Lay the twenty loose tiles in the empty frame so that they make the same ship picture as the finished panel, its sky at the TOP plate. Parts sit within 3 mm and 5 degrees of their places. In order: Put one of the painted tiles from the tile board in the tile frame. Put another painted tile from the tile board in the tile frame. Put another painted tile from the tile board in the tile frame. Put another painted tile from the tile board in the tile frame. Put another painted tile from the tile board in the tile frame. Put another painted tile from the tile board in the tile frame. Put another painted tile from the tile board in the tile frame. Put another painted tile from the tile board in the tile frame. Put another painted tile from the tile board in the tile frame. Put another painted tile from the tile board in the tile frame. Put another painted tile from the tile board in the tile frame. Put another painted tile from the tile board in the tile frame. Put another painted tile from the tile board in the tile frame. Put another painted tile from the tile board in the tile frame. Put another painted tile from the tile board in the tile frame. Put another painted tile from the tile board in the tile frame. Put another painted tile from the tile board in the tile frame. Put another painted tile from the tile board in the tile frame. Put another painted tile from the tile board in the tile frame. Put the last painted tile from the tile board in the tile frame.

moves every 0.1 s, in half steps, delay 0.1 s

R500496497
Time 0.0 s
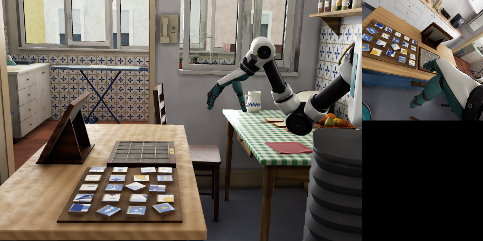C513 R539561570500600500405500531096t515488623i521606624m504606625r487607622l472604602e608572585

hold
Ri501500500r500489501l500498501
Ri502500500m501500500r500458494l502476507
Rm502500500r502436467l506446496
Rm502500500r503448447l507438468
Ri501500500r502475456l504462454
Rl502488462
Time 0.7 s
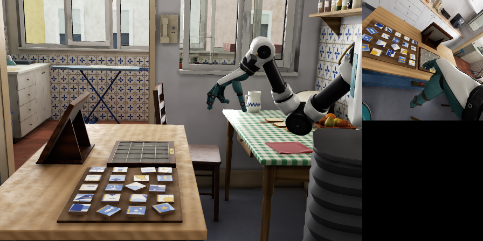C513 R539560570500600500405500531096t515488623i523606624m506606625r489543592l477551598e608572585

Rl500500484
Rr500501495l501500495
R501492496
R501478496e506480503
R501458496l500500499e506460503
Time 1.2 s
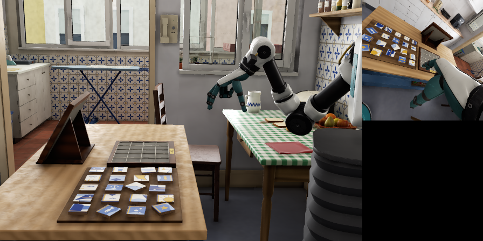C513 R539560570500600500405500531096t515488623i524605624m506606625r490540567l479539561e608572585

R500442497e506444503
R501442496e504444501
R501446496e504448501
R500454497e508452503
R500470500e516464502
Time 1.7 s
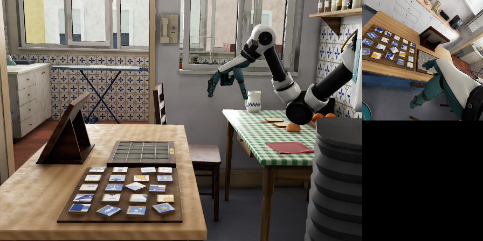C513 R539548570500600500405500531096t515488623i524605624m506606625r490540566l479539560e607561585

hold
R500496497
hold
hold
hold
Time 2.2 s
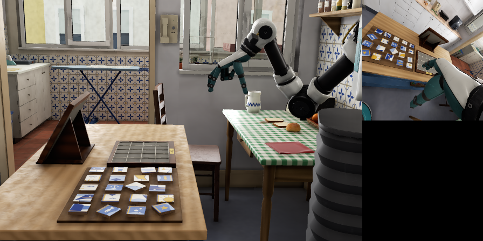C513 R539545570500600500405500531096t515488623i524605624m506606625r490540566l479539560e609556584

hold
B501498504
B502495512
B504490522
B505485532
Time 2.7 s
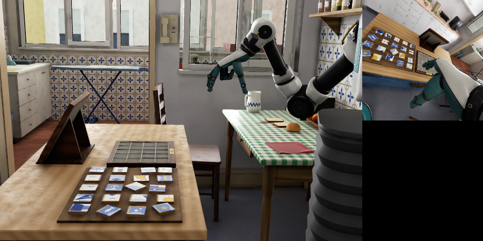C513 R538545569500600500404500529096t515488623i524605624m506606625r490540566l479539560e607556585

B507481541
B509478550
B511475557
B512472564
B513469570
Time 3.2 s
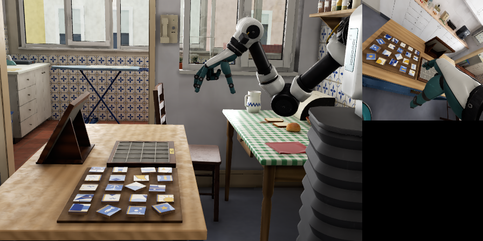C513 R526545566500600500401500514096t515488623i524605624m506606625r490540566l479539560e592556592

B514466576
B515464580
B516464582
B516463583
B516463584
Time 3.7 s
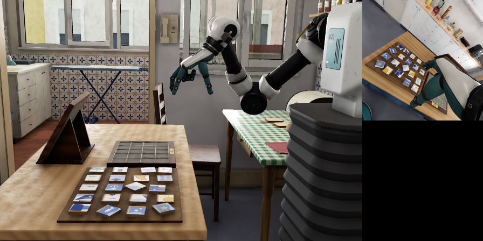C513 R506545554500600500401500486096t515488623i524605624m506606625r490540566l479539560e563556597

B516463584
B516464583
B516465580
B515467575
B513469570
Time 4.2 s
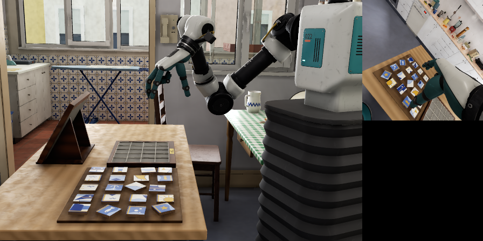C513 R489545535500600500409500458096t515488623i524605624m506606625r490540566l479539560e531556592

B511472563
R506496497 B510475557
B509478549
B507482540
B505486531
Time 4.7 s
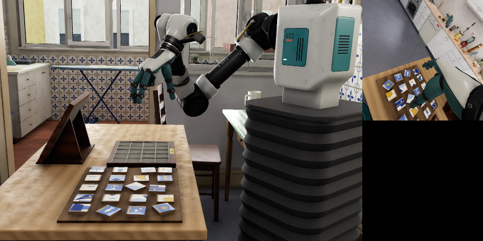C513 R481545519500600500421500439096t515488623i524605624m506606625r490540566l479539560e509557584

B504491522
B502495511
hold
hold
hold
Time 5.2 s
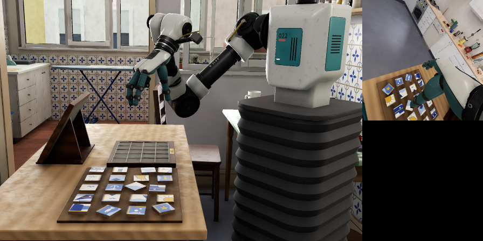C513 R479545513500600500426500433096t515488623i524605624m506606625r490540566l479539560e502557580

hold
hold
hold
R503498497
R506496494497500500500
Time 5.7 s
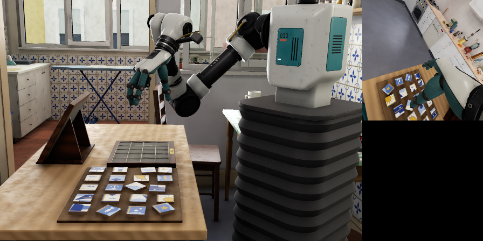C513 R479545513500600500425500433096t515488623i524605624m506606625r490540566l479539560e502556581

R507496490493500499500
R509496486489502497500
R510498482486502494500
R513498476483502494500
R516496473479504493500
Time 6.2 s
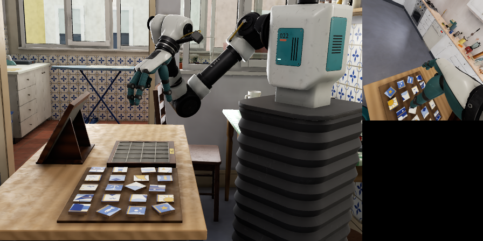C513 R480545511502600493425497434096t515488623i524605624m506606625r490540566l479539560e503557581

R520494469475504488500
R523492466470504484500
R524490462466506483500
R527488459463506480500
R533484459461506474500
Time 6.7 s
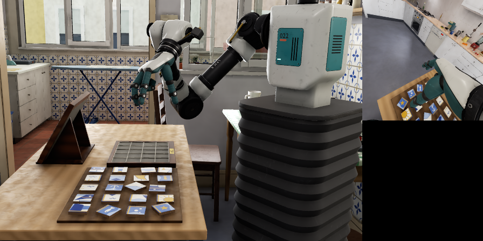C513 R485544503511595472422491438096t515488623i524605624m506606625r490540566l479539560e505559584

R536478459458506468500
R537472461454508464500
R539464462451510459500
R539458465450510454500
R538452471448508447500
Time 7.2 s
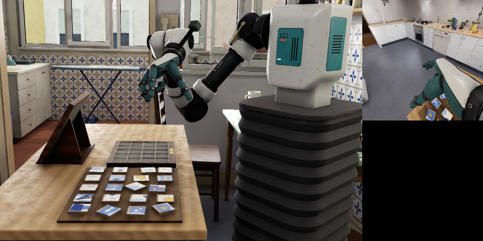C513 R492539493529577444417491445096t515488623i524605624m506606625r490540566l479539560e510563588

R534446478447508443500
R528440486445508436500
R521434493444508432500
R513430502443508425500
R501428513443508419500
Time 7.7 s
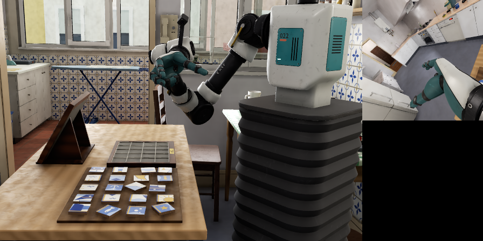C513 R501523487550521416413513452096t515488623i524605624m506606625r490540566l479539560e516566593

R490430524441506415500
R476434535441504412500
R463442545440504410500
R450450555439504406500
R439462563437504405500
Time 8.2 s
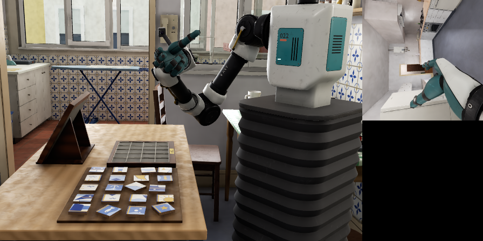C513 R498506492538455419429542444096t515488623i524605624m506606625r490540566l479539560e523569601

R426476573434504402500
R419494580433504403500
R412510587432506405500e539506531
R410526591430508406500e535504530
R413532594427508412500
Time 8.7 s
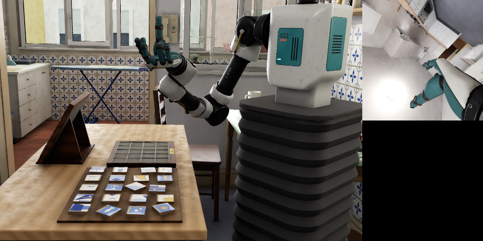C513 R476500513472412461469547417096t515488623i524605624m506606625r490540566l479539560e531570608

R413530597417510416500
R416522594410512423500
R421522588407514428500
R429530581406514433500
R438542574404514437500
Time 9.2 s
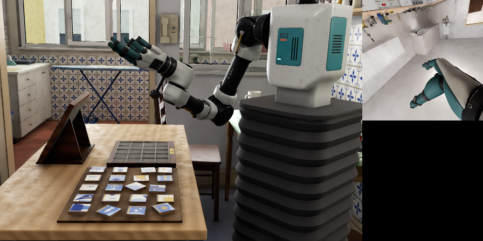C513 R453508538419444516481500402096t515488623i524605624m506606625r490540566l479539560e536571609

R448554565407516440500
R458566555410516443500
R470572541416518445500
R480576528420518450500
R490576518424520451500
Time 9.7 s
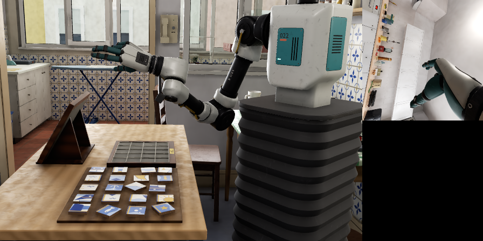C513 R440525555411513544456448426096t515488623i524605624m506606625r490540566l479539560e535574601

R497574508431520453500
R504572501437520456500
R510568496442520458500
R516564493448520461500
R520554489454518464500
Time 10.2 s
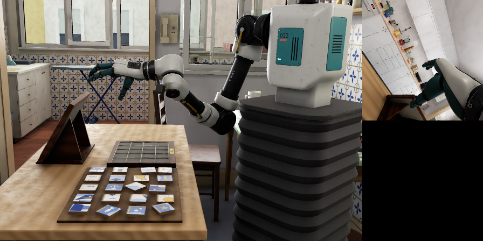C513 R440546557434567533425441469096t515488623i524605624m506606625r490540566l479539560e535575592

R523550486458518466500
R523542483464516469500
R521538485469516471500
R521532485476514476500
R520526486479512479500
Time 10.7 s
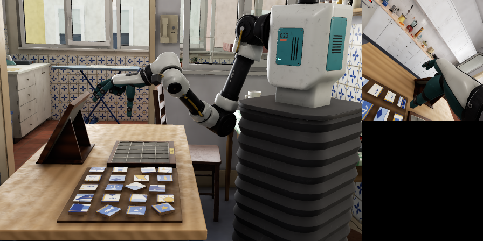C513 R445559553459590514409459498096t515488623i524605624m506606625r490540566l479539560e535576587

R519518487483510483500
R514514489486508486500
R511510492490506490500
R509506494493504493500
hold
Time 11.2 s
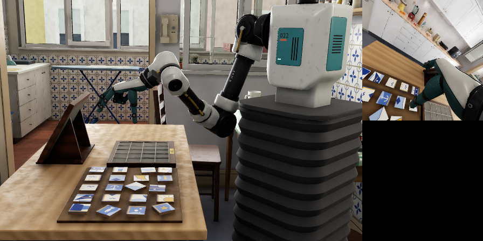C513 R449565550473596504404472511096t515488623i524605624m506606625r490540566l479539560e535576584

hold
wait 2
R503496497
R504494496
hold
hold
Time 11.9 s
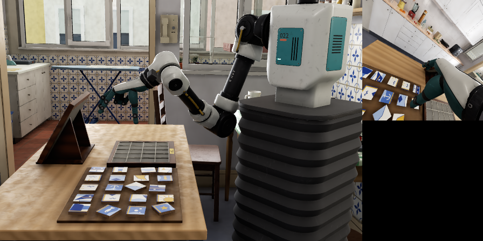C513 R450565550474597503404474512096t515488623i524605624m506606625r490540566l479539560e535576583

hold
R494492508501504499500t500505501i500493501m500494500
R483488520501510499500t500512501i500485501m500488500
R469480536501518499500t500512501i500486501m500488500
R459476546500524500500t500513500i500489500m500488500
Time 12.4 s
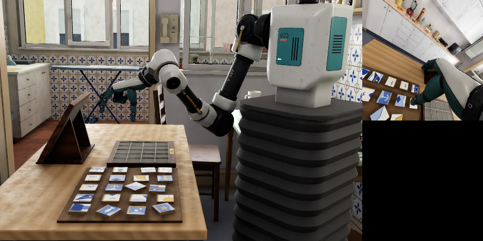C513 R448564552475597504405475516085t515496624i524594626m506598625r490540566l479539560e532575584

R446468559503532500500t500505500i500496500m500495500
R436462569503536500500t500505500i500497500m500495500
R429456576501540501500t500505500m500498500
R427454577501540504500t500513500i500495500m500494500r500501498l500501498
R429454579501540504500t500505500i500498500m500498500r500500499l501500500
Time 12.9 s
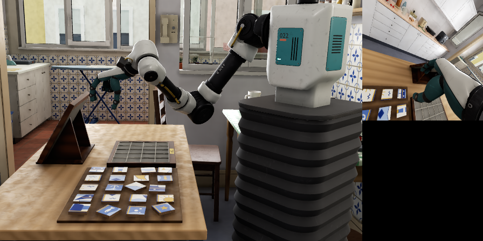C513 R433556568477597512412475541066t515507624i524587626m506589625r490540566l479539560e515566594

R430454580500538503500t500498500i500501500r500500501
R433456583499538504500r500500501l500500501
R434458584497538503500
R438460589497538503500t500498500
R440462593494538503500
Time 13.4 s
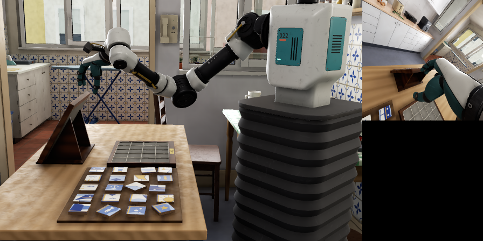C513 R418548586480596517428474565064t515508624i524587626m506587625r490540566l479539560e501552600

R444468597493538501500
R448474601490538501500
R454482604489538500500
R459490607487536498500
R466502606486534497500
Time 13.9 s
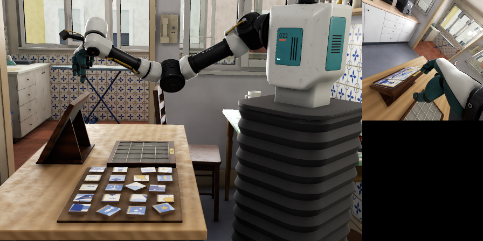C513 R403542612486598515455480587065t515507624i524587626m506587625r490540566l478539560e491538603

R475514603484532496500
R486524586484528496500
R495526566486522494500
R500524545489516497500
R503518528492510497500
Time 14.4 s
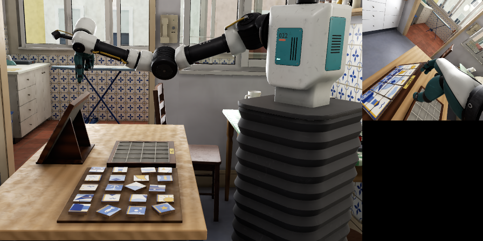C513 R398546633493600505476494597065t515507624i524587626m506587625r490540566l478539560e485526603

R506510514
hold
hold
R504496499
hold
R504496499
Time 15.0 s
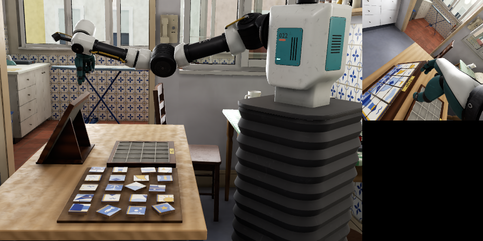C513 R398549636494600502479497598065t515507624i524587626m506587625r490540566l478539560e484524602

R506492492500498500500
R506484480500494500500
R506478460500490500500
R508470439500484500500
R511470417500480500500
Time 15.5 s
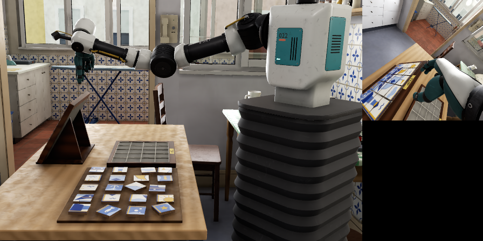C513 R398547633494600502476497597065t515507624i524587626m506587625r490540566l478539560e485525602

R511472397500476500500
R515484384499476499500
R518496379499476499500
R522512377500480497500
R525524380500484497500
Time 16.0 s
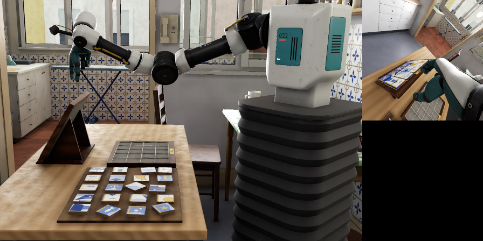C513 R400543609494600501459497591065t515507624i524587626m506587625r490540566l478539560e486531595

R528536383500488497500
R531546389499490499500
R535556393499494499500
R539562403500498497500
R543568404500502497500
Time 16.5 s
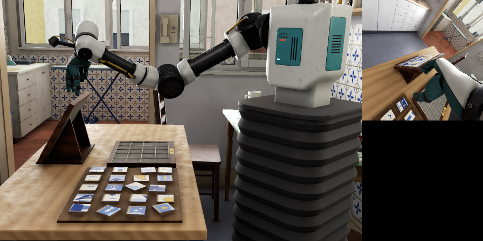C513 R406552581496600500450498586065t515507624i524587626m506587625r490540566l478539560e490542580

R546574410500506497500
R549580416499510499500
R550582423499512499500
R554586427500516497500
R557588433500518497500
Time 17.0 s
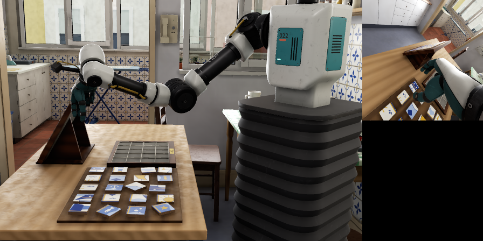C513 R417571560498600500454499589065t515507624i524587626m506587625r490540566l478539560e500551566

R563590438499522499500
R566590447499524499500
R568592453499528499500
R570592460499532499500
R570588465499532499500
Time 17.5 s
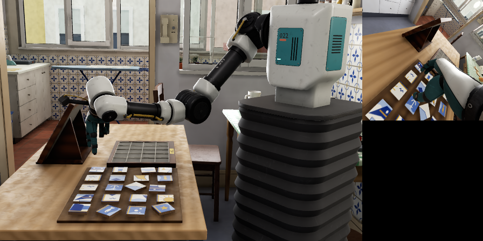C513 R431593546499600500472500596065t515507624i524587626m506587625r490540566l478539560e511558556

R564578474500532500500
R555564479500528500500
R544548488500522500500
R530534493499514499500
R514520497
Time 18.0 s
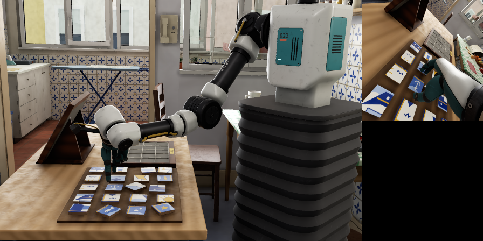C513 R445612540500600500495500600065t515507624i524587626m506587625r490540566l478539560e518561552

R506510500500502500500
R503502500
hold
hold
hold
hold
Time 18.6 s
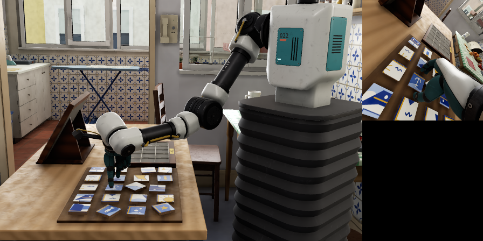C513 R447615540500600500498500600065t515507624i524587626m506587625r490540566l478539560e519562551

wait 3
R503520506500502500500
R503540511500504500500
R503542511
R501524504
hold
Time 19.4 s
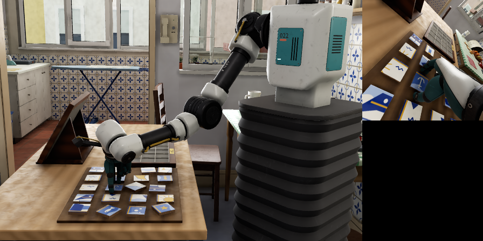C513 R447622541500600500500500600065t515507624i524587626m506587625r490540566l478539560e518561552

hold
R504502499
hold
Rm501501500
Rt500505500i500496500m501495500
R503500500
R503498500m500495500
Rt500505500i500496500m500495500
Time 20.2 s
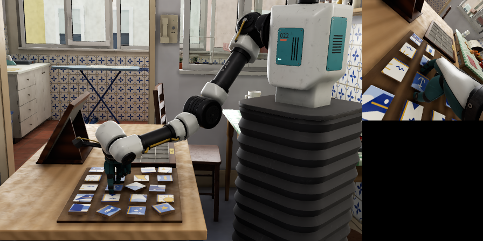C513 R447622541500600500500500600061t515509624i524585626m507584625r490540566l478539560e518561551

Rt500504500i500496500m500495500
Rt500504500i500496500m500495500
Rt500504500i500495500m500495500
Rt500504500i500495500m500495500
Rt500499500i500495500m500501500
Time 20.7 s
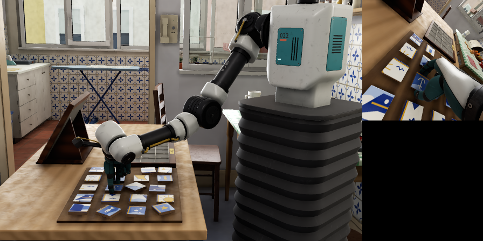C513 R447622541500600500500500600052t515512624i524581626m507578625r490540566l478539560e518561551

Ri500495500
Ri500494500
hold
Rt500502500i500499500m500499500
R504498499t501508499i500498499m500497499r500500499l501500499
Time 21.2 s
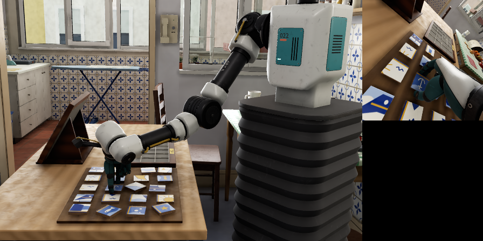C513 R447622541500600500500500600052t515511624i524576626m507578625r490540566l478539560e518561551

R504486499t501510499i499497499m499496499r500500497l501500497
R504470499i499495499
R503446500t500507500m500496500r500500497
R503432500r500500497l500500498
R503442500m500497500l500500498
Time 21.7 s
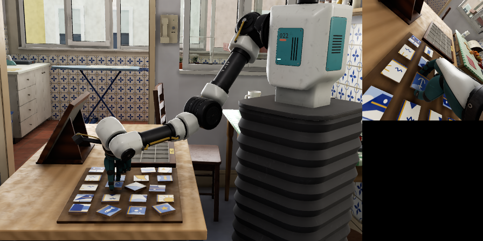C513 R447618541500600500500500600049t515513624i524576625m506577625r490540563l479539557e518562552

R503470500r500500497l500501498
Rr500500497l501501498
hold
Rr500501498l500501498
B499498497
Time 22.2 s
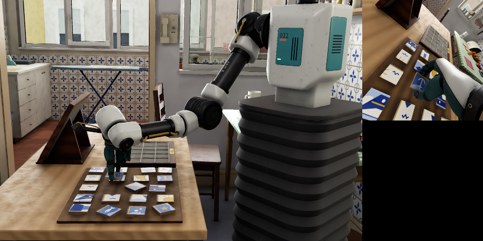C513 R447611541500600500500500600049t515513624i523576625m506576625r490540559l479540553e518562553

B495492486
Rr500502499 B488484470
B482477456
B481474452
B484477458
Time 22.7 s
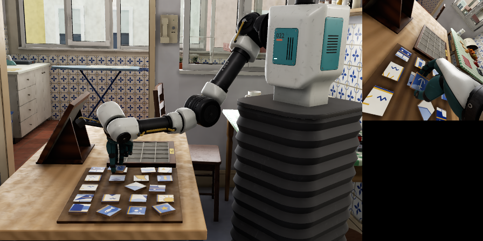C513 R446611563500600501509499600049t515513624i523576625m506576625r490542557l478541552e518562565

B490486474
hold
hold
hold
hold
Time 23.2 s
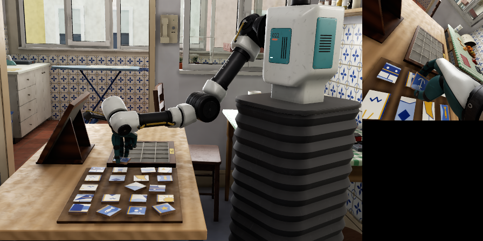C513 R447610578500600500516500599049t515513624i523576625m506576625r490542557l478541552e519562578

hold
hold
hold
hold
hold
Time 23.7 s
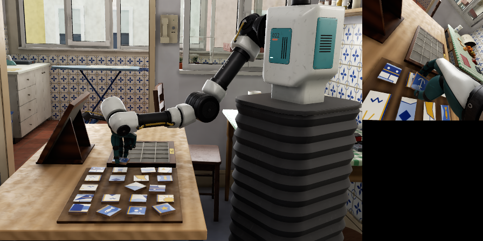C513 R446611579500600500516500599049t515513624i523576625m506576625r490542557l478541552e519562579

hold
hold
R503494506500496500500
R501490513500492500500t499508499m500497499
R500488520500484500500
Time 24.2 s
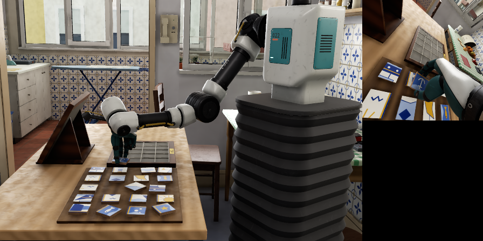C513 R446611579500600500514500599049t515513624i523576625m506576625r490542557l478541552e519562579

R497488525500478500500
R497488534500470500500
R497490540501464501500
R497490545501460501500
R495492547500458500500
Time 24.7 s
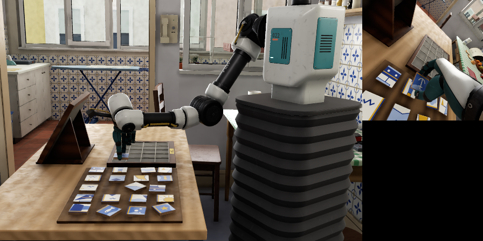C513 R445609587500600500492500600048t514513624i523576625m506577625r490542557l478541552e523566586

R495492547500458500500
R495494547500458500500
R495494547501458501500t502508500
R495494547500458500500
R497494548500460500500
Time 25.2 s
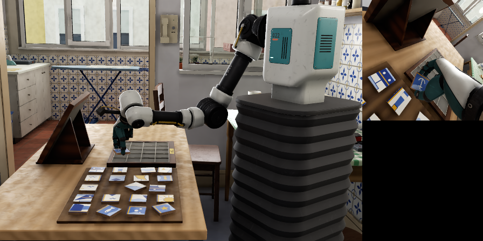C513 R443608598500600501458499591048t514513624i523576625m506577625r490542557l478541552e529572600

R497496548499460501500
R495496547500458503500
R495498547501458501500
R495498547501458501500
R495498547500458500500
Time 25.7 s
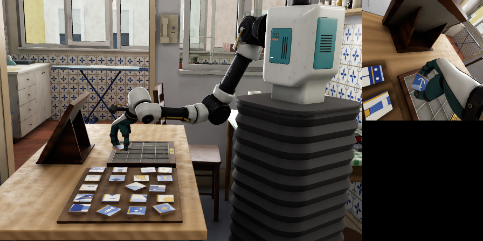C513 R442608610500600501430499571048t515513625i523576625m506576625r490542557l478541552e534572619

R495498547500458500500
R494500545500460500500
R494502548500458500500
R494500545499458501500
R495502547500458500500
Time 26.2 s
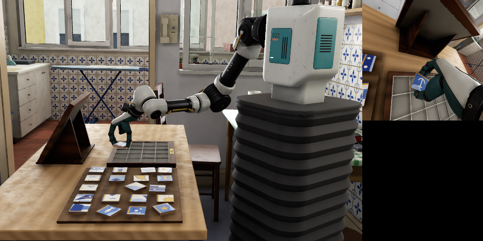C513 R440609620500600501411499546048t515513625i523576625m506576625r490542557l478541552e537564642

R494502545500460500500
R495504547500460500500t500508499
R494504545499460501500
R495506541499462501500
R495506535500468500500
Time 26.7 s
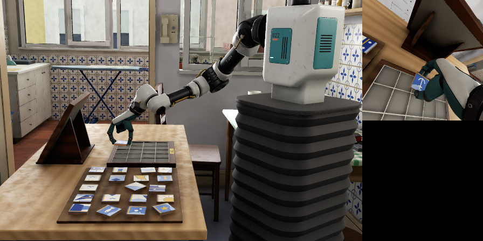C513 R439611632499600500401499510048t515513624i523576625m506576625r490542557l478541552e536547661

R497506525500476500500
R498506518500484500500
R500508508500490500500
R500512503
R501512499
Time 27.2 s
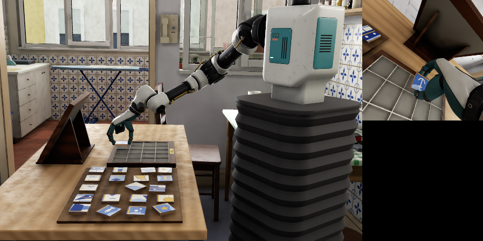C513 R438613638499600500400499494048t514513624i523576625m506577625r490542557l478541552e535539667

R500510497
hold
hold
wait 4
R500498497
hold
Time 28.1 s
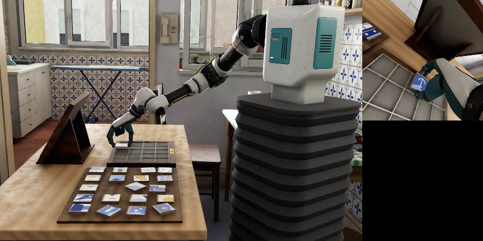C513 R438615638499600500400499494048t514513624i523576625m506577625r490542557l478541552e535542665

hold
hold
R506506494500502500500
R509514492500504500500
R509516492
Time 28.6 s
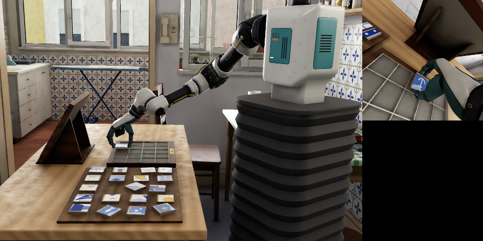C513 R438616637500600500400500495048t514513624i523576625m506577625r490542557l478541552e536543664

R503510494501502501500
R503506497
R501502499
hold
hold
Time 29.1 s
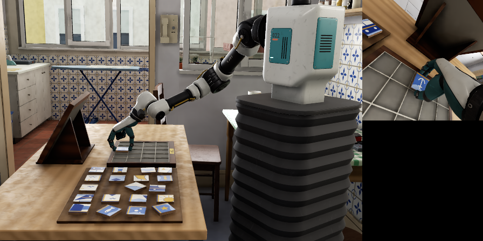C513 R439619637499600500400499496048t514513624i523576625m506577625r490542557l478541552e537547662

hold
Rt500504500i500498500m500498500
Rt499500500i500499500m500499500
Rt500498500i500502500m500502500
Rt500496500i500504500m500504500
Rt501492500i500511500m500511500r500500502l500500502
Rt501495500m500509500l500500503
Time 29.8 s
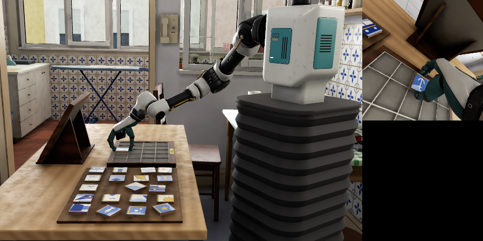C513 R439619636499600500400499496053t514511624i524578625m506578625r490542557l478541552e537547662

Ri500506500r500497504l500500503
Rr500497504l501498504
R501490499t500501500r500498504
R501480499l500499502
R499470487r500500502l500500502
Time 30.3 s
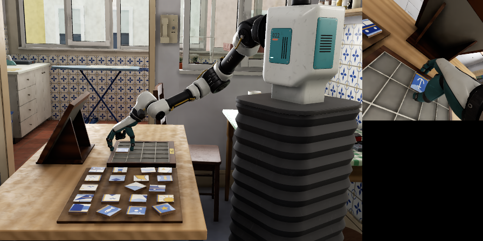C513 R439619636499600500400499496066t515506624i524587626m506587625r490539563l479540557e537547662

R493466470r500500502
R486466443500502500500
R480468419r500501501
R475474401499502499500r500501501
R473480392499502499500
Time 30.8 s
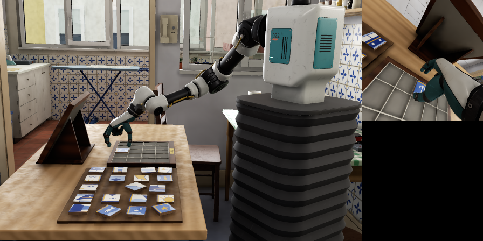C513 R436612628499600500400499497066t515507624i524587626m506587625r490540565l479540559e535549659

R471488388501504499500
R471494388
R473498387500504500500
R474504391
R475510398500502500500
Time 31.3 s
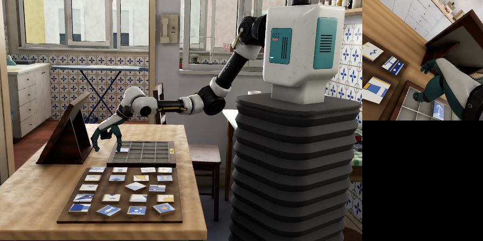C513 R430610602500600500400500500066t515507624i524587626m506587625r490540566l479540559e530566630

R478514412
R484516432500502500500
R489518452
R495516472
R499514487
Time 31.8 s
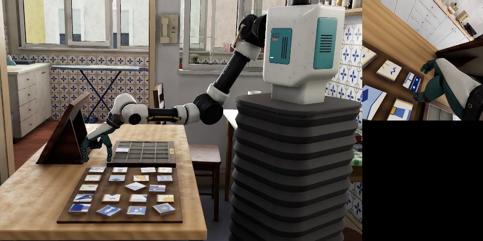C513 R425614583500600500400500501066t515507624i524587626m506587625r490540566l479540559e525570608

R501508496
R503504500
hold
hold
R503496500
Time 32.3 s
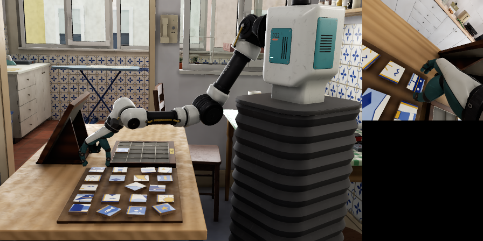C513 R424616581500600500400500501066t515507624i524587626m506587625r490540566l479540559e525570605

hold
hold
R503496500
R504496501
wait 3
R503512497t500505500i500495500m500495500
R504526493500498500500
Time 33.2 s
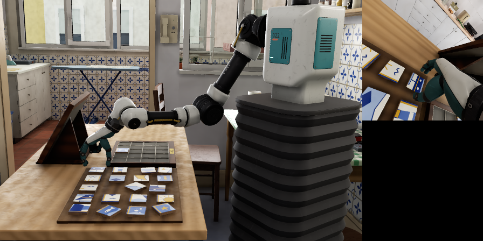C513 R424616581500600500400500501066t515507624i524587626m506587625r490540566l479540559e526570606

R506530494m500495500
R503520497t500504500i500495500m500495500
Rt500504500i500495500m500495500
Rt500504500i500495500m500495500
Rt500504500i500495500m500495500
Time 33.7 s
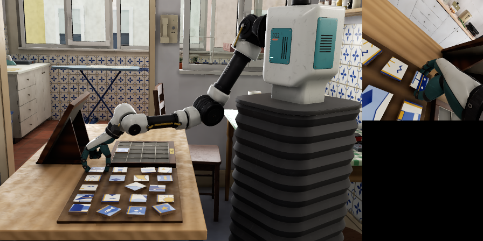C513 R425622581500600500400500500053t515512625i524580626m506580625r490540566l479540559e526570604

Rt500501500i500499500m500499500
Rt500505499i500498499m500498499r500500499l500500499
Rt500508499r500500497l500500497
Rt500509499i500496499m500497499
Rm500496500r500500497
R501498499t501507500r500500497l501501498
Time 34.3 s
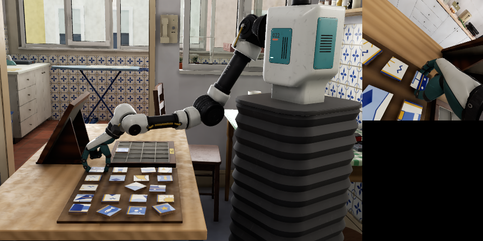C513 R425622581500600500400500500049t515514624i524578625m506578625r491540564l478540557e526570605

Ri499496500l501501498
R501490499r499500497l501501498
R504478499r499500497l500500498
R506464506500494500500
R510456516500486500500r500501498l500501498
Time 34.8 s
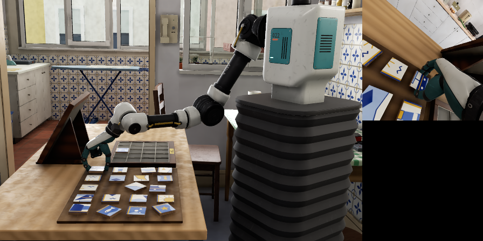C513 R425620581500600500400500500049t515514625i523577625m506578625r490540559l479541554e526570605

R517458531501476501500
R524466541500468500500
R526470550500460500500
R528474551500458500500
R528478551500458500500
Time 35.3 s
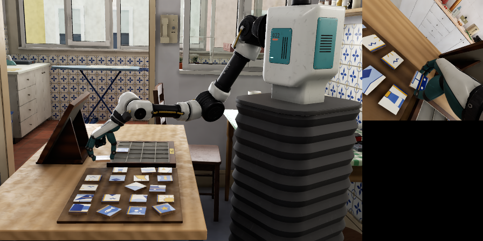C513 R429612589500600500403500477049t515514625i523577625m506577625r490541558l479542552e528569620

R529480550500458500500
R528482551499456499500
R528484548499458499500
R526486550500458500500
R526488550500458500500
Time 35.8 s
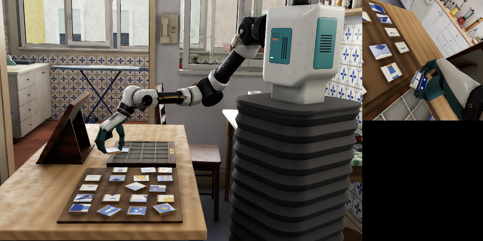C513 R435609602500600500417500444049t515514625i523577625m506577625r490541558l479542552e529558644

R528490551500458500500
R528492551499458499500
R528494551499458499500t499508499r500501500
R528494551499458499500
R526496550500458500500
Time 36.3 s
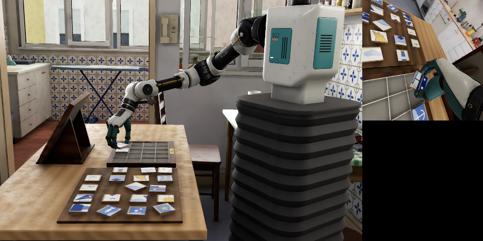C513 R441608614500600500441500419048t515514625i523577625m506578625r490542558l479542552e527540661

R528498548500456500500
R528500548500456500500
R529500550499456499500
R528502548499458499500
R528506548500458497500
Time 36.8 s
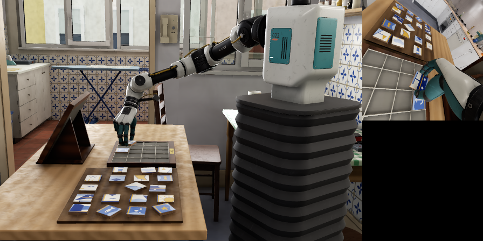C513 R447608627500600500472500404048t514514624i523577625m506578626r490542558l479542552e523528666

R526508544500460500500
R524510538500464500500
R520510531500472500500t501507499m500496499
R514512523501480499500
R510514513
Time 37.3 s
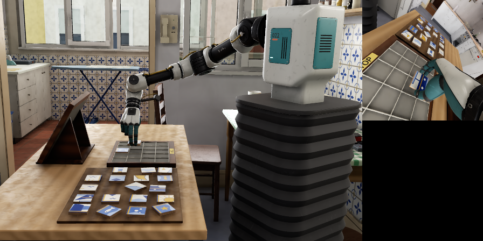C513 R452611637500600500501500400048t515514624i523577625m506578625r490542558l479542552e522530664

R506516503501496499500
R503514500
R503510497
R501504499
hold
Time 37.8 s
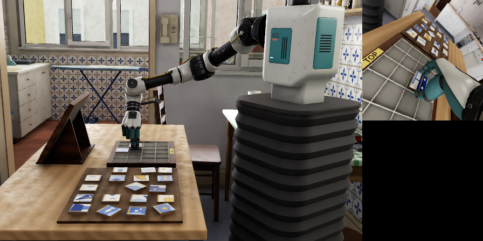C513 R453615638501600500504500400048t515514624i523577625m506577625r490542558l479542552e522535661

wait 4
R503496497
hold
hold
hold
R501506499
R500516500500498500500
R501520499
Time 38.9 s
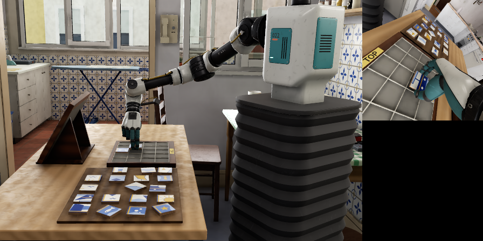C513 R453616638501600500504500400048t515514624i523577625m506577625r490542558l479542552e522536661

R501512496
R503504497501500501500
hold
R503498500
R501496499
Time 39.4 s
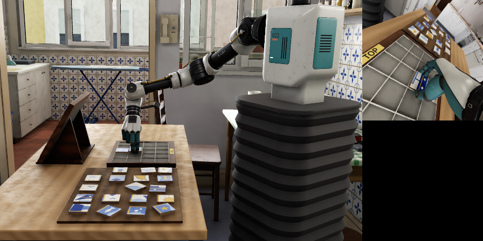C513 R453619638500600500505500400048t515514624i523577625m506577625r490542558l479542552e521539658

hold
hold
Rt501504500i500498500m500498499
Rt499500500i500499500m500499500
Rt500498500i500502500m500502500
Rt500496500i500504500m500505500
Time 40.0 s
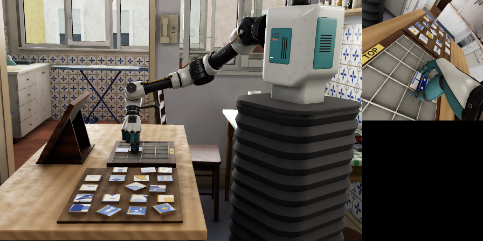C513 R453619638500600500505500400050t515513624i523578625m506578625r490542558l479542552e521539658

Rt500492500i500510500m500510500r500500502l500499502
Rt500494500i500508500m500508500r500499504l500498504
Rl500499503
Rm500501500r500500504l500500503
R503488497r500500503l500500503
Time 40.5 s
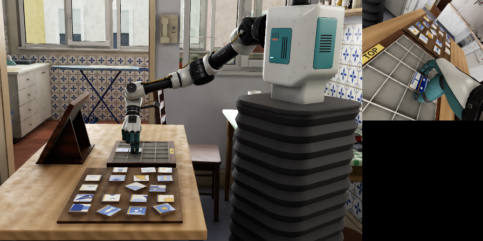C513 R453619638500600500505500400066t515506624i523587625m506587625r490541561l478540555e521539658

R503474497l500500502
R509462494500494500500r500500502l500500502
R521458490500486500500t500501500r500500502
R537464483500476500500
R547470479500470500500r500499501l501499501
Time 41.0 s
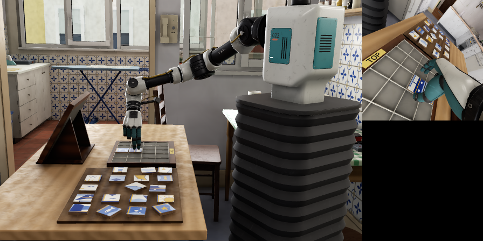C513 R455613637500600500510500401066t515506624i523587625m506587625r490541565l478540559e522534662

R550480476500470500500
R544490479499472499500
R534496483499480499500
R517498492
R506496497500496500500
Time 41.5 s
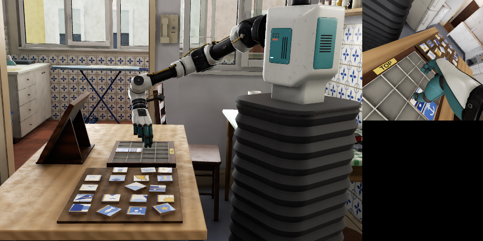C513 R465611633500600500531500405066t515507624i523587625m506587625r490540566l479539559e523527667

hold
hold
B500500501
B500500508
B500500520
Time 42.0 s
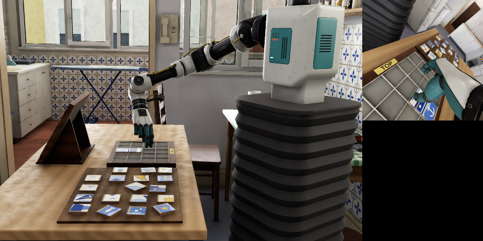C513 R465611632500600500533500405066t515507624i523587625m506587625r490540566l479539559e523526667

B500500536
B500500549
B501500561
B501501570
B501501574
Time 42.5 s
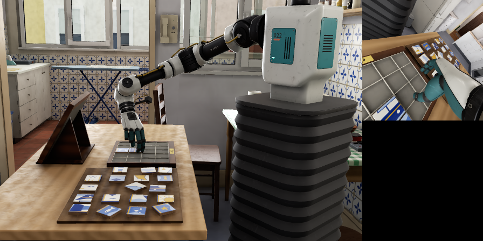C513 R455611611500600500547500412066t515507624i523587625m506587625r490540566l479539559e510526656

B500501576
R504496499 B500500575
B500500572
B501500562
B501501552
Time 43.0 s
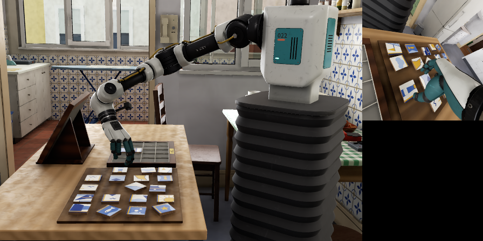C513 R448611573500600500569500428066t515507624i523587625m506587625r490540566l479539559e488526631

B501501539
B500500525
hold
hold
hold
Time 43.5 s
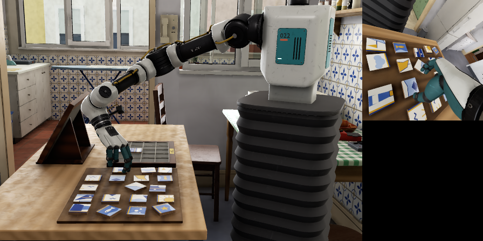C513 R448611558500600500576500435066t515507624i523587625m506587625r490540566l479539559e481526617

hold
hold
R504496499
R508492500500496500500
R516486502500492500500
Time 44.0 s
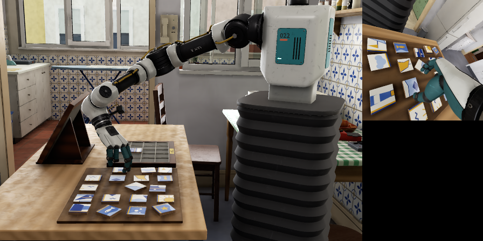C513 R448611558500600500576500435066t515507624i523587625m506587625r490540566l479539559e481526618

R530482502500484500500
R541482505500476500500
R554484506500468500500
R562488506500464500500
R569492508500460500500
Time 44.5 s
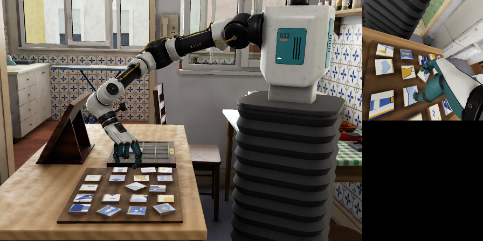C513 R456608560500600500586500449066t515507624i523587625m506587625r490540566l479539559e479519619

R571496509500458500500
R573500509500458500500
R572504508501458499500
R571510509501458499500
R569514508500458500500
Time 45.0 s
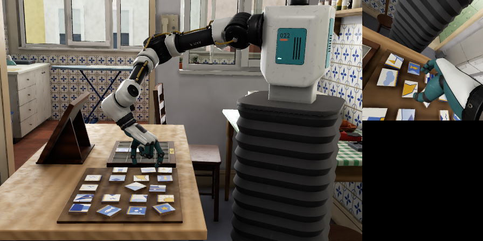C513 R473609562500600500598500482066t515507624i523587625m506587625r490540566l479539559e478514620

R564516508500464500500
R557518506500468500500
R541520505500476500500
R530520502500482500500
R516516499
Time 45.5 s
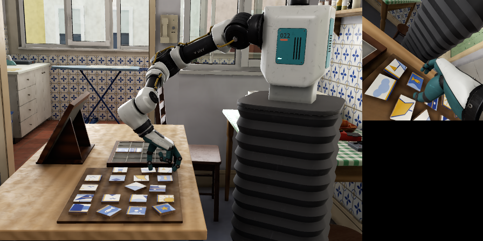C513 R485613564500600500600500507066t515507624i523587625m506587625r490540566l479539559e485529624

R507512499
R501506499
R501502499
hold
hold
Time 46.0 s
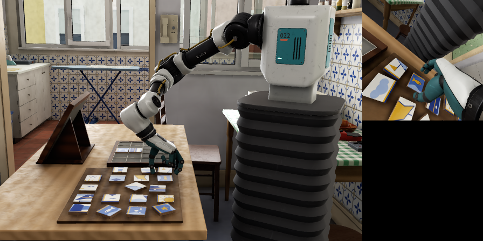C513 R487616564500600500599500511066t515507624i523587625m506587625r490540566l479539559e490536624

hold
hold
R500498497
hold
hold
R501498499
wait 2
R503516500t500505500i500495500m500495500
R503532500500502500500
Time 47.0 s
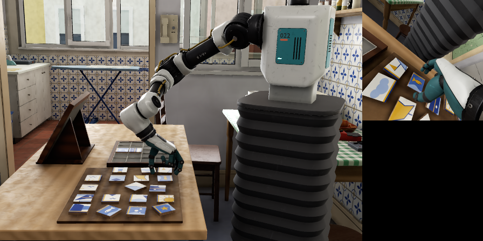C513 R487616564500600500599500511066t515507624i523587625m506587625r490540566l479539559e490536624

R504534501t500505500i500495500m500495500
R501520499t500504500i500495500m500495500
R501508499t500504500i500495500m500495500
Rt500504500i500495500m500495500
Rt500504500i500495500m500495500
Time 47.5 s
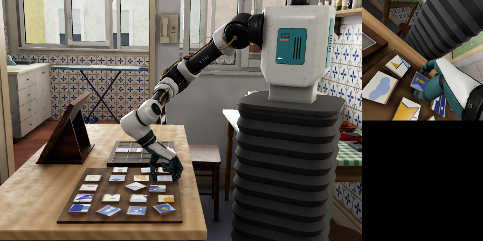C513 R487622564500600500599500510052t515513624i523579625m506580625r490540566l479539559e495544623

Rt500499500i500495500m500495500
Rt500502500i500499500m500499500
Rt500507500i500498500m500498500r500500498l500500499
Rt501510499r500500497l500500497
R501494499i500497499m500497499
R501478499i500496499m500496499r500500497l501500497
R501456499r500500497l501501498
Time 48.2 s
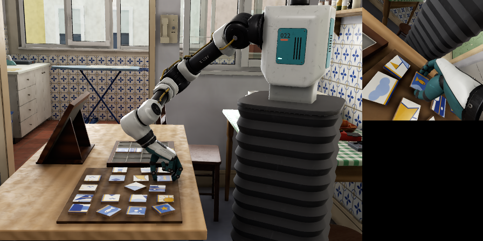C513 R487622564500600500599500510049t515514624i524578625m506578625r490540563l479539557e495544623

R499434499l501501498
R500438497r500500497l500500498
R501460499
Rr500501498l500501498
R501496499
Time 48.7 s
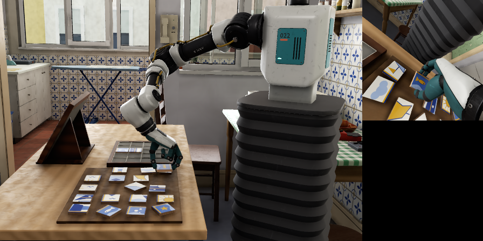C513 R487611564500600500599500510048t515514624i524577625m507578625r491540559l479540554e484525624

hold
Rr499501499 B500500499
B501501492
B504504480
B507507464
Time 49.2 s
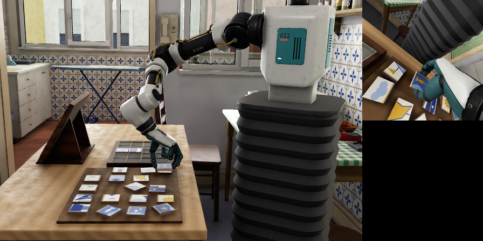C513 R487611565500600500600500509048t515514624i524577625m507578625r490541558l479541552e484524624

B510509450
B512511439
B513512432
B514513426
B515513423
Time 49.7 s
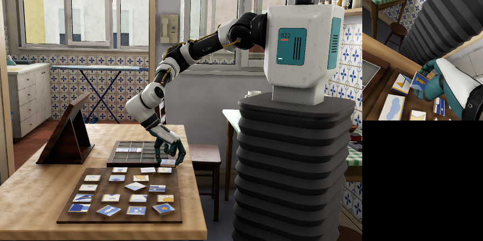C513 R490611575500600500600500494048t515514624i524577625m507578625r490542558l479541552e498524636

B515513425
B514512430
B512511437
B510509447
B508507461
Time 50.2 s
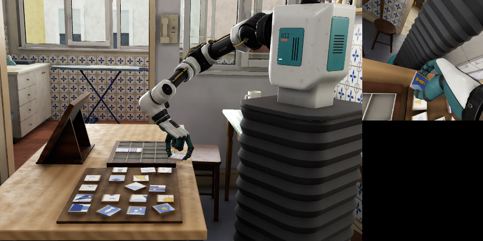C513 R499611593500600500594500466048t515514624i524577625m507578625r490542558l479541552e522524648

B505504475
hold
hold
hold
hold
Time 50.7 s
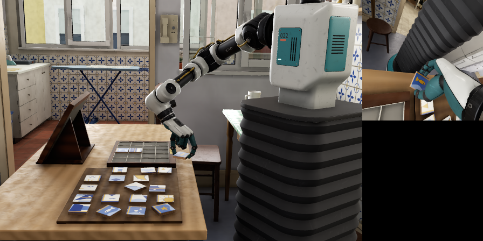C513 R502611597500600500591500458048t515514624i524577625m507578625r490542558l479541552e529524651

hold
R494488489500504500500
R487478479500510500500
R475464469500518500500
R468454462500524500500
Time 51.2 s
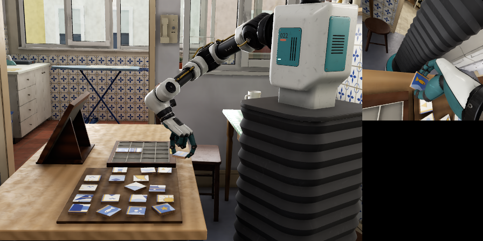C513 R501609596500600500590500456048t515514624i524577625m507578625r490542558l479541552e528523651

R455446454500532500500
R447444451500538500500
R438446454500542500500
R438448460500542500500
R437454467500542500500
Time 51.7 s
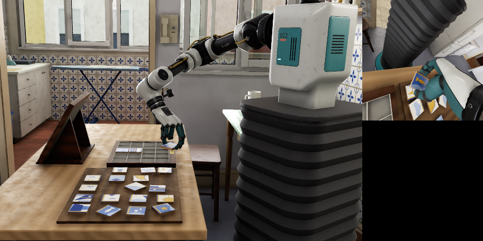C513 R491598586500600500575500434048t515514624i524577625m507578625r490542558l479541552e523518649

R435458471500542500500
R437464475500542500500
R437466478500542500500
R438472482499542501500
R438474488499542501500
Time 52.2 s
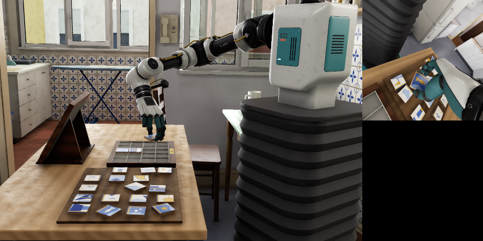C513 R475589580501600500548500412048t515514624i524577625m507578625r490542558l479541552e520520647

R442478492499542501500
R442480495500542500500
R445484498500542500500
R445488501500542500500
R449490505501542501500
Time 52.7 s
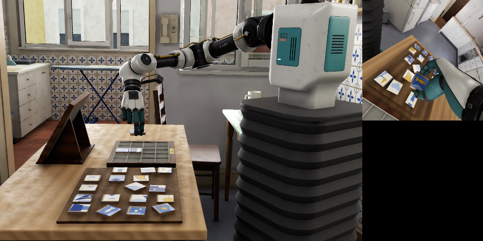C513 R461584578501600499515499401048t515514624i524577625m507578625r490542558l479541552e519522645

R449492508501542501500
R452494511500542503500
R455498514499542501500
R457502517500542500500
R460504519500542500500
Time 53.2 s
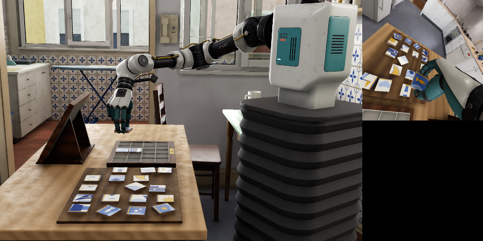C513 R449583581500600499480499402048t515514624i524577625m507578625r490542558l479541552e519522645

R463508522501542501500
R467510527501542501500
R471512528500542503500
R473514529499542501500
R476518535500542500500
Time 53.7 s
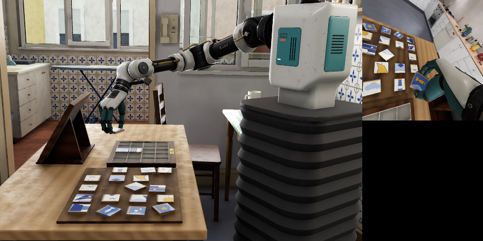C513 R440586587500600499448499415048t515514624i524577625m507578625r490542558l479541552e520523646

R480522537500542500500
R484526541501542501500
R488528542501542501500
R492532547500542500500
R497534551500542500500
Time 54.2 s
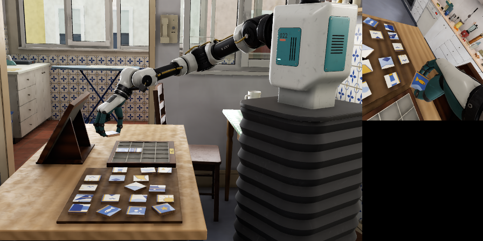C513 R434592596499600499422499438048t515514624i524577625m507578625r490542558l479541552e523524647

R502538557500542500500
R507542558501544501500
R512546561501544501500
R518548564500542500500
R521546561500538500500
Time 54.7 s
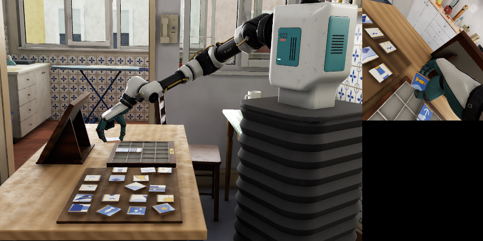C513 R434602610499600499405499469048t515514624i524577625m507578625r490542558l479541552e529528649

R522540554500532500500
R521534544500526500500
R518526536501520501500
R511520520
R506516506
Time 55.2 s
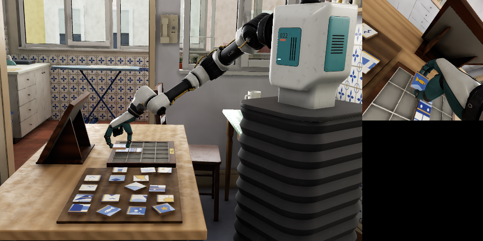C513 R439612622499600499400499493048t515514624i524577625m507578625r490542558l479541552e534532650

R501512499501500499500
R501510496
hold
hold
hold
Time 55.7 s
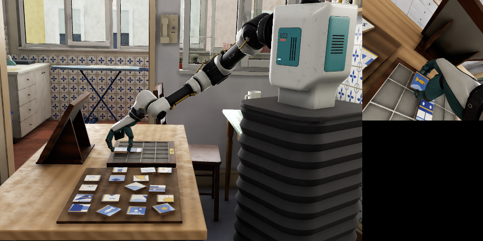C513 R439616623499600500400499495048t515514624i524577625m507578625r490542558l479541552e536537648

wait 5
R503504497500502500500
R503512497
R503516494
R501510496
R500504497
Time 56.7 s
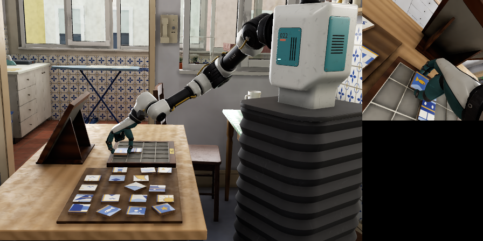C513 R440618623499600500400499496048t515514624i524577625m507578625r490542558l479541552e537540646

R501500499
R501498499
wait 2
Rt500504500i499498500m500498500
Rt500499500i500499500m500499500
Rt500498500i500502500m500502500
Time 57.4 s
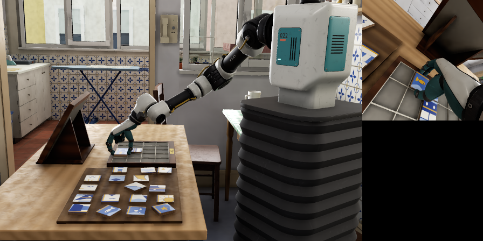C513 R439619623499600500400499496049t515514624i524577625m507578625r490542558l479541552e537542645

Rt500496500i500504500m500504500
Rt500493500i500510500m500510500r500500502l500500502
Rt500494500i500508500m500508500r500499504l500500503
Rl500499503
Rt500499500r500500504l500500503
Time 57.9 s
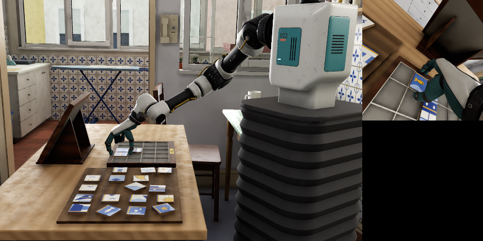C513 R439619623499600500400499496064t515507624i524586625m507586625r490541560l478541554e537542645

R501490499r500501503l500500502
R501480499r500500502l500500502
R500470486r500500502
R499466465
R494466436l500499501
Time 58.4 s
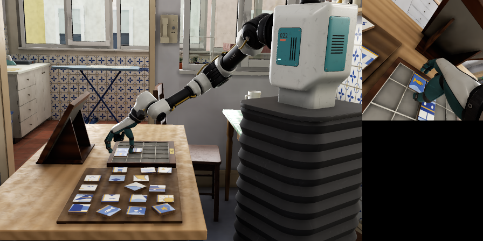C513 R439617623499600500400499496066t515506624i524587625m507587625r490541564l478541557e537539647

R489468412r500499501
R488472394
R487476384l501500501
R486482382500502500500l501500501
R486486380
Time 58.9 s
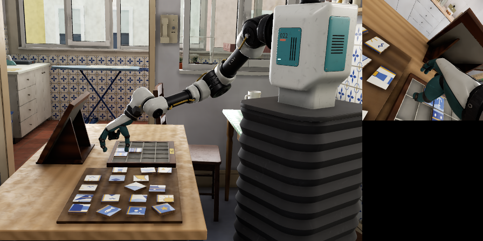C513 R437610603499600500400499496066t515506624i524587625m507587625r490540566l478540559e536551637

R487488381
R487490381
R487492381
R486496382
R486498382
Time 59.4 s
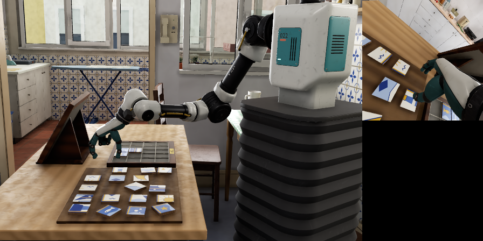C513 R434608575499600500400499497066t515506624i524587625m507587625r490540566l479540559e533569607

R487500384
R488502383500502500500
R487506381
R488508383
R488510385500500500500
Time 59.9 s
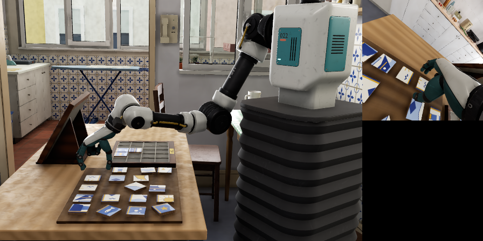C513 R431608550500600500400500498066t515506624i524587625m507587625r490540566l479540559e529571576

R490512395
R490516407
R494518425
R496516448
R499514470
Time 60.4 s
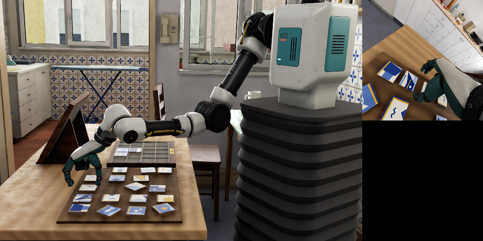C513 R427613523500600500400500498066t515506624i524587625m507587625r490540566l479540559e525565556

R502514487
R503510497
hold
hold
hold
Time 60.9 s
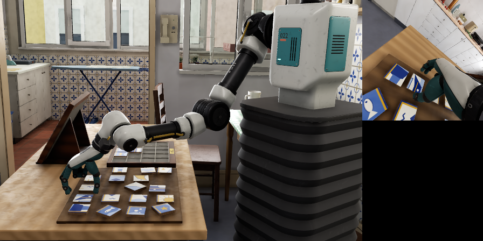C513 R427616519500600500400500498066t515506624i524587625m507587625r490540566l479540559e525563553

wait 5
R506514500t500505500i500494500m500495500
R509530497
R510534499t500505500i500494500m500495500
R506520497t500505500i500495500m500495500
R503508500t500504500i500495500m500495500
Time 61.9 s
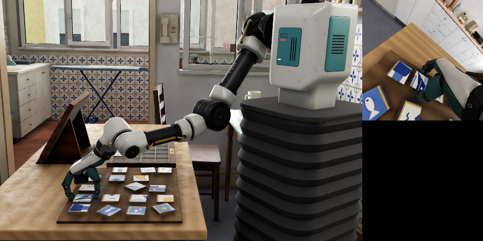C513 R428621519500600500400500498057t515510624i524581625m507583625r490540566l479540559e525563553

Rt500504500i500495500m500495500
Rt500504500i500495500m500495500
Rt500499500i500501500m500495500
Rt500501500i499500500m500499500
Rt500507500i499498500m500498500r500500499l500500499
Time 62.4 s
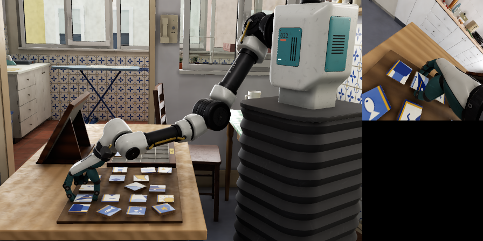C513 R428622519499600500400499498050t515512624i524577625m507577625r490540566l479540559e525563553

Rt500510499i500496499m500498499r500500497l500500497
hold
R503498500i500496500m500496499r500500497
R503486500r500500497l501501498
R503472506500498500500
R507460521500492500500r500500497l501501498
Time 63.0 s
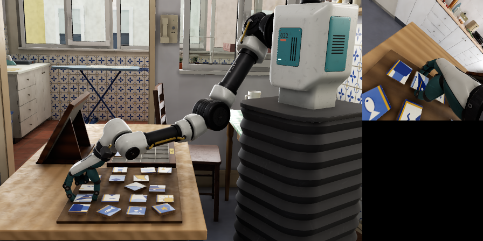C513 R428622519500600500400500498048t515514624i524577625m507577625r490540562l479540556e525563553

R514456543500482500500
R521462567500472497500t501508499r500501498l500500498
R525466582500464497500
R525474591500460497500
R526476595501458499500r500501499l500501499
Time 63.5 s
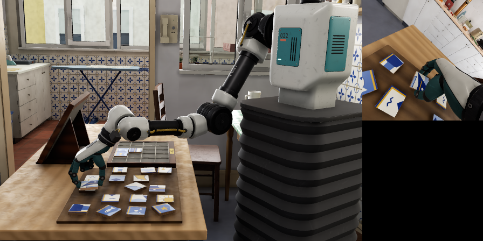C513 R431614530501600500402501482048t515514624i524577626m507577625r490541559l479541553e528569565

R526478592501458499500
R526480592501458499500
R527484594500458497500t501508500r499501499
R527486594500458497500
R527486594500458497500
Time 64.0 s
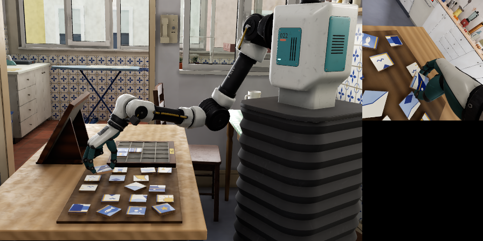C513 R436609553502600502414502449048t515514624i524577626m507577625r490542558l478542552e530570594

R525488594500458497500
R525490594500458497500
R525492594501458499500
R526494592501458499500
R526496592501460499500
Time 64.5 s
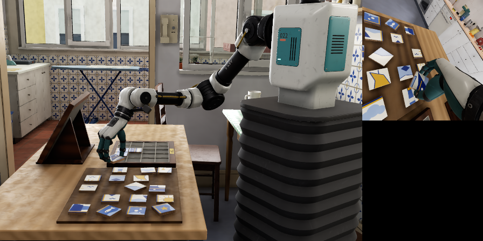C513 R442608576502600503437504422048t516513625i524576626m507577625r490542557l478542552e528556626

R526498595501460499500
R525498594501458499500
R527500594501458499500
R526502592501458499500
R527506591503458497500
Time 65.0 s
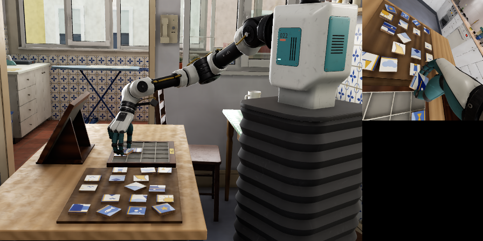C513 R447608596501600505463505407048t516513625i524577626m507577625r490542557l478542552e525534644

R526508587501460499500
R525510579501462499500
R519510565501470499500
R517512548501476499500
R512514533501484499500
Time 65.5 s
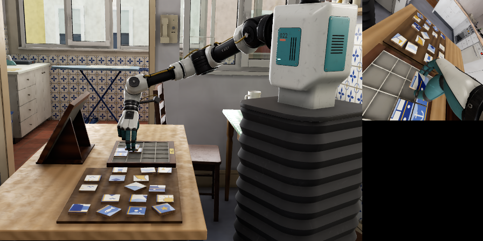C513 R453611619500600507497507400048t516513625i524576626m507577625r490542557l478542552e523528645

R508514514
R504514504
R503512497
R501508499
R500502497
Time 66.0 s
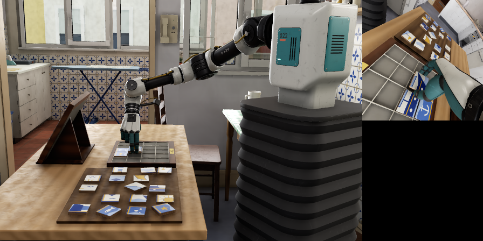C513 R454615623500600507504507400048t516513625i524576626m507577625r490542557l478542552e523532643

hold
hold
hold
R503502500501498501500
R501508501
R503512500
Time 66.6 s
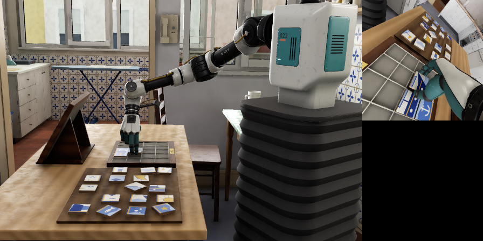C513 R454616623500600508504508400048t516514625i524576626m507577625r490542557l478542552e523534642

R500508497
R501506499t499508499i499495499
R501500499500500500500
hold
hold
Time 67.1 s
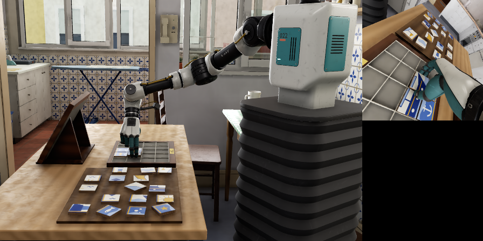C513 R454619624499600508505508400048t515513624i523576625m507577625r490542557l478542552e522537640

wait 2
R501496496
hold
Rt502508500m500497500
R503496497
hold
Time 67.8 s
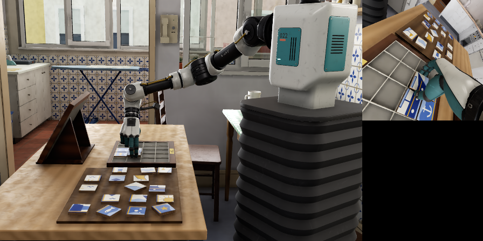C513 R454619623500600508505508400048t515513625i523576625m507577625r490542557l478542552e522537640

hold
Rt500504500i500498500m500498500
Rt499500500i500499500m500500499
Rt500498500i500502500m500502500
Rt500496500i500504500m500505500
Rt500492500i500511500m500511500r500500502l500499501
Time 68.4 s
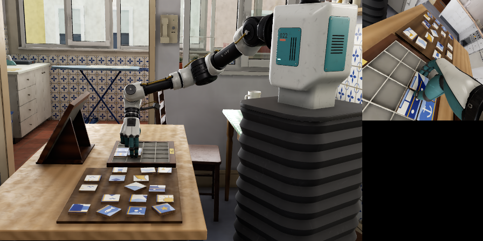C513 R454619623500600508505508400051t515512625i523577625m507577625r490542557l478542552e522537640

Rt500495500m500509500l500498503
Ri500506500r500498506l500499502
Rl501498503
R501488499m499500500r500499505l501499503
R501478499r500500502l501499503
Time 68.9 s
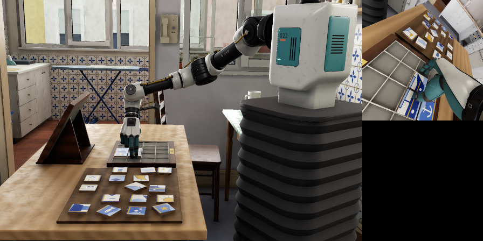C513 R454619623500600508505508400066t515506625i523587626m507588626r490540562l478540555e522537640

R502466484r500500502
R499462462l500500502
R496464433497500500500
R491468408496500499500r500500501
R490474390494500500500
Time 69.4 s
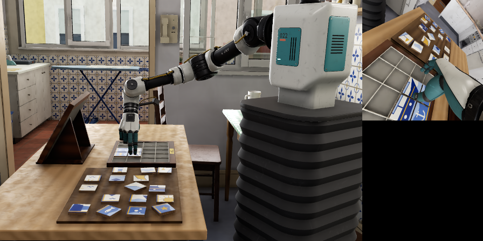C513 R453613617499600507505507400067t515506625i523587626m506588626r490540566l478539559e523532643

R487480381
R488486377496500501500
R487492375494500500500
R488500377
R487506378496500499500
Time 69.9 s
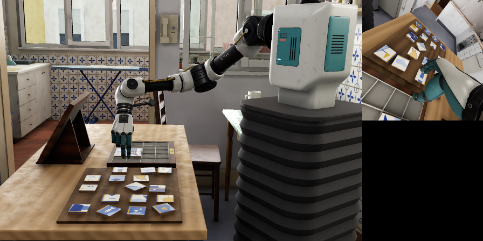C513 R451609593499600504505504400067t515506625i523587626m506588626r490540566l478539559e521545633

R488512388497500500500
R490516401497500500500
R494520422497500500500
R496518445
R499518467
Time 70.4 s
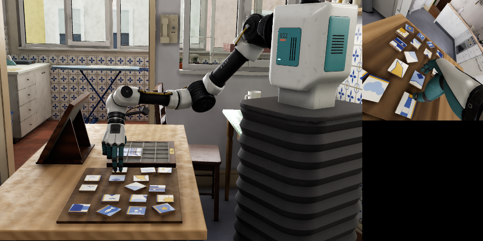C513 R447612566501600501505501400067t515506625i523587626m506588626r490540566l478539559e519559610

R502516484
R501510496
hold
hold
hold
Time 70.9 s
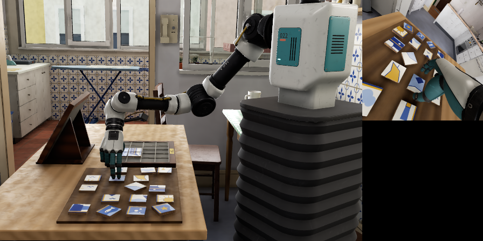C513 R447616561500600500505500400067t515506625i523587626m506588626r490540566l478539559e519561605

hold
hold
R501498501
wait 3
R503514503t500503500i500496500m500495500
R501528504
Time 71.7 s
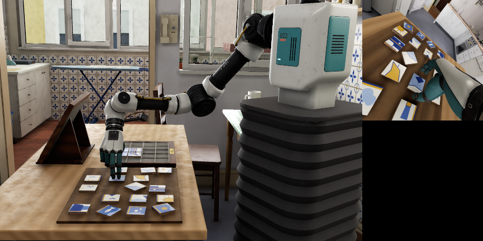C513 R447616561500600500505500400067t515506625i523587626m506588626r490540566l478539559e519561605

R501532504i500496500m500495500
R501520501t500503500i500496500m500495500
R503508500i500495500m500495500
Rt500503500i500495500m500495500
Rt500503500i500495500m500495500
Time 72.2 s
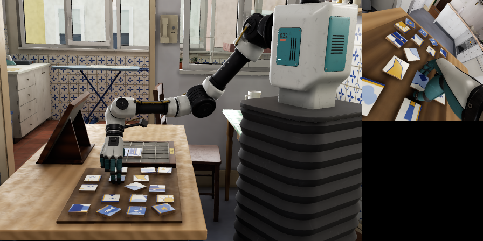C513 R447622562500600500505500400055t515510625i523580626m506580625r490540566l478539559e518561603

Rt500503500i500495500m500495500
Rt500504500i500495500m500495500
Rt500499500i500494500m500495500
Rt500503499i500498499m500499499r500500499
Rt500508499i500497499m500498499r500500497l501501498
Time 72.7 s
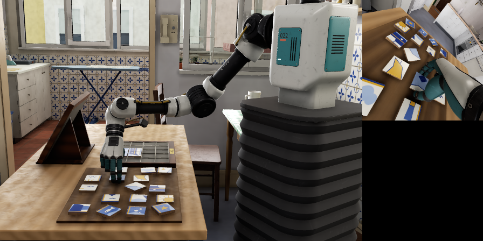C513 R447622562500600500505500400050t515510625i524574626m506575626r490540566l478539559e518561603

Rt500510499i500499499
R503492500i500497500m500497500r500500497l501501497
R501482499i500496500m500496500r500500497
R504468507l500500498
R508456523r500500497l500500498
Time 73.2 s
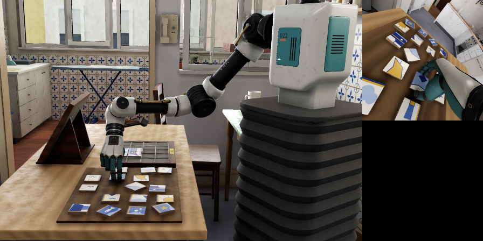C513 R447620562500600500505500400048t515512624i524575625m506576626r490540562l479540556e519561604

R517454548
R523456572t501508500m500496499r500501497l500501498
R527462594
R530468605
R532474609
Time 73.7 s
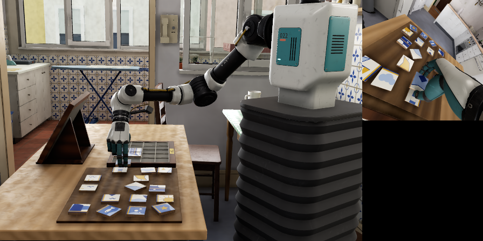C513 R451611577500600500505500400048t515512625i524575626m506576626r490541559l478541553e521554621

R533478611i499495499r500501499l500500499
R533482608
R533488611
R533492613
R531494612
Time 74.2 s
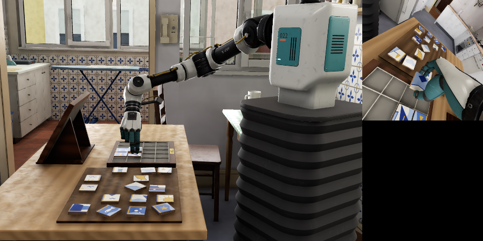C513 R458608604500600500505500400048t515512625i524575625m506575626r490542558l478541552e524530645

R532498609
R532502606
R532506598
R527508585
R525512568500500500500
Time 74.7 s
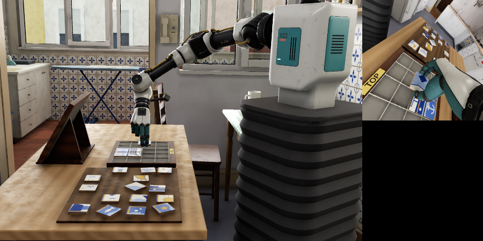C513 R464609629500600500505500400048t515512625i524575625m506575626r490542558l478541552e521510650

R519516548
R514516526
R507514510
R504512499
R501510496
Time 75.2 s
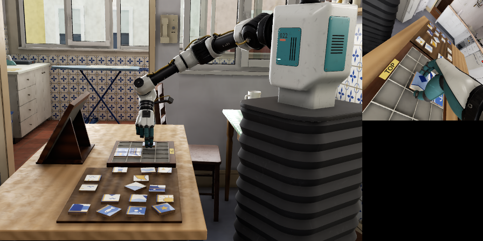C513 R467614639500600500505500400048t515512625i524575625m506575626r490542558l478541552e524516650

R503506497
R503500497
hold
hold
hold
hold
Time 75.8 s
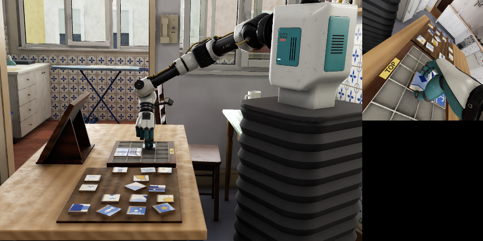C513 R467616639500600500505500400048t515512625i524575625m506575626r490542558l478541552e525519650

hold
R501494496
hold
hold
R503494497
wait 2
R504504496
R503514494500502500500
R503516494
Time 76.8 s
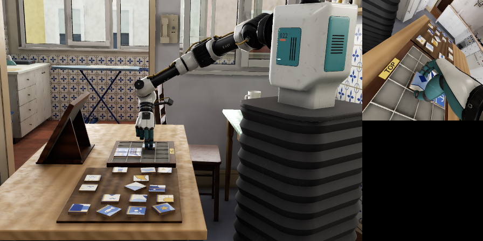C513 R467616638500600500505500400048t515512625i524575625m506575626r490542558l478541552e525519650

R501510496
R503502497
R503500497
hold
hold
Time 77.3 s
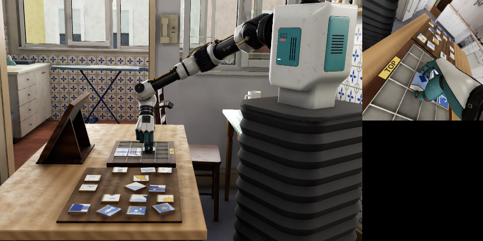C513 R467619638500600500504500400048t515512625i524575625m506575626r490542558l478541552e526524649

hold
Rt501504500i500498500m500498499
Rt500501500i500499500m500499500
Rt500498500i500502500m500502500
Rt500496500i500504500m500505500
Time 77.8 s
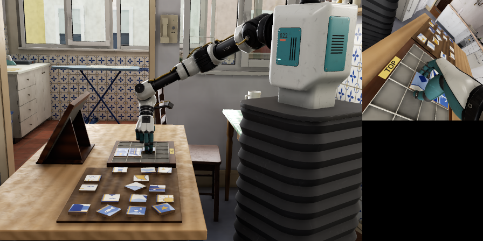C513 R467619638500600500504500400050t516511625i524575625m506576625r490542558l478541552e526524649

Rt500492500i500512500m500513500r500500502l500500502
Rt500494500m500511500r500498503l500500503
Rt499499500m500506500r500499506l500500503
Ri500502500l501498505
R503490497r500500504l501498503
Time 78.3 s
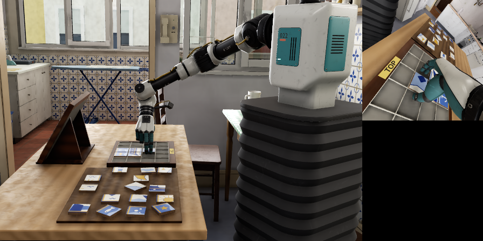C513 R467619638500600500504500400068t515505625i524587626m506587626r490540562l478541555e526524649

R503478497l501499503
R501462499r500500502
R503448500
R503452497l500500501
hold
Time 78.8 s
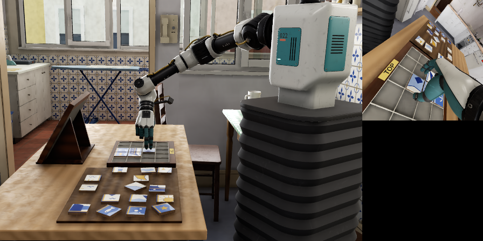C513 R467613638500600500504500400066t515506625i524587626m506587626r490540566l479539559e524516650

hold
hold
hold
B501503499
B504511495
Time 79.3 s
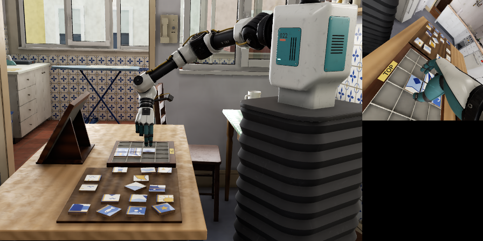C513 R467611638500600500504500400066t515506625i524587626m506587626r490540566l479539560e522511650

B507524490
B512537484
B515548480
B518556477
R507488493 B520561475
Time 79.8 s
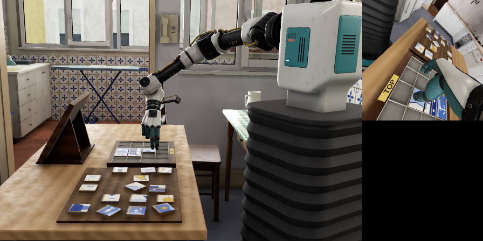C513 R476611627500600500499500400066t515506625i524587626m506587626r490540566l479539560e529509639

B521564474
B520562475
R500498503 B519559476
B516550479
R500500503 B514542482
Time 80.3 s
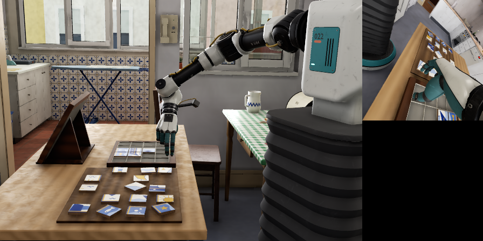C513 R491610606500600500491500400066t515506625i524587626m506587626r490540566l479539560e546510612

B510530487
B506519492
hold
hold
hold
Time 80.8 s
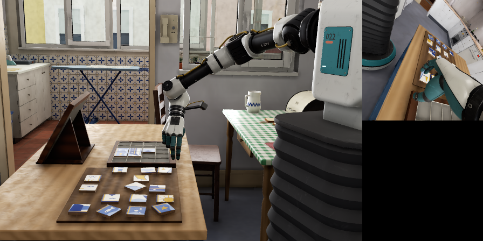C513 R497610596500600500487500401066t515506625i524587626m506587626r490540566l479539560e553512599

hold
hold
hold
hold
hold
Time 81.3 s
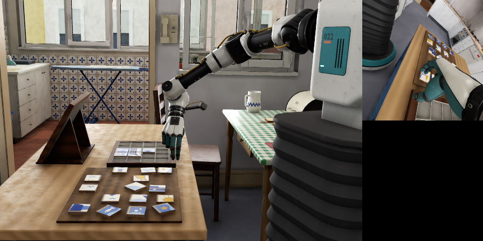C513 R497611597500600500487500401066t515506625i524587626m506587626r490540566l479539560e553510600

hold
R497494491500498500500
R490492482500496500500
R478492469500492500500
R468498459500490500500
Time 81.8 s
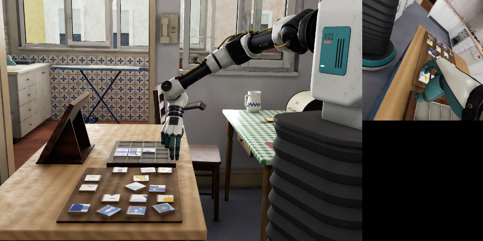C513 R496611595500600500489500401066t515506625i524587626m506587626r490540566l479539560e553511599

R462506453500486500500
R461514452500486500500
R468516459501490501500
R478518469501492501500
R490514484
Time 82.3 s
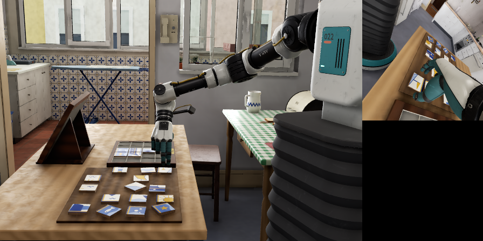C513 R487614585500600500498500400066t515506625i524587626m506587626r490540566l479539560e553528594

R496512493
R501506499
hold
hold
hold
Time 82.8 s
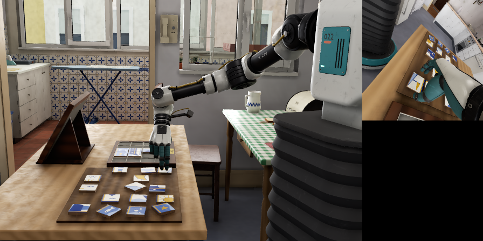C513 R486616584500600500500500400066t515506625i524587626m506587626r490540566l479539560e552534591

R504512499t500503500i500496500m500495500
R506528497
R506530497i500496500m500495500
R503520497t500503500i500496500m500495500
Rt500503500i500495500m500495500
Rt500503500i500495500m500495500
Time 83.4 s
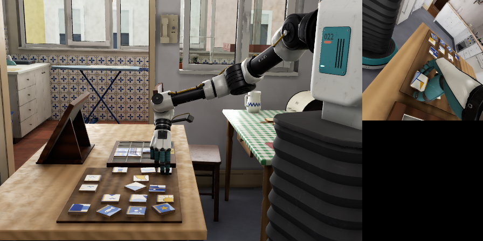C513 R487621584500600500500500400058t515509625i524582626m506581626r490540566l479539560e552538588

Rt500503500i500495500m500495500
R501498499t500504500i500495500m500495500
Rt500499500i500494500m500495500
Rt500501500i500499500m500499500
Rt500506499i500498499m500498499r500500499l500500499
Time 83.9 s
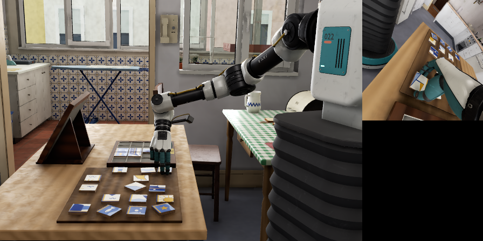C513 R487622584500600500500500400050t515511625i524576626m506576626r490540566l479539560e552539588

R503492497t501510499m500498499r500500497l501500497
R503480497i500497499m500496499
R497466500501506499500i499496499r500500497
R486462506500514500500i499495500m500495499r500500497l500500498
R473464510500524500500l500500498
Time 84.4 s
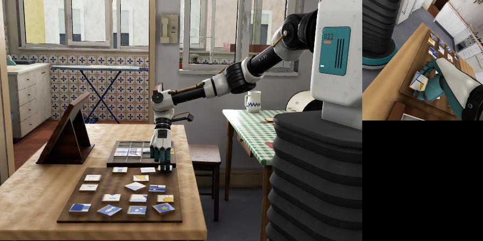C513 R486619585500600500499500400048t515512624i524576625m506576625r490540563l479539557e552536590

R462472515500532500500r500500497l500500498
R453476518500540500500r500500497l500501498
R453480521500542500500
R457482519500544500500
R460484519501542501500m500496499r500501499l500501499
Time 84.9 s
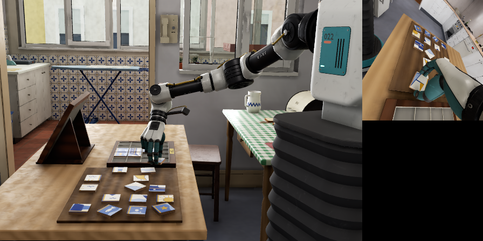C513 R477614589500600500472500404048t515512624i523575626m506575625r490540559l479540554e550533590

R462486521501544501500
R464486521501544501500
R467486521500542500500t500508499r499501499
R469486522501542501500
R472488522501544501500
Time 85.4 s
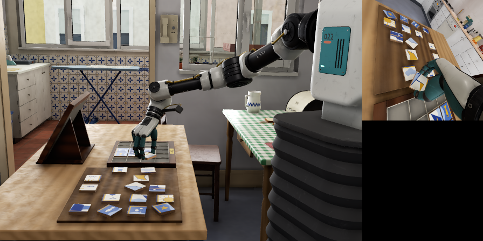C513 R468611594500600500441500420048t515512624i523575626m506575625r490541558l478541553e549532591

R474488522501544501500
R477488522500544500500
R479488521500542500500
R481490521500542500500
R483490522501542501500
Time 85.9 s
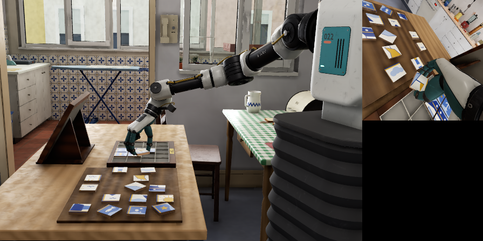C513 R461609600500600500416500446048t515512624i523575626m506575625r490542557l478541553e551530592

R487490524501544501500
R488490523501544501500
R493492524500544500500
R493492524500544500500
R496492524500544500500
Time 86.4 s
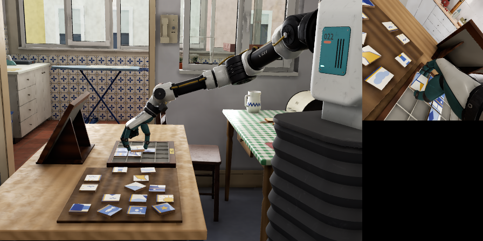C513 R457608606500600500402500478048t515512624i523575626m506575625r490542557l478541553e553530593

R498494524500544500500
R503494523500544500500
R504494524500544500500
R507494524501544501500
R508494526501544501500
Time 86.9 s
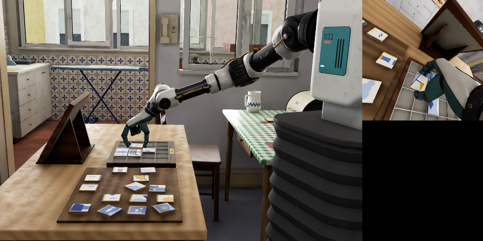C513 R456608612500600499401500510048t515512624i523575626m506575625r490542557l478541553e555532593

R510496524500542500500
R514496526500544500500
R517496526500544500500
R518496527501544499500
R521496527500542500500
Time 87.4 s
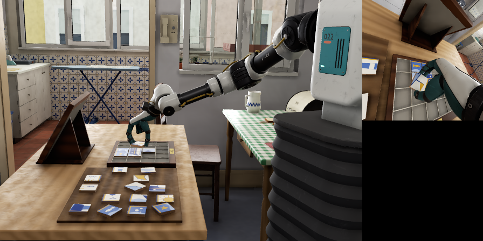C513 R459607620500600500412500548048t515512624i523575626m506575625r490542557l478541553e557534593

R524498527500544500500
R527498527500544500500
R527498527501544499500
R529500527501544499500
R532500527500544500500
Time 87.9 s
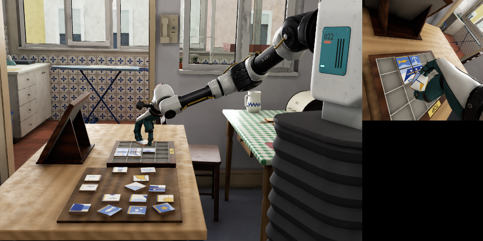C513 R464608627500600500434500576048t515512624i523575626m506575625r490542557l478541553e557536592

R537500529500542500500
R539500529500542500500
R541502530501542499500
R542504529501542499500
R542506526500540500500
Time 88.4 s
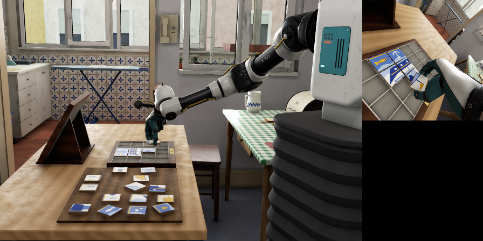C513 R472609634500600500465500594048t515512624i523575626m506575625r490542557l478541553e557537592

R539506523500536500500
R535506519500530500500
R527506513501522499500
R518508507501514499500
R508510503
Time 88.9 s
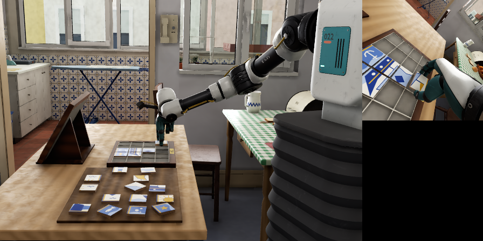C513 R480612640500600500492500600048t515512624i523575626m506575625r490542557l478541553e557538591

R504512499
R501512496
R501506496
hold
Rt499508500i500496499r500501500
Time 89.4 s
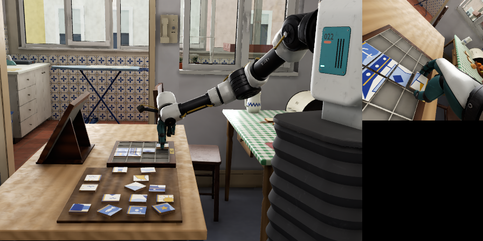C513 R481615641501600500495500600048t515512624i523575626m506575625r490542557l478541553e556542588

hold
hold
R499506496501498501500
R497514494501496501500
R497516494500496500500
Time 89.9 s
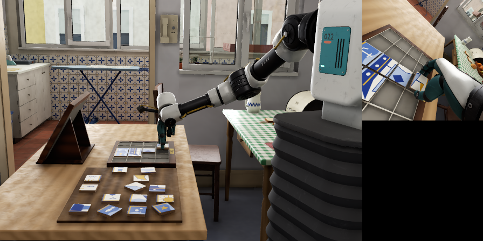C513 R481616641500600500494500600048t514512624i524575625m506575625r490543557l478541553e556542587

R500508497
R503504497t502508500i500497500
R503500497
hold
hold
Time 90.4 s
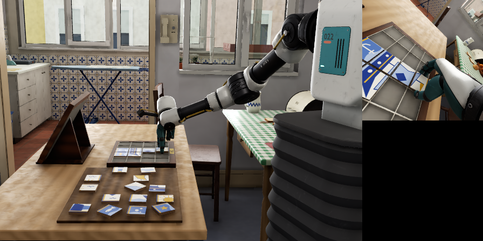C513 R480619640500600500493500600048t515512625i524575625m506575625r490543558l478541553e555545584

hold
Rt500504500i500498500m500498500
Rt499500500i500499500m500499500
Rt500498500i500502500m500502500
Rt500496500i500505500m500504500
Rt500492500i500512500m500512500r500500502l500500502
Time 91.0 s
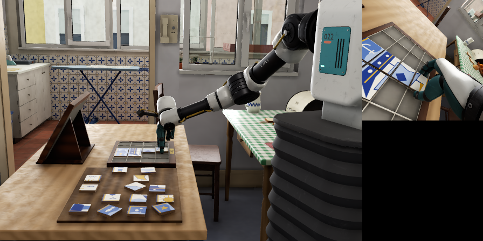C513 R480619640500600500493500600051t515510625i524576626m507576626r490543558l478541553e555545584

Rt500495500i500510500r500500503
Rt500498500m500507500r500498506l501498503
Rt500501500l501498503
R501488499r500500502l500500503
R501476499t500501500r500500502l500500503
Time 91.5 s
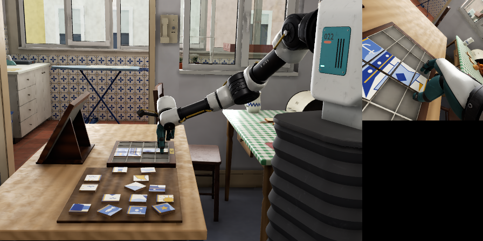C513 R480619640500600500493500600067t515505625i524587626m507587626r490541563l479539556e555545584

R496466484500496500500r500500502
R488466459500488500500l501499502
R478470429500480500500
R468472405500472500500r500499501
R463474391500468500500
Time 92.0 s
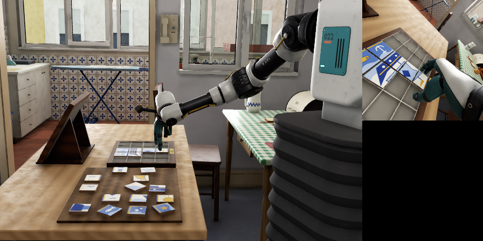C513 R477613632500600500484500599066t515506625i524587626m507587626r490541565l479539559e558541589

R460478385500466500500
R457482382500464500500
R457484382497464500500
R456486381499462499500
R457488382500464500500
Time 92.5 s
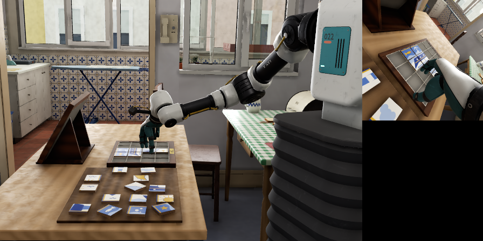C513 R467609605500600500457500590066t515506625i524587626m507587626r490540566l479539560e560545587

R456492381500464500500
R457492382500464500500
R457494382500464500500
R457494382499464501500
R457496382499464501500
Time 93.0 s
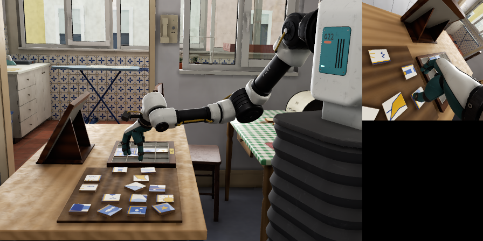C513 R457608577500600501432500573066t515506625i524587626m507587626r490540566l479539560e556558571

R457498382500462500500
R457500382500464500500
R459500384500464500500
R457500382499464501500
R459502381500464500500
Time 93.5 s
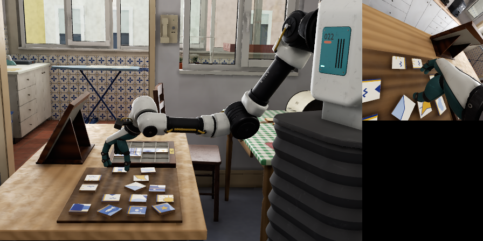C513 R448608552500600500415500552066t515506625i524587626m507587626r490540566l479539560e549567550

R459504384500464500500
R459506384500464500500
R460508385499464501500
R460510385499464501500
R464512392499466501500
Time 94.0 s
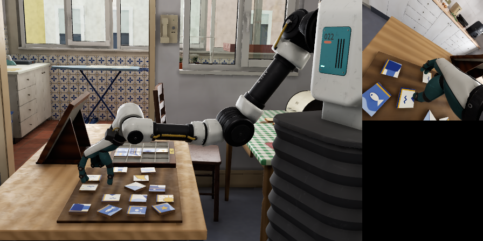C513 R436610522501600500402500522066t515506625i524587626m507587626r490540566l479539560e541567529

R467512404500470500500
R475514423500476500500
R481514443499484501500
R490514467499490501500
R496512484
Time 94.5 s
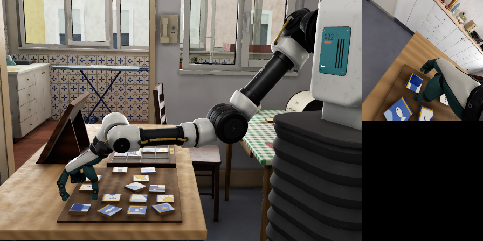C513 R429614502501600500400501501066t515506625i524587626m507587626r490540566l479539560e533561515

R501508496
hold
hold
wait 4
R504498501
hold
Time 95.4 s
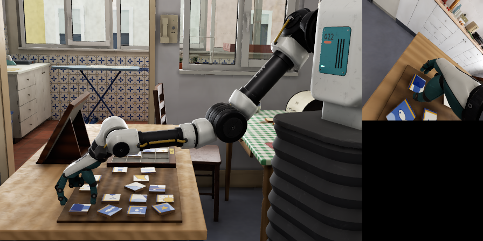C513 R429616501500600500400500500066t515506625i524587626m507587626r490540566l479539560e532560514

hold
hold
R504510501t500503500i500496500m500495500
R507524504
R507528504500498500500i500496500m500495500
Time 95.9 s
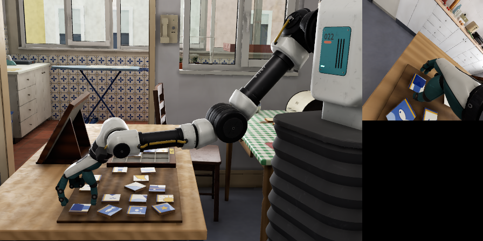C513 R429617502500600500400500500065t515506625i524587626m507586626r490540566l479539560e532561514

R504518501t500503500i500496500m500495500
R503508500i500495500m500495500
Rt500503500i500495500m500495500
Rt500503500i500495500m500494500
Rt500503500i500495500
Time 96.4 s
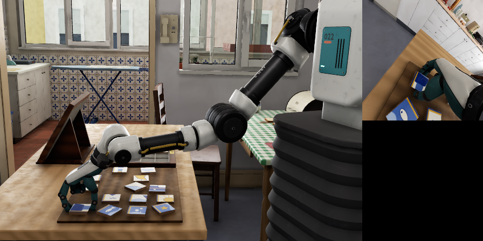C513 R430622502500600500400500499053t515511625i524579626m507578626r490540566l479539560e532561514

Rt500504500i500494500m500494500
Rt500500499i500499500m500499500
Rt500505499i499498499m500498499r500500499l500500499
Rt501508499i499497499m500497499r500500497l500500497
R504494499l501500497
R504482499t501508500i500496500m499495500r500500497
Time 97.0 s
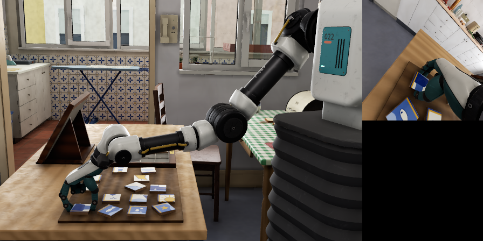C513 R430622502500600500400500499049t515512624i524575625m507576625r490540565l479539559e532561514

R503468506t500508500r500500497l501501497
R505456526m500496499
R512454552r500500497
R522460582r500501497l500501498
R525464602
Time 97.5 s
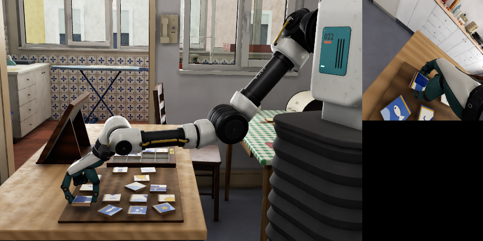C513 R431616507500600500400500499048t515512625i524575626m507575626r490540561l479540554e534563518

R527472616500498500500
R526474618
R529478618r500501499l500501499
R529480618
R529484618500498500500
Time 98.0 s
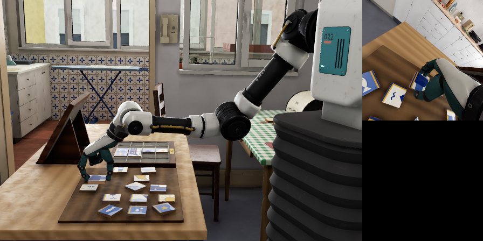C513 R436610534500600500400500498048t515512625i524575626m507575625r490541558l479541553e541565542

R527486619
R527488619
R529490620
R527492619
R527496616500498500500
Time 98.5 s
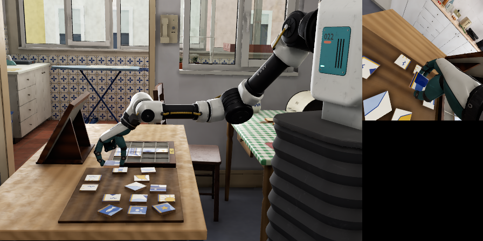C513 R442608562500600500400500497048t515512625i524575626m507575625r490542558l478542552e547557568

R527498619
R527502619
R529504618
R527508611
R525508599503498500500
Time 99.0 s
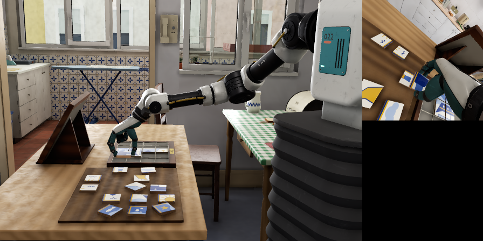C513 R448609591500600499400500496048t515512625i524575626m507575625r490542558l478542552e551543584

R519510579
R516512560
R510514535500500500500
R507516516
R504514501
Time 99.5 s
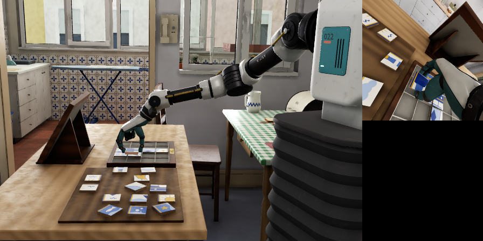C513 R452612609500600500400500495048t515512625i524575626m507575625r490542558l478542552e549539586

R504512496
R501506496
hold
hold
hold
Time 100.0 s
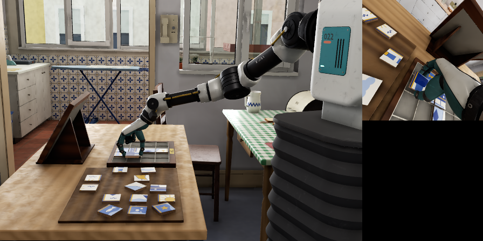C513 R452616610500600500400500495048t515512625i524575626m507575625r490542558l478542552e547541583

hold
hold
hold
R503494494
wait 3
R509504497500498500500
R513512496500496500500
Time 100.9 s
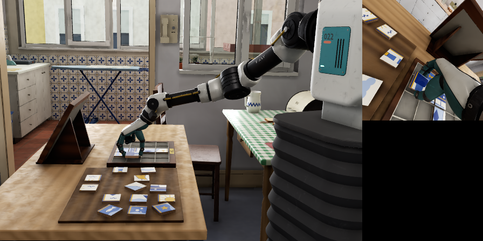C513 R452616610500600500400500495048t515512625i524575626m507575625r490542558l478542552e547541584

R513516496
R507510496
hold
R503498494
hold
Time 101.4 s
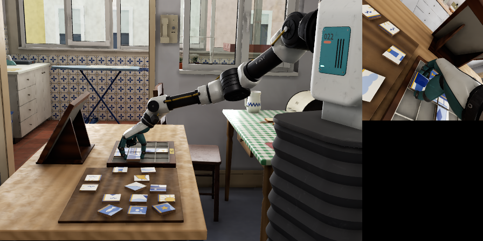C513 R454619610500600500400500494048t515512625i524575626m507575625r490542558l478542552e547542582

hold
R503496497
hold
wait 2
Rt500504500i500498500m500498500
Rt500501500i500499500m500499500
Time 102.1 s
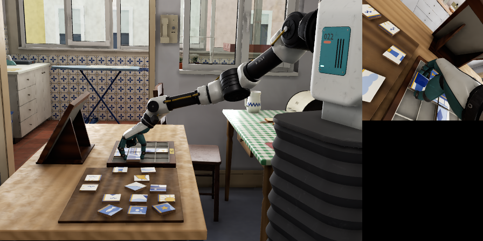C513 R454619610500600500400500494048t515512625i524575626m507575625r490542558l478542552e547542582

Rt500498500i500502500m500502500
Rt500496500i500504500m500504500
Rt500491500i500513500m500513500r500500502l500499501
Rt500494500i500511500m500511500r500498503l500498504
Rt500499500i500507500m500507500r500499506l500499503
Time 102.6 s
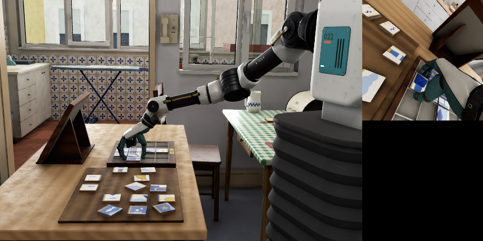C513 R454619610500600500400500494063t515505625i524584626m507583626r490541559l478541553e547542582

Rl501499504
R503488497r500500504l501499504
R503476497
R507466485r500500502l500500502
R514462463500496500500l500500501
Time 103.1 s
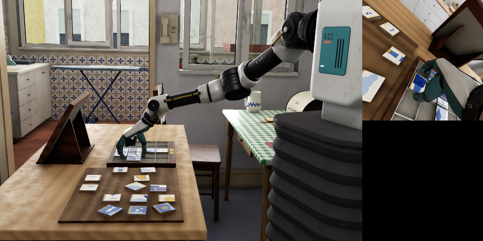C513 R454617610500600500400500494067t515506625i524588626m507587626r490540565l479539559e548542583

R523464435500492500500
R531468411500488500500
R538472393500486500500
R539478386500486500500
R539480380500486500500
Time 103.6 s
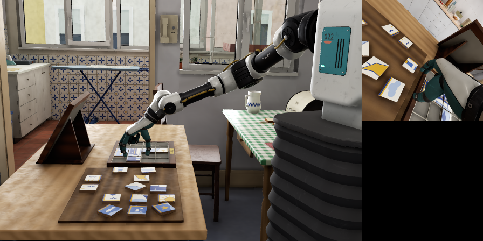C513 R460610592500600501401500486066t515506625i524588626m507587626r490540566l479539559e558533594

R539484380497486500500
R539488380497486500500
R539490383499486499500
R539492383499486499500
R539494383500484500500
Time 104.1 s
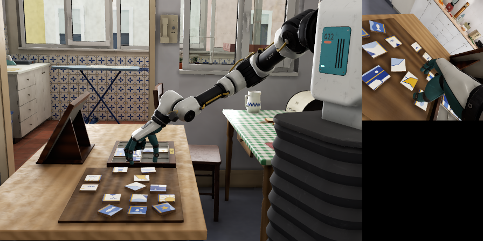C513 R469608564500600501403500474066t515506625i524588626m507587626r490540566l479539559e564532596

R538498382500484500500
R539500380500484500500
R538502382499486499500
R538506382499486499500
R536510383500486500500
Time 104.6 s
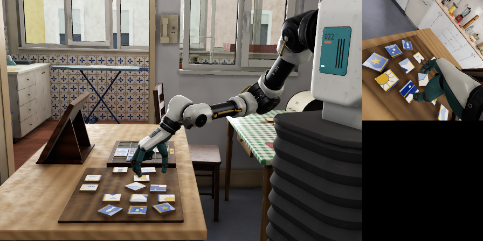C513 R478608537500600500407500463066t515506625i524587626m507587626r490540566l479539559e572553584

R536512383500484500500
R535516393500486500500
R531518403500488500500
R525518422500490500500
R517518444
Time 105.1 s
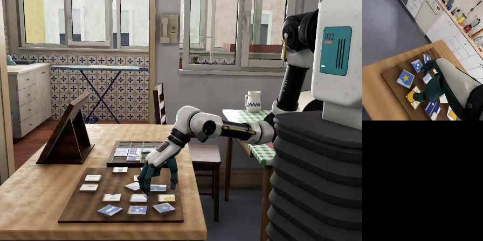C513 R486611514500600500412500453066t515506625i524587626m507587626r490540566l479539559e581574553

R512518469499496499500
R506516486
R501510496
R500506497
hold
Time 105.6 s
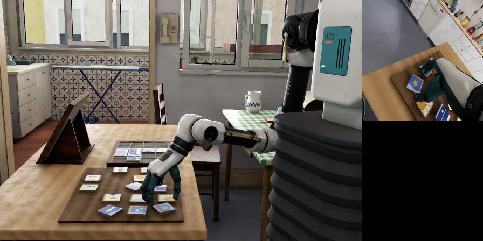C513 R488616506500600500413500450066t515506625i524587626m507587626r490540566l479539559e584578542

R500498497
hold
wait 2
R500498500
R497500500
hold
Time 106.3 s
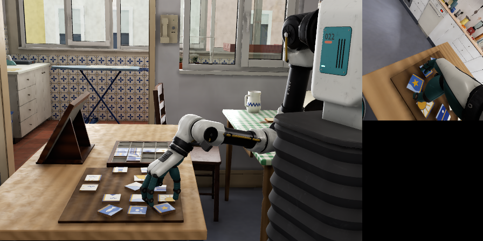C513 R488616506500600500413500450066t515506625i524587626m507587626r490540566l479539559e584578542

hold
hold
R504514496t500503500i499497500m499495500
R507530496t500504500
R509534497m500495500
R504522499t500503500i500497500m500495500
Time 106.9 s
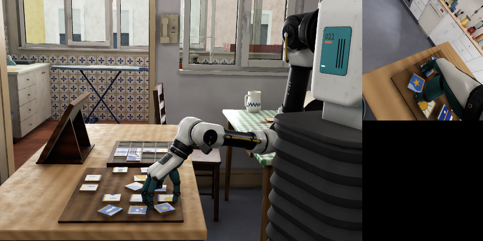C513 R489619506500600500413500450062t515508625i524585626m506584626r490540566l479539559e584578542

Rt500504500m500494500
Ri500496500m500494500
Rt500504500i500496500m500494500
Rt500504500i500496500m500494500
Rt500499500i500495500m500499500
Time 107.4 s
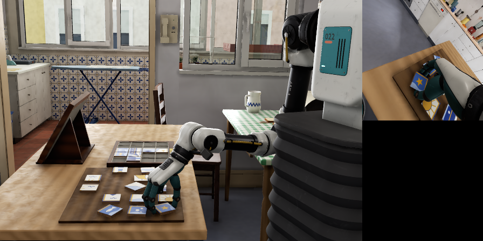C513 R489622506500600499413499450052t515512625i523581626m506578626r490540566l479539559e585578541

Ri500495500
Ri500494499
Ri500497500
R500490497t500506499i500498499m500497499
R500474497t501510499i500497499m500496499r500500497l500500498
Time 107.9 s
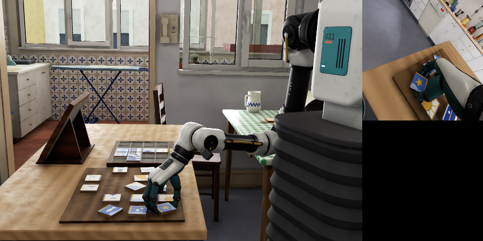C513 R489622506500600499413500450051t515510625i524575626m506577626r490540566l479539559e585578541

R500450497m500496499
R500432497i500495499m500496499r500500497l501500497
R500442497r500500497
R500468497r500500497l501501498
R501490499i499496500r500500497l500500498
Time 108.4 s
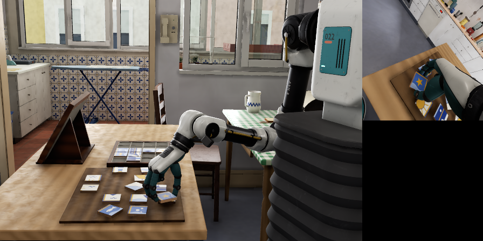C513 R489612506500600500413500450048t515512624i524575625m506576625r490540562l479539556e584578543

hold
Rr500501498l500500498
hold
B499496500
Rr499501499l500501499 B497491500
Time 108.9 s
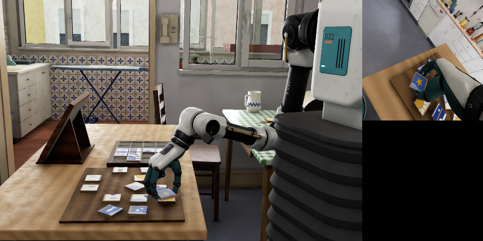C513 R489611506500600500413500450048t515512624i524576625m506576625r491541559l479540554e583578543

B494485500
B492479500
B491474500
B489469499
B487465499
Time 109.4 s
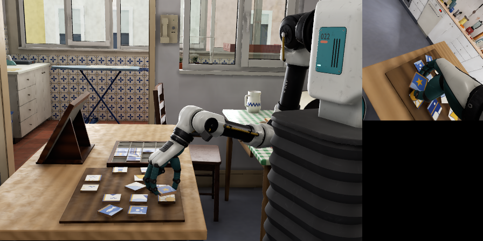C513 R489611515500600500413500450048t515512624i524576625m506576625r490542558l478541553e583577553

B486462500
B486459500
B485458500
B484456499
B484456500
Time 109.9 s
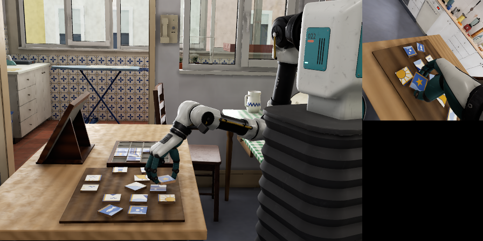C513 R487611536500600500413500450048t515512624i524576625m506576625r490542558l478541553e582577574

B484456500
B485458500
B485460499
B487462499
B488465500
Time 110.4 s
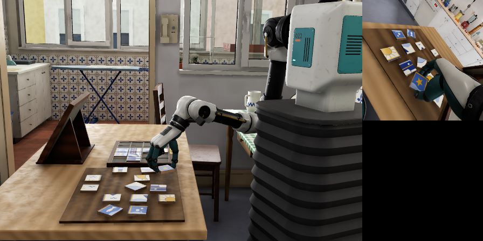C513 R486611560500600499413500451048t515512624i524576625m506576625r490542558l478541553e581578597

B489470500
B490475500
B493480499
B495486500
B497491500
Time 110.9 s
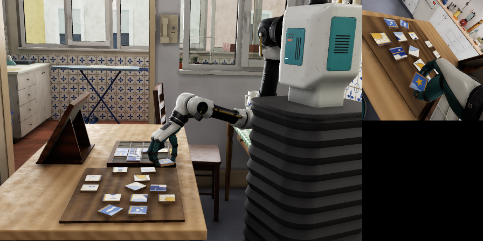C513 R486611576500600499413500451048t515512624i524576625m506576625r490542558l478541553e580578612

hold
hold
hold
hold
hold
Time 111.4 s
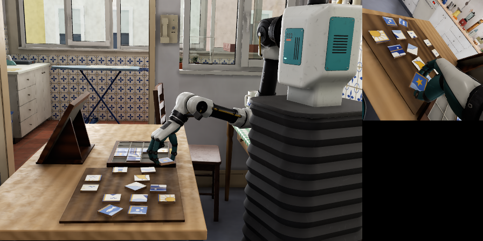C513 R485611578500600500413500451048t515512624i524576625m506576625r490542558l478541553e580578615

R496494510500502500500
R489490520
R480488537500506500500
R470488552500508500500
R461490572500512500500
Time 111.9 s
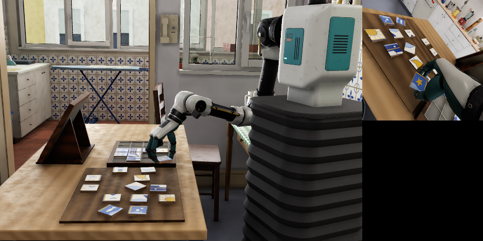C513 R483610582500600499412500452048t515512624i524576625m506576625r490542558l478541553e578576620

R451490587500514500500
R447490597500516500500
R444492603501516501500
R444494603501516501500
R444496603501516501500
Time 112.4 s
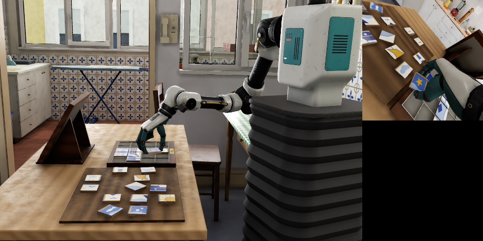C513 R472608603500600499407500462048t515512624i524576625m506576625r490542558l478541553e568563644

R444496600500516500500
R444498603500516500500
R444500603501516501500
R444500603501516501500
R444502603501516501500
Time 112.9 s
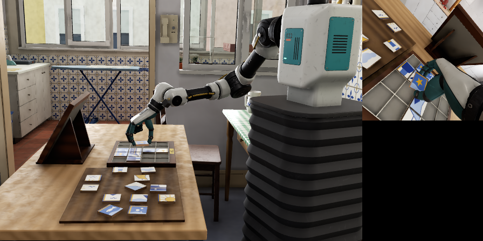C513 R458608627500600499403500475048t515512624i524576625m506576625r490542558l478541553e559550656

R444504603501516501500
R445506601501516501500
R447508597501516501500
R453508586501514501500
R460510573501512501500
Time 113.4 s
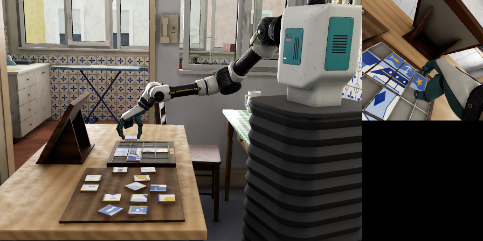C513 R446610650500600499401500486048t515512624i524576625m506576625r490542558l478541553e548547653

R470508555501510501500
R481510538
R491510517
R499512504500502500500
R503510497
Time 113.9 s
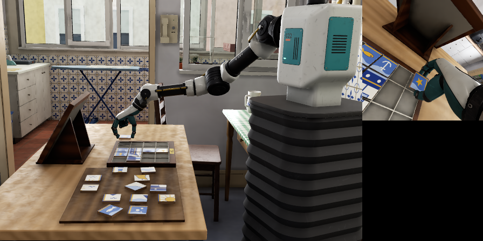C513 R437614665499600499400499494048t515512624i524576625m506576625r490542558l478541553e537547646

R503510497
R503504497
hold
hold
hold
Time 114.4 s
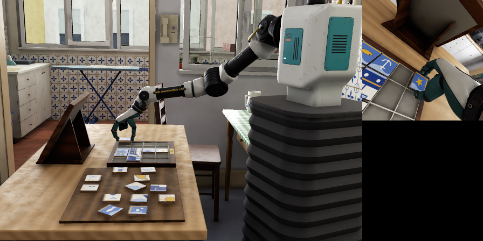C513 R437616665499600499400499495048t515512624i524576625m506576625r490542558l478541553e536548644

hold
R506492497
hold
Rt499508499m500496499r500501499l500501499
hold
hold
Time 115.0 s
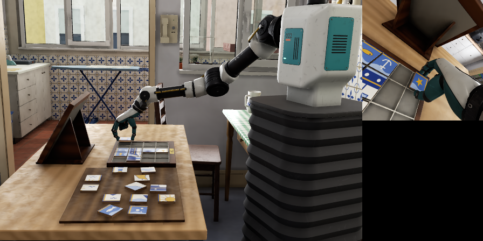C513 R437616665499600499400499495048t515512624i524576625m506576625r490542558l478541552e536548644

R503502497
R503510497500498500500
R503512497
R503508497t501508500
R503502497
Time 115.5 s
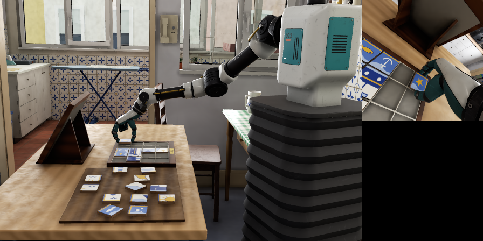C513 R437618665499600499400499494048t514512624i524575625m506576625r490542557l478542552e535548643

R503500497
hold
hold
hold
Rt501506500i500497500
Rt500502500i500499500m500499500
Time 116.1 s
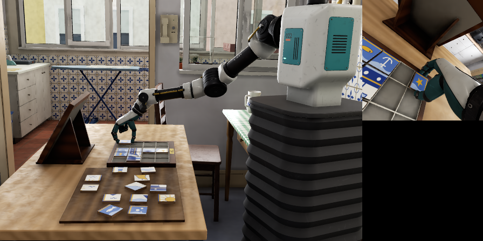C513 R437619665499600499400499494048t514512624i524575625m506576625r490542557l478542552e534548642

Rt500499500i500501500m500501500
Rt500497500i500503500m500504500
Rt500495500i500505500m500505500
Rt500492500i500511500m500510500r500500503l500500502
Rt500497500i500509500r500500504l501498505
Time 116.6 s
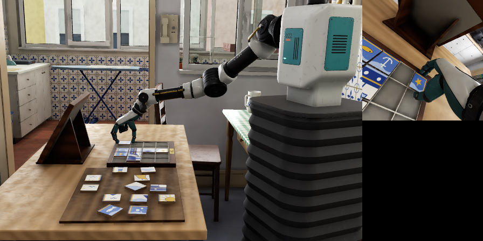C513 R437619665499600499400499494057t515508625i524579626m506580625r490542557l478542552e534548642

Rr500500504l500499503
R503494497r500500503l500499502
R503484497r500498504l501498503
R504472493r500498504
R510466473501492501500l501499503
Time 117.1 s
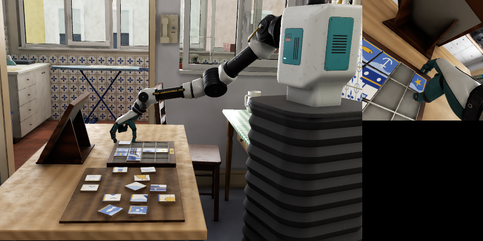C513 R437618665499600499400499494066t515506625i524587626m506587625r490541563l479539557e535548642

R516466445501484501500
R522470414500474500500r500500501
R526474396499470499500
R527476384499466499500
R528480380500464500500
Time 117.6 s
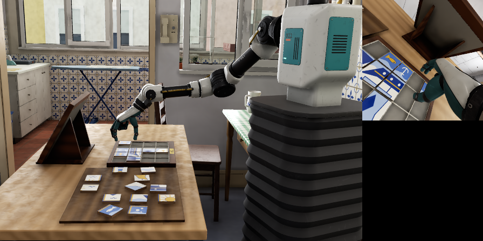C513 R440612652499600500402499480066t515506625i524587626m506587625r490540566l479539559e543549648

R528482377500462500500
R528486377499464499500
R527486379499464499500
R527490379499464499500
R527490379500462500500
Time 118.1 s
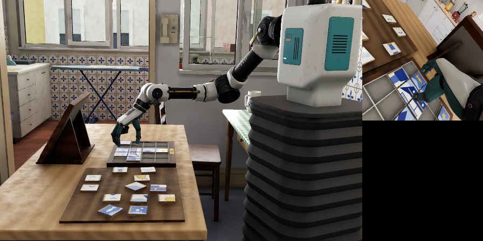C513 R447609623500600500412499452066t515506625i524587626m506587625r490540566l479539559e547555645

R527492379500462500500
R528492377500462500500
R528494377499464499500
R528496377499464499500
R527498379500464500500
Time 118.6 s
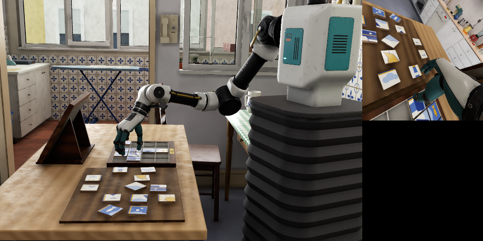C513 R454607591500600499433500426066t515506625i524587626m506587625r490540566l479539559e546564630

R527498379500462500500
R528500377500462500500
R528502380500464500500
R529502379500464500500
R529504379500464500500
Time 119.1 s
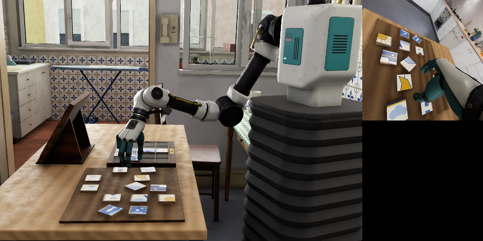C513 R460608563500600500459500409066t515506625i524587626m506587625r490540566l479539559e544571606

R528506380500464500500
R528508380500464500500
R528510383500464500500
R526512393500468500500
R522514408500472500500
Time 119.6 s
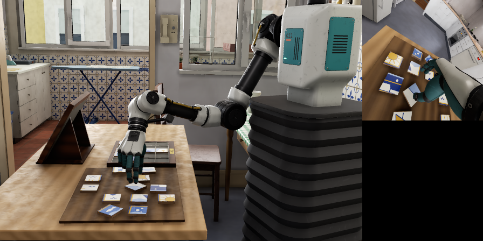C513 R467611535500600500487500401066t515506625i524587626m506587625r490540566l479539559e543569581

R516514431499480501500
R512512452499486501500
R507512476
R504512490
R503508500500500500500
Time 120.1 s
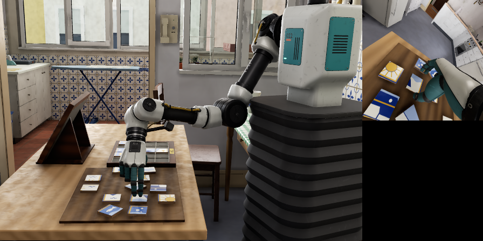C513 R469615522500600500500500400066t515506625i524587626m506587625r490540566l479539559e541565569

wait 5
R503498500
R503500500
hold
R501498499
hold
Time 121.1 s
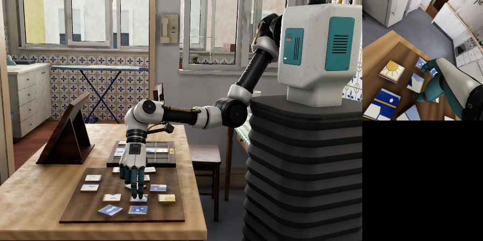C513 R470616522500600499500499400066t515506625i524587626m506587625r490540566l479539559e541565570

hold
R503514500500498500500t500504500i500496500m500495500
R504532501500496500500
R504534501t500504500i500496500m500495500
R501520499t500504500i500496500m500495500
R501506499t500504500i500495500m500495500
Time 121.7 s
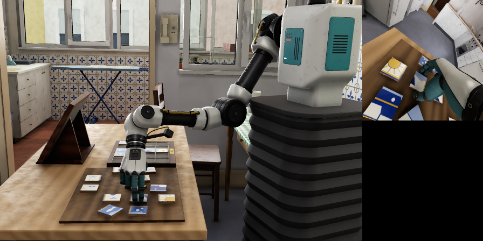C513 R470621522501600500502500400058t515510625i524583626m506582625r490540566l479539559e540564570

Rt500504500m500495500
Rt500504500i500495500m500495500
Rt500504500i500495500m500495500
R503500497t500499500i500494500m500501500
Rt501503500i500499500m500499500
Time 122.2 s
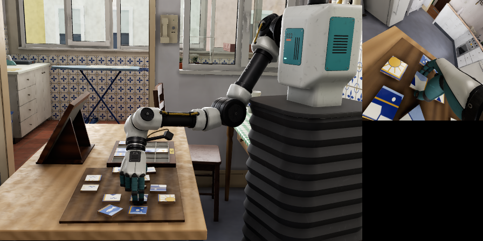C513 R470622522500600499502499400050t515512625i524577626m506577626r490540566l479539559e540564570

Rt501508499i500498499m500497499r500500498l500501498
R503492500t501510499r500500497l501500497
R503480500i499497499m500496499l501500497
R500468511500504500500i499496499r500500497l501500497
R498460530500510500500r500500497
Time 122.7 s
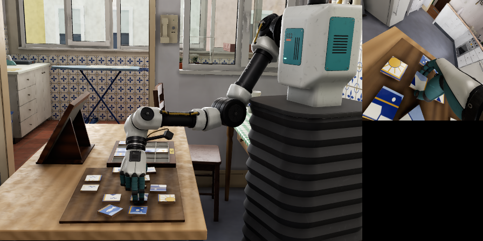C513 R470621522501600500502500400049t515513624i524577625m506576625r490540563l479539557e540564570

R495460561500518500500
R491466588499526501500i500496500r500500497l500501498
R488472610499534501500
R488476616497536500500
R488480619497538500500r500501498l500501499
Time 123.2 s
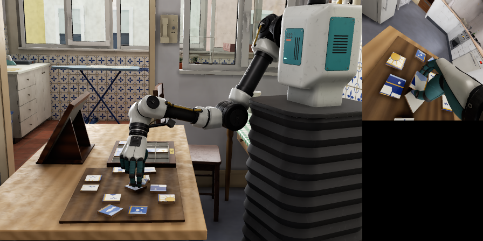C513 R467613537500600499486499401048t515513624i524577625m506576625r490540559l479540553e544570582

R488482619500536500500
R489484620500538500500
R488484619499536501500t500508499r500501499
R488486619499538501500
R486488620499538501500
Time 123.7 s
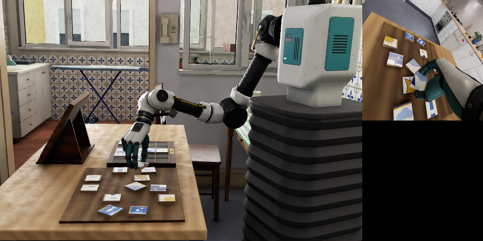C513 R464610566499600497456497410048t515513624i524577625m506576625r490541558l479541552e549572609

R486490620499538501500
R486492620499536501500
R486492620500536500500
R486494620500538500500
R488496619499538501500
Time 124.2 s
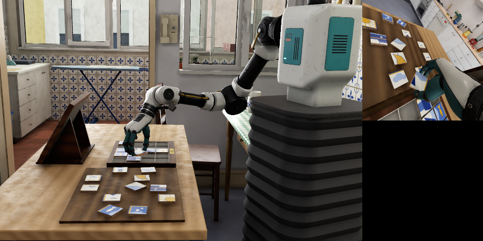C513 R460608595498600497431496428048t515513624i524577625m506576625r490542557l479541552e553563637

R488496622500538503500
R488498622500538503500
R486498620501538501500
R488502619500538500500
R486502617500538503500
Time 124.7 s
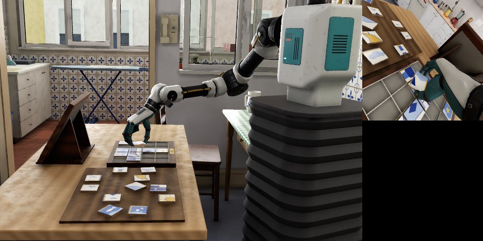C513 R456608625495600497412494453048t515513624i524577625m506576625r490542557l479541552e556548657

R486506617500538503500
R486508617501536501500
R488510610501534501500
R489510597501532501500
R492512578501526501500
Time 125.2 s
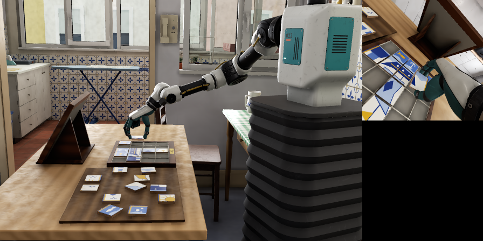C513 R453610653494600498402493481048t515513624i524577625m506576625r490542557l479541552e556539663

R494512554501518501500
R498514533501510501500
R498512513
R501512501
R501512496
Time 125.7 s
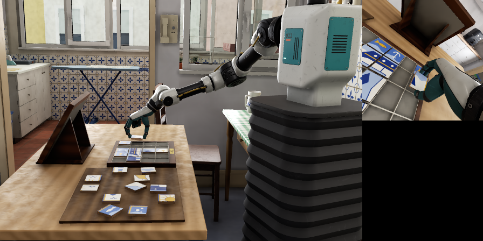C513 R451614666492600499400492495048t515513624i524577625m506576625r490542557l479541552e555541661

R503508497
hold
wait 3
R501496496
R500494494
hold
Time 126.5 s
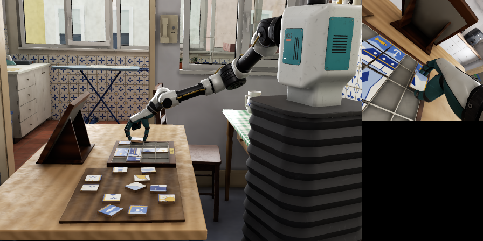C513 R451616666492600499400492495048t515513624i524577625m506576625r490542557l479541552e555543660

hold
R503496497500502500500
hold
hold
R503502500500498500500
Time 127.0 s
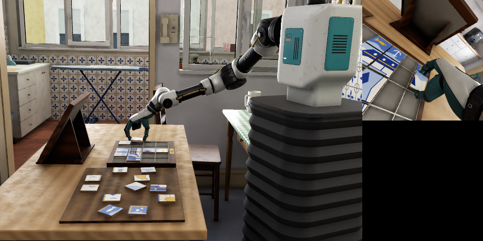C513 R451616666492600499400492496048t515513624i524577625m506576625r490542557l479541552e555543660

R503508500500496500500
R503510500500496500500
R503508497
R503504497
R503500497
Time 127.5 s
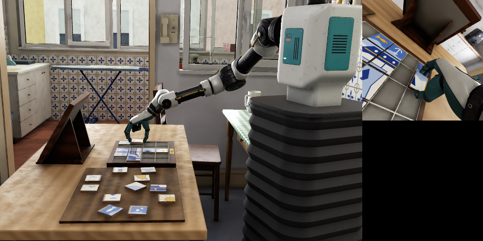C513 R451618666493600499401492493048t515513624i524577625m506576625r490542557l479541552e554544659

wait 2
Rt500504500i500498500m500498500
Rt499500500i500499500m500499500
Rt500498500i500502500m500502500
Rt500496500i500504500m500504500
Rt501492500i500511500m500511500r500500502l500500502
Rt501494500i500509500l500499504
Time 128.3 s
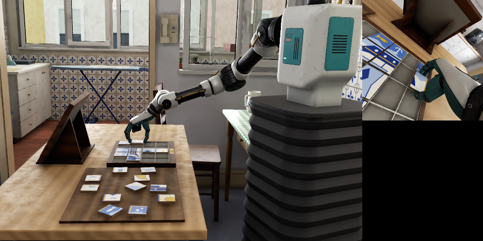C513 R451619666493600499400492493053t514511624i524578625m507578625r490542557l479541552e554545658

Rt500497500m500506500r500499506
Ri500501500r500500504l500500503
R501490499t500501500r499500503l500500502
R501478499r500500502l500500502
R504468484r500500502
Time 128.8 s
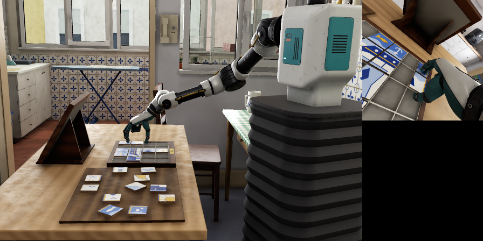C513 R451618666493600499400492494067t515506624i524587625m507587625r490541563l478540557e554544659

R510464462501498499500
R518464432r500499501l501500501
R523466410500496497500r500499501
R526470393
R527476384500496497500r500500501l500499501
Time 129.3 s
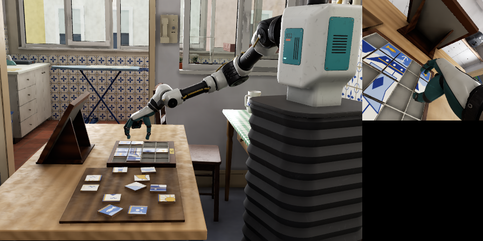C513 R453612658493600500401493493066t515506624i524587626m507587625r490541565l478540559e558540663

R528484380499496496500
R528488380499494496500
R528492380
R528494380500496497500
R528498380501496496500
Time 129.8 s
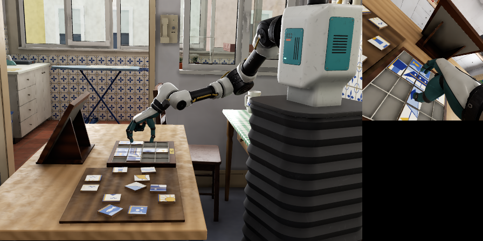C513 R461608628496600499401496489066t515506624i524587626m507587625r490541566l478539560e563550657

R527502379501494496500
R527508379500494497500
R527512381500496497500
R526516390500496497500
R522518403500496497500
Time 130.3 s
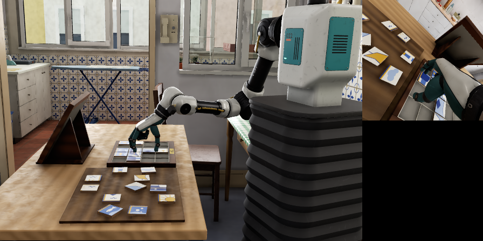C513 R467609600498600499401498485066t515506624i524587626m507587625r490541566l478539560e567571630

R518520424500496497500
R513520445
R509520469
R503516486
R501510496
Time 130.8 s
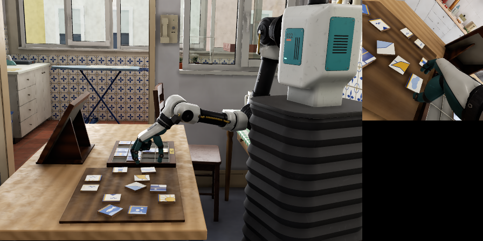C513 R471614583500600500401500483066t515506624i524587626m507587625r490541566l478539560e571578609

R501504499
hold
hold
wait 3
R500498500
hold
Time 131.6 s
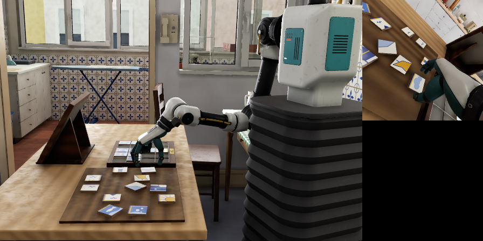C513 R471616583500600499401500483066t515506624i524587626m507587625r490541566l478539560e572578608

hold
hold
R500516497500496500500t500506500i500495500m500495500
R499532499500494500500
R499536499m500495500
R500522497t500505500i500495500m500495500
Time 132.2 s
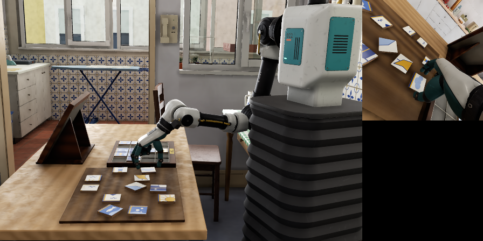C513 R471619583500600499402500481058t515510624i524583626m507584626r490541566l478539560e572578609

R500510497t500504500i500495500m500495500
Rt500504500i500495500m500495500
Rt500499500i500495500m500495500
Ri499500500m500495500
Rt500503500i500499500m500499500
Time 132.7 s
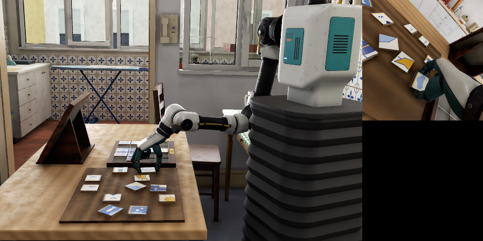C513 R471622583500600499402499480050t515513624i524577626m507578625r490541566l478539560e572578608

Rt500510499i500498499m500499499r500500498l501500498
Ri500497499r500500497l501500497
R503494500i500496499m500497499
R501484499r500500497l501500497
R501470501500496500500t501507500r500500497
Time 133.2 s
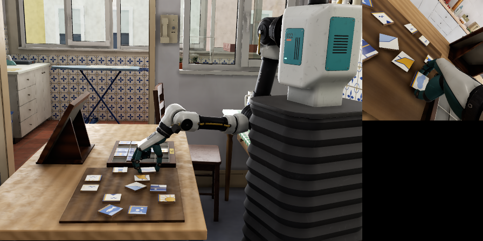C513 R471622583500600499402500480049t515515624i524578625m507578625r490540563l479539557e572578608

R504460507500488500500l500500498
R507460518501478499500i499496500r500500497l500500498
R508466531501470499500
R510472538501464499500
R511476540500460497500r499501498l500501499
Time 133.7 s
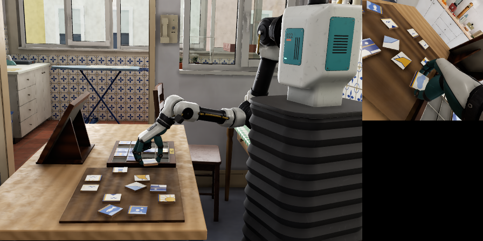C513 R472614588501600500406501466049t515514624i524578625m507578625r491540559l479539554e570576617

R512480538500460497500
R511482540500458497500
R512484538501458499500r500502499l500501499
R511484540501460499500
R512488538501460499500
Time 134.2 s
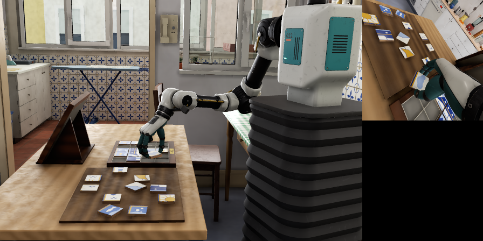C513 R475610598502600502423503436049t515514624i524578625m507578625r490542558l478541553e566565641

R510490538501460499500
R511492540501458499500
R511492540501460499500
R512494538501460499500
R512496538501460499500
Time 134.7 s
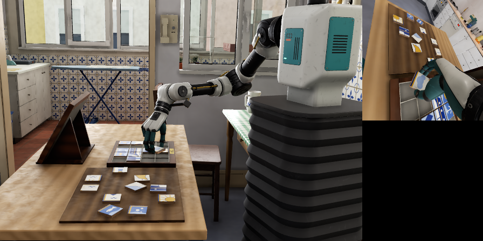C513 R477609608502600504448504414049t515514624i524578625m507578625r490543557l478541552e560549657

R511498537501458499500
R511500540501458499500
R511502540501460499500
R511504540501460499500
R511506534503462500500
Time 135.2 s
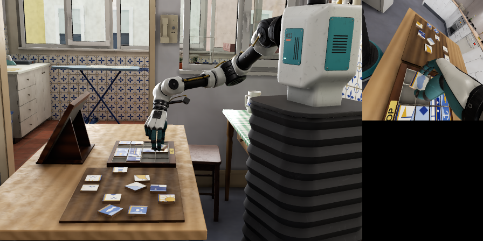C513 R479609616501600505477505403049t515514624i524578625m507578625r490543557l478541552e555539662

R510508530503466500500
R508510523503474500500
R508510517501480499500
R504512510501486499500
R503514506
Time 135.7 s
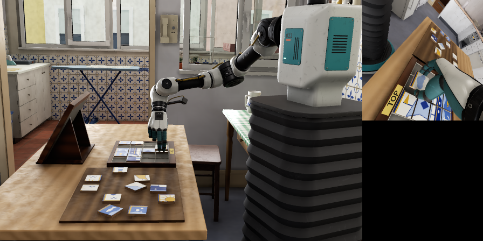C513 R482612624500600507503507400049t515514624i524578625m507578625r490543557l478541552e553541661

R500514500
R501512499
R500508497
hold
hold
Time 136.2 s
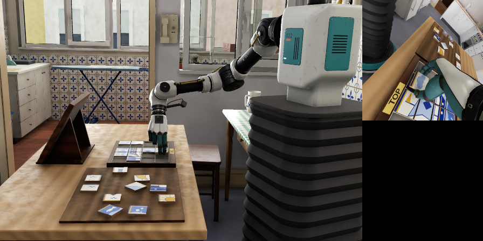C513 R482616624500600507505507400049t515514624i524578625m507578625r490543557l478541552e552544658

R501496499
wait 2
R501502501
R503508506
R501512504500502500500
R501508501
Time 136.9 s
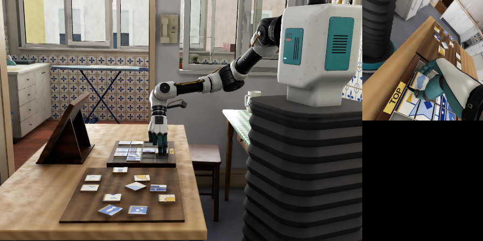C513 R482617625500600507505507400049t515514624i524578625m507578625r490543557l478541552e553545657

R500504497
R501500499
hold
R501498499
hold
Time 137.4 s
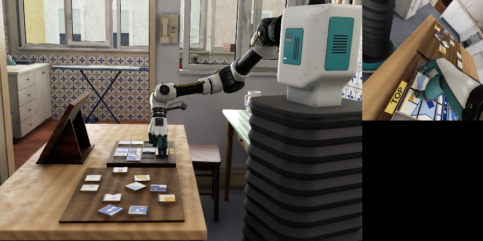C513 R482619626500600507504507400049t515514624i524578625m507578625r490543557l478541552e553546657

hold
Rt499507499i500496500m499497500
Rt500504500i500498500m500499500
Rt501500500i500500499m501500500
Rt501498500i500502500m500502500
Rt500496500i500504500m500504500
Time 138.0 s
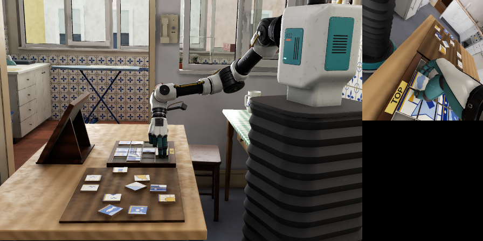C513 R482619625500600507504507400050t515514625i524578625m507579625r490543557l478541552e553546657

Rt500492500i500509501m500508500r500500502l500500502
Rt500493500i500507500m500507500r500498504
Rt500496500r500499504l501498505
Rr500498506
R500490500r500499505l500500503
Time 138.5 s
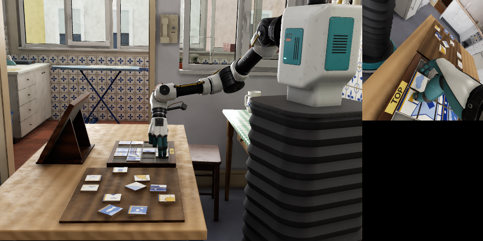C513 R482619625500600507504507400066t515506625i524587625m507587625r490541561l479540556e553546657

R500480500r500499503l500500502
R497470486500502500500r500500502l500500502
R493464465500508500500
R488464436499516501500
R482466414497524500500
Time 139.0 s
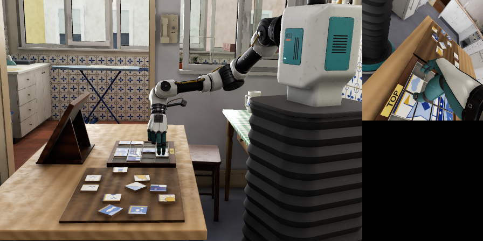C513 R481613622500600507501507400066t515506625i524587625m507587625r490540566l479539559e553544658

R478472395497528500500
R476476387497530500500
R476482384497530500500
R474488382496532501500
R474492382497532503500
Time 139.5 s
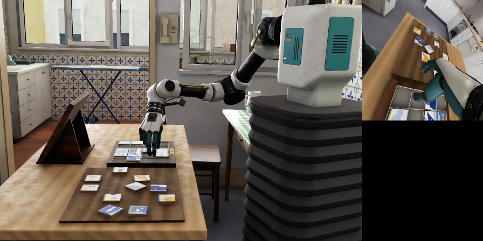C513 R475608597502600504478505403066t515506625i524587625m507587625r490540566l479539559e553557646

R476496384499532501500
R477498382499530501500
R476502384499530501500
R476506384497530503500
R476512384497532503500
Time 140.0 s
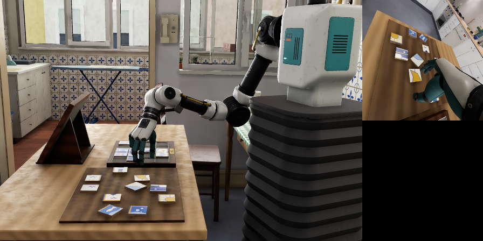C513 R469608569502600502454502411066t515506625i524587625m507587625r490540566l479539559e553573615

R478516395497528503500
R481518406499526501500
R487518426500520503500
R491518448500514503500
R496518467500508503500
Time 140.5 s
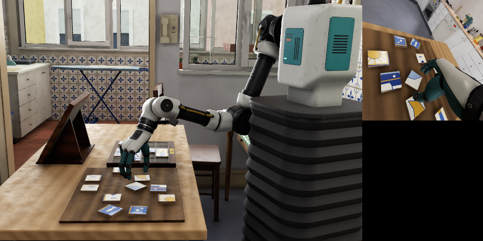C513 R464613547501600500436500423066t515506625i524587625m507587625r490540566l479539559e554575586

R499514487
R501510496
hold
R503500500
hold
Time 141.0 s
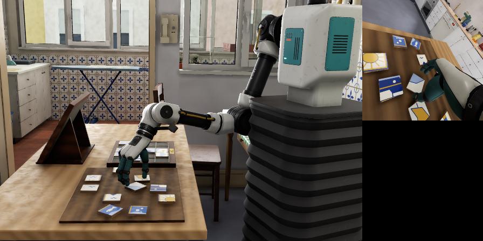C513 R464616544500600500434500425066t515506625i524587625m507587625r490540566l479539559e554574582

hold
R504514499t500504500i500495500m500495500
R508530500
R508532500t500504500i500495500m500495500
R506520500t500504500i500495500m500495500
R501508499t500504500i500495500m500495500
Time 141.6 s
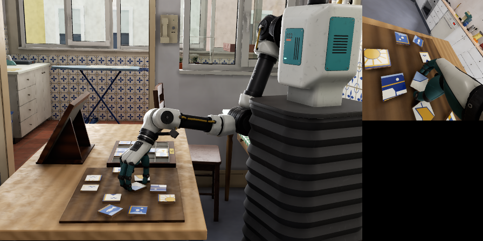C513 R465621544500600499434500425057t515510625i524582625m507582625r490540566l479539559e556575583

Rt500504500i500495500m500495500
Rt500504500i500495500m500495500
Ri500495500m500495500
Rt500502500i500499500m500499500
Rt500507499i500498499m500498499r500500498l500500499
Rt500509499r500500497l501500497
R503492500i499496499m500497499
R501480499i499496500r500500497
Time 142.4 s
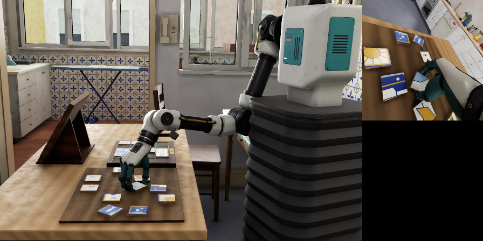C513 R465622544500600500434500425049t515512624i524576625m507576625r490540565l479539558e556575583

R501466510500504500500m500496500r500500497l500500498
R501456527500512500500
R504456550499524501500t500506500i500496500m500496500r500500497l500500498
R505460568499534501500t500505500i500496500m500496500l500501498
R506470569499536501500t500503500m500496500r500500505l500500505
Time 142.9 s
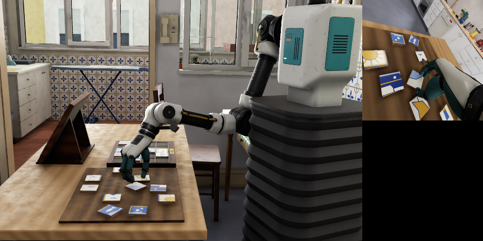C513 R465615549500600499429499430037t515520624i523572625m507572625r490540561l479539555e557576586

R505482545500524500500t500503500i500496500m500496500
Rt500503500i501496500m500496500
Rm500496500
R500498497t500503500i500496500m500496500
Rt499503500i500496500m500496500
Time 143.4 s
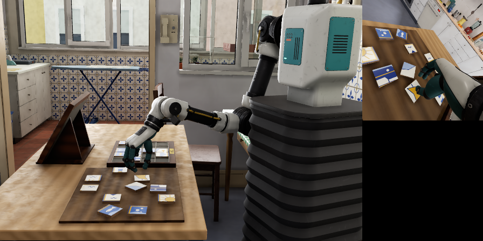C513 R465612559499600499418499443027t515525624i524566625m507567625r490540565l479539560e560577592

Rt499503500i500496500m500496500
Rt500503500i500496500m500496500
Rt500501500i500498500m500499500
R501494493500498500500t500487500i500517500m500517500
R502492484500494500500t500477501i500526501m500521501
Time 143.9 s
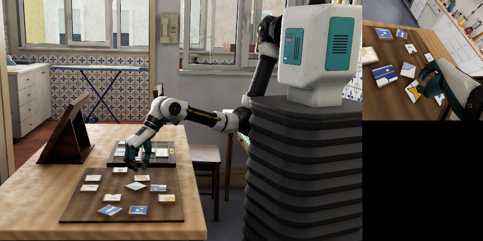C513 R465612559500600499418499442016t515529624i524560625m507560625r490540566l479539560e560577592

R502490473500488500500t500480500i500523500m500522500
R500492463500482500500t500488500i500512500m500513500
R498494452503476500500
R498500446503472500500
R499506450501474499500
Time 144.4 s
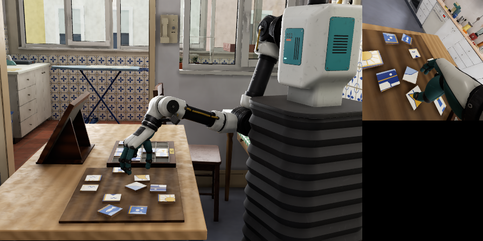C513 R465611552500600499425499434065t515507624i524586626m507586625r490540566l479539560e558576587

R500512460500480500500
R500512477500488500500
R502512490
R501508496
hold
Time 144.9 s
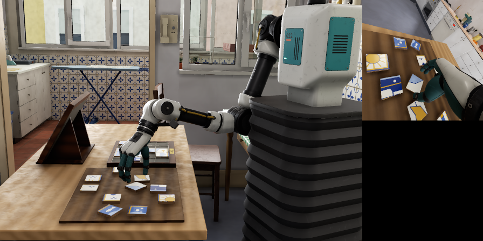C513 R465613544500600500436500424066t515506625i524587626m507587625r490540566l479539560e554574582

hold
hold
R504520501t500505500i500497500m500495500
R504542501
R506544503500502500500t500505500i500497500m500495500
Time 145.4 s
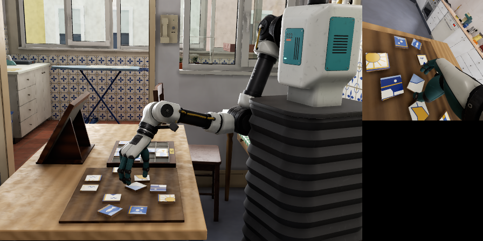C513 R465617544500600500436500424062t515508625i524585626m507585625r490540566l479539560e555574582

R503526500t500504500i500496500m500495500
Rt500504500m500495500
R503502497t500504500i500496500m500495500
Rt500504500i500495500m500495500
Rt500499500i500495500m499500500
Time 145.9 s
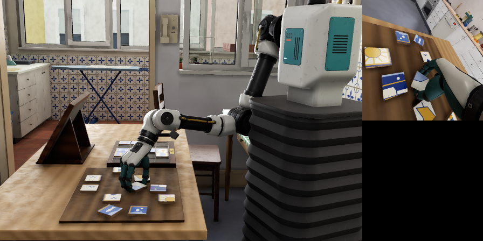C513 R465622544500600500435500424051t515513625i524580626m507578625r490540566l479539560e556575583

R503500500i500494500
Rt500502500i499498500m500498500
Rt501508499i499497499m500496499r500500499l500500498
Rt501510499r500500497l501500497
R503496500i500496499m500496499
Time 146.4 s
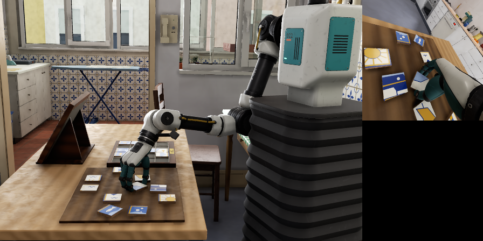C513 R465622544500600499435500424049t515513624i524577626m506577625r490540565l479539559e556575583

R501484499r500500497l501501497
R501470504500502500500r500500497
R501456521500510500500t500508499l500500498
R502454542500520503500r500500497l500500498
R504458564500530503500
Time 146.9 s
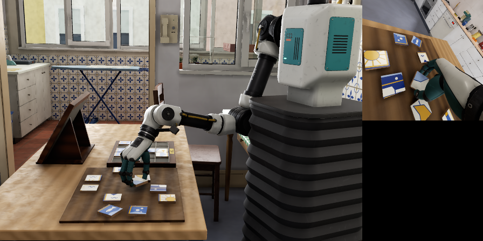C513 R465617547500600500432500427048t515514624i524577625m506577625r491540561l479540555e556575584

R505466574499538501500
R506474578499542501500r499501499l500501498
R506478572499544501500
R505482568500542503500
R504484564501544501500r500501499
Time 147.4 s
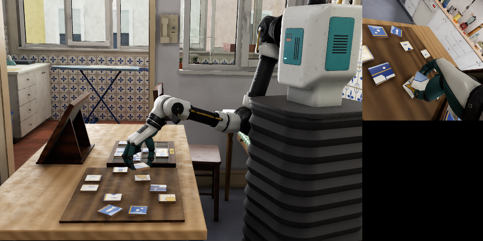C513 R466610564498600499412498452048t515514624i524577625m506577625r490541558l479541552e562578595

R504488561501544501500
R504490558500544500500
R504490558500544503500
R504490555501544501500
R504492552501542501500
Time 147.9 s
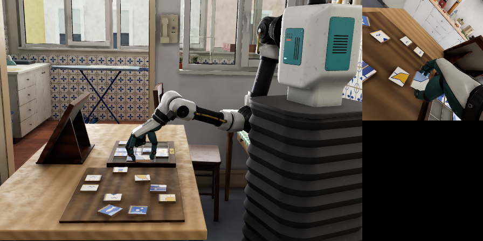C513 R466608579497600499401497486048t515514624i524577625m506577625r490541558l479541552e567578602

R504494550501542501500
R504494550501544501500
R504496547501544501500
R502496545501544501500
R504498544501542501500
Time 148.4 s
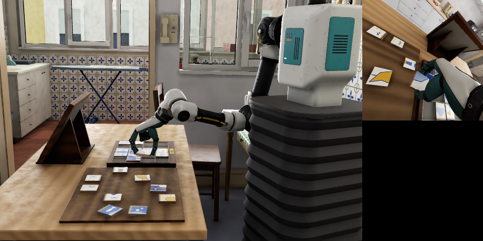C513 R467607591496600501403496522048t515514624i524577625m506577625r490541558l479541552e568578606

R502496542501542501500
R502498542501544501500
R501498541500544500500
R502500540500544500500
R501498538501542501500
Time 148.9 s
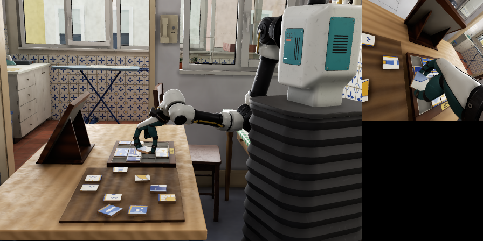C513 R467608602496600502416495555048t515514624i524577625m506577625r490541558l479541552e567578607

R502500540503544500500
R501500538503544500500
R502500537501544501500
R501500535501542501500
R502502537503542500500
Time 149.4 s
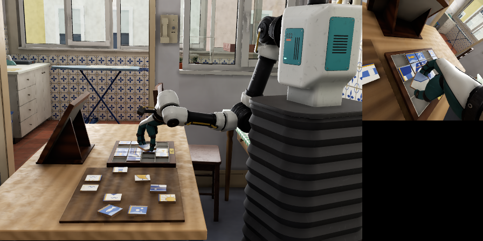C513 R467608612496600505441494581048t515514624i524577625m506577625r490541558l479541552e562577608

R501502535501542499500
R504504535500544500500
R503504534501544501500
R503506531503542500500
R503506528503538500500
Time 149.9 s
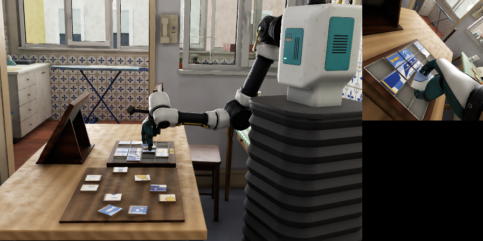C513 R468610621498600507474493596048t515514624i524577625m506577625r490541558l479541552e555575608

R501506524500532500500
R501506518500524500500
R503508511500516500500
R503512506
R503512500
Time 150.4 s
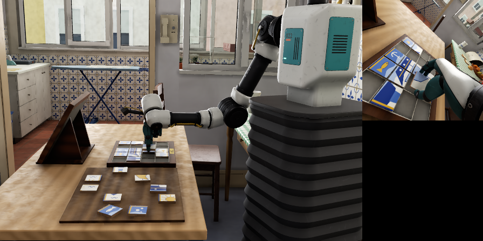C513 R468612625500600507494493600048t515514624i524577625m506577625r490541558l479541552e549573608

R501512499
R501510499500500500500
hold
hold
hold
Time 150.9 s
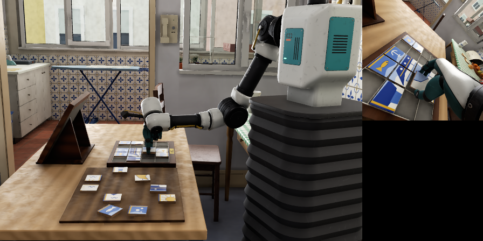C513 R468616626500600507495493600048t515514624i524577625m506577625r490541558l479541552e549573608

R500504494
R497510491
R497512491
R499508496
R501504499
hold
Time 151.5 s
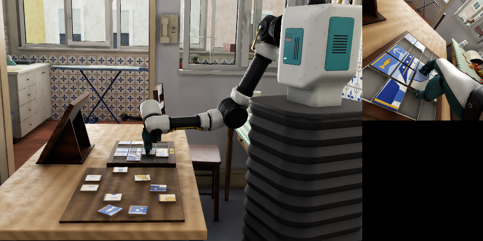C513 R467618625500600507495493600048t515514624i524577625m506577625r490541558l479541552e549573606

R503498500
hold
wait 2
Rt501504500i500498500m500498500
Rt500501500i500499500m500499500
Rt500498500i500502500m500502500
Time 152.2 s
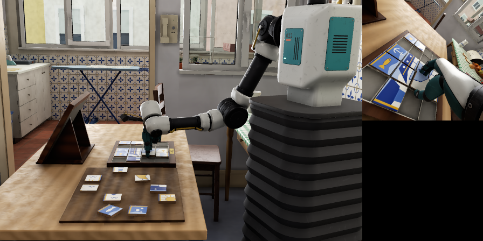C513 R467619625500600507495493600049t515514624i524577625m506578625r490541558l479541552e549573607

Rt500496500i500504500m500504500
Rt500492500i500510500m500510500r500500502l500500502
Rt500494500m500508500
Ri500505500r500499506l500498505
Rl500499503
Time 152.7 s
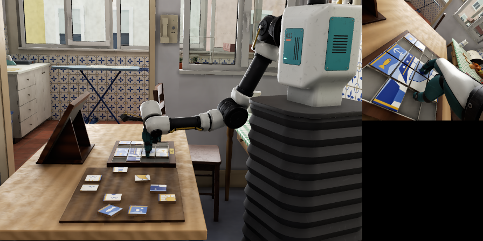C513 R467618625500600507495493600065t515506624i524587625m506587625r490541559l478541554e549573607

R501492499r500499504l500500503
R501482499i499500500r500500502l500500502
R501468499r500500502
R501454499r500500502
R501458499t500501500l501500501
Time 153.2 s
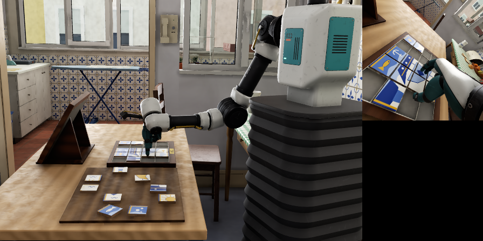C513 R467615625500600507495493600066t515506624i523587625m506587625r490540565l478540558e549573607

R501472499
Rl501500501
hold
hold
B500501500
B503508500
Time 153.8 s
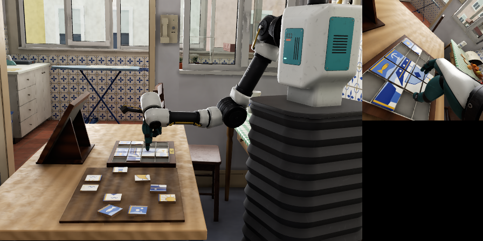C513 R467611625500600507495493600066t515507624i523587625m506587625r490540566l479540559e548572608

B508521500
R501496493 B513536501
B517548501
B520554501
B521555501
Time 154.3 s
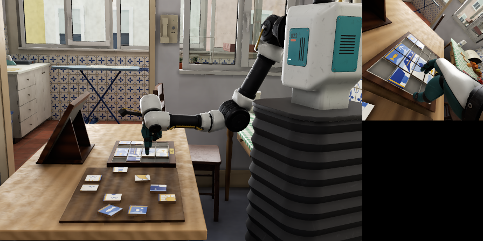C513 R468611608500600507495493600066t515507624i523587625m506587625r490540566l479540559e549572593

B518550501
B514540501
B509526500
hold
hold
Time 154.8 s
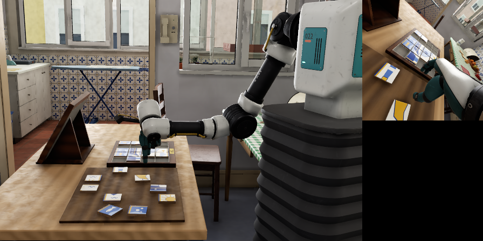C513 R469610584500600508495492600066t515507624i523587625m506587625r490540566l479540559e550572570

hold
hold
hold
hold
hold
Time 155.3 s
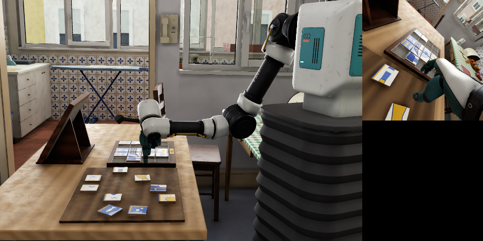C513 R469611587500600507495493600066t515507624i523587625m506587625r490540566l479540559e550572570

hold
hold
hold
hold
hold
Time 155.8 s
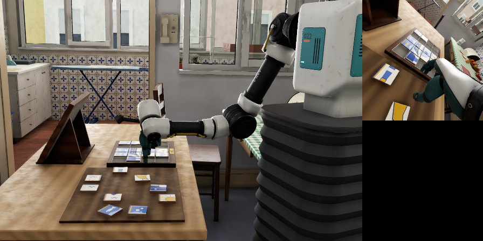C513 R469611586500600507495493600066t515507624i523587625m506587625r490540566l479540559e550572569

R502494490
R502490482497498500500
R500490466497496500500
R500494452494494500500
R501500435494492500500
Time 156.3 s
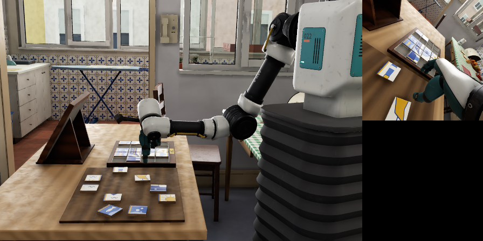C513 R469610582500600506493494600066t515507624i523587625m506587625r490540566l479540559e550572568

R501506426494492500500
R501512426494492500500
R499516436494494500500
R499516450494494500500
R500516466
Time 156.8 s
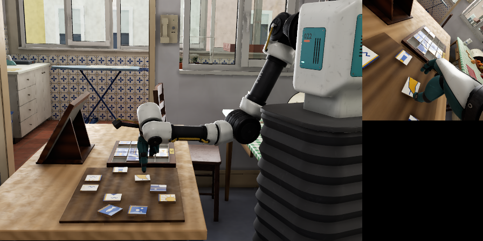C513 R468613566500600501487499599066t515507624i523587625m506587625r490540566l479540559e551573556

R502516482
R503512494
R501506499
hold
hold
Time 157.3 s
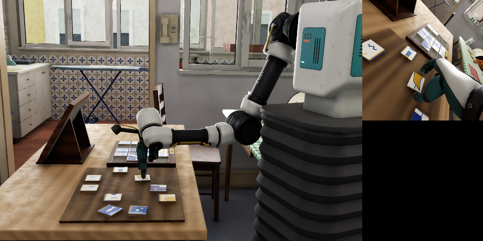C513 R468616563500600500486500599066t515507624i523587625m506587625r490540566l479540559e551573553

hold
R497514500500498500500t500506500i500495500m500495500
R493530501
R496532501m500495500
R497520500t500504500i500495500m500495500
Rt500504500i500495500m500495500
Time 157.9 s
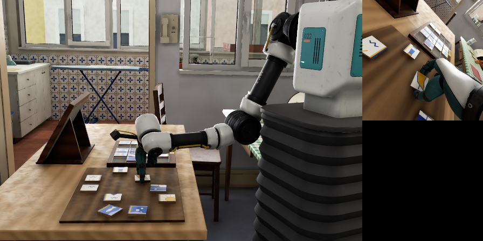C513 R467621563500600500485500599055t515512624i523582625m506582625r490540566l479540559e550573553

Rt500504500i500495500m500495500
Rt500504500i500495500m500495500
Rt500501500i500499500m500499500
Rt500506500i500498500m500498500r500500498l500500499
Rt500508499m500498499r500500497l500500497
Rt500509499i500497499m500497499
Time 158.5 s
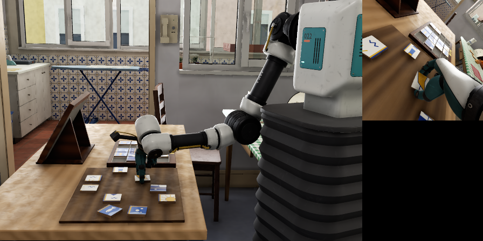C513 R467622563500600500485500599050t515514624i523578626m506578625r490540566l479540559e550573553

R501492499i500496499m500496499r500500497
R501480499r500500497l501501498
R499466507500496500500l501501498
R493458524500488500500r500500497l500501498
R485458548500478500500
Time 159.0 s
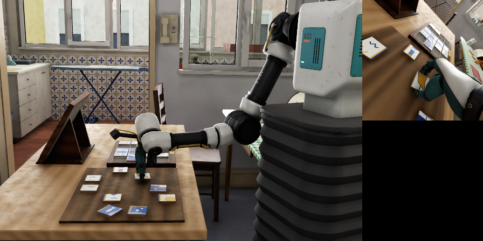C513 R467619563500600500485500599048t515515624i524578625m506579625r490540561l479540555e550573553

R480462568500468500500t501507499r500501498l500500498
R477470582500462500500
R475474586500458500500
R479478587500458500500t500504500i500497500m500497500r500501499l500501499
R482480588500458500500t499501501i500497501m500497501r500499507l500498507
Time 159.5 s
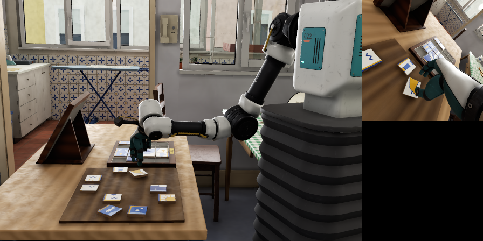C513 R462612579500600500460501592038t516521623i524575625m506575624r490541559l479541553e551573570

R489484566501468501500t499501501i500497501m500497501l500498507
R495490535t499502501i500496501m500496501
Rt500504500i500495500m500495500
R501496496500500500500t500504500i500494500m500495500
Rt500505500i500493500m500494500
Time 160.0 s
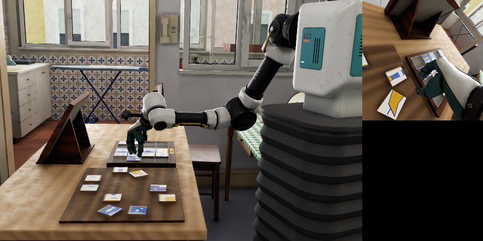C513 R459610593500600500442500581030t515525625i524569626m506570626r490540566l478539559e553569586

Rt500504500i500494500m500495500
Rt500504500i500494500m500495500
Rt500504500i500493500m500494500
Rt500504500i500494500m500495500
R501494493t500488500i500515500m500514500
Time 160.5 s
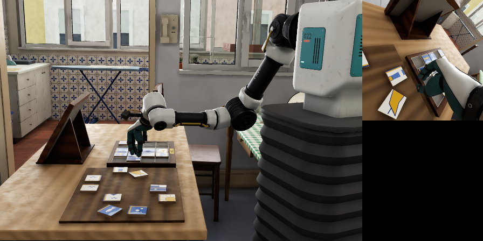C513 R459609592500600500442500581015t515531624i524560626m506561626r490540566l478539559e553569586

R503492483t500475500i500525500m500527500
R506492466500502500500t500476500
R509496449500504500500i500516499m500514499
R512502435500506500500i500508499
R512510427500508500500
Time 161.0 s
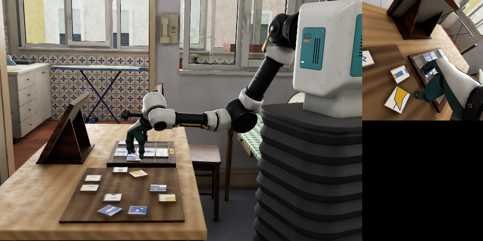C513 R459609589500600500442500582058t515510625i524581626m506584626r490540566l478539559e553571582

R511516434m500501500
R509518449500504500500
R506518469500504500500
R503514486
R503510494
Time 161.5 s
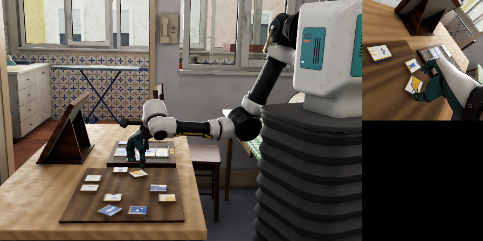C513 R462613574500600500446500584066t515506625i524587625m506587625r490540566l478539559e554574568

hold
hold
hold
R504522496t500504500i500495500m500495500
R506544494
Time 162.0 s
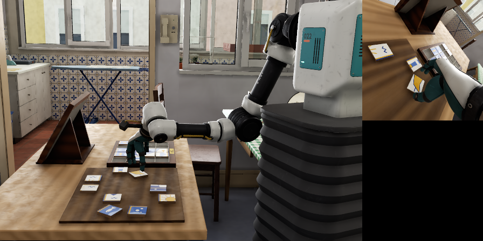C513 R462614573500600500447500585066t515506625i524587625m506587625r490540566l478539559e554574567

R507546496t500504500i500495500m500495500
R503524497t500504500i500495500m500495500
R501508499t500504500i500495500m500495500
Rt500504500i500495500m500495500
Rt500504500i500495500m500495500
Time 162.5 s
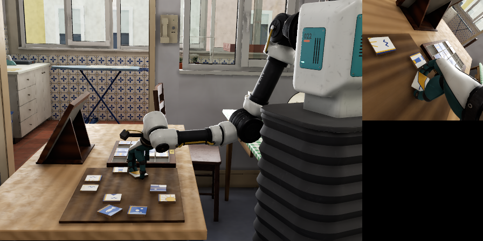C513 R463622573500600500447500585052t515513625i524579625m506579625r490540566l478539559e556575566

Rt500499500i500495500m500495500
Rt500503500i500499500m500499500
Rt500508499i500498499m500498499r500501498l500501498
Rt500510499r500500497l501500497
Ri499497500m500497500l501501497
R501492499r500500497l501501498
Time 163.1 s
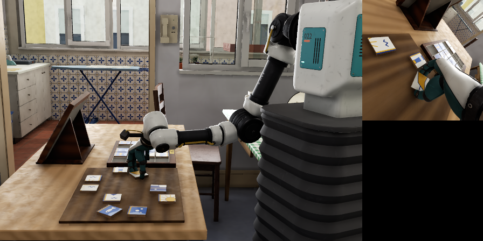C513 R463622573500600500447500585049t515514624i524577625m506577625r490540564l479539557e556575566

R501480499m500496500r500500497l500500498
R499468507500496500500m500496499l500500498
R491456525501490501500r500500497l500500498
R483452554501480501500
R477456582500470500500i500496499r499501498l500501498
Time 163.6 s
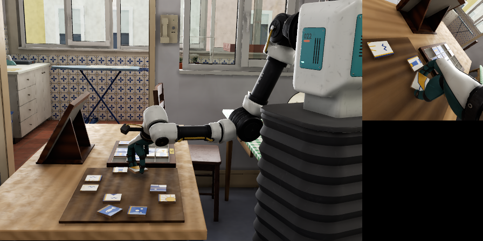C513 R461616576500600500443500583048t515514624i523577626m506577625r491540560l479540554e555574568

R474464602500462500500
R475468611500458500500
R482474613500458500500t501507499r500501499
R489478612500458500500
R496482610500458500500
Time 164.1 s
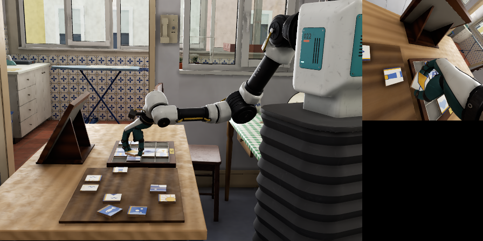C513 R456610600501600500421500561048t515514624i524577625m506577625r490541558l478541553e555565596

R502486610500456500500
R509490612499456501500
R516494610499456501500
R522496608499460501500
R525500599500462500500
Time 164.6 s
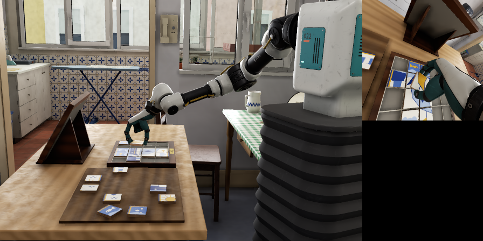C513 R457608625501600500405501532048t515513624i524577625m506577625r490541558l478541552e559540624

R526502592500464500500
R528506579501468501500
R526506567501474501500
R525510554500480500500
R521512541500484500500
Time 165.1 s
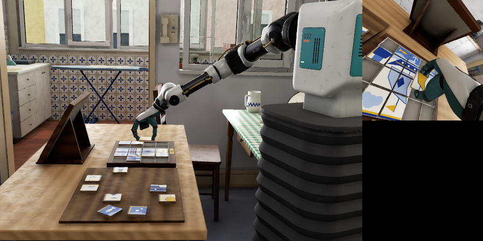C513 R463610648500600500400500502048t515514624i524577625m506577625r490541558l478541552e557524632

R517514523500488500500
R510514507
R504512499
R503512494
R503508494
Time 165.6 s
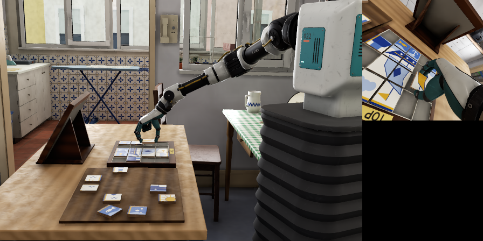C513 R465615653500600500400500495048t515514624i524577625m506577625r490541558l478541552e555527630

hold
hold
hold
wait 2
R503492494
hold
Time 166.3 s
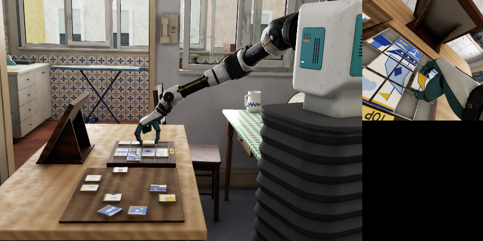C513 R465616653500600500400500495048t515514624i524577625m506577625r490541558l478541552e555529629

R503492494
hold
hold
hold
R506504492
R509514489
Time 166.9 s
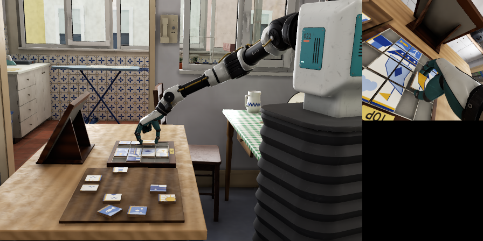C513 R465615653500600500400500495048t515514624i524577625m506577625r490541558l478541552e555528629

R507516490
R503510494
R501504496
hold
hold
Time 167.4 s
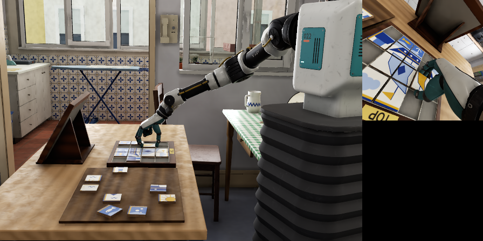C513 R466619652500600500400500495048t515514624i524577625m506577625r490541558l478541552e556532628

hold
Rt500504500i500498500m500498500
Rt501500500i500499500m500499500
Rt500498500i500502500m500502500
Rt500496500i500504500m500504500
Rt500492500i500510500m500511500r500500502l500500502
Rt500494500m500509500r500498503l500499504
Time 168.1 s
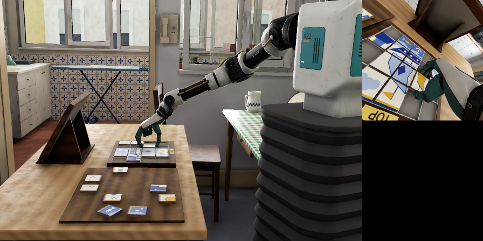C513 R466619652500600500400500495053t516511624i524579625m506579625r490541558l478541552e556532628

Rt500497500r500499506
Rm500501500l500500503
R503488497r500500504l500500502
R503478497
R499468484r500500502l500500501
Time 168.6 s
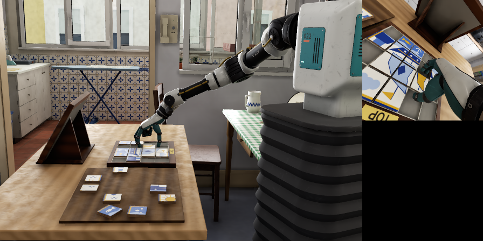C513 R466619652500600500400500496066t515506624i524587625m506587625r490540564l478540557e556532628

R490464462l501500501
R481466435
R474470411
R467472395l500499501
R464476387
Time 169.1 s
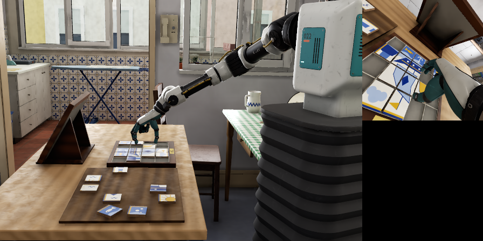C513 R462612642500600500400500495066t515506624i524587625m506587625r490540566l479540558e557526631

R463478385
R464484384
R463486385
R461490384
R461490384
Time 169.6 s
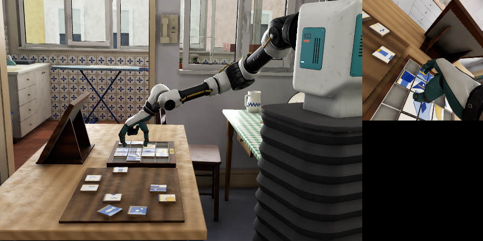C513 R454608615500600500400500496066t515506624i524587625m506587625r490540566l478539559e556541623

R461494384
R461494384
R461498384
R463500385
R464502387
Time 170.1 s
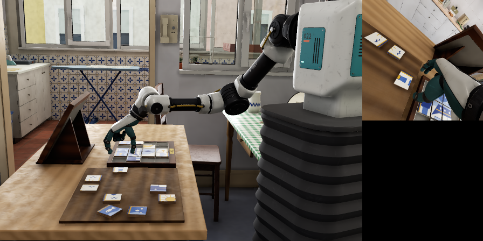C513 R444607588500600500400500496066t515506624i524587625m506587625r490540566l478539559e548560600

R463504388
R463506385
R463508385
R464510389
R466512396
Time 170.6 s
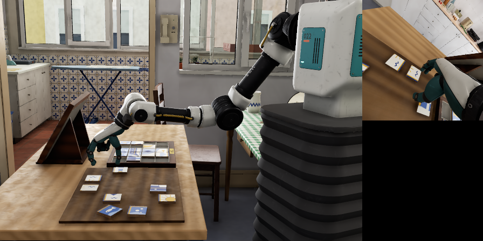C513 R435609561501600500400501496066t515506624i524587625m506587625r490540566l478539559e539566571

R471514408
R479516428
R485516448
R492514469
R497512486
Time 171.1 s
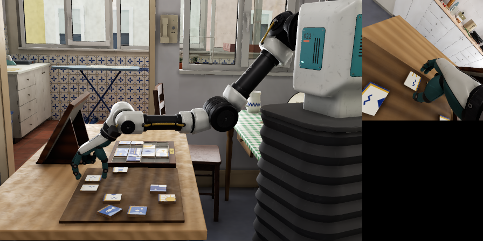C513 R428614541501600500400501495066t515506624i524587625m506587625r490540566l478539559e532562553

R501510496
hold
hold
hold
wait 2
R504496501
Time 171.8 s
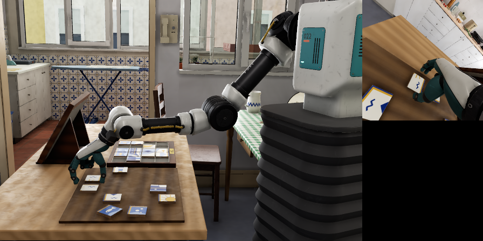C513 R428616539500600500400500496066t515506624i524587625m506587625r490540566l478539559e531561551

R503498503
hold
hold
hold
R503512497t500506500i500494500m500495500
R503526494
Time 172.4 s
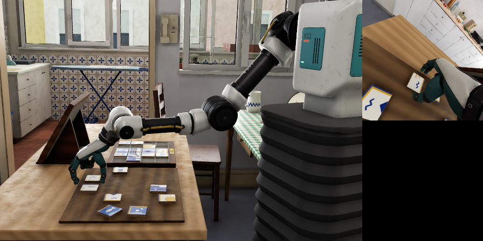C513 R428616540500600500400500496066t515506624i524587625m506587625r490540566l478539559e531562551

R503530494m500495500
R503518497t499505500i500495500m500495500
R501506499t499504500i500495500m500495500
Rt500504500i500495500m500495500
Rt500499500i500500501m500495500
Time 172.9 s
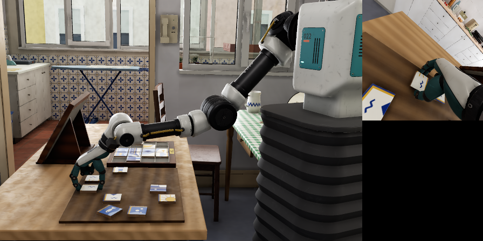C513 R427622539500600500400500495051t515513624i524579625m506580625r490540566l478539559e530561550

R504498499t501500500m500499500
Rt500505500i500498500m500498500
Rt500509499i500496499m500498499r500500497l501500497
hold
R503496500t500508499i499495499m500496499r500500497
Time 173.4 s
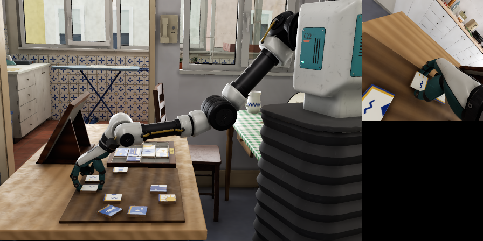C513 R428622539500600500400500496050t515513624i524578626m506578626r490540566l478539559e530561550

R503484500r500500497l501500498
R504470504500502500500l500500498
R511458520500508500500r500500497l500500498
R522458543500518500500
R536462571500528500500i500496500r500501498l500501498
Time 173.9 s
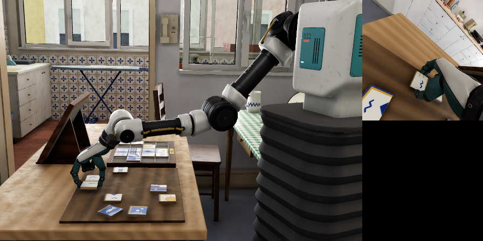C513 R428618540500600500400500497048t515514624i523577625m506578625r490540561l479539555e532562551

R544468588499534499500
R549472601500538497500
R549476601500540497500r500501499l500501499
R550480602500542497500
R550482602500542497500
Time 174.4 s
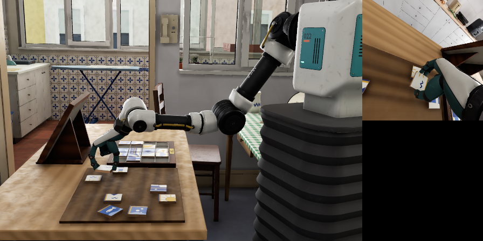C513 R437612559501600499402501521048t515514624i524577626m507578625r490541559l479540553e541568566

R551482604500542497500r499501499
R551484604500542497500
R550488602500542497500
R550490602500542497500
R551490604499540499500
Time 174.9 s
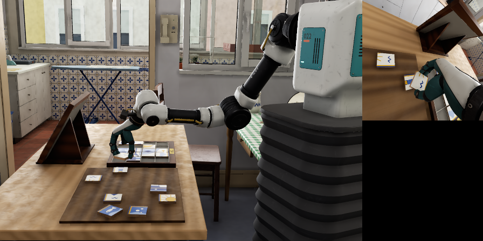C513 R449608586503600498418503556048t515514624i524577626m507578625r490542557l478541552e548567585

R550492605499540499500
R550492605499542499500
R550494602499542499500
R551496604500542497500
R550498602499542499500
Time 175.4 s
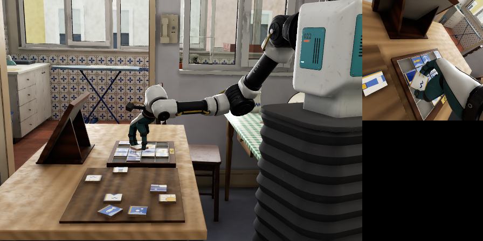C513 R461607611503600496441505581048t515514624i524577626m507578625r490542557l478541552e555558606

R550500602499542499500
R550502602499540499500
R549506601499540499500
R547506599499540499500
R543508587500536500500
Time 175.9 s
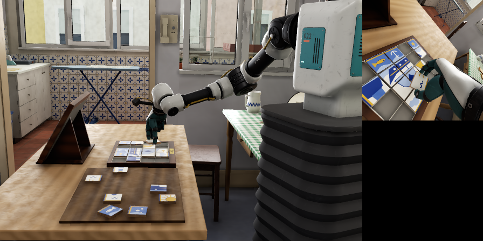C513 R473609636502600493472507596048t515514624i524577626m507578625r490542557l478541552e559541623

R538510572500530500500
R529512553500522500500
R518512536500514500500
R510512516
R504512504
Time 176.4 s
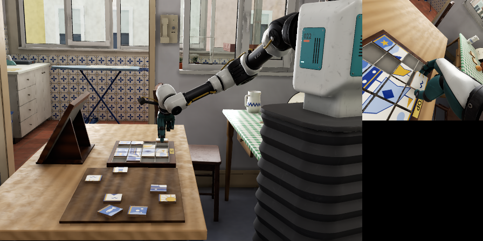C513 R480612653500600492494508600048t515514624i524577626m507578625r490542557l478541552e560534628

R501512496501500499500
R501508496
R501504496
hold
hold
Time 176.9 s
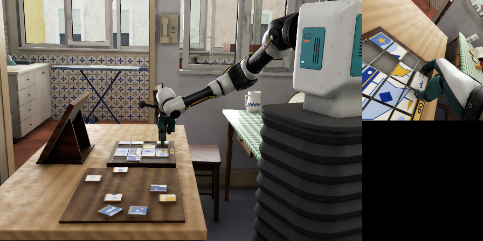C513 R481615653501600493495507600048t515514624i524577626m507578625r490542557l478541552e560539625

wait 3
R500496497
hold
hold
R497502500
R496508501
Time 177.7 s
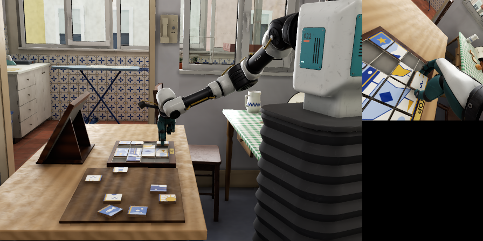C513 R480616653501600493495507600048t515514624i524577626m507578625r490542557l478541552e560539625

R494512500
R499508499
R501504499
R501500499
hold
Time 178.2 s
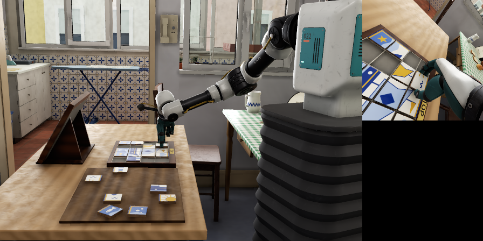C513 R480618654501600493495507600048t515514624i524577626m507578625r490542557l478541552e559543622

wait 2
Rt500504500i500498500m500498500
Rt500499500i500499500m500499500
Rt500498500i500502500m500502500
Rt500496500i500504500m500504500
Rt500492500i500510500m500510500r500500502l500500502
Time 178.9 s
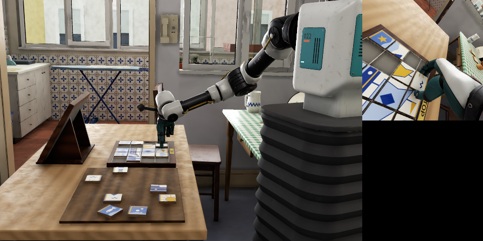C513 R479619654501600493495507600051t515513624i524578626m507578625r490542557l478541552e559544622

Rt500494500i500508500m500508500r500500503
Rm500505500r500499504l501498505
Rr500500504
R501488499l500500503
R501478499r500500502l500500502
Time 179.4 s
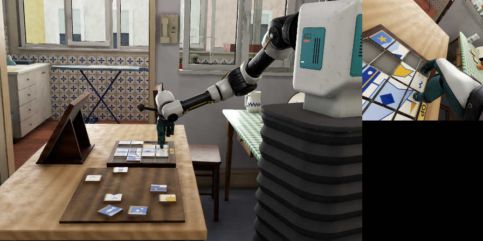C513 R480619654501600493495507600066t515506624i524587626m507587625r490541562l479539556e559544622

R497468483500496500500r500500502l500500502
R492466457500488500500
R484468426500476500500r500499501
R478472404501468501500r500499501
R474476388501462501500
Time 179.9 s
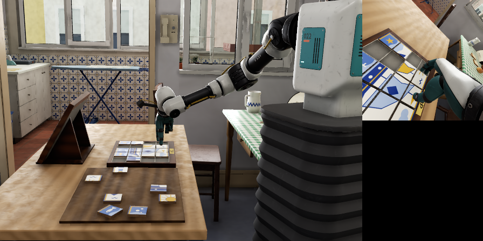C513 R478613647501600493488507599066t515506624i524587626m507587626r490541565l478539559e560539625

R474482380500460500500r500499501
R473484378501460499500
R470486375503458500500
R470488375501458501500
R471490377501458501500
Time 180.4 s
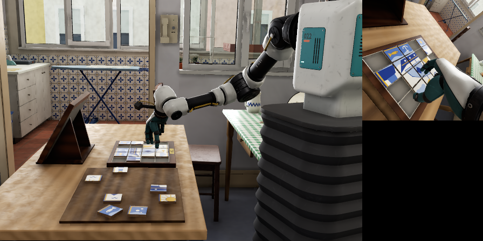C513 R472609620503600495457506590066t515506624i524587626m507587626r490540566l478539559e561551617

R471492377501458501500
R473494378501460501500
R471496377501458501500
R473496378501458501500
R473498378500458503500
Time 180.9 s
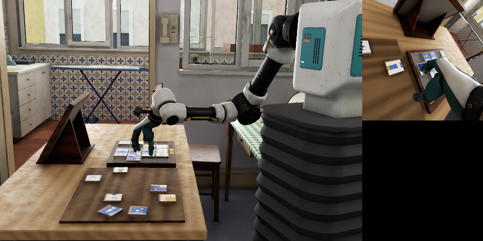C513 R465608591503600498429504570066t515506624i524587626m507587626r490540566l478539559e560567595

R471500377500458503500
R471502377500458503500
R473504378501460501500
R474504380501460501500
R473506378500458503500
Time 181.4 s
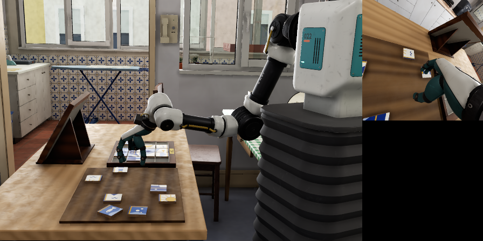C513 R458608562502600499409502542066t515506624i524587626m507587626r490540566l478539559e557575570

R474508380500458503500
R476512381500460503500
R477514388499462501500
R477514399499466501500
R482514419499472501500
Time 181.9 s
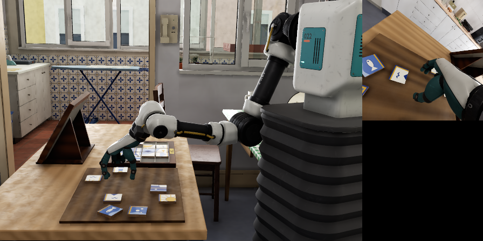C513 R452611536501600500401501513066t515506624i524587626m507587626r490540566l478539559e553574549

R489514443500480503500
R496514465499488501500
R500512483
R501508496
R503504500
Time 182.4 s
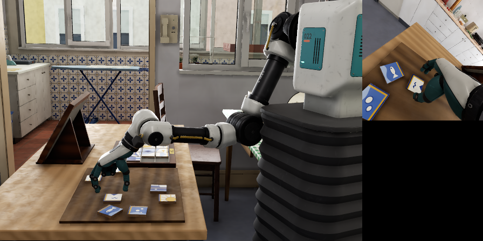C513 R449615521500600500400501494066t515506624i524587626m507587626r490540566l478539559e550572542

hold
hold
R501496499
R501498499t500506500i500496500m500495500
R506514500
R510528499i500496500m500495500
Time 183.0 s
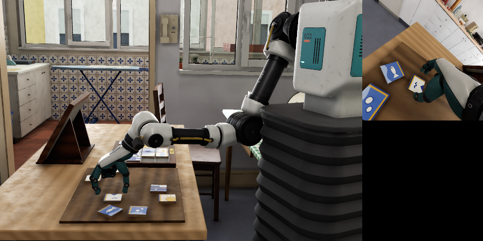C513 R449616521500600500400500494062t515509624i524585626m507585626r490540566l478539559e550572542

R510532499t500505500i500496500m500495500
R506520500t500504500i500495500m500495500
R503508500t500504500i500495500m500495500
Rt500504500i500495500m500498500
Rt500499500i500495500m499500500
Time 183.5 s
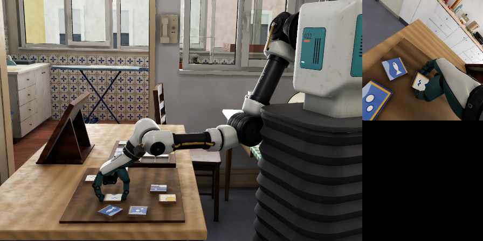C513 R450622521500600500400500494050t515514624i524579626m507579626r490540566l478539559e551572542

Rt500503500i500499500m500498500
Rt501507499i499497499m500496499r500501498l501500498
Rt501509499i499498499r500500497
Ri499497499m500495499l501500497
Ri500496500r500500497
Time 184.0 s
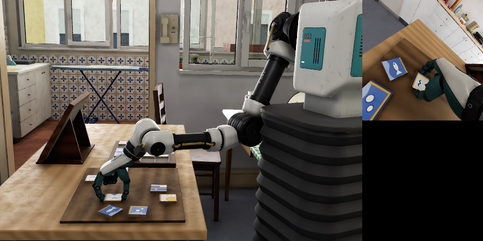C513 R450622521500600500400500495049t515515624i524578625m507578625r490540564l479539557e551572542

R501494499r500500497l500500498
R501484499l500500498
R503472503500498500500r500500497l500501498
R508460517500492500500
R515458535500482500500
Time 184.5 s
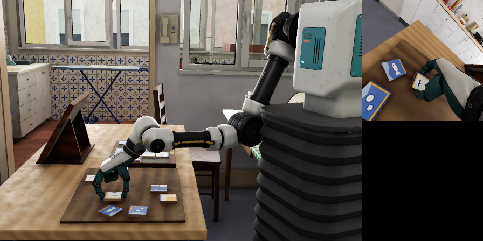C513 R450620521500600500400500494048t515515624i524578626m507578625r490540561l479540554e551572542

R521462555501472499500r500501498l500501498
R526468570501464499500
R529472578501460499500
R532476581500460497500r500502499
R532478581500460497500
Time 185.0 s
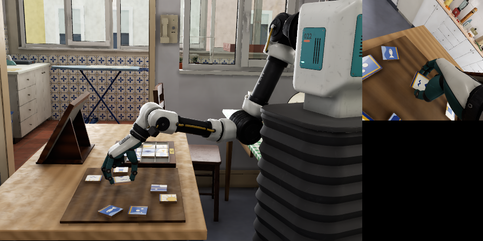C513 R455612536501600501405501468048t515514624i524578626m507578625r490541558l478541552e554575559

R532480581500460497500
R530484579500458500500
R530486579499458499500
R530488579500458497500
R532488581500460497500
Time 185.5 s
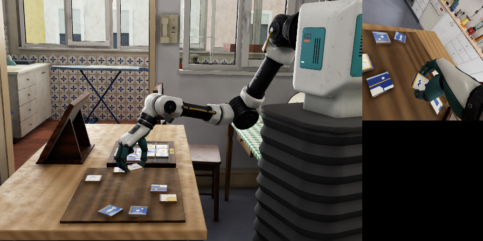C513 R462609556502600502421502438048t515514624i524578626m507578625r490543557l478541552e556568589

R530490579501460499500
R530492579501460499500
R530494579501458499500
R530496579500460497500
R530498579500460497500
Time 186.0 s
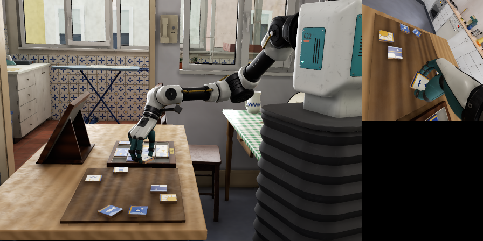C513 R469607576502600504446504416048t515514624i524578626m507578625r490543557l478541552e555549616

R530498579501460499500
R530500579501458499500t499508499
R530502579501458499500
R529504578501458499500
R529506575500460500500
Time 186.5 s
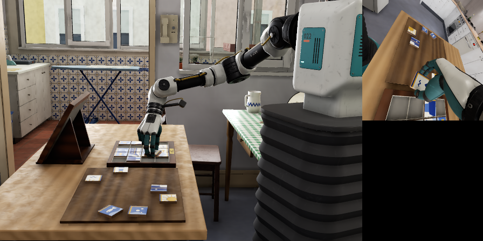C513 R476608595501600505477506403048t514515624i524578626m507578625r490543557l478541552e553533626

R528510568501464499500
R524512555501470499500
R519512540501478499500
R512512527503486500500
R507514513501492501500
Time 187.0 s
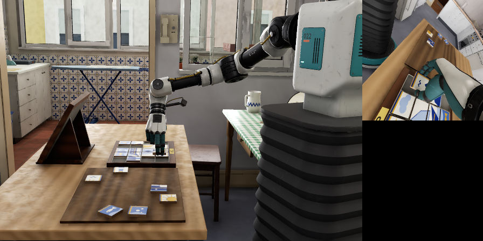C513 R481612610500600506502506400048t514515624i524578626m507578625r490543557l478541552e551532625

R503514503t501507500
R503512497
R501508499501500499500
R503504497
hold
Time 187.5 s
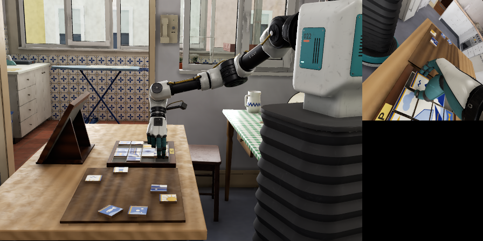C513 R481615611500600506505506400048t514514624i524577626m507577625r490543557l478541552e550536623

hold
R506504500500502500500
R513510502
R513514502500502500500
R507510499
hold
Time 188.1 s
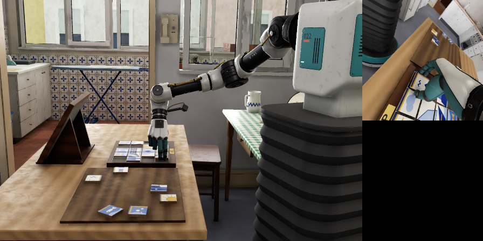C513 R483617611500600506504506400048t514514624i524577626m507577625r490543557l478541552e551537623

R500500497
hold
hold
hold
Rt501504500i500498500m500498500
Rt500499500i500499500m500499500
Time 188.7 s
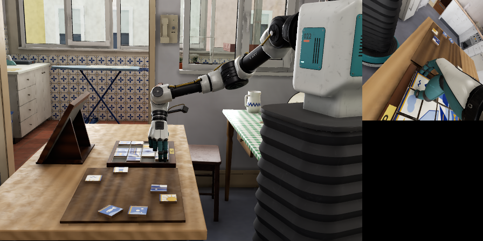C513 R483619611500600506504506400049t514514624i524577626m507577625r490543557l478541552e551538622

Rt500498500i500502500m500502500
Rt500496500i500505500m500505500
Rt500492500i500511500m500510500r500500502l500500502
Rt500494500i500511500r500498503
Rt500497500i500509499m500507500r500497504l501498505
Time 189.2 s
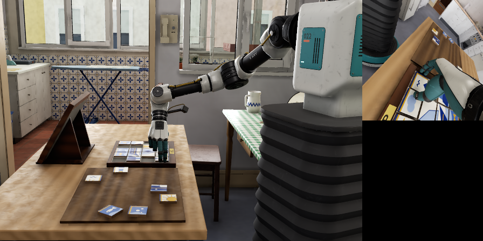C513 R483619611500600506504506400058t515509625i524582626m507582625r490542558l478541552e551538622

Ri499505499m500504500r500498504
R503490497i500499500m500503500l500500503
R501478496i500497500r500500502l500500502
R502468484m499500500r500500502l500500502
R503462460i500498500m500498500r500500502
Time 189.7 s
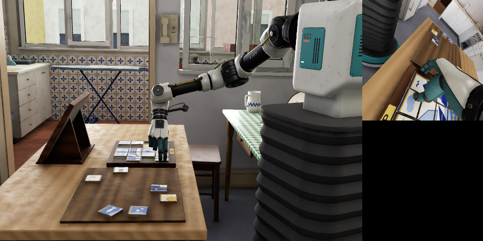C513 R483617611500600506504506400068t514506625i524588625m507589625r490540563l478540558e551536623

R508464428499500501500r500500502
R509466401l500500501
R512472384497500500500r500500501
R511478377
R511484374496500499500
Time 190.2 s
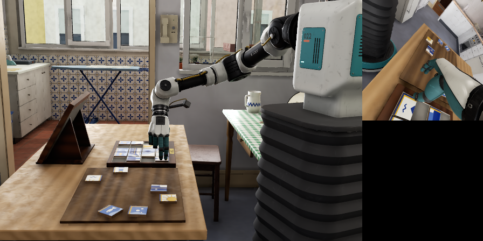C513 R485610592500600506504506400066t514506625i524587625m507587625r490540566l478539560e553531627

R508488374
R510492373497498500500
R510494373497498500500
R511498371
R511502374497500500500
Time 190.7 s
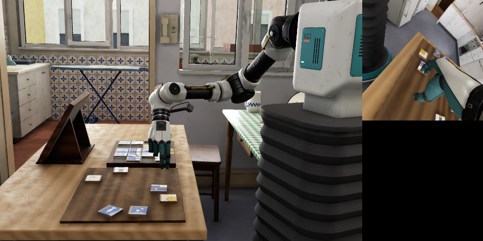C513 R487608562500600503505503400066t514506625i524587625m507587625r490540566l478539560e556550616

R511508374497500500500
R510512376496500501500
R511514383
R509518395
R508520417499498499500
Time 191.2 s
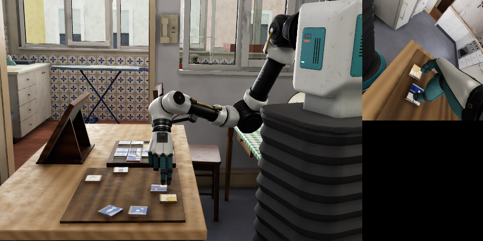C513 R489611533500600501504501400066t514506625i524587625m507587625r490540566l478539560e559571586

R506520441
R505518465
R504516484
R501512496
hold
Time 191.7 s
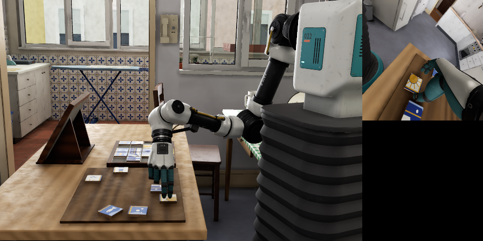C513 R490616523501600500505500400066t514506625i524587625m507587625r490540566l478539560e561576569

hold
hold
R507514504t501504500i500494500m500495500
R511530509
R513532510m500495500
R507520504t500504500i500495500m500495500
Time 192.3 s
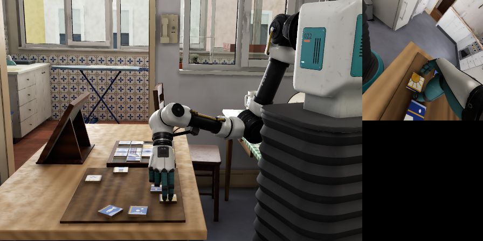C513 R491619524501600500505500400059t515509625i524582625m507584625r490540566l478539560e562576569

R501508499t500504500i500495500m500495500
Rt500504500i500495500m500495500
Rt500504500i500495500m500495500
Rt500499500i500500501m500495500
Rt500501500i500499500m500499500
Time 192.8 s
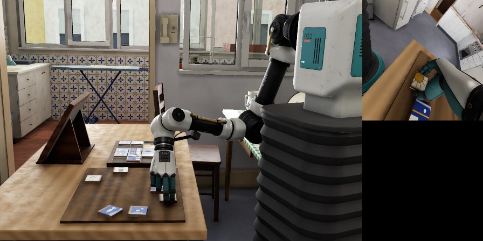C513 R492622524500600500505500400050t515511625i524576626m507576625r490540566l478539560e563576569

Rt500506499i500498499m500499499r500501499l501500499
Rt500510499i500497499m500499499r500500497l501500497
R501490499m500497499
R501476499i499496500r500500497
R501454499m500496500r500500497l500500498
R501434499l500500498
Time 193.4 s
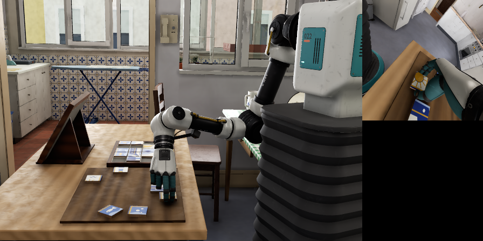C513 R492620524501600500505500400049t515513624i524576625m507577625r490540562l479539557e563576570

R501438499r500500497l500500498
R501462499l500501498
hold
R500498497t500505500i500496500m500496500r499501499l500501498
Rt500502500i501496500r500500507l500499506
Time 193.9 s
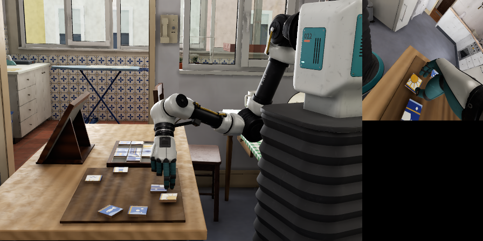C513 R492611524501600500505500400038t515520624i523572625m507573625r490540559l479540554e561576572

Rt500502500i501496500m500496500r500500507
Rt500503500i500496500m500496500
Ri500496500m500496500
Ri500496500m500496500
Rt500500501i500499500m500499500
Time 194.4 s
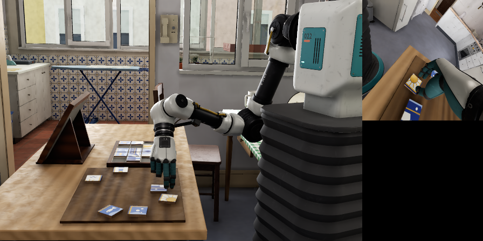C513 R492611524501600500505500400027t515525624i524566625m507567625r490540566l478539560e561576572

R501498499500502500500t500486500i500517500m500516500
R501498499500504500500t500482500i500522500m500521500
R501498499500510500500i500519500
R501500496500516500500
R501504496501520501500
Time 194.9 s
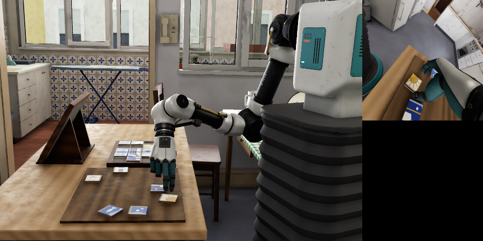C513 R492611524501600500501500400063t515508624i524586625m507586625r490540566l478539560e562576572

R503506494501522501500
R503506497501518501500
R503504497500516500500
R501506499500510500500
R501510499
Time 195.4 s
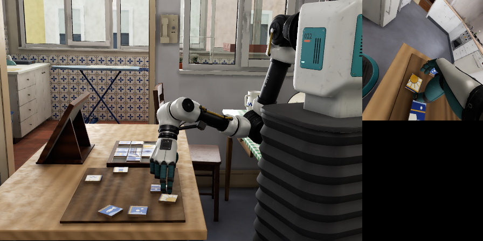C513 R492613524500600500486500401065t515507624i524587625m507587625r490540566l478539560e566577571

R500510497
hold
hold
hold
R501500499t500503500i500499500m500499500
R501522499t500507500i500495500m500495500
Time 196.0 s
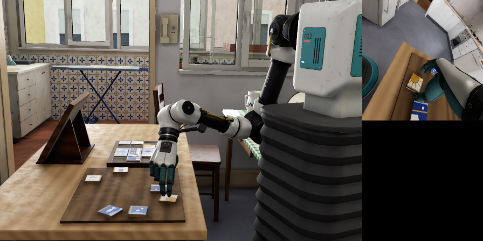C513 R492614524500600500485500401065t515507624i524587625m507587625r490540566l478539560e567577571

R501542499
R503544497t500505500i500495500m500495500
R500526497t500504500i500495500m500495500
R501510499t500504500i500495500m500495500
Rt500504500i500495500m500495500
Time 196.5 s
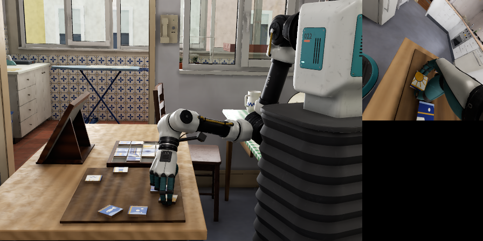C513 R492622523500600500485500401052t515514624i524581625m507581625r490540566l478539560e568578569

Rt500499500i500495500m500501500
Rt500503500i500499500m500499500
Rt500508500i499498500m500497500r500500497l501500498
hold
Rt500508499i499497499m500496499r500500497l501500497
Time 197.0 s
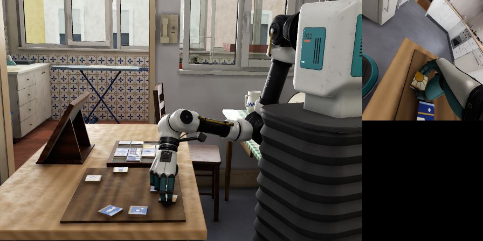C513 R492622523500600500485500401049t515514624i524578626m507579625r490540565l479539559e568578570

Ri500495499r500500497l500500497
Rm500495499r500500497
Ri500496500r500500497l500500498
R501490499m500496500r500501497l500501498
R501474499
R500452497
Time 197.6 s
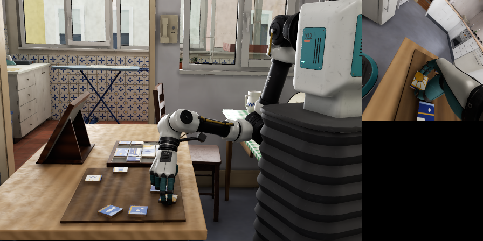C513 R492622524500600500485500401048t515515624i524578625m507578625r491540560l479540555e568578570

R500434497t501508499r499501499l500501498
R500440497
hold
R501488499
hold
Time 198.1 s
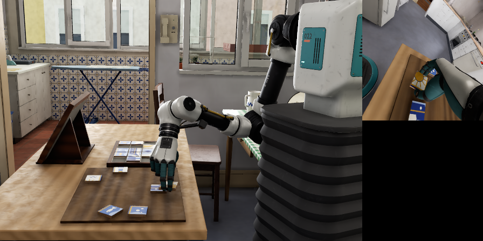C513 R492611523500600500485500401048t515515624i524578625m507578626r490542558l478541552e567577571

hold
B500499499
B498493491
B495483479
B492473466
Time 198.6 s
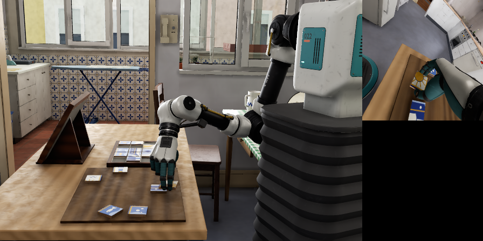C513 R492611525500600501484501401048t515515624i524578625m507578626r490542558l478541552e567577573

B491467458
B490465456
B491470462
B493478471
B497489485
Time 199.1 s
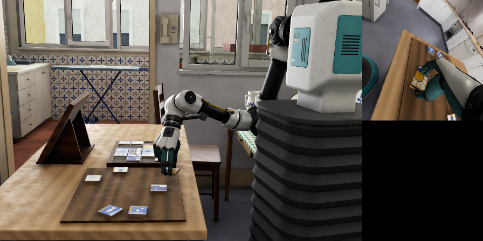C513 R493611558500600500471500404048t515515624i524578625m507578626r490542558l478541552e573577594

hold
hold
hold
hold
hold
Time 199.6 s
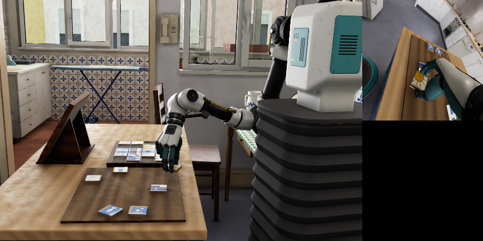C513 R494610561500600501468501405048t515515624i524578625m507578626r490542558l478541552e575577596

hold
R501498499
hold
hold
hold
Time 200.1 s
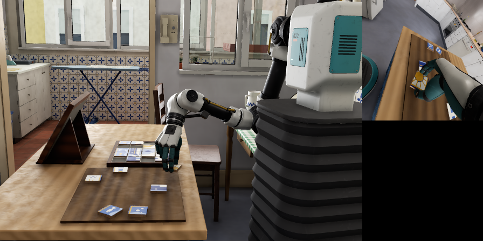C513 R494611562500600500468500405048t515515624i524578625m507578626r490542558l478541552e575577597

hold
R500494511500504500500
R498490524500508500500
R495488547500516500500
R492488566500522500500
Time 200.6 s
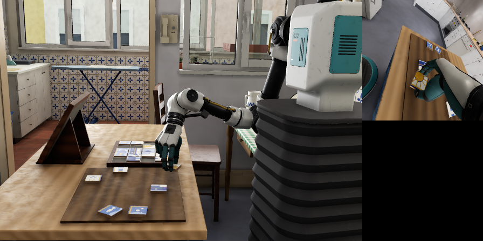C513 R493610564500600500466500406048t515515624i524578625m507578626r490542558l478541552e575576599

R489488592500530500500
R486488609500536500500
R486490620500540500500
R486492620501540501500
R488494622503540500500
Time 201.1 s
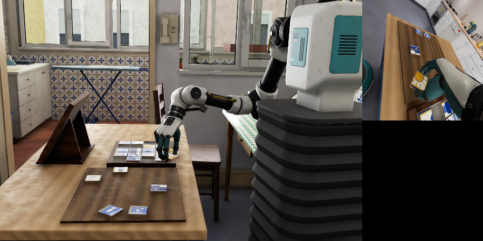C513 R490608586501600500444500417048t515515624i524578625m507578626r490542558l478541552e578565627

R486496623503542500500
R485498621500542500500
R483498623500540500500
R483498623501540501500
R485500624503540500500
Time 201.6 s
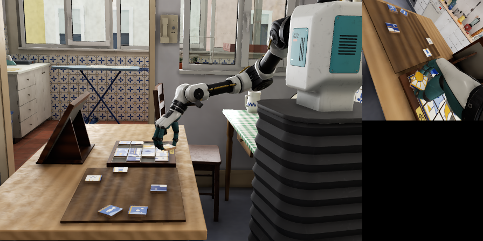C513 R487608616501600500420501440048t515515624i524578625m507578626r490542558l478541552e580540651

R485502621501542501500
R485504624500542500500
R485506621500540500500
R486506617501538499500
R488508607503536500500
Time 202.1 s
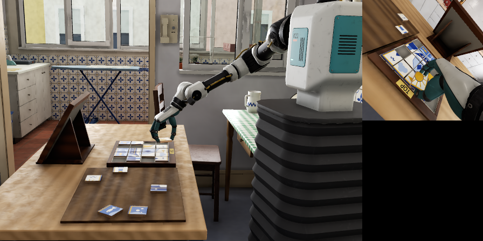C513 R483609646501600500404501470048t515515624i524578625m507578626r490542558l478541552e577524658

R489508595503532500500
R494508568503524500500
R495508549501518499500
R498510524
R500512508
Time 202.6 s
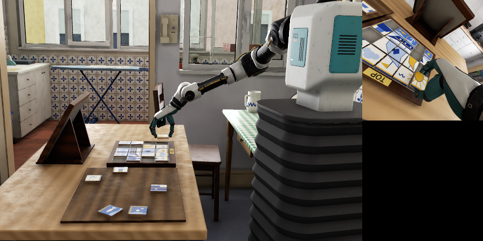C513 R480612667502600500400502494048t515515624i524578625m507578626r490542558l478541552e576529655

R500512497501500501500m499495499r500501499
R501510496
R501506496
hold
hold
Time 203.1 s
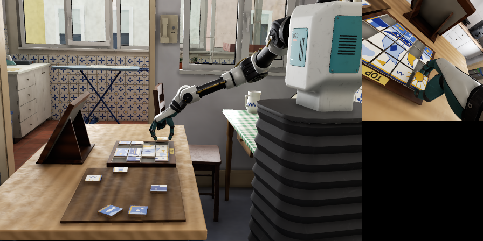C513 R480615668501600500400501496048t515515624i524578625m506578626r490542557l478541552e576534653

hold
R499504493500498500500
R499514490
R499516490500498500500
R500510494
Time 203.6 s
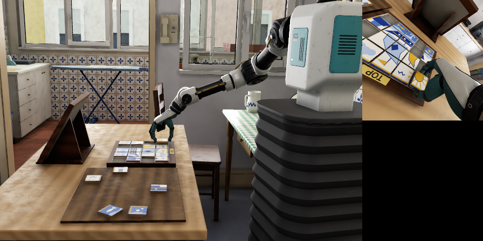C513 R480618667501600500400501495048t516515624i524578625m506578625r490542557l478541552e575537652

R499504496
hold
hold
hold
Rt500506500i500497500m500497499
Rt500502500i500499500m500499500
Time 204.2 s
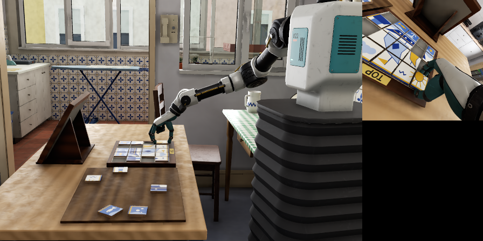C513 R479619667501600500400501494048t516515624i524578625m506578625r490542557l478541552e575539650

Rt500499500i500501500m500501500
Rt500497500i500504500m500503500
Rt500495500i500505500m500505500
Rt500492500i500508500m500508500r500500503l500500502
Rt500494500r500500504l500499503
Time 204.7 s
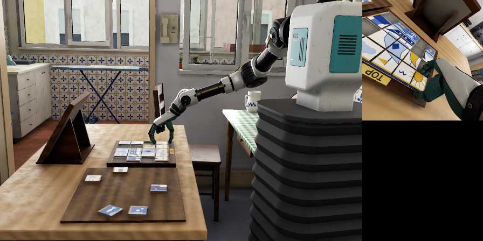C513 R479619667501600500400501494057t515511624i524583626m506582626r490542557l478541552e575539650

Rt500497500i500503500r500499503
Rr500500502l501497504
Rr500498504l501498503
R501494499l501499503
R501486499r500498503
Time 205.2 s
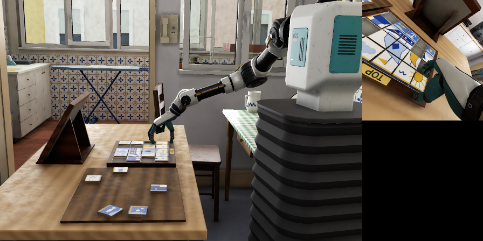C513 R479619667501600500400501494066t515506624i524587626m506587626r490541563l479538557e575539650

R500474494r500500502l500500501
R493466476r500500502l500500501
R483462455
R474466428500498500500l500501501
R465468411
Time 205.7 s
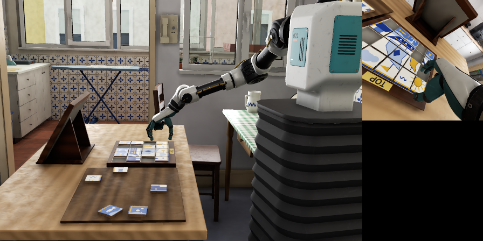C513 R477613662501600500400501494066t515506624i524587626m506587626r490540566l478538559e575536652

R460474396
R457478391
R457484388
R457488391
R457492391500498500500
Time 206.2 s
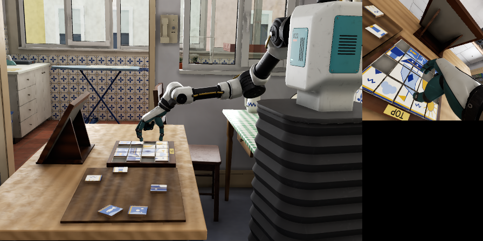C513 R468609638501600500400501493066t515506624i524587626m506587626r490540566l478539560e572549643

R457494391
R457496388
R457498391
R456502389500498503500
R457508391
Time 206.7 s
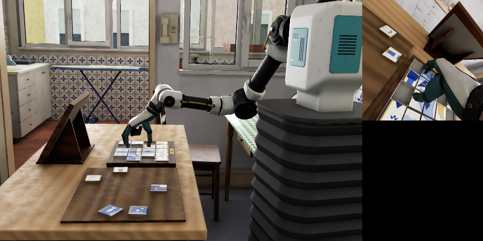C513 R457608612501600500400501493066t515506624i524587626m506587626r490540566l478539560e562565618

R460512391
R461514395
R465514408
R470516423
R479518445
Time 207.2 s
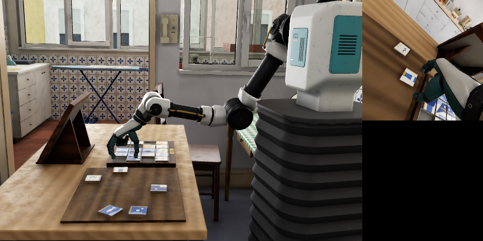C513 R448612588500600500400501492066t515506624i524587626m506587626r490540566l478539560e552570593

R488518462
R495514480
R500512492
R501506499
hold
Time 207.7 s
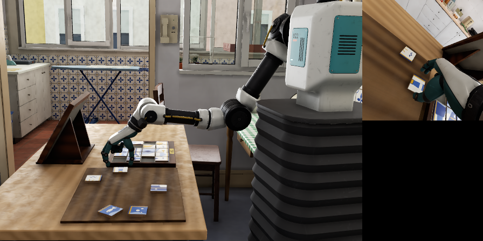C513 R445616581500600500400500492066t515506624i524587626m506587626r490540566l478539560e549570584

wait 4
R504496499
hold
hold
R503496500
hold
hold
R504514501500498500500t500505500i500496500m500495500
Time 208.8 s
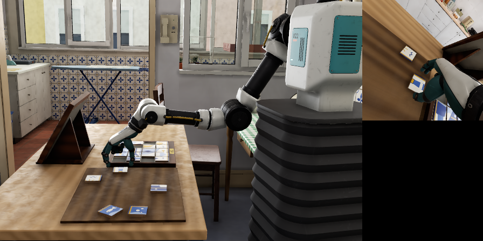C513 R445616581500600500400500492066t515506624i524587626m506587626r490540566l478539560e549570585

R504528504
R504530504t500505500i500496500m500495500
R501518501t500505500i500496500m500495500
R501508499i500495500m500495500
Rt500504500i500495500m500495500
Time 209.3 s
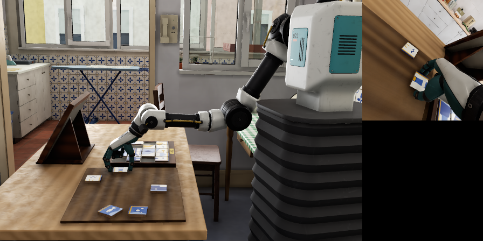C513 R446622582500600500400500491055t515512624i524582626m506582626r490540566l478539560e549570585

Rt500504500i500495500m500495500
Rt500499500i500495500m500499500
Rt500503500i500499500m500499500r500500499
Rt500508499i500498499m500497499r500500497l501500498
hold
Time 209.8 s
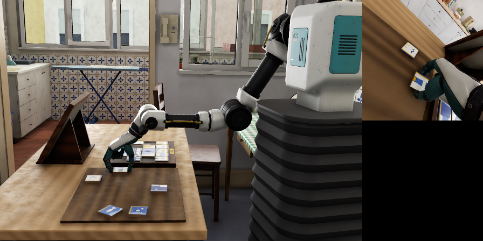C513 R445622582500600500400500491050t515513624i524578626m506578625r490540566l478539559e549570585

R504500499t500509499i499497499m500496499r500500497l501500497
Ri499496500r500500497
R504492499t500507500r500500497l500500498
R504480499i500496500r500500497l500500498
R504468501500494500500
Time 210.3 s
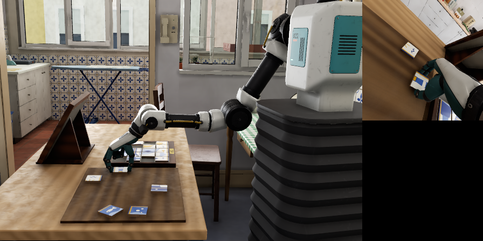C513 R446622582500600500400500491049t515515624i523578625m506578625r490540562l479539556e549570585

R507460507500486500500t501508499r500501498l501501498
R514462514501476499500
R520466520501466499500
R522472523500460497500r500501499l500501499
R522476526500458497500
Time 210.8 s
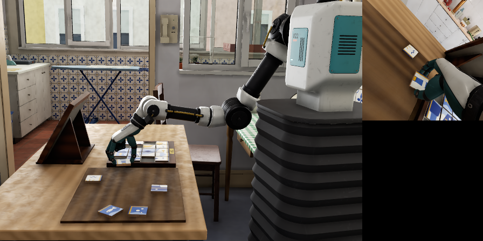C513 R448614585501600501403501474048t515515624i524578625m506578625r490541559l479541553e550570590

R524480527500456497500
R525482526499456499500r499501499l500500499
R525484526499456499500
R524486524501458499500
R522486526501458499500
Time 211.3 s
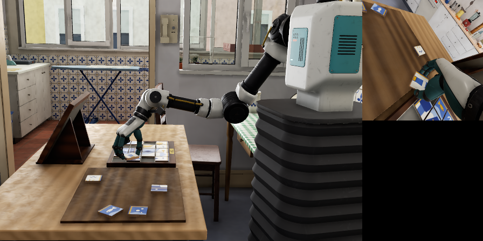C513 R454611592502600502419503441048t515515624i524578625m506578625r490542558l478541552e550567604

R522488526501458499500
R524490527500456497500
R525492526500456497500
R524492527501456499500
R525496526501458499500
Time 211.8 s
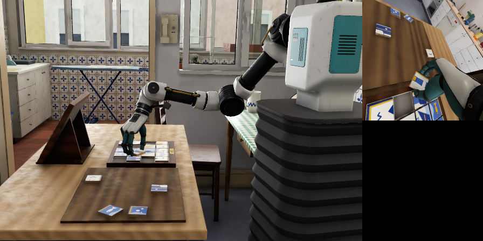C513 R459609598503600503445504417048t515515624i524578625m506578625r490542558l478541552e548562613

R524496527501456499500
R525498526501458499500
R524500524501458499500
R524502524501456499500
R522504526503460500500
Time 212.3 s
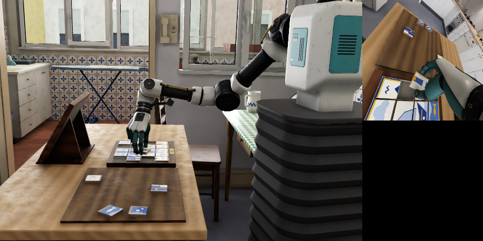C513 R464610605502600505478506403048t515515624i524578625m506578625r490542558l478541552e544557616

R521504521501464501500
R520508517500470500500
R514508511500478500500
R510510507501486499500
R506512503
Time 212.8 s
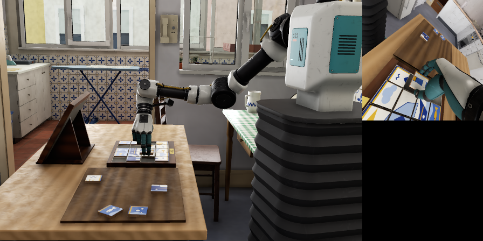C513 R468612610500600506503506400048t515515624i524578625m506578625r490542558l478541552e541555616

R504514499
R501512499
R503508497
hold
hold
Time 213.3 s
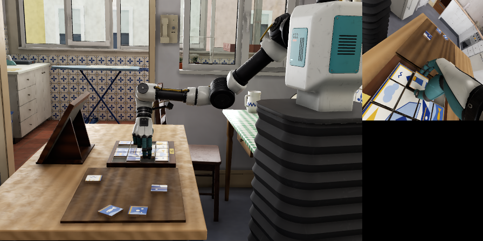C513 R468615610500600507505507400048t515515624i524578625m506578625r490542558l478541552e539555614

hold
R503502500
R504508501501498501500
R504510501
R504508501
R503504500500500500500
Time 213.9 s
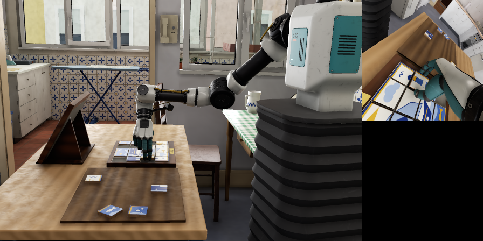C513 R468617611500600507505507400048t515515624i524578625m506578625r490542558l478541552e539555613

hold
hold
R504496499
hold
hold
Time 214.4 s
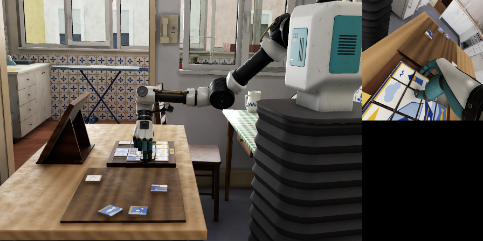C513 R468618611500600507505507400048t515515624i524578625m506578625r490542558l478541552e539555613

hold
Rt500504500i500498500m500498500
Rt501500500i500499500m500499500
Rt500498500i500502500m500502500
Rt500496500i500504500m500504500
Rt499492500i500510500m500509500r500500502l500500502
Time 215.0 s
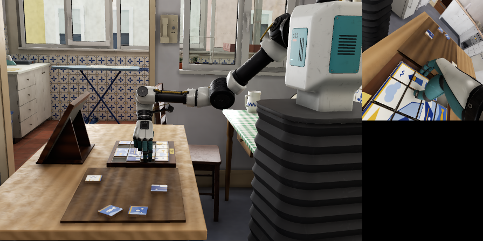C513 R468618611500600507505507400051t516513625i524579625m506579625r490542558l478541552e539555613

Rt499493500i500508500r500500503
Rt500496500i500505500r500499504l501497503
Rr500500504l501498503
R501490499l501499503
R503480497r500500502l500499502
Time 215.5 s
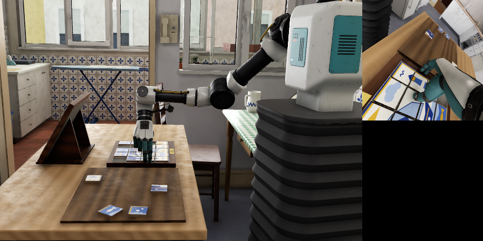C513 R468618611500600507505507400066t515506625i524587626m506587625r490541562l479539556e539555613

R504470487r500500502l500500502
R510464468l500500502
R515462441497500500500r500500502
R522466417497502500500
R525472400497502500500r500499501
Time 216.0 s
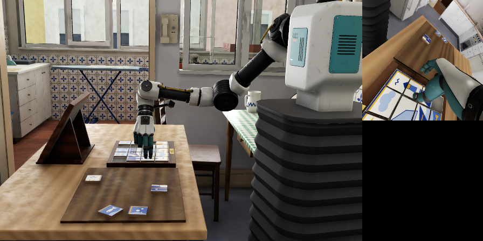C513 R470612604500600506505506400067t515506625i524587626m506587625r490541565l478539559e543557614

R528478389497502500500
R527484384496502499500
R527488384496502499500
R527494387496502499500
R528500386
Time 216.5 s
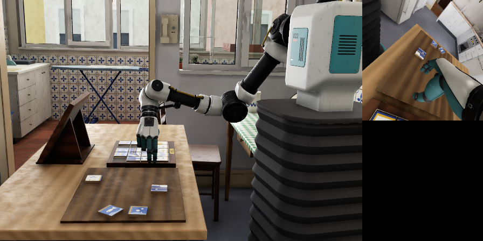C513 R476608577500600504504504400066t515506625i524587626m506587625r490540566l478539559e549566604

R528506386497502500500
R528510386497502500500
R526514396496502501500
R521518410
R516520431
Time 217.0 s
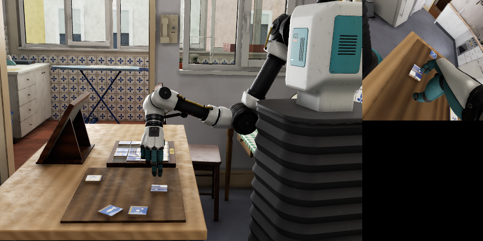C513 R482611551500600501502501400066t515506625i524587626m506587625r490540566l478539559e555573583

R513520451
R509518469
R506516486
R501510496
hold
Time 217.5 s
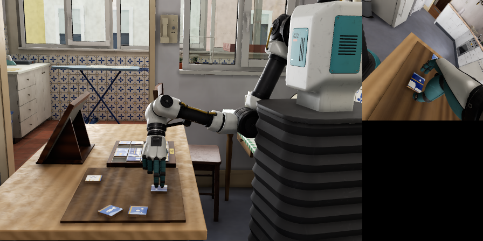C513 R484616543500600501502501400066t515506625i524587626m506587625r490540566l478539559e558574573

hold
R501498499
hold
R501500499t500504500i500496500m500495500
R501514496500502500500
R500528494t500504500i500496500m500495500
R501530493t500504500i500495500m500495500
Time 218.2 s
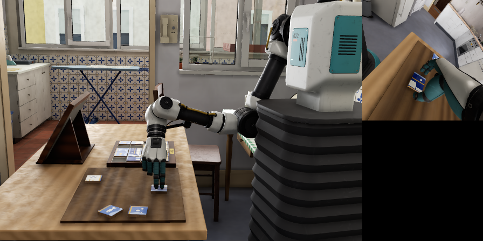C513 R484617542500600501502501400063t515508625i524586626m506585625r490540566l478539559e558574573

R501520496t499504500i500495500m500495500
R501508499t499504500i500495500m500495500
Rt500504500i500495500m500495500
R503502500500500500500t500504500i500495500m500495500
Rt500499500i500494500m501500500
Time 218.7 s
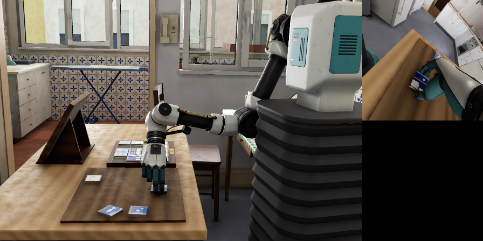C513 R484622542500600500501500400050t515513625i524578626m506578625r490540566l478539559e558574573

Rt500503500i500499500m500499500
Rt501509499i499498499m500497499r500500497l501501498
hold
Ri499496499m500496499r500500497l501500497
R503500500r500500497l500500498
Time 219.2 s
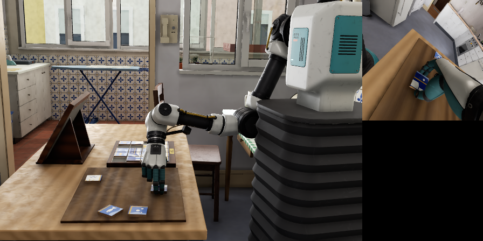C513 R484622542500600500501500400049t515514624i524577625m506577625r490540563l479540557e558574573

R503494500l500500498
R503480500r500500497l500500498
R498466510500506500500
R491456531500514500500t500508499i500496500r500501497l500501498
R485460559501524499500
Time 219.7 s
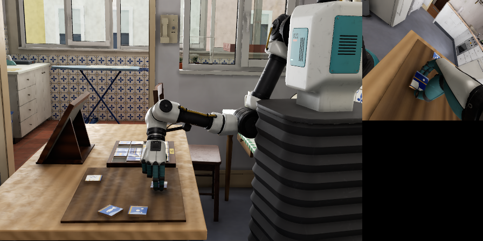C513 R483618543500600500499500400048t515514624i523577625m506577625r490540560l479540554e558574573

R478464586503532500500
R474470602503540500500
R471474607503544500500r500501499l500501499
R471480607501544499500
R471480607503544500500
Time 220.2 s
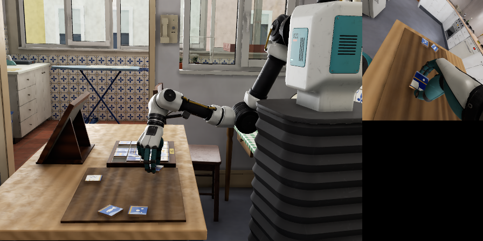C513 R477611565501600502470502405048t515514624i524577625m506577625r490542558l478541552e559574592

R472484606503544500500
R471484607503544500500
R471486607503544500500
R471488607503542500500
R471492607503544500500
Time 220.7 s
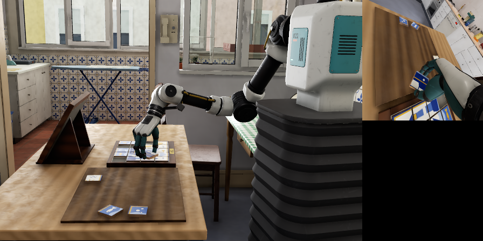C513 R470608591503600503438504422048t515514624i524577625m506577625r490542557l478542552e560567614

R469494609501544499500
R471494610501544499500
R471494610501544499500
R471498607503544500500
R469500606503544500500
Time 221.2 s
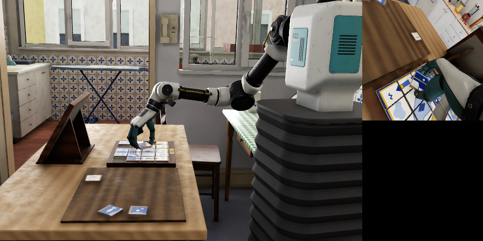C513 R462608617505600502414506449048t515514624i524577625m506577625r490542557l478542552e560559627

R471502607503542500500
R472504606501542499500
R474506602503542497500
R477510590501538499500
R481512572501530499500
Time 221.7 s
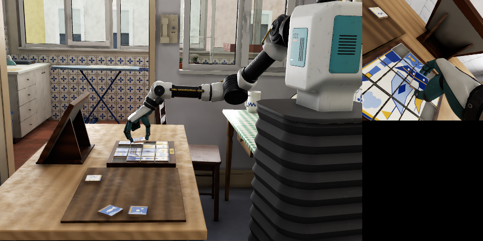C513 R455609643507600501402507482048t515514624i524577625m506577625r490542557l478542552e554553630

R487514552501522499500
R490512530503514500500
R497514511
R501512501
R504512499
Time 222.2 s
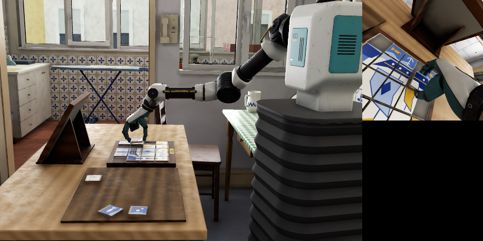C513 R452614653508600500400508496048t515514624i524577625m506577625r490542557l478542552e547551627

R503506497
hold
hold
hold
R501504496500498500500
R500512492
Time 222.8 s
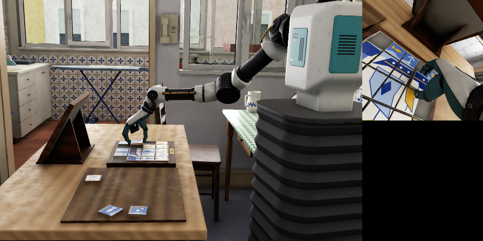C513 R452615653508600501400508496048t515514624i524577625m506577625r490542557l478542552e546552626

R500514492
R500508494
hold
R503500497
hold
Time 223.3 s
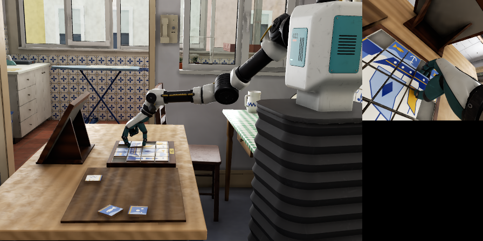C513 R452619652508600501400508495048t515514624i524577625m506577625r490542557l478542552e545552624

hold
hold
Rt500506500i500497500m500497500
Rt500502500i500499500m500499500
Rt500499500i500501500m500501500
Rt500497500i500503500m500503500
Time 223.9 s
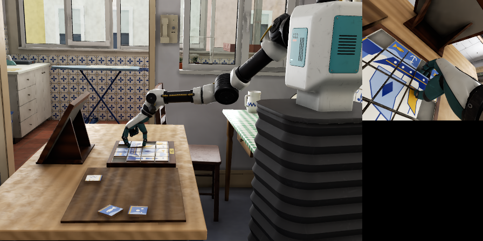C513 R452619652508600501400508495049t515513624i524577626m506578625r490542557l478542552e545552624

Rt500495500i500505500m500505500
Rt500492500i500509500m500509500r500499504l500499501
Rt500495500m500507500l501497503
Ri500504500l500499503
R503494500r500500502l500499502
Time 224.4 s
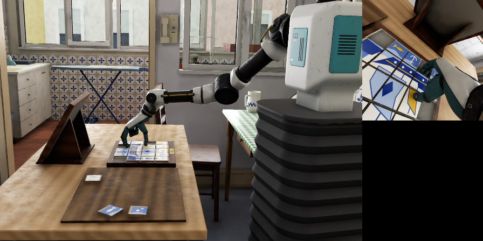C513 R452619652508600501400508495066t515506624i524587626m506587625r490541561l478540554e545552624

R503484497r500500502l500500502
R503472497
R503458497r500500502l501500502
R503452500r500500502
R501462499r500500502l500500502
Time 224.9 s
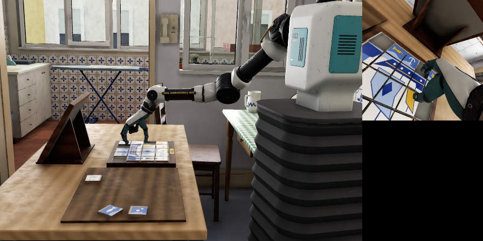C513 R452614652508600501400508495066t515506624i524587626m506587625r490541563l478539557e546552626

R503480497r500500502l500500502
hold
Rr500499501
hold
B500503504
B501514516
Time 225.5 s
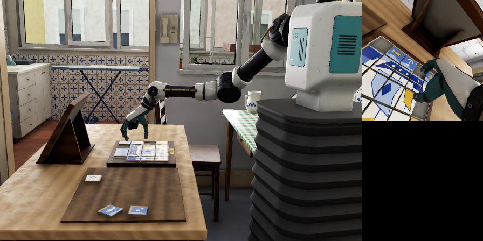C513 R452611652508600501400508495066t515506624i524587626m506587625r490540566l478539559e547551628

B501529534
B501544550
B501554562
B502559567
B501559569
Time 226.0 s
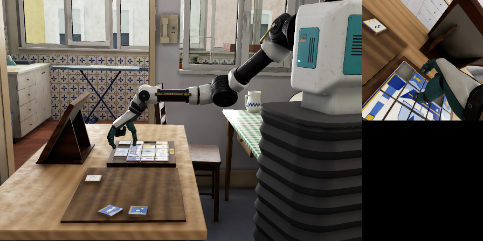C513 R442611615508600502402508482066t515506624i524587626m506587625r490540566l478539559e540551605

B501553562
B501544552
B501532538
B500516520
hold
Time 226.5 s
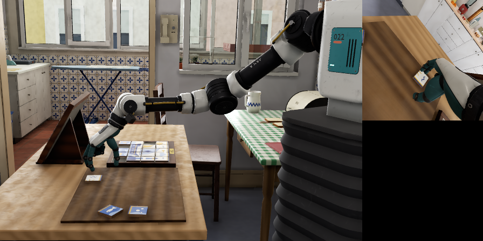C513 R436610556507600504408508462066t515506624i524587626m506587625r490540566l478539559e533551565

hold
hold
hold
hold
hold
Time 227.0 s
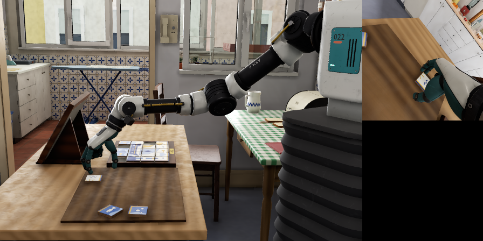C513 R435611555507600503408508461066t515506624i524587626m506587625r490540566l478539559e533551564

hold
hold
hold
R504494496500504500500
R510490490500510500500
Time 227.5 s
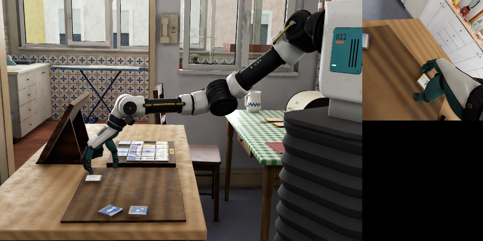C513 R435611554507600503408508461066t515506624i524587626m506587625r490540566l478539559e533551564

R516486482500518500500
R519486476500524503500
R523488469500530503500
R526490463500536503500
R529492461499542501500
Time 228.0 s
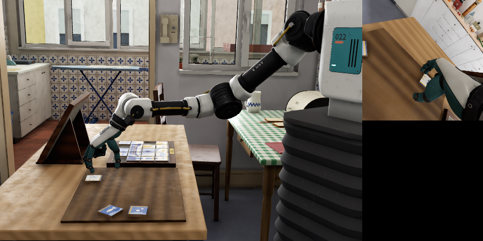C513 R438609550507600502403507476066t515506624i524587626m506587625r490540566l478539559e538555565

R529492461499544501500
R530494459500544500500
R529494458501542501500
R529496458501542501500
R527496459501542501500
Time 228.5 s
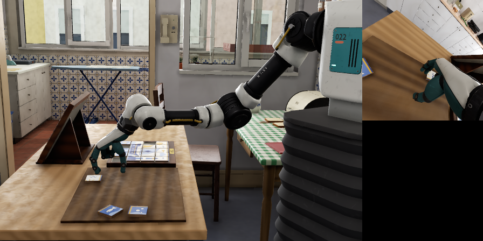C513 R445608540506600500401506511066t515506624i524587626m506587625r490540566l478539559e544562559

R527496459501544501500
R527498459501544501500
R527498459501542501500
R530500459501542501500
R530500459501544501500
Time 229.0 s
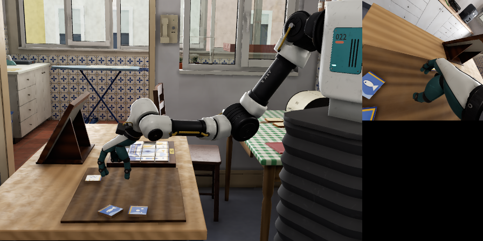C513 R451608531504600499411504545066t515506624i524587626m506587625r490540566l478539559e548568546

R529500458501544501500
R527500459501542501500
R527502459501542501500
R529504461501542501500
R530504459501544501500
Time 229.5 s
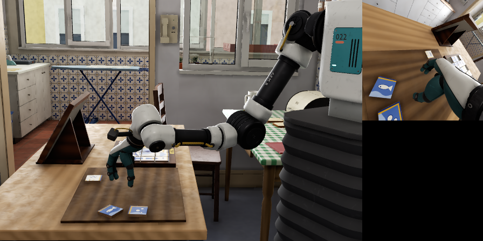C513 R457609521502600499432502573066t515506624i524587626m506587625r490540566l478539559e549570531

R530504459501544501500
R529504458501544501500
R529506458503542500500
R529506461501542499500
R529508461500542500500
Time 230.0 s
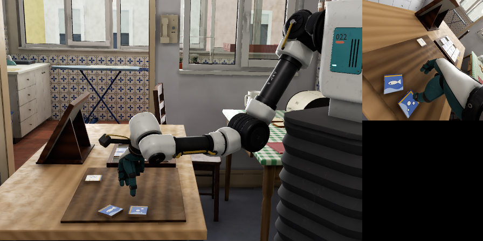C513 R464611512500600499462501593066t515506624i524587626m506587625r490540566l478539559e549568517

R527508462501542501500
R526510463503538500500
R523508469503534500500
R519508476500526500500
R514510483500518500500
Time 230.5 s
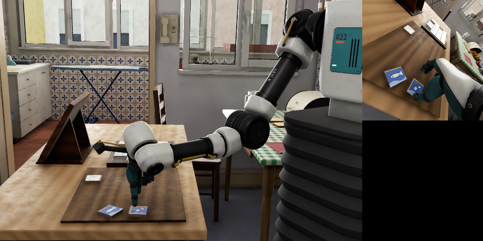C513 R469613504500600501491499600066t515506624i524587626m506587625r490540566l478539559e546563507

R509510492
R506512494500504500500
hold
R501500499
hold
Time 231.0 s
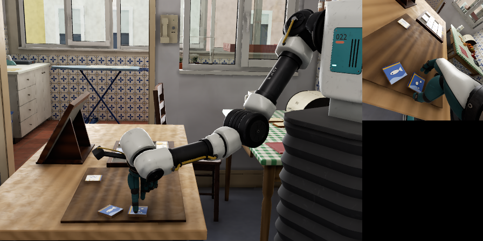C513 R471616501500600501503499600066t515506624i524587626m506587625r490540566l478539559e545562504

hold
R501514501t500505500i500496500m500495500
R499528501
R499530501t500505500i500496500m500495500
R500518500t500504500i500496500m500495500
R503508500t500504500i500495500m500495500
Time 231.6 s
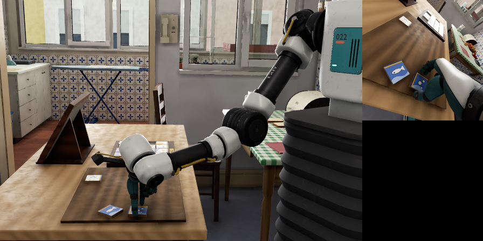C513 R470621501500600501503499600058t515510624i524583626m506582625r490540566l478539559e544561504

Rt500504500i500495500m500495500
Rt500504500i500495500m500495500
Rt500504500i500494500m500495500
Rt500501500i500499500m500499500
Rt500505499i499498499m500498499r500500499
Rt500509499i499498499m500497499r500500497l501500497
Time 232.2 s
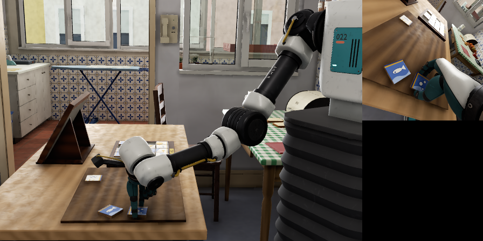C513 R470622501500600501503499600050t515512625i524577626m506577626r490540566l478539559e544561504

R504490499
R504476499i500496500r500500497
R503454500r500500497l500500498
R501434499
R503438500m500496499r500500497l500500498
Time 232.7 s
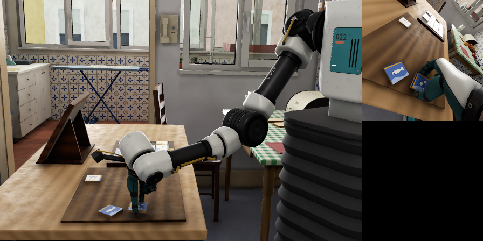C513 R470617501500600501503499600048t515513624i524577626m506577625r490540562l479540556e544561504

R501460499
R503486500r500501498l500501498
hold
hold
Rr499501499l500501499
hold
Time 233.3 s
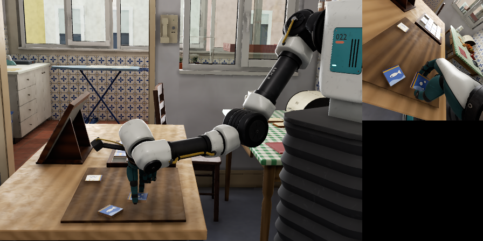C513 R470611501500600501503499600048t515513624i524577626m506577625r490541559l478541553e545561505

B501496500
B504484500
B508470500
B511462499
B510466499
B506479500
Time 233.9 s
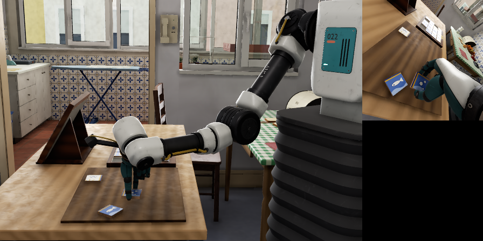C513 R463610508500600501503499600048t515513624i524577626m506577625r490541558l478541552e537561512

hold
hold
Rt501508499r500501499
hold
hold
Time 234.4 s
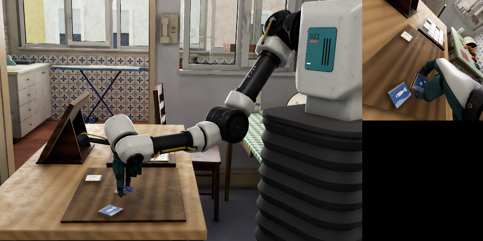C513 R460610510500600501503499600048t515513624i524577626m506577625r490541558l478541552e534562515

hold
hold
hold
hold
hold
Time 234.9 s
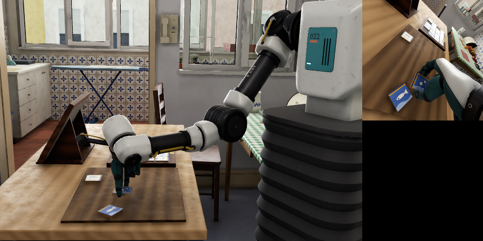C513 R458611512500600501503499600048t515513624i524577626m506577625r490542557l478541552e533561515

hold
R500494508500496500500
R497490520500492500500
R495488535500484500500
R495488547500478500500
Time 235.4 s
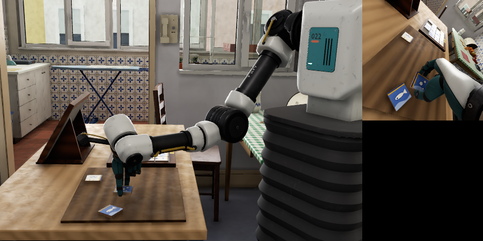C513 R458610513500600501500499600048t515513624i524577626m506577625r490542557l478541552e533562516

R492488561499470501500
R489490572497464500500
R488490582499460499500
R486490586500458500500
R485492588500458500500
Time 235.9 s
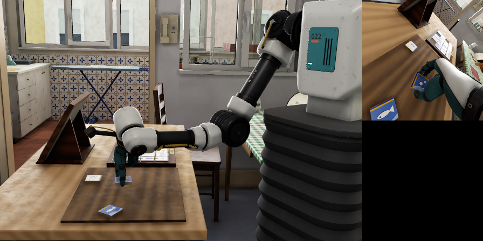C513 R455609528501600499476501597048t515513624i524577626m506577625r490542557l478541552e537569530

R486494586499460501500
R486494586499460499500
R486494586499458499500
R486494586499458499500
R486496586499458501500
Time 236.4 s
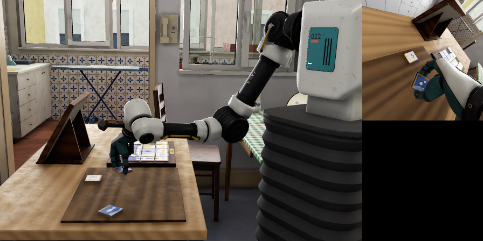C513 R451608549502600499444502583048t515513624i524577626m506577625r490542557l478541552e540571555

R486496586500458500500
R485496585499458499500
R485496585499458499500
R485498585499458499500
R486500586499458499500
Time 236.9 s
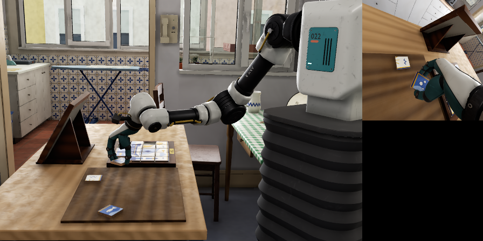C513 R448608567503600499421503562048t515514624i524577626m506577625r490542557l478541552e542560585

R485500585499460499500
R485500585499460499500
R485502585500458500500
R485502582500458500500
R485504582500460500500
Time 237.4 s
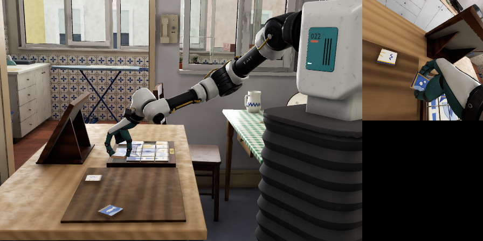C513 R444609590505600499404505528048t515514624i524577626m506577625r490542557l478541552e541540605

R485502573499464499500
R490504564500470500500
R492504547500476500500
R497506534501482499500
R498508516
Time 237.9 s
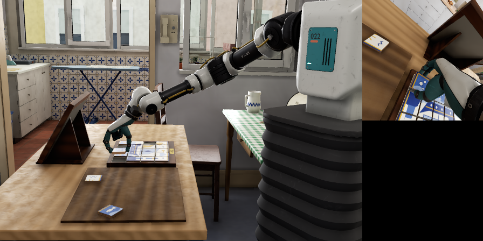C513 R440611606506600500400506502048t515514624i524577626m506577625r490542557l478541552e538532608

R501512504
R503514497
R503510497
hold
hold
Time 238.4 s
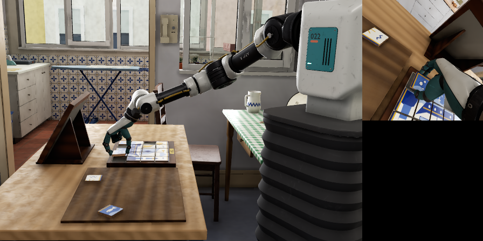C513 R440615610507600501400507496048t515514624i524577626m506577625r490542557l478541552e537536605

hold
hold
hold
R501494496
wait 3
R503504494500498500500
R504514490
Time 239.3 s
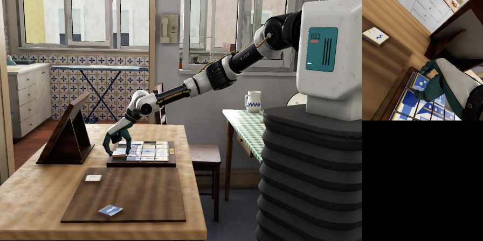C513 R440615609507600501400507496048t515514624i524577626m506577625r490542557l478541552e537536605

R506516492
R504512496
hold
R503500497
hold
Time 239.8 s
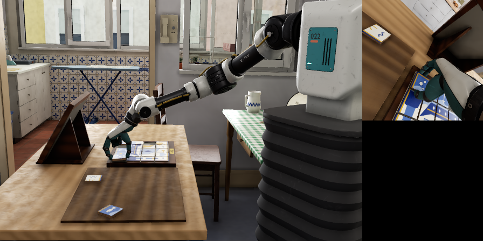C513 R440618609507600501400507495048t515514624i524577626m506577625r490542557l478541552e536540602

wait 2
Rt500504500i500498500m500498500
Rt500499500i500499500m500499500
Rt500498500i500502500m500502500
Rt500496500i500505500m500504500
Rt500492500i500512500m500511500r500500502l500500502
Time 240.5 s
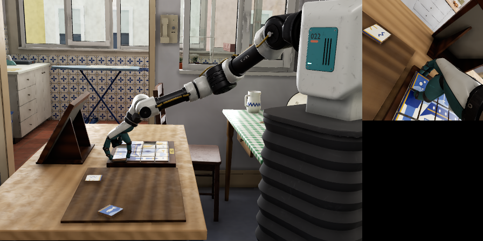C513 R440619608507600501400507495051t515511624i524577626m507578625r490542557l478541552e537540602

Rt500495500i500512500m500509500l500499504
Ri500510499r500498506
Rl501498504
R503490497i499500500r500500503
R503478497i500497500r500500502l501499503
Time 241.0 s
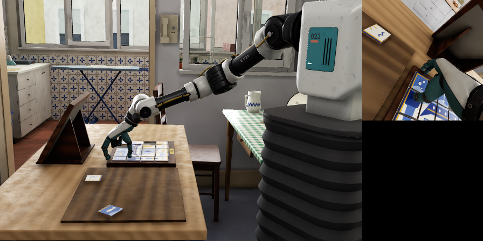C513 R440618608507600501400507495068t515506624i524591625m507587625r490540563l478540557e537540602

R503468483500502500500r500500502
R506464460501506501500i500497500r500500502
R509468429500510503500r500500502
R512470407500514503500
R512476390499516501500
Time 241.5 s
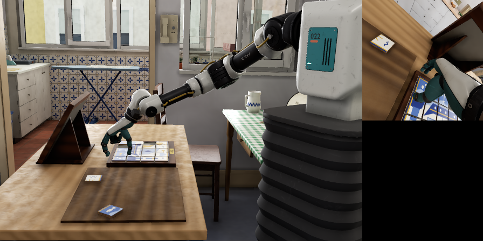C513 R441612600506600501400506500066t515506624i524587625m507587625r490540566l479539559e539535607

R512480381500518500500
R511482377500518503500
R511484377500518503500
R512488376500518503500
R512492378501518501500
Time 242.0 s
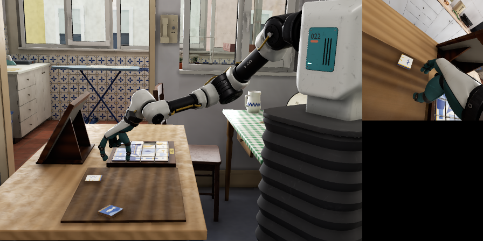C513 R443609575504600500401504513066t515506624i523587625m507587625r490540566l479539559e542548599

R514496377501518501500
R512498378501518501500
R511500377500518503500
R512502378500518503500
R514504377501518501500
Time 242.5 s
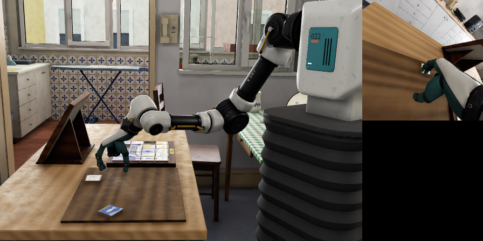C513 R446608543502600500404502529066t515506624i523587625m507587625r490540566l479539559e543568570

R512506378501518501500
R512508378501518501500
R512512381501518501500
R512514390500518503500
R511516403500514503500
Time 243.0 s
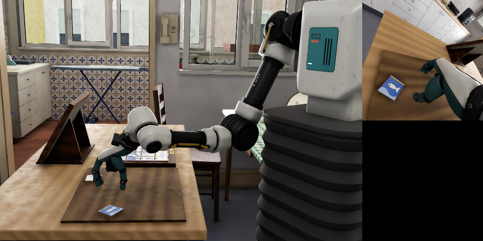C513 R449611515501600501410501544066t515506624i523587625m507587625r490540566l479539559e545573537

R509516424500512503500
R508516445500508500500
R506516466500506500500
R504516484
R503510497
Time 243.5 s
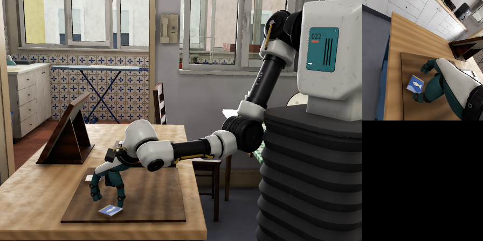C513 R451615500501600501414500550066t515506624i523587625m507587625r490540566l479539559e545570521

hold
R503498500
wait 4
R503498500
hold
hold
R501496501
hold
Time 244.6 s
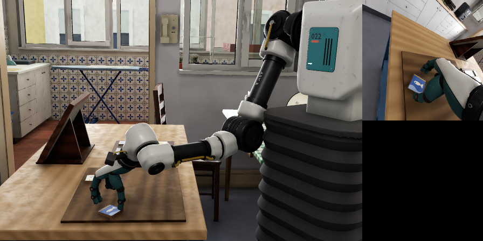C513 R451617500500600501414500551066t515506624i523587625m507587625r490540566l479539559e545570521

hold
R506510500t500506500i500495500m500495500
R506524500
R507528501t500506500i500495500m500495500
R506518500t500505500i500495500m500495500
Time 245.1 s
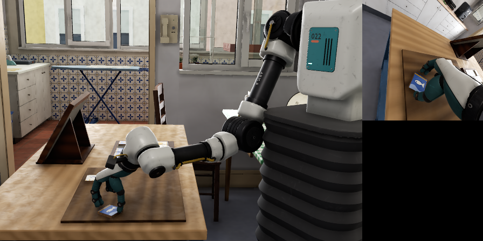C513 R451620500500600501414500551057t515511624i523582625m507583625r490540566l479539559e546571521

R503508500t500505500i500495500m500495500
Ri500495500m500495500
Rt500499500i501500500m500495500
Rt500501500m500499500
Rt500506500i500498500m500498500r500500499l500500499
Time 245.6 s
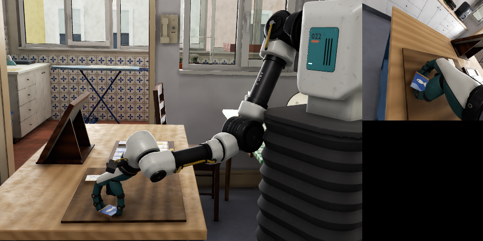C513 R451622500500600501414500551051t515513624i524578625m506578625r490540566l479539559e546571521

Rt501509500i499496500r500500497l500500497
Rl501500497
Rt500508499i499496499m500496499r500500497
Rr500500497l501501498
Rl500500498
Ri500496500r500500497l500500498
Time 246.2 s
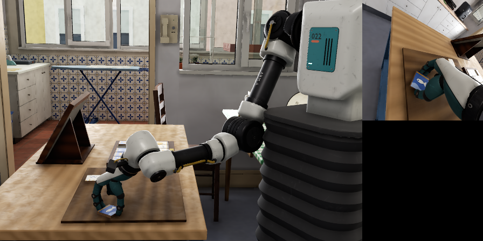C513 R451622500500600501414500551049t515515624i524578625m506578625r490540563l479539556e546571521

R503490500r500500497l500500498
R504476499
R501454499
R503436497r500501499l500501499
R501438499
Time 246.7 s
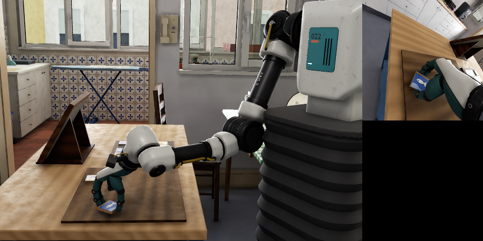C513 R451617500500600501414500551048t515515624i524578625m507578625r490540559l479540553e546571521

R504462499
Rr500501499l500501499
hold
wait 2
B499496499
B497491497
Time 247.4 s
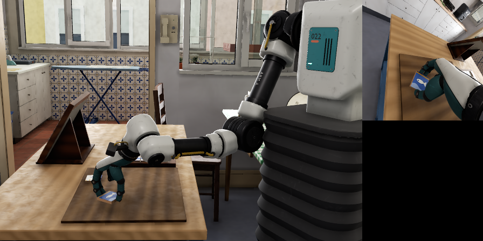C513 R451611500500600501414500551048t515515624i524578625m507578625r490542557l478541552e546571521

B495484494
R500496506 B493478491
B491471489
B488466487
B487462486
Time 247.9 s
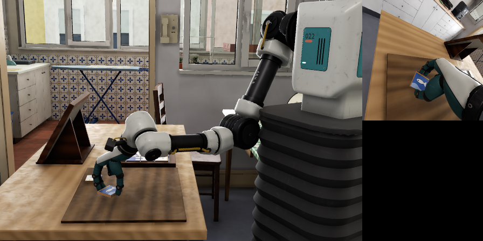C513 R449611510500600501415500552048t515515624i524578625m507578625r490542557l478541552e544571531

B486459485
B485456484
B484454482
B484454482
B484453482
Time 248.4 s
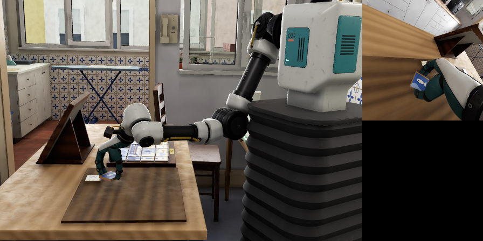C513 R444611544500600501418500557048t515515624i524578625m507578625r490542557l478541552e540570557

B485455483
B485457484
B486459485
B488464486
B490468488
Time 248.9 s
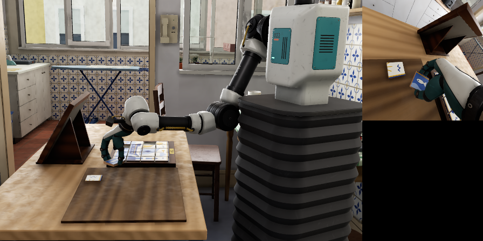C513 R441611574501600501421500562048t515515624i524578625m507578625r490542557l478541552e537570584

B491474490
B493479492
B495486495
B498493497
hold
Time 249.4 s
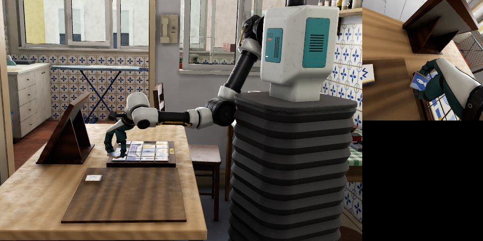C513 R440611596500600500424500565048t515515624i524578625m507578625r490542557l478541552e537570599

hold
hold
hold
hold
hold
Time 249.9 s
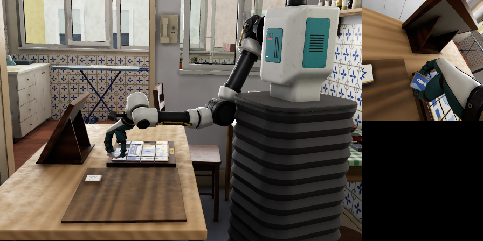C513 R440611596501600501424500565048t515515624i524578625m507578625r490542557l478541552e537570600

hold
hold
R503496500
R501492507500496500500
R503488520500492500500
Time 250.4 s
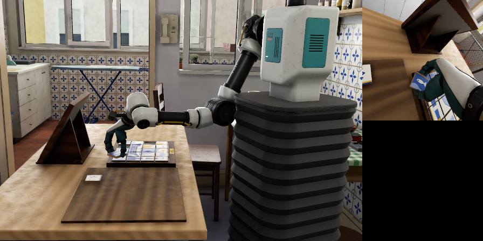C513 R440611596500600501424500565048t515515624i524578625m507578625r490542557l478541552e537570600

R501486535499486499500
R501486552499480499500
R501486569499472499500
R501488583499466499500
R501490592499464499500
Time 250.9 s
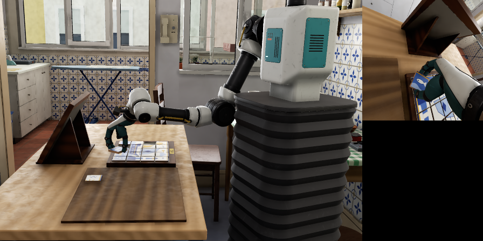C513 R440609606501600500416501555048t515515624i524578625m507578625r490542557l478541552e538573610

R499492596499462496500
R501496598499460496500
R501498598499460496500
R501504598499460499500
R499506593499462499500
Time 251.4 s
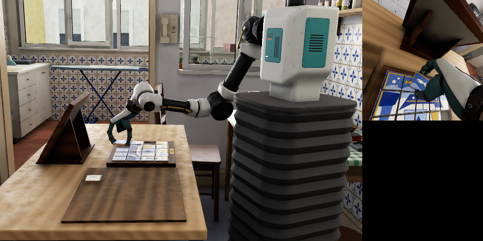C513 R439609629505600500403504525048t515515624i524578625m507578625r490542557l478541552e539570639

R501508583500466497500
R499508571500472497500
R500510554500478497500
R500510537499486499500
R503512520500492500500
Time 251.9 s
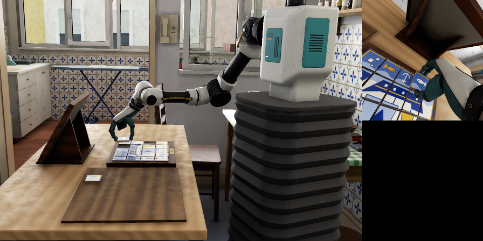C513 R439611648507600501400507499048t515515624i524578625m507578625r490542557l478541552e540561660

R503514506
R501514499
R500510497
R501504499
R501500499
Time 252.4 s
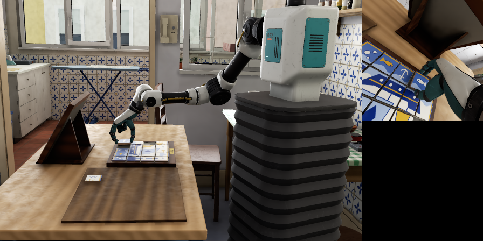C513 R439615651507600501400507495048t515515624i524578625m507578625r490542557l478541552e540560661

hold
hold
hold
R501504499500502500500
R500510500500504500500
R500514500
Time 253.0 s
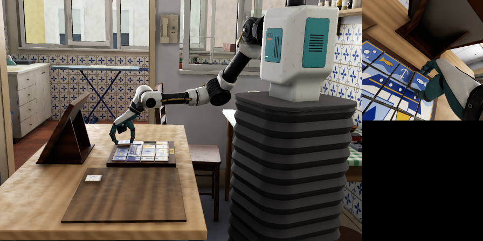C513 R439616651507600501400507496048t515515624i524578625m507578625r490542557l478541552e540560660

R499508499500502500500
R500504497
R501500499
R501498499
hold
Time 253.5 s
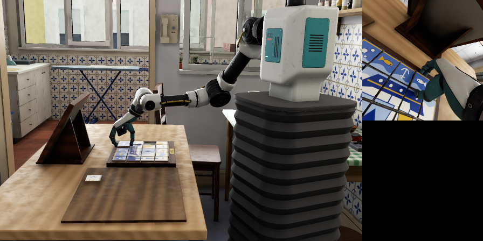C513 R438619651507600501400507498048t515515624i524578625m507578625r490542557l478541552e539561659

hold
Rt500504500i500498500m499498500
Rt500501500i500500501m500499500
Rt500498500i500502500m500502500
Rt500496500i500504500m500504500
Rt500492500i500509499m500509500r500500502l500500501
Rr500498503l501498503
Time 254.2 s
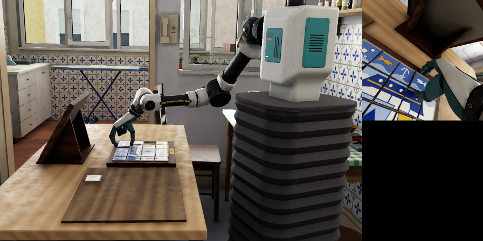C513 R438618651507600501400507498052t515513624i524580626m506580625r490542557l478541552e539561659

Rt500496500i500505500m500505500r500499506l501497504
Rl500499505
R501492499m500501500r500500504l500500503
R501482499m500501500l500500503
R500470486r500500502
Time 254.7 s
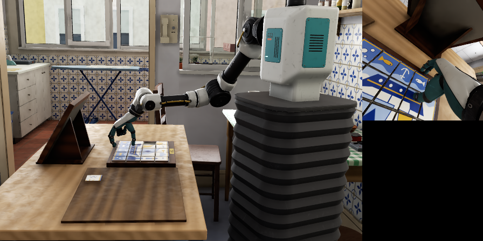C513 R438618651507600501400507498066t514506624i524587625m506587625r490540564l478539557e539561659

R497466466
R493466439l500500501
R489470415501498501500m500499500
R488474397500498503500
R485478388500498503500
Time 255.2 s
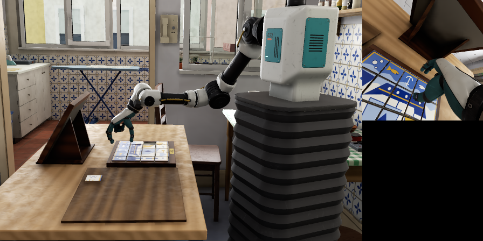C513 R437612642506600501400506497066t514506624i524587625m506588625r490540566l478539559e538564654

R484482384
R486486382500498503500
R486490382
R487494384500498503500
R486496382
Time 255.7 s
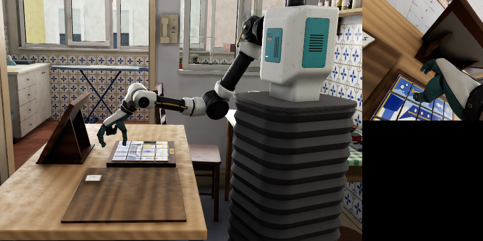C513 R433608615504600501400504496066t514506624i524587625m506587625r490540566l478539559e534570630

R487498384500498503500
R486500385
R486504382500498503500
R486508385500498503500
R487512387
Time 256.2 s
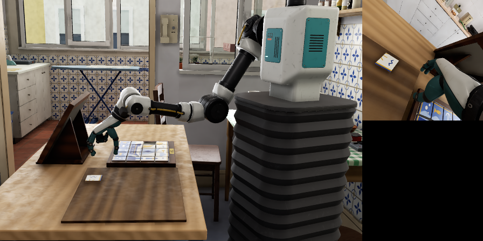C513 R429609587503600501400503495066t514506624i524587625m506587625r490540566l478539559e530568605

R488514397500498503500
R491516408
R494516431500498503500
R495516449
R497516469500500503500
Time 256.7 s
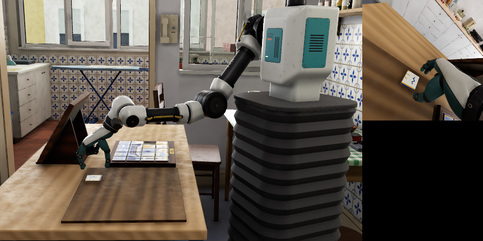C513 R426613564502600501400502493066t514506624i524587625m506587625r490540566l478539559e526561589

R500514486
R503510497
R503502500499500501500
hold
hold
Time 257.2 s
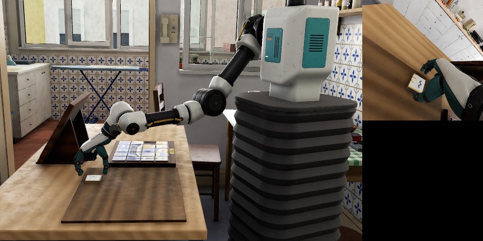C513 R426617560500600501400501493066t514506624i524587625m506587625r490540566l478539559e525559587

hold
R506512500t501505500i500495500m500495500
R508524500
R508528500t500505500m500495500
R503518500t500505500i500495500m500495500
Ri500495500m500495500
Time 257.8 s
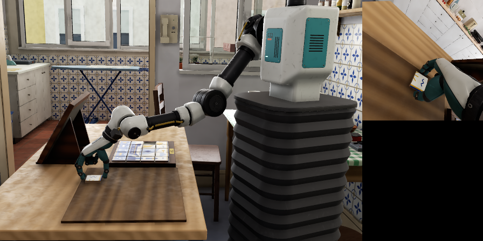C513 R427621560500600501400500493057t515511624i524583625m506582625r490540566l478539559e526560587

Rt500504500i500495500m500495500
Rt500499500i500495500m500495500
Ri500495500m500500499
Rt500503500i500499500m500499500
Rt500509499i499499499m500498499r500500498l501500498
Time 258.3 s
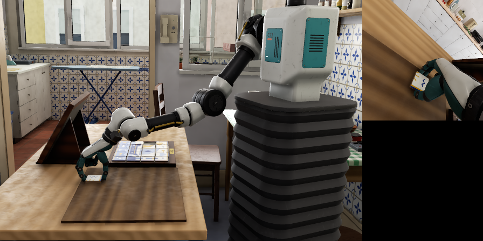C513 R426622560500600501400500493051t515512624i524577626m506577625r490540566l478539559e525559587

Rt501510499i499498499m500497499r500500497
Rm500496499l501501497
Ri500496500r500500497
Rr500500497l500500498
Rl500500498
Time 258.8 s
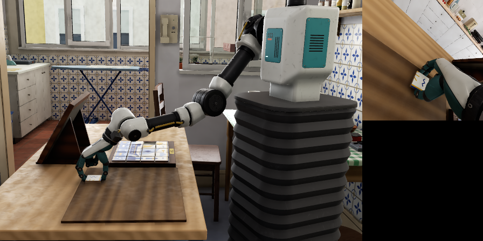C513 R426622560500600501400500493049t515514624i524578625m506578625r490540563l479540556e525559587

R503492500t500507500r500500497l500500498
R504478499
R507466510500496500500r499501498l500501498
R514456528500488500500
R525458560500476500500
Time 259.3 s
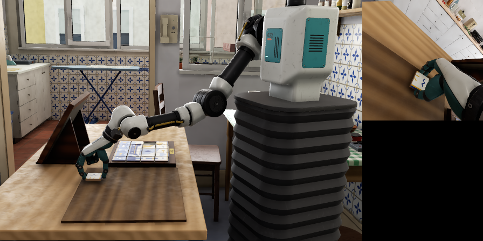C513 R427619560500600500400500492049t515514625i524577625m506578625r490541559l479540554e526560588

R533462582499466501500r500501499l500501499
R537470598499458501500
R540474601499456501500
R540476604501456501500
R541480602500456500500
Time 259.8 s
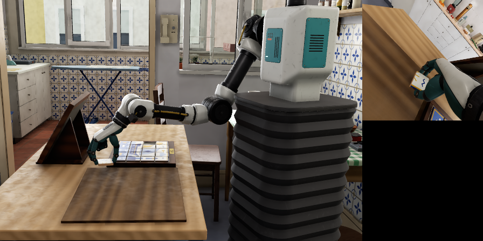C513 R433612577499600500405499469049t515514625i524577625m506578625r490542558l478541552e534570606

R541482602499456501500
R543484604499456501500
R543486606499456501500
R541488605499456499500
R540490604499456499500
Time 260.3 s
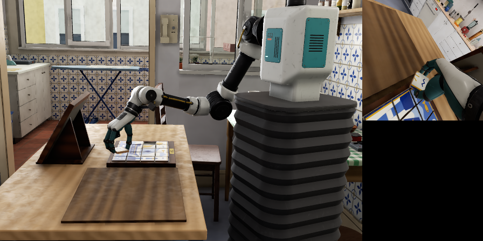C513 R443608604497600499425498434049t515514625i524577625m506578625r490542557l478541552e538570639

R539492605497456500500
R539494605497458500500
R540496606497458500500
R540498606497456500500
R540500604497456500500
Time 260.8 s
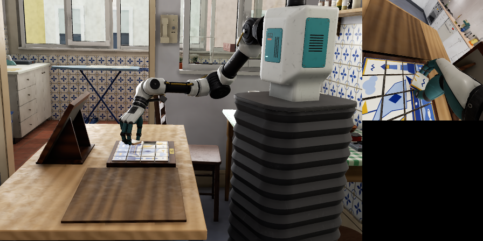C513 R453607629498600497453497412049t515514625i524577625m506577625r490542557l478541552e540552671

R539500602497458500500
R539502602499458499500
R539506597499458499500
R536508585499462499500
R530512568499470499500
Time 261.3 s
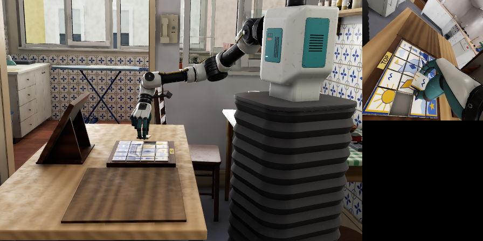C513 R462609654499600495487495401049t515514625i524577625m506577625r490542557l478541552e538537682

R522512551499476499500
R514514531500484500500
R507514513
R504514501
R503512497
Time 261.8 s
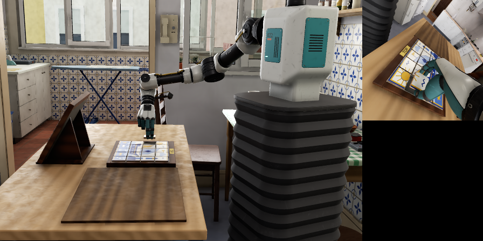C513 R466612666500600494504494400049t515514625i524577625m506577625r490542557l478541552e535538679

R501508499
hold
hold
R501496496
hold
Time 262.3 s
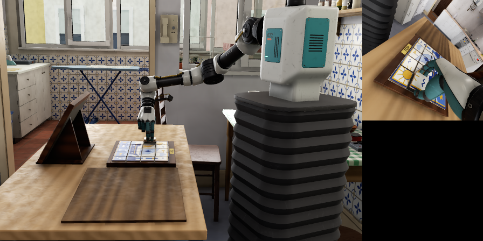C513 R466615666500600494504494400049t515514625i524577625m506577625r490542557l478541552e534540678

R503498497
R503504500
R501512501
R500514500
R501510499
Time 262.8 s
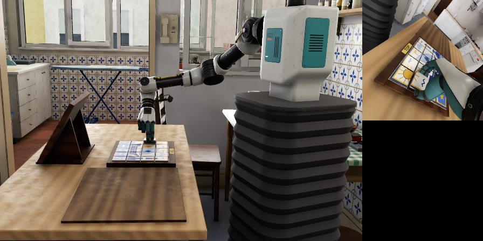C513 R466616666500600494504494400049t515514625i524577625m506577625r490542557l478541552e534541677

R503504497
R503500497
hold
hold
hold
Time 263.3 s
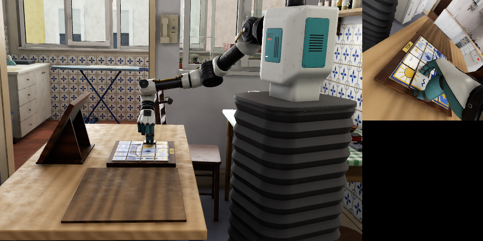C513 R466619666500600494504494400049t515514625i524577625m506577625r490542557l478541552e533543675

Rt500504500i500498500m500498500
Rt499500500i500499500m500499500
Rt500498500i500502500m500502500
Rt500496500i500505500m500504500
Rt500492500i500510500m500509500r500500502l500500502
Rt500494500i500508500l500499504
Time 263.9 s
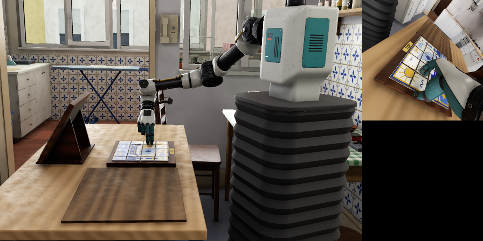C513 R466618666500600494504494400053t515512625i524579625m506579625r490542557l478541552e533543675

Rr500499506
Rl501498504
R501490499r500499505
R501480499r500499503l501499503
R500462494t500501500r500500502
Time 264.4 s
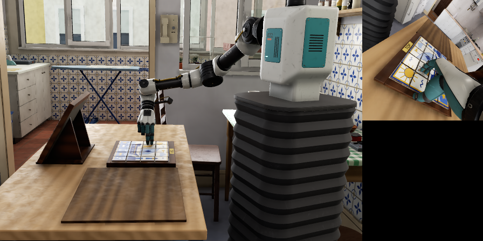C513 R466618666500600494504494400066t515506625i524587625m506587625r490541564l479539558e533543675

R500446486r500500501
R495426477503500500500
R493410470506500500500
R490402465508500500500
R492404463
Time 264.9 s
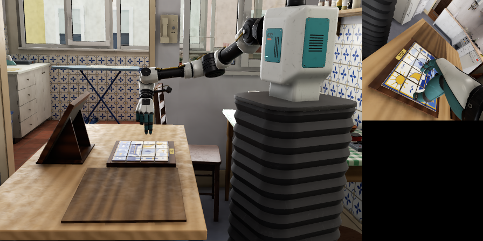C513 R464603662500600497504497400066t515507625i524587625m506587625r490540566l479539559e535534683

R493416467504500499500
R495432474503500500500
R497454483503500500500
R500474492
hold
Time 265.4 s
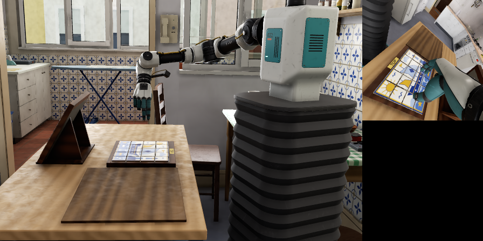C513 R463587657500600501504501400066t515507625i524587625m506587625r490540566l479539559e535519688

hold
hold
hold
hold
hold
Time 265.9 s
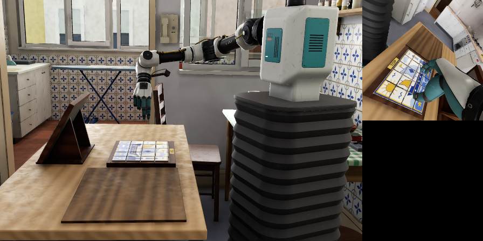C513 R463587657501600501504501400066t515507625i524587625m506587625r490540566l479539559e535518689

hold
hold
hold
hold
hold
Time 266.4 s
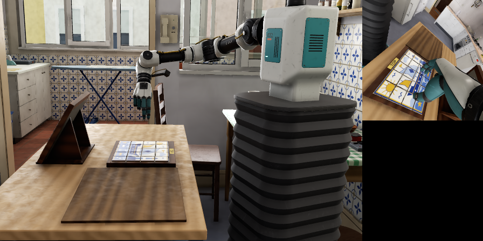C513 R463587657501600501504501400066t515507625i524587625m506587625r490540566l479539559e535518689

done
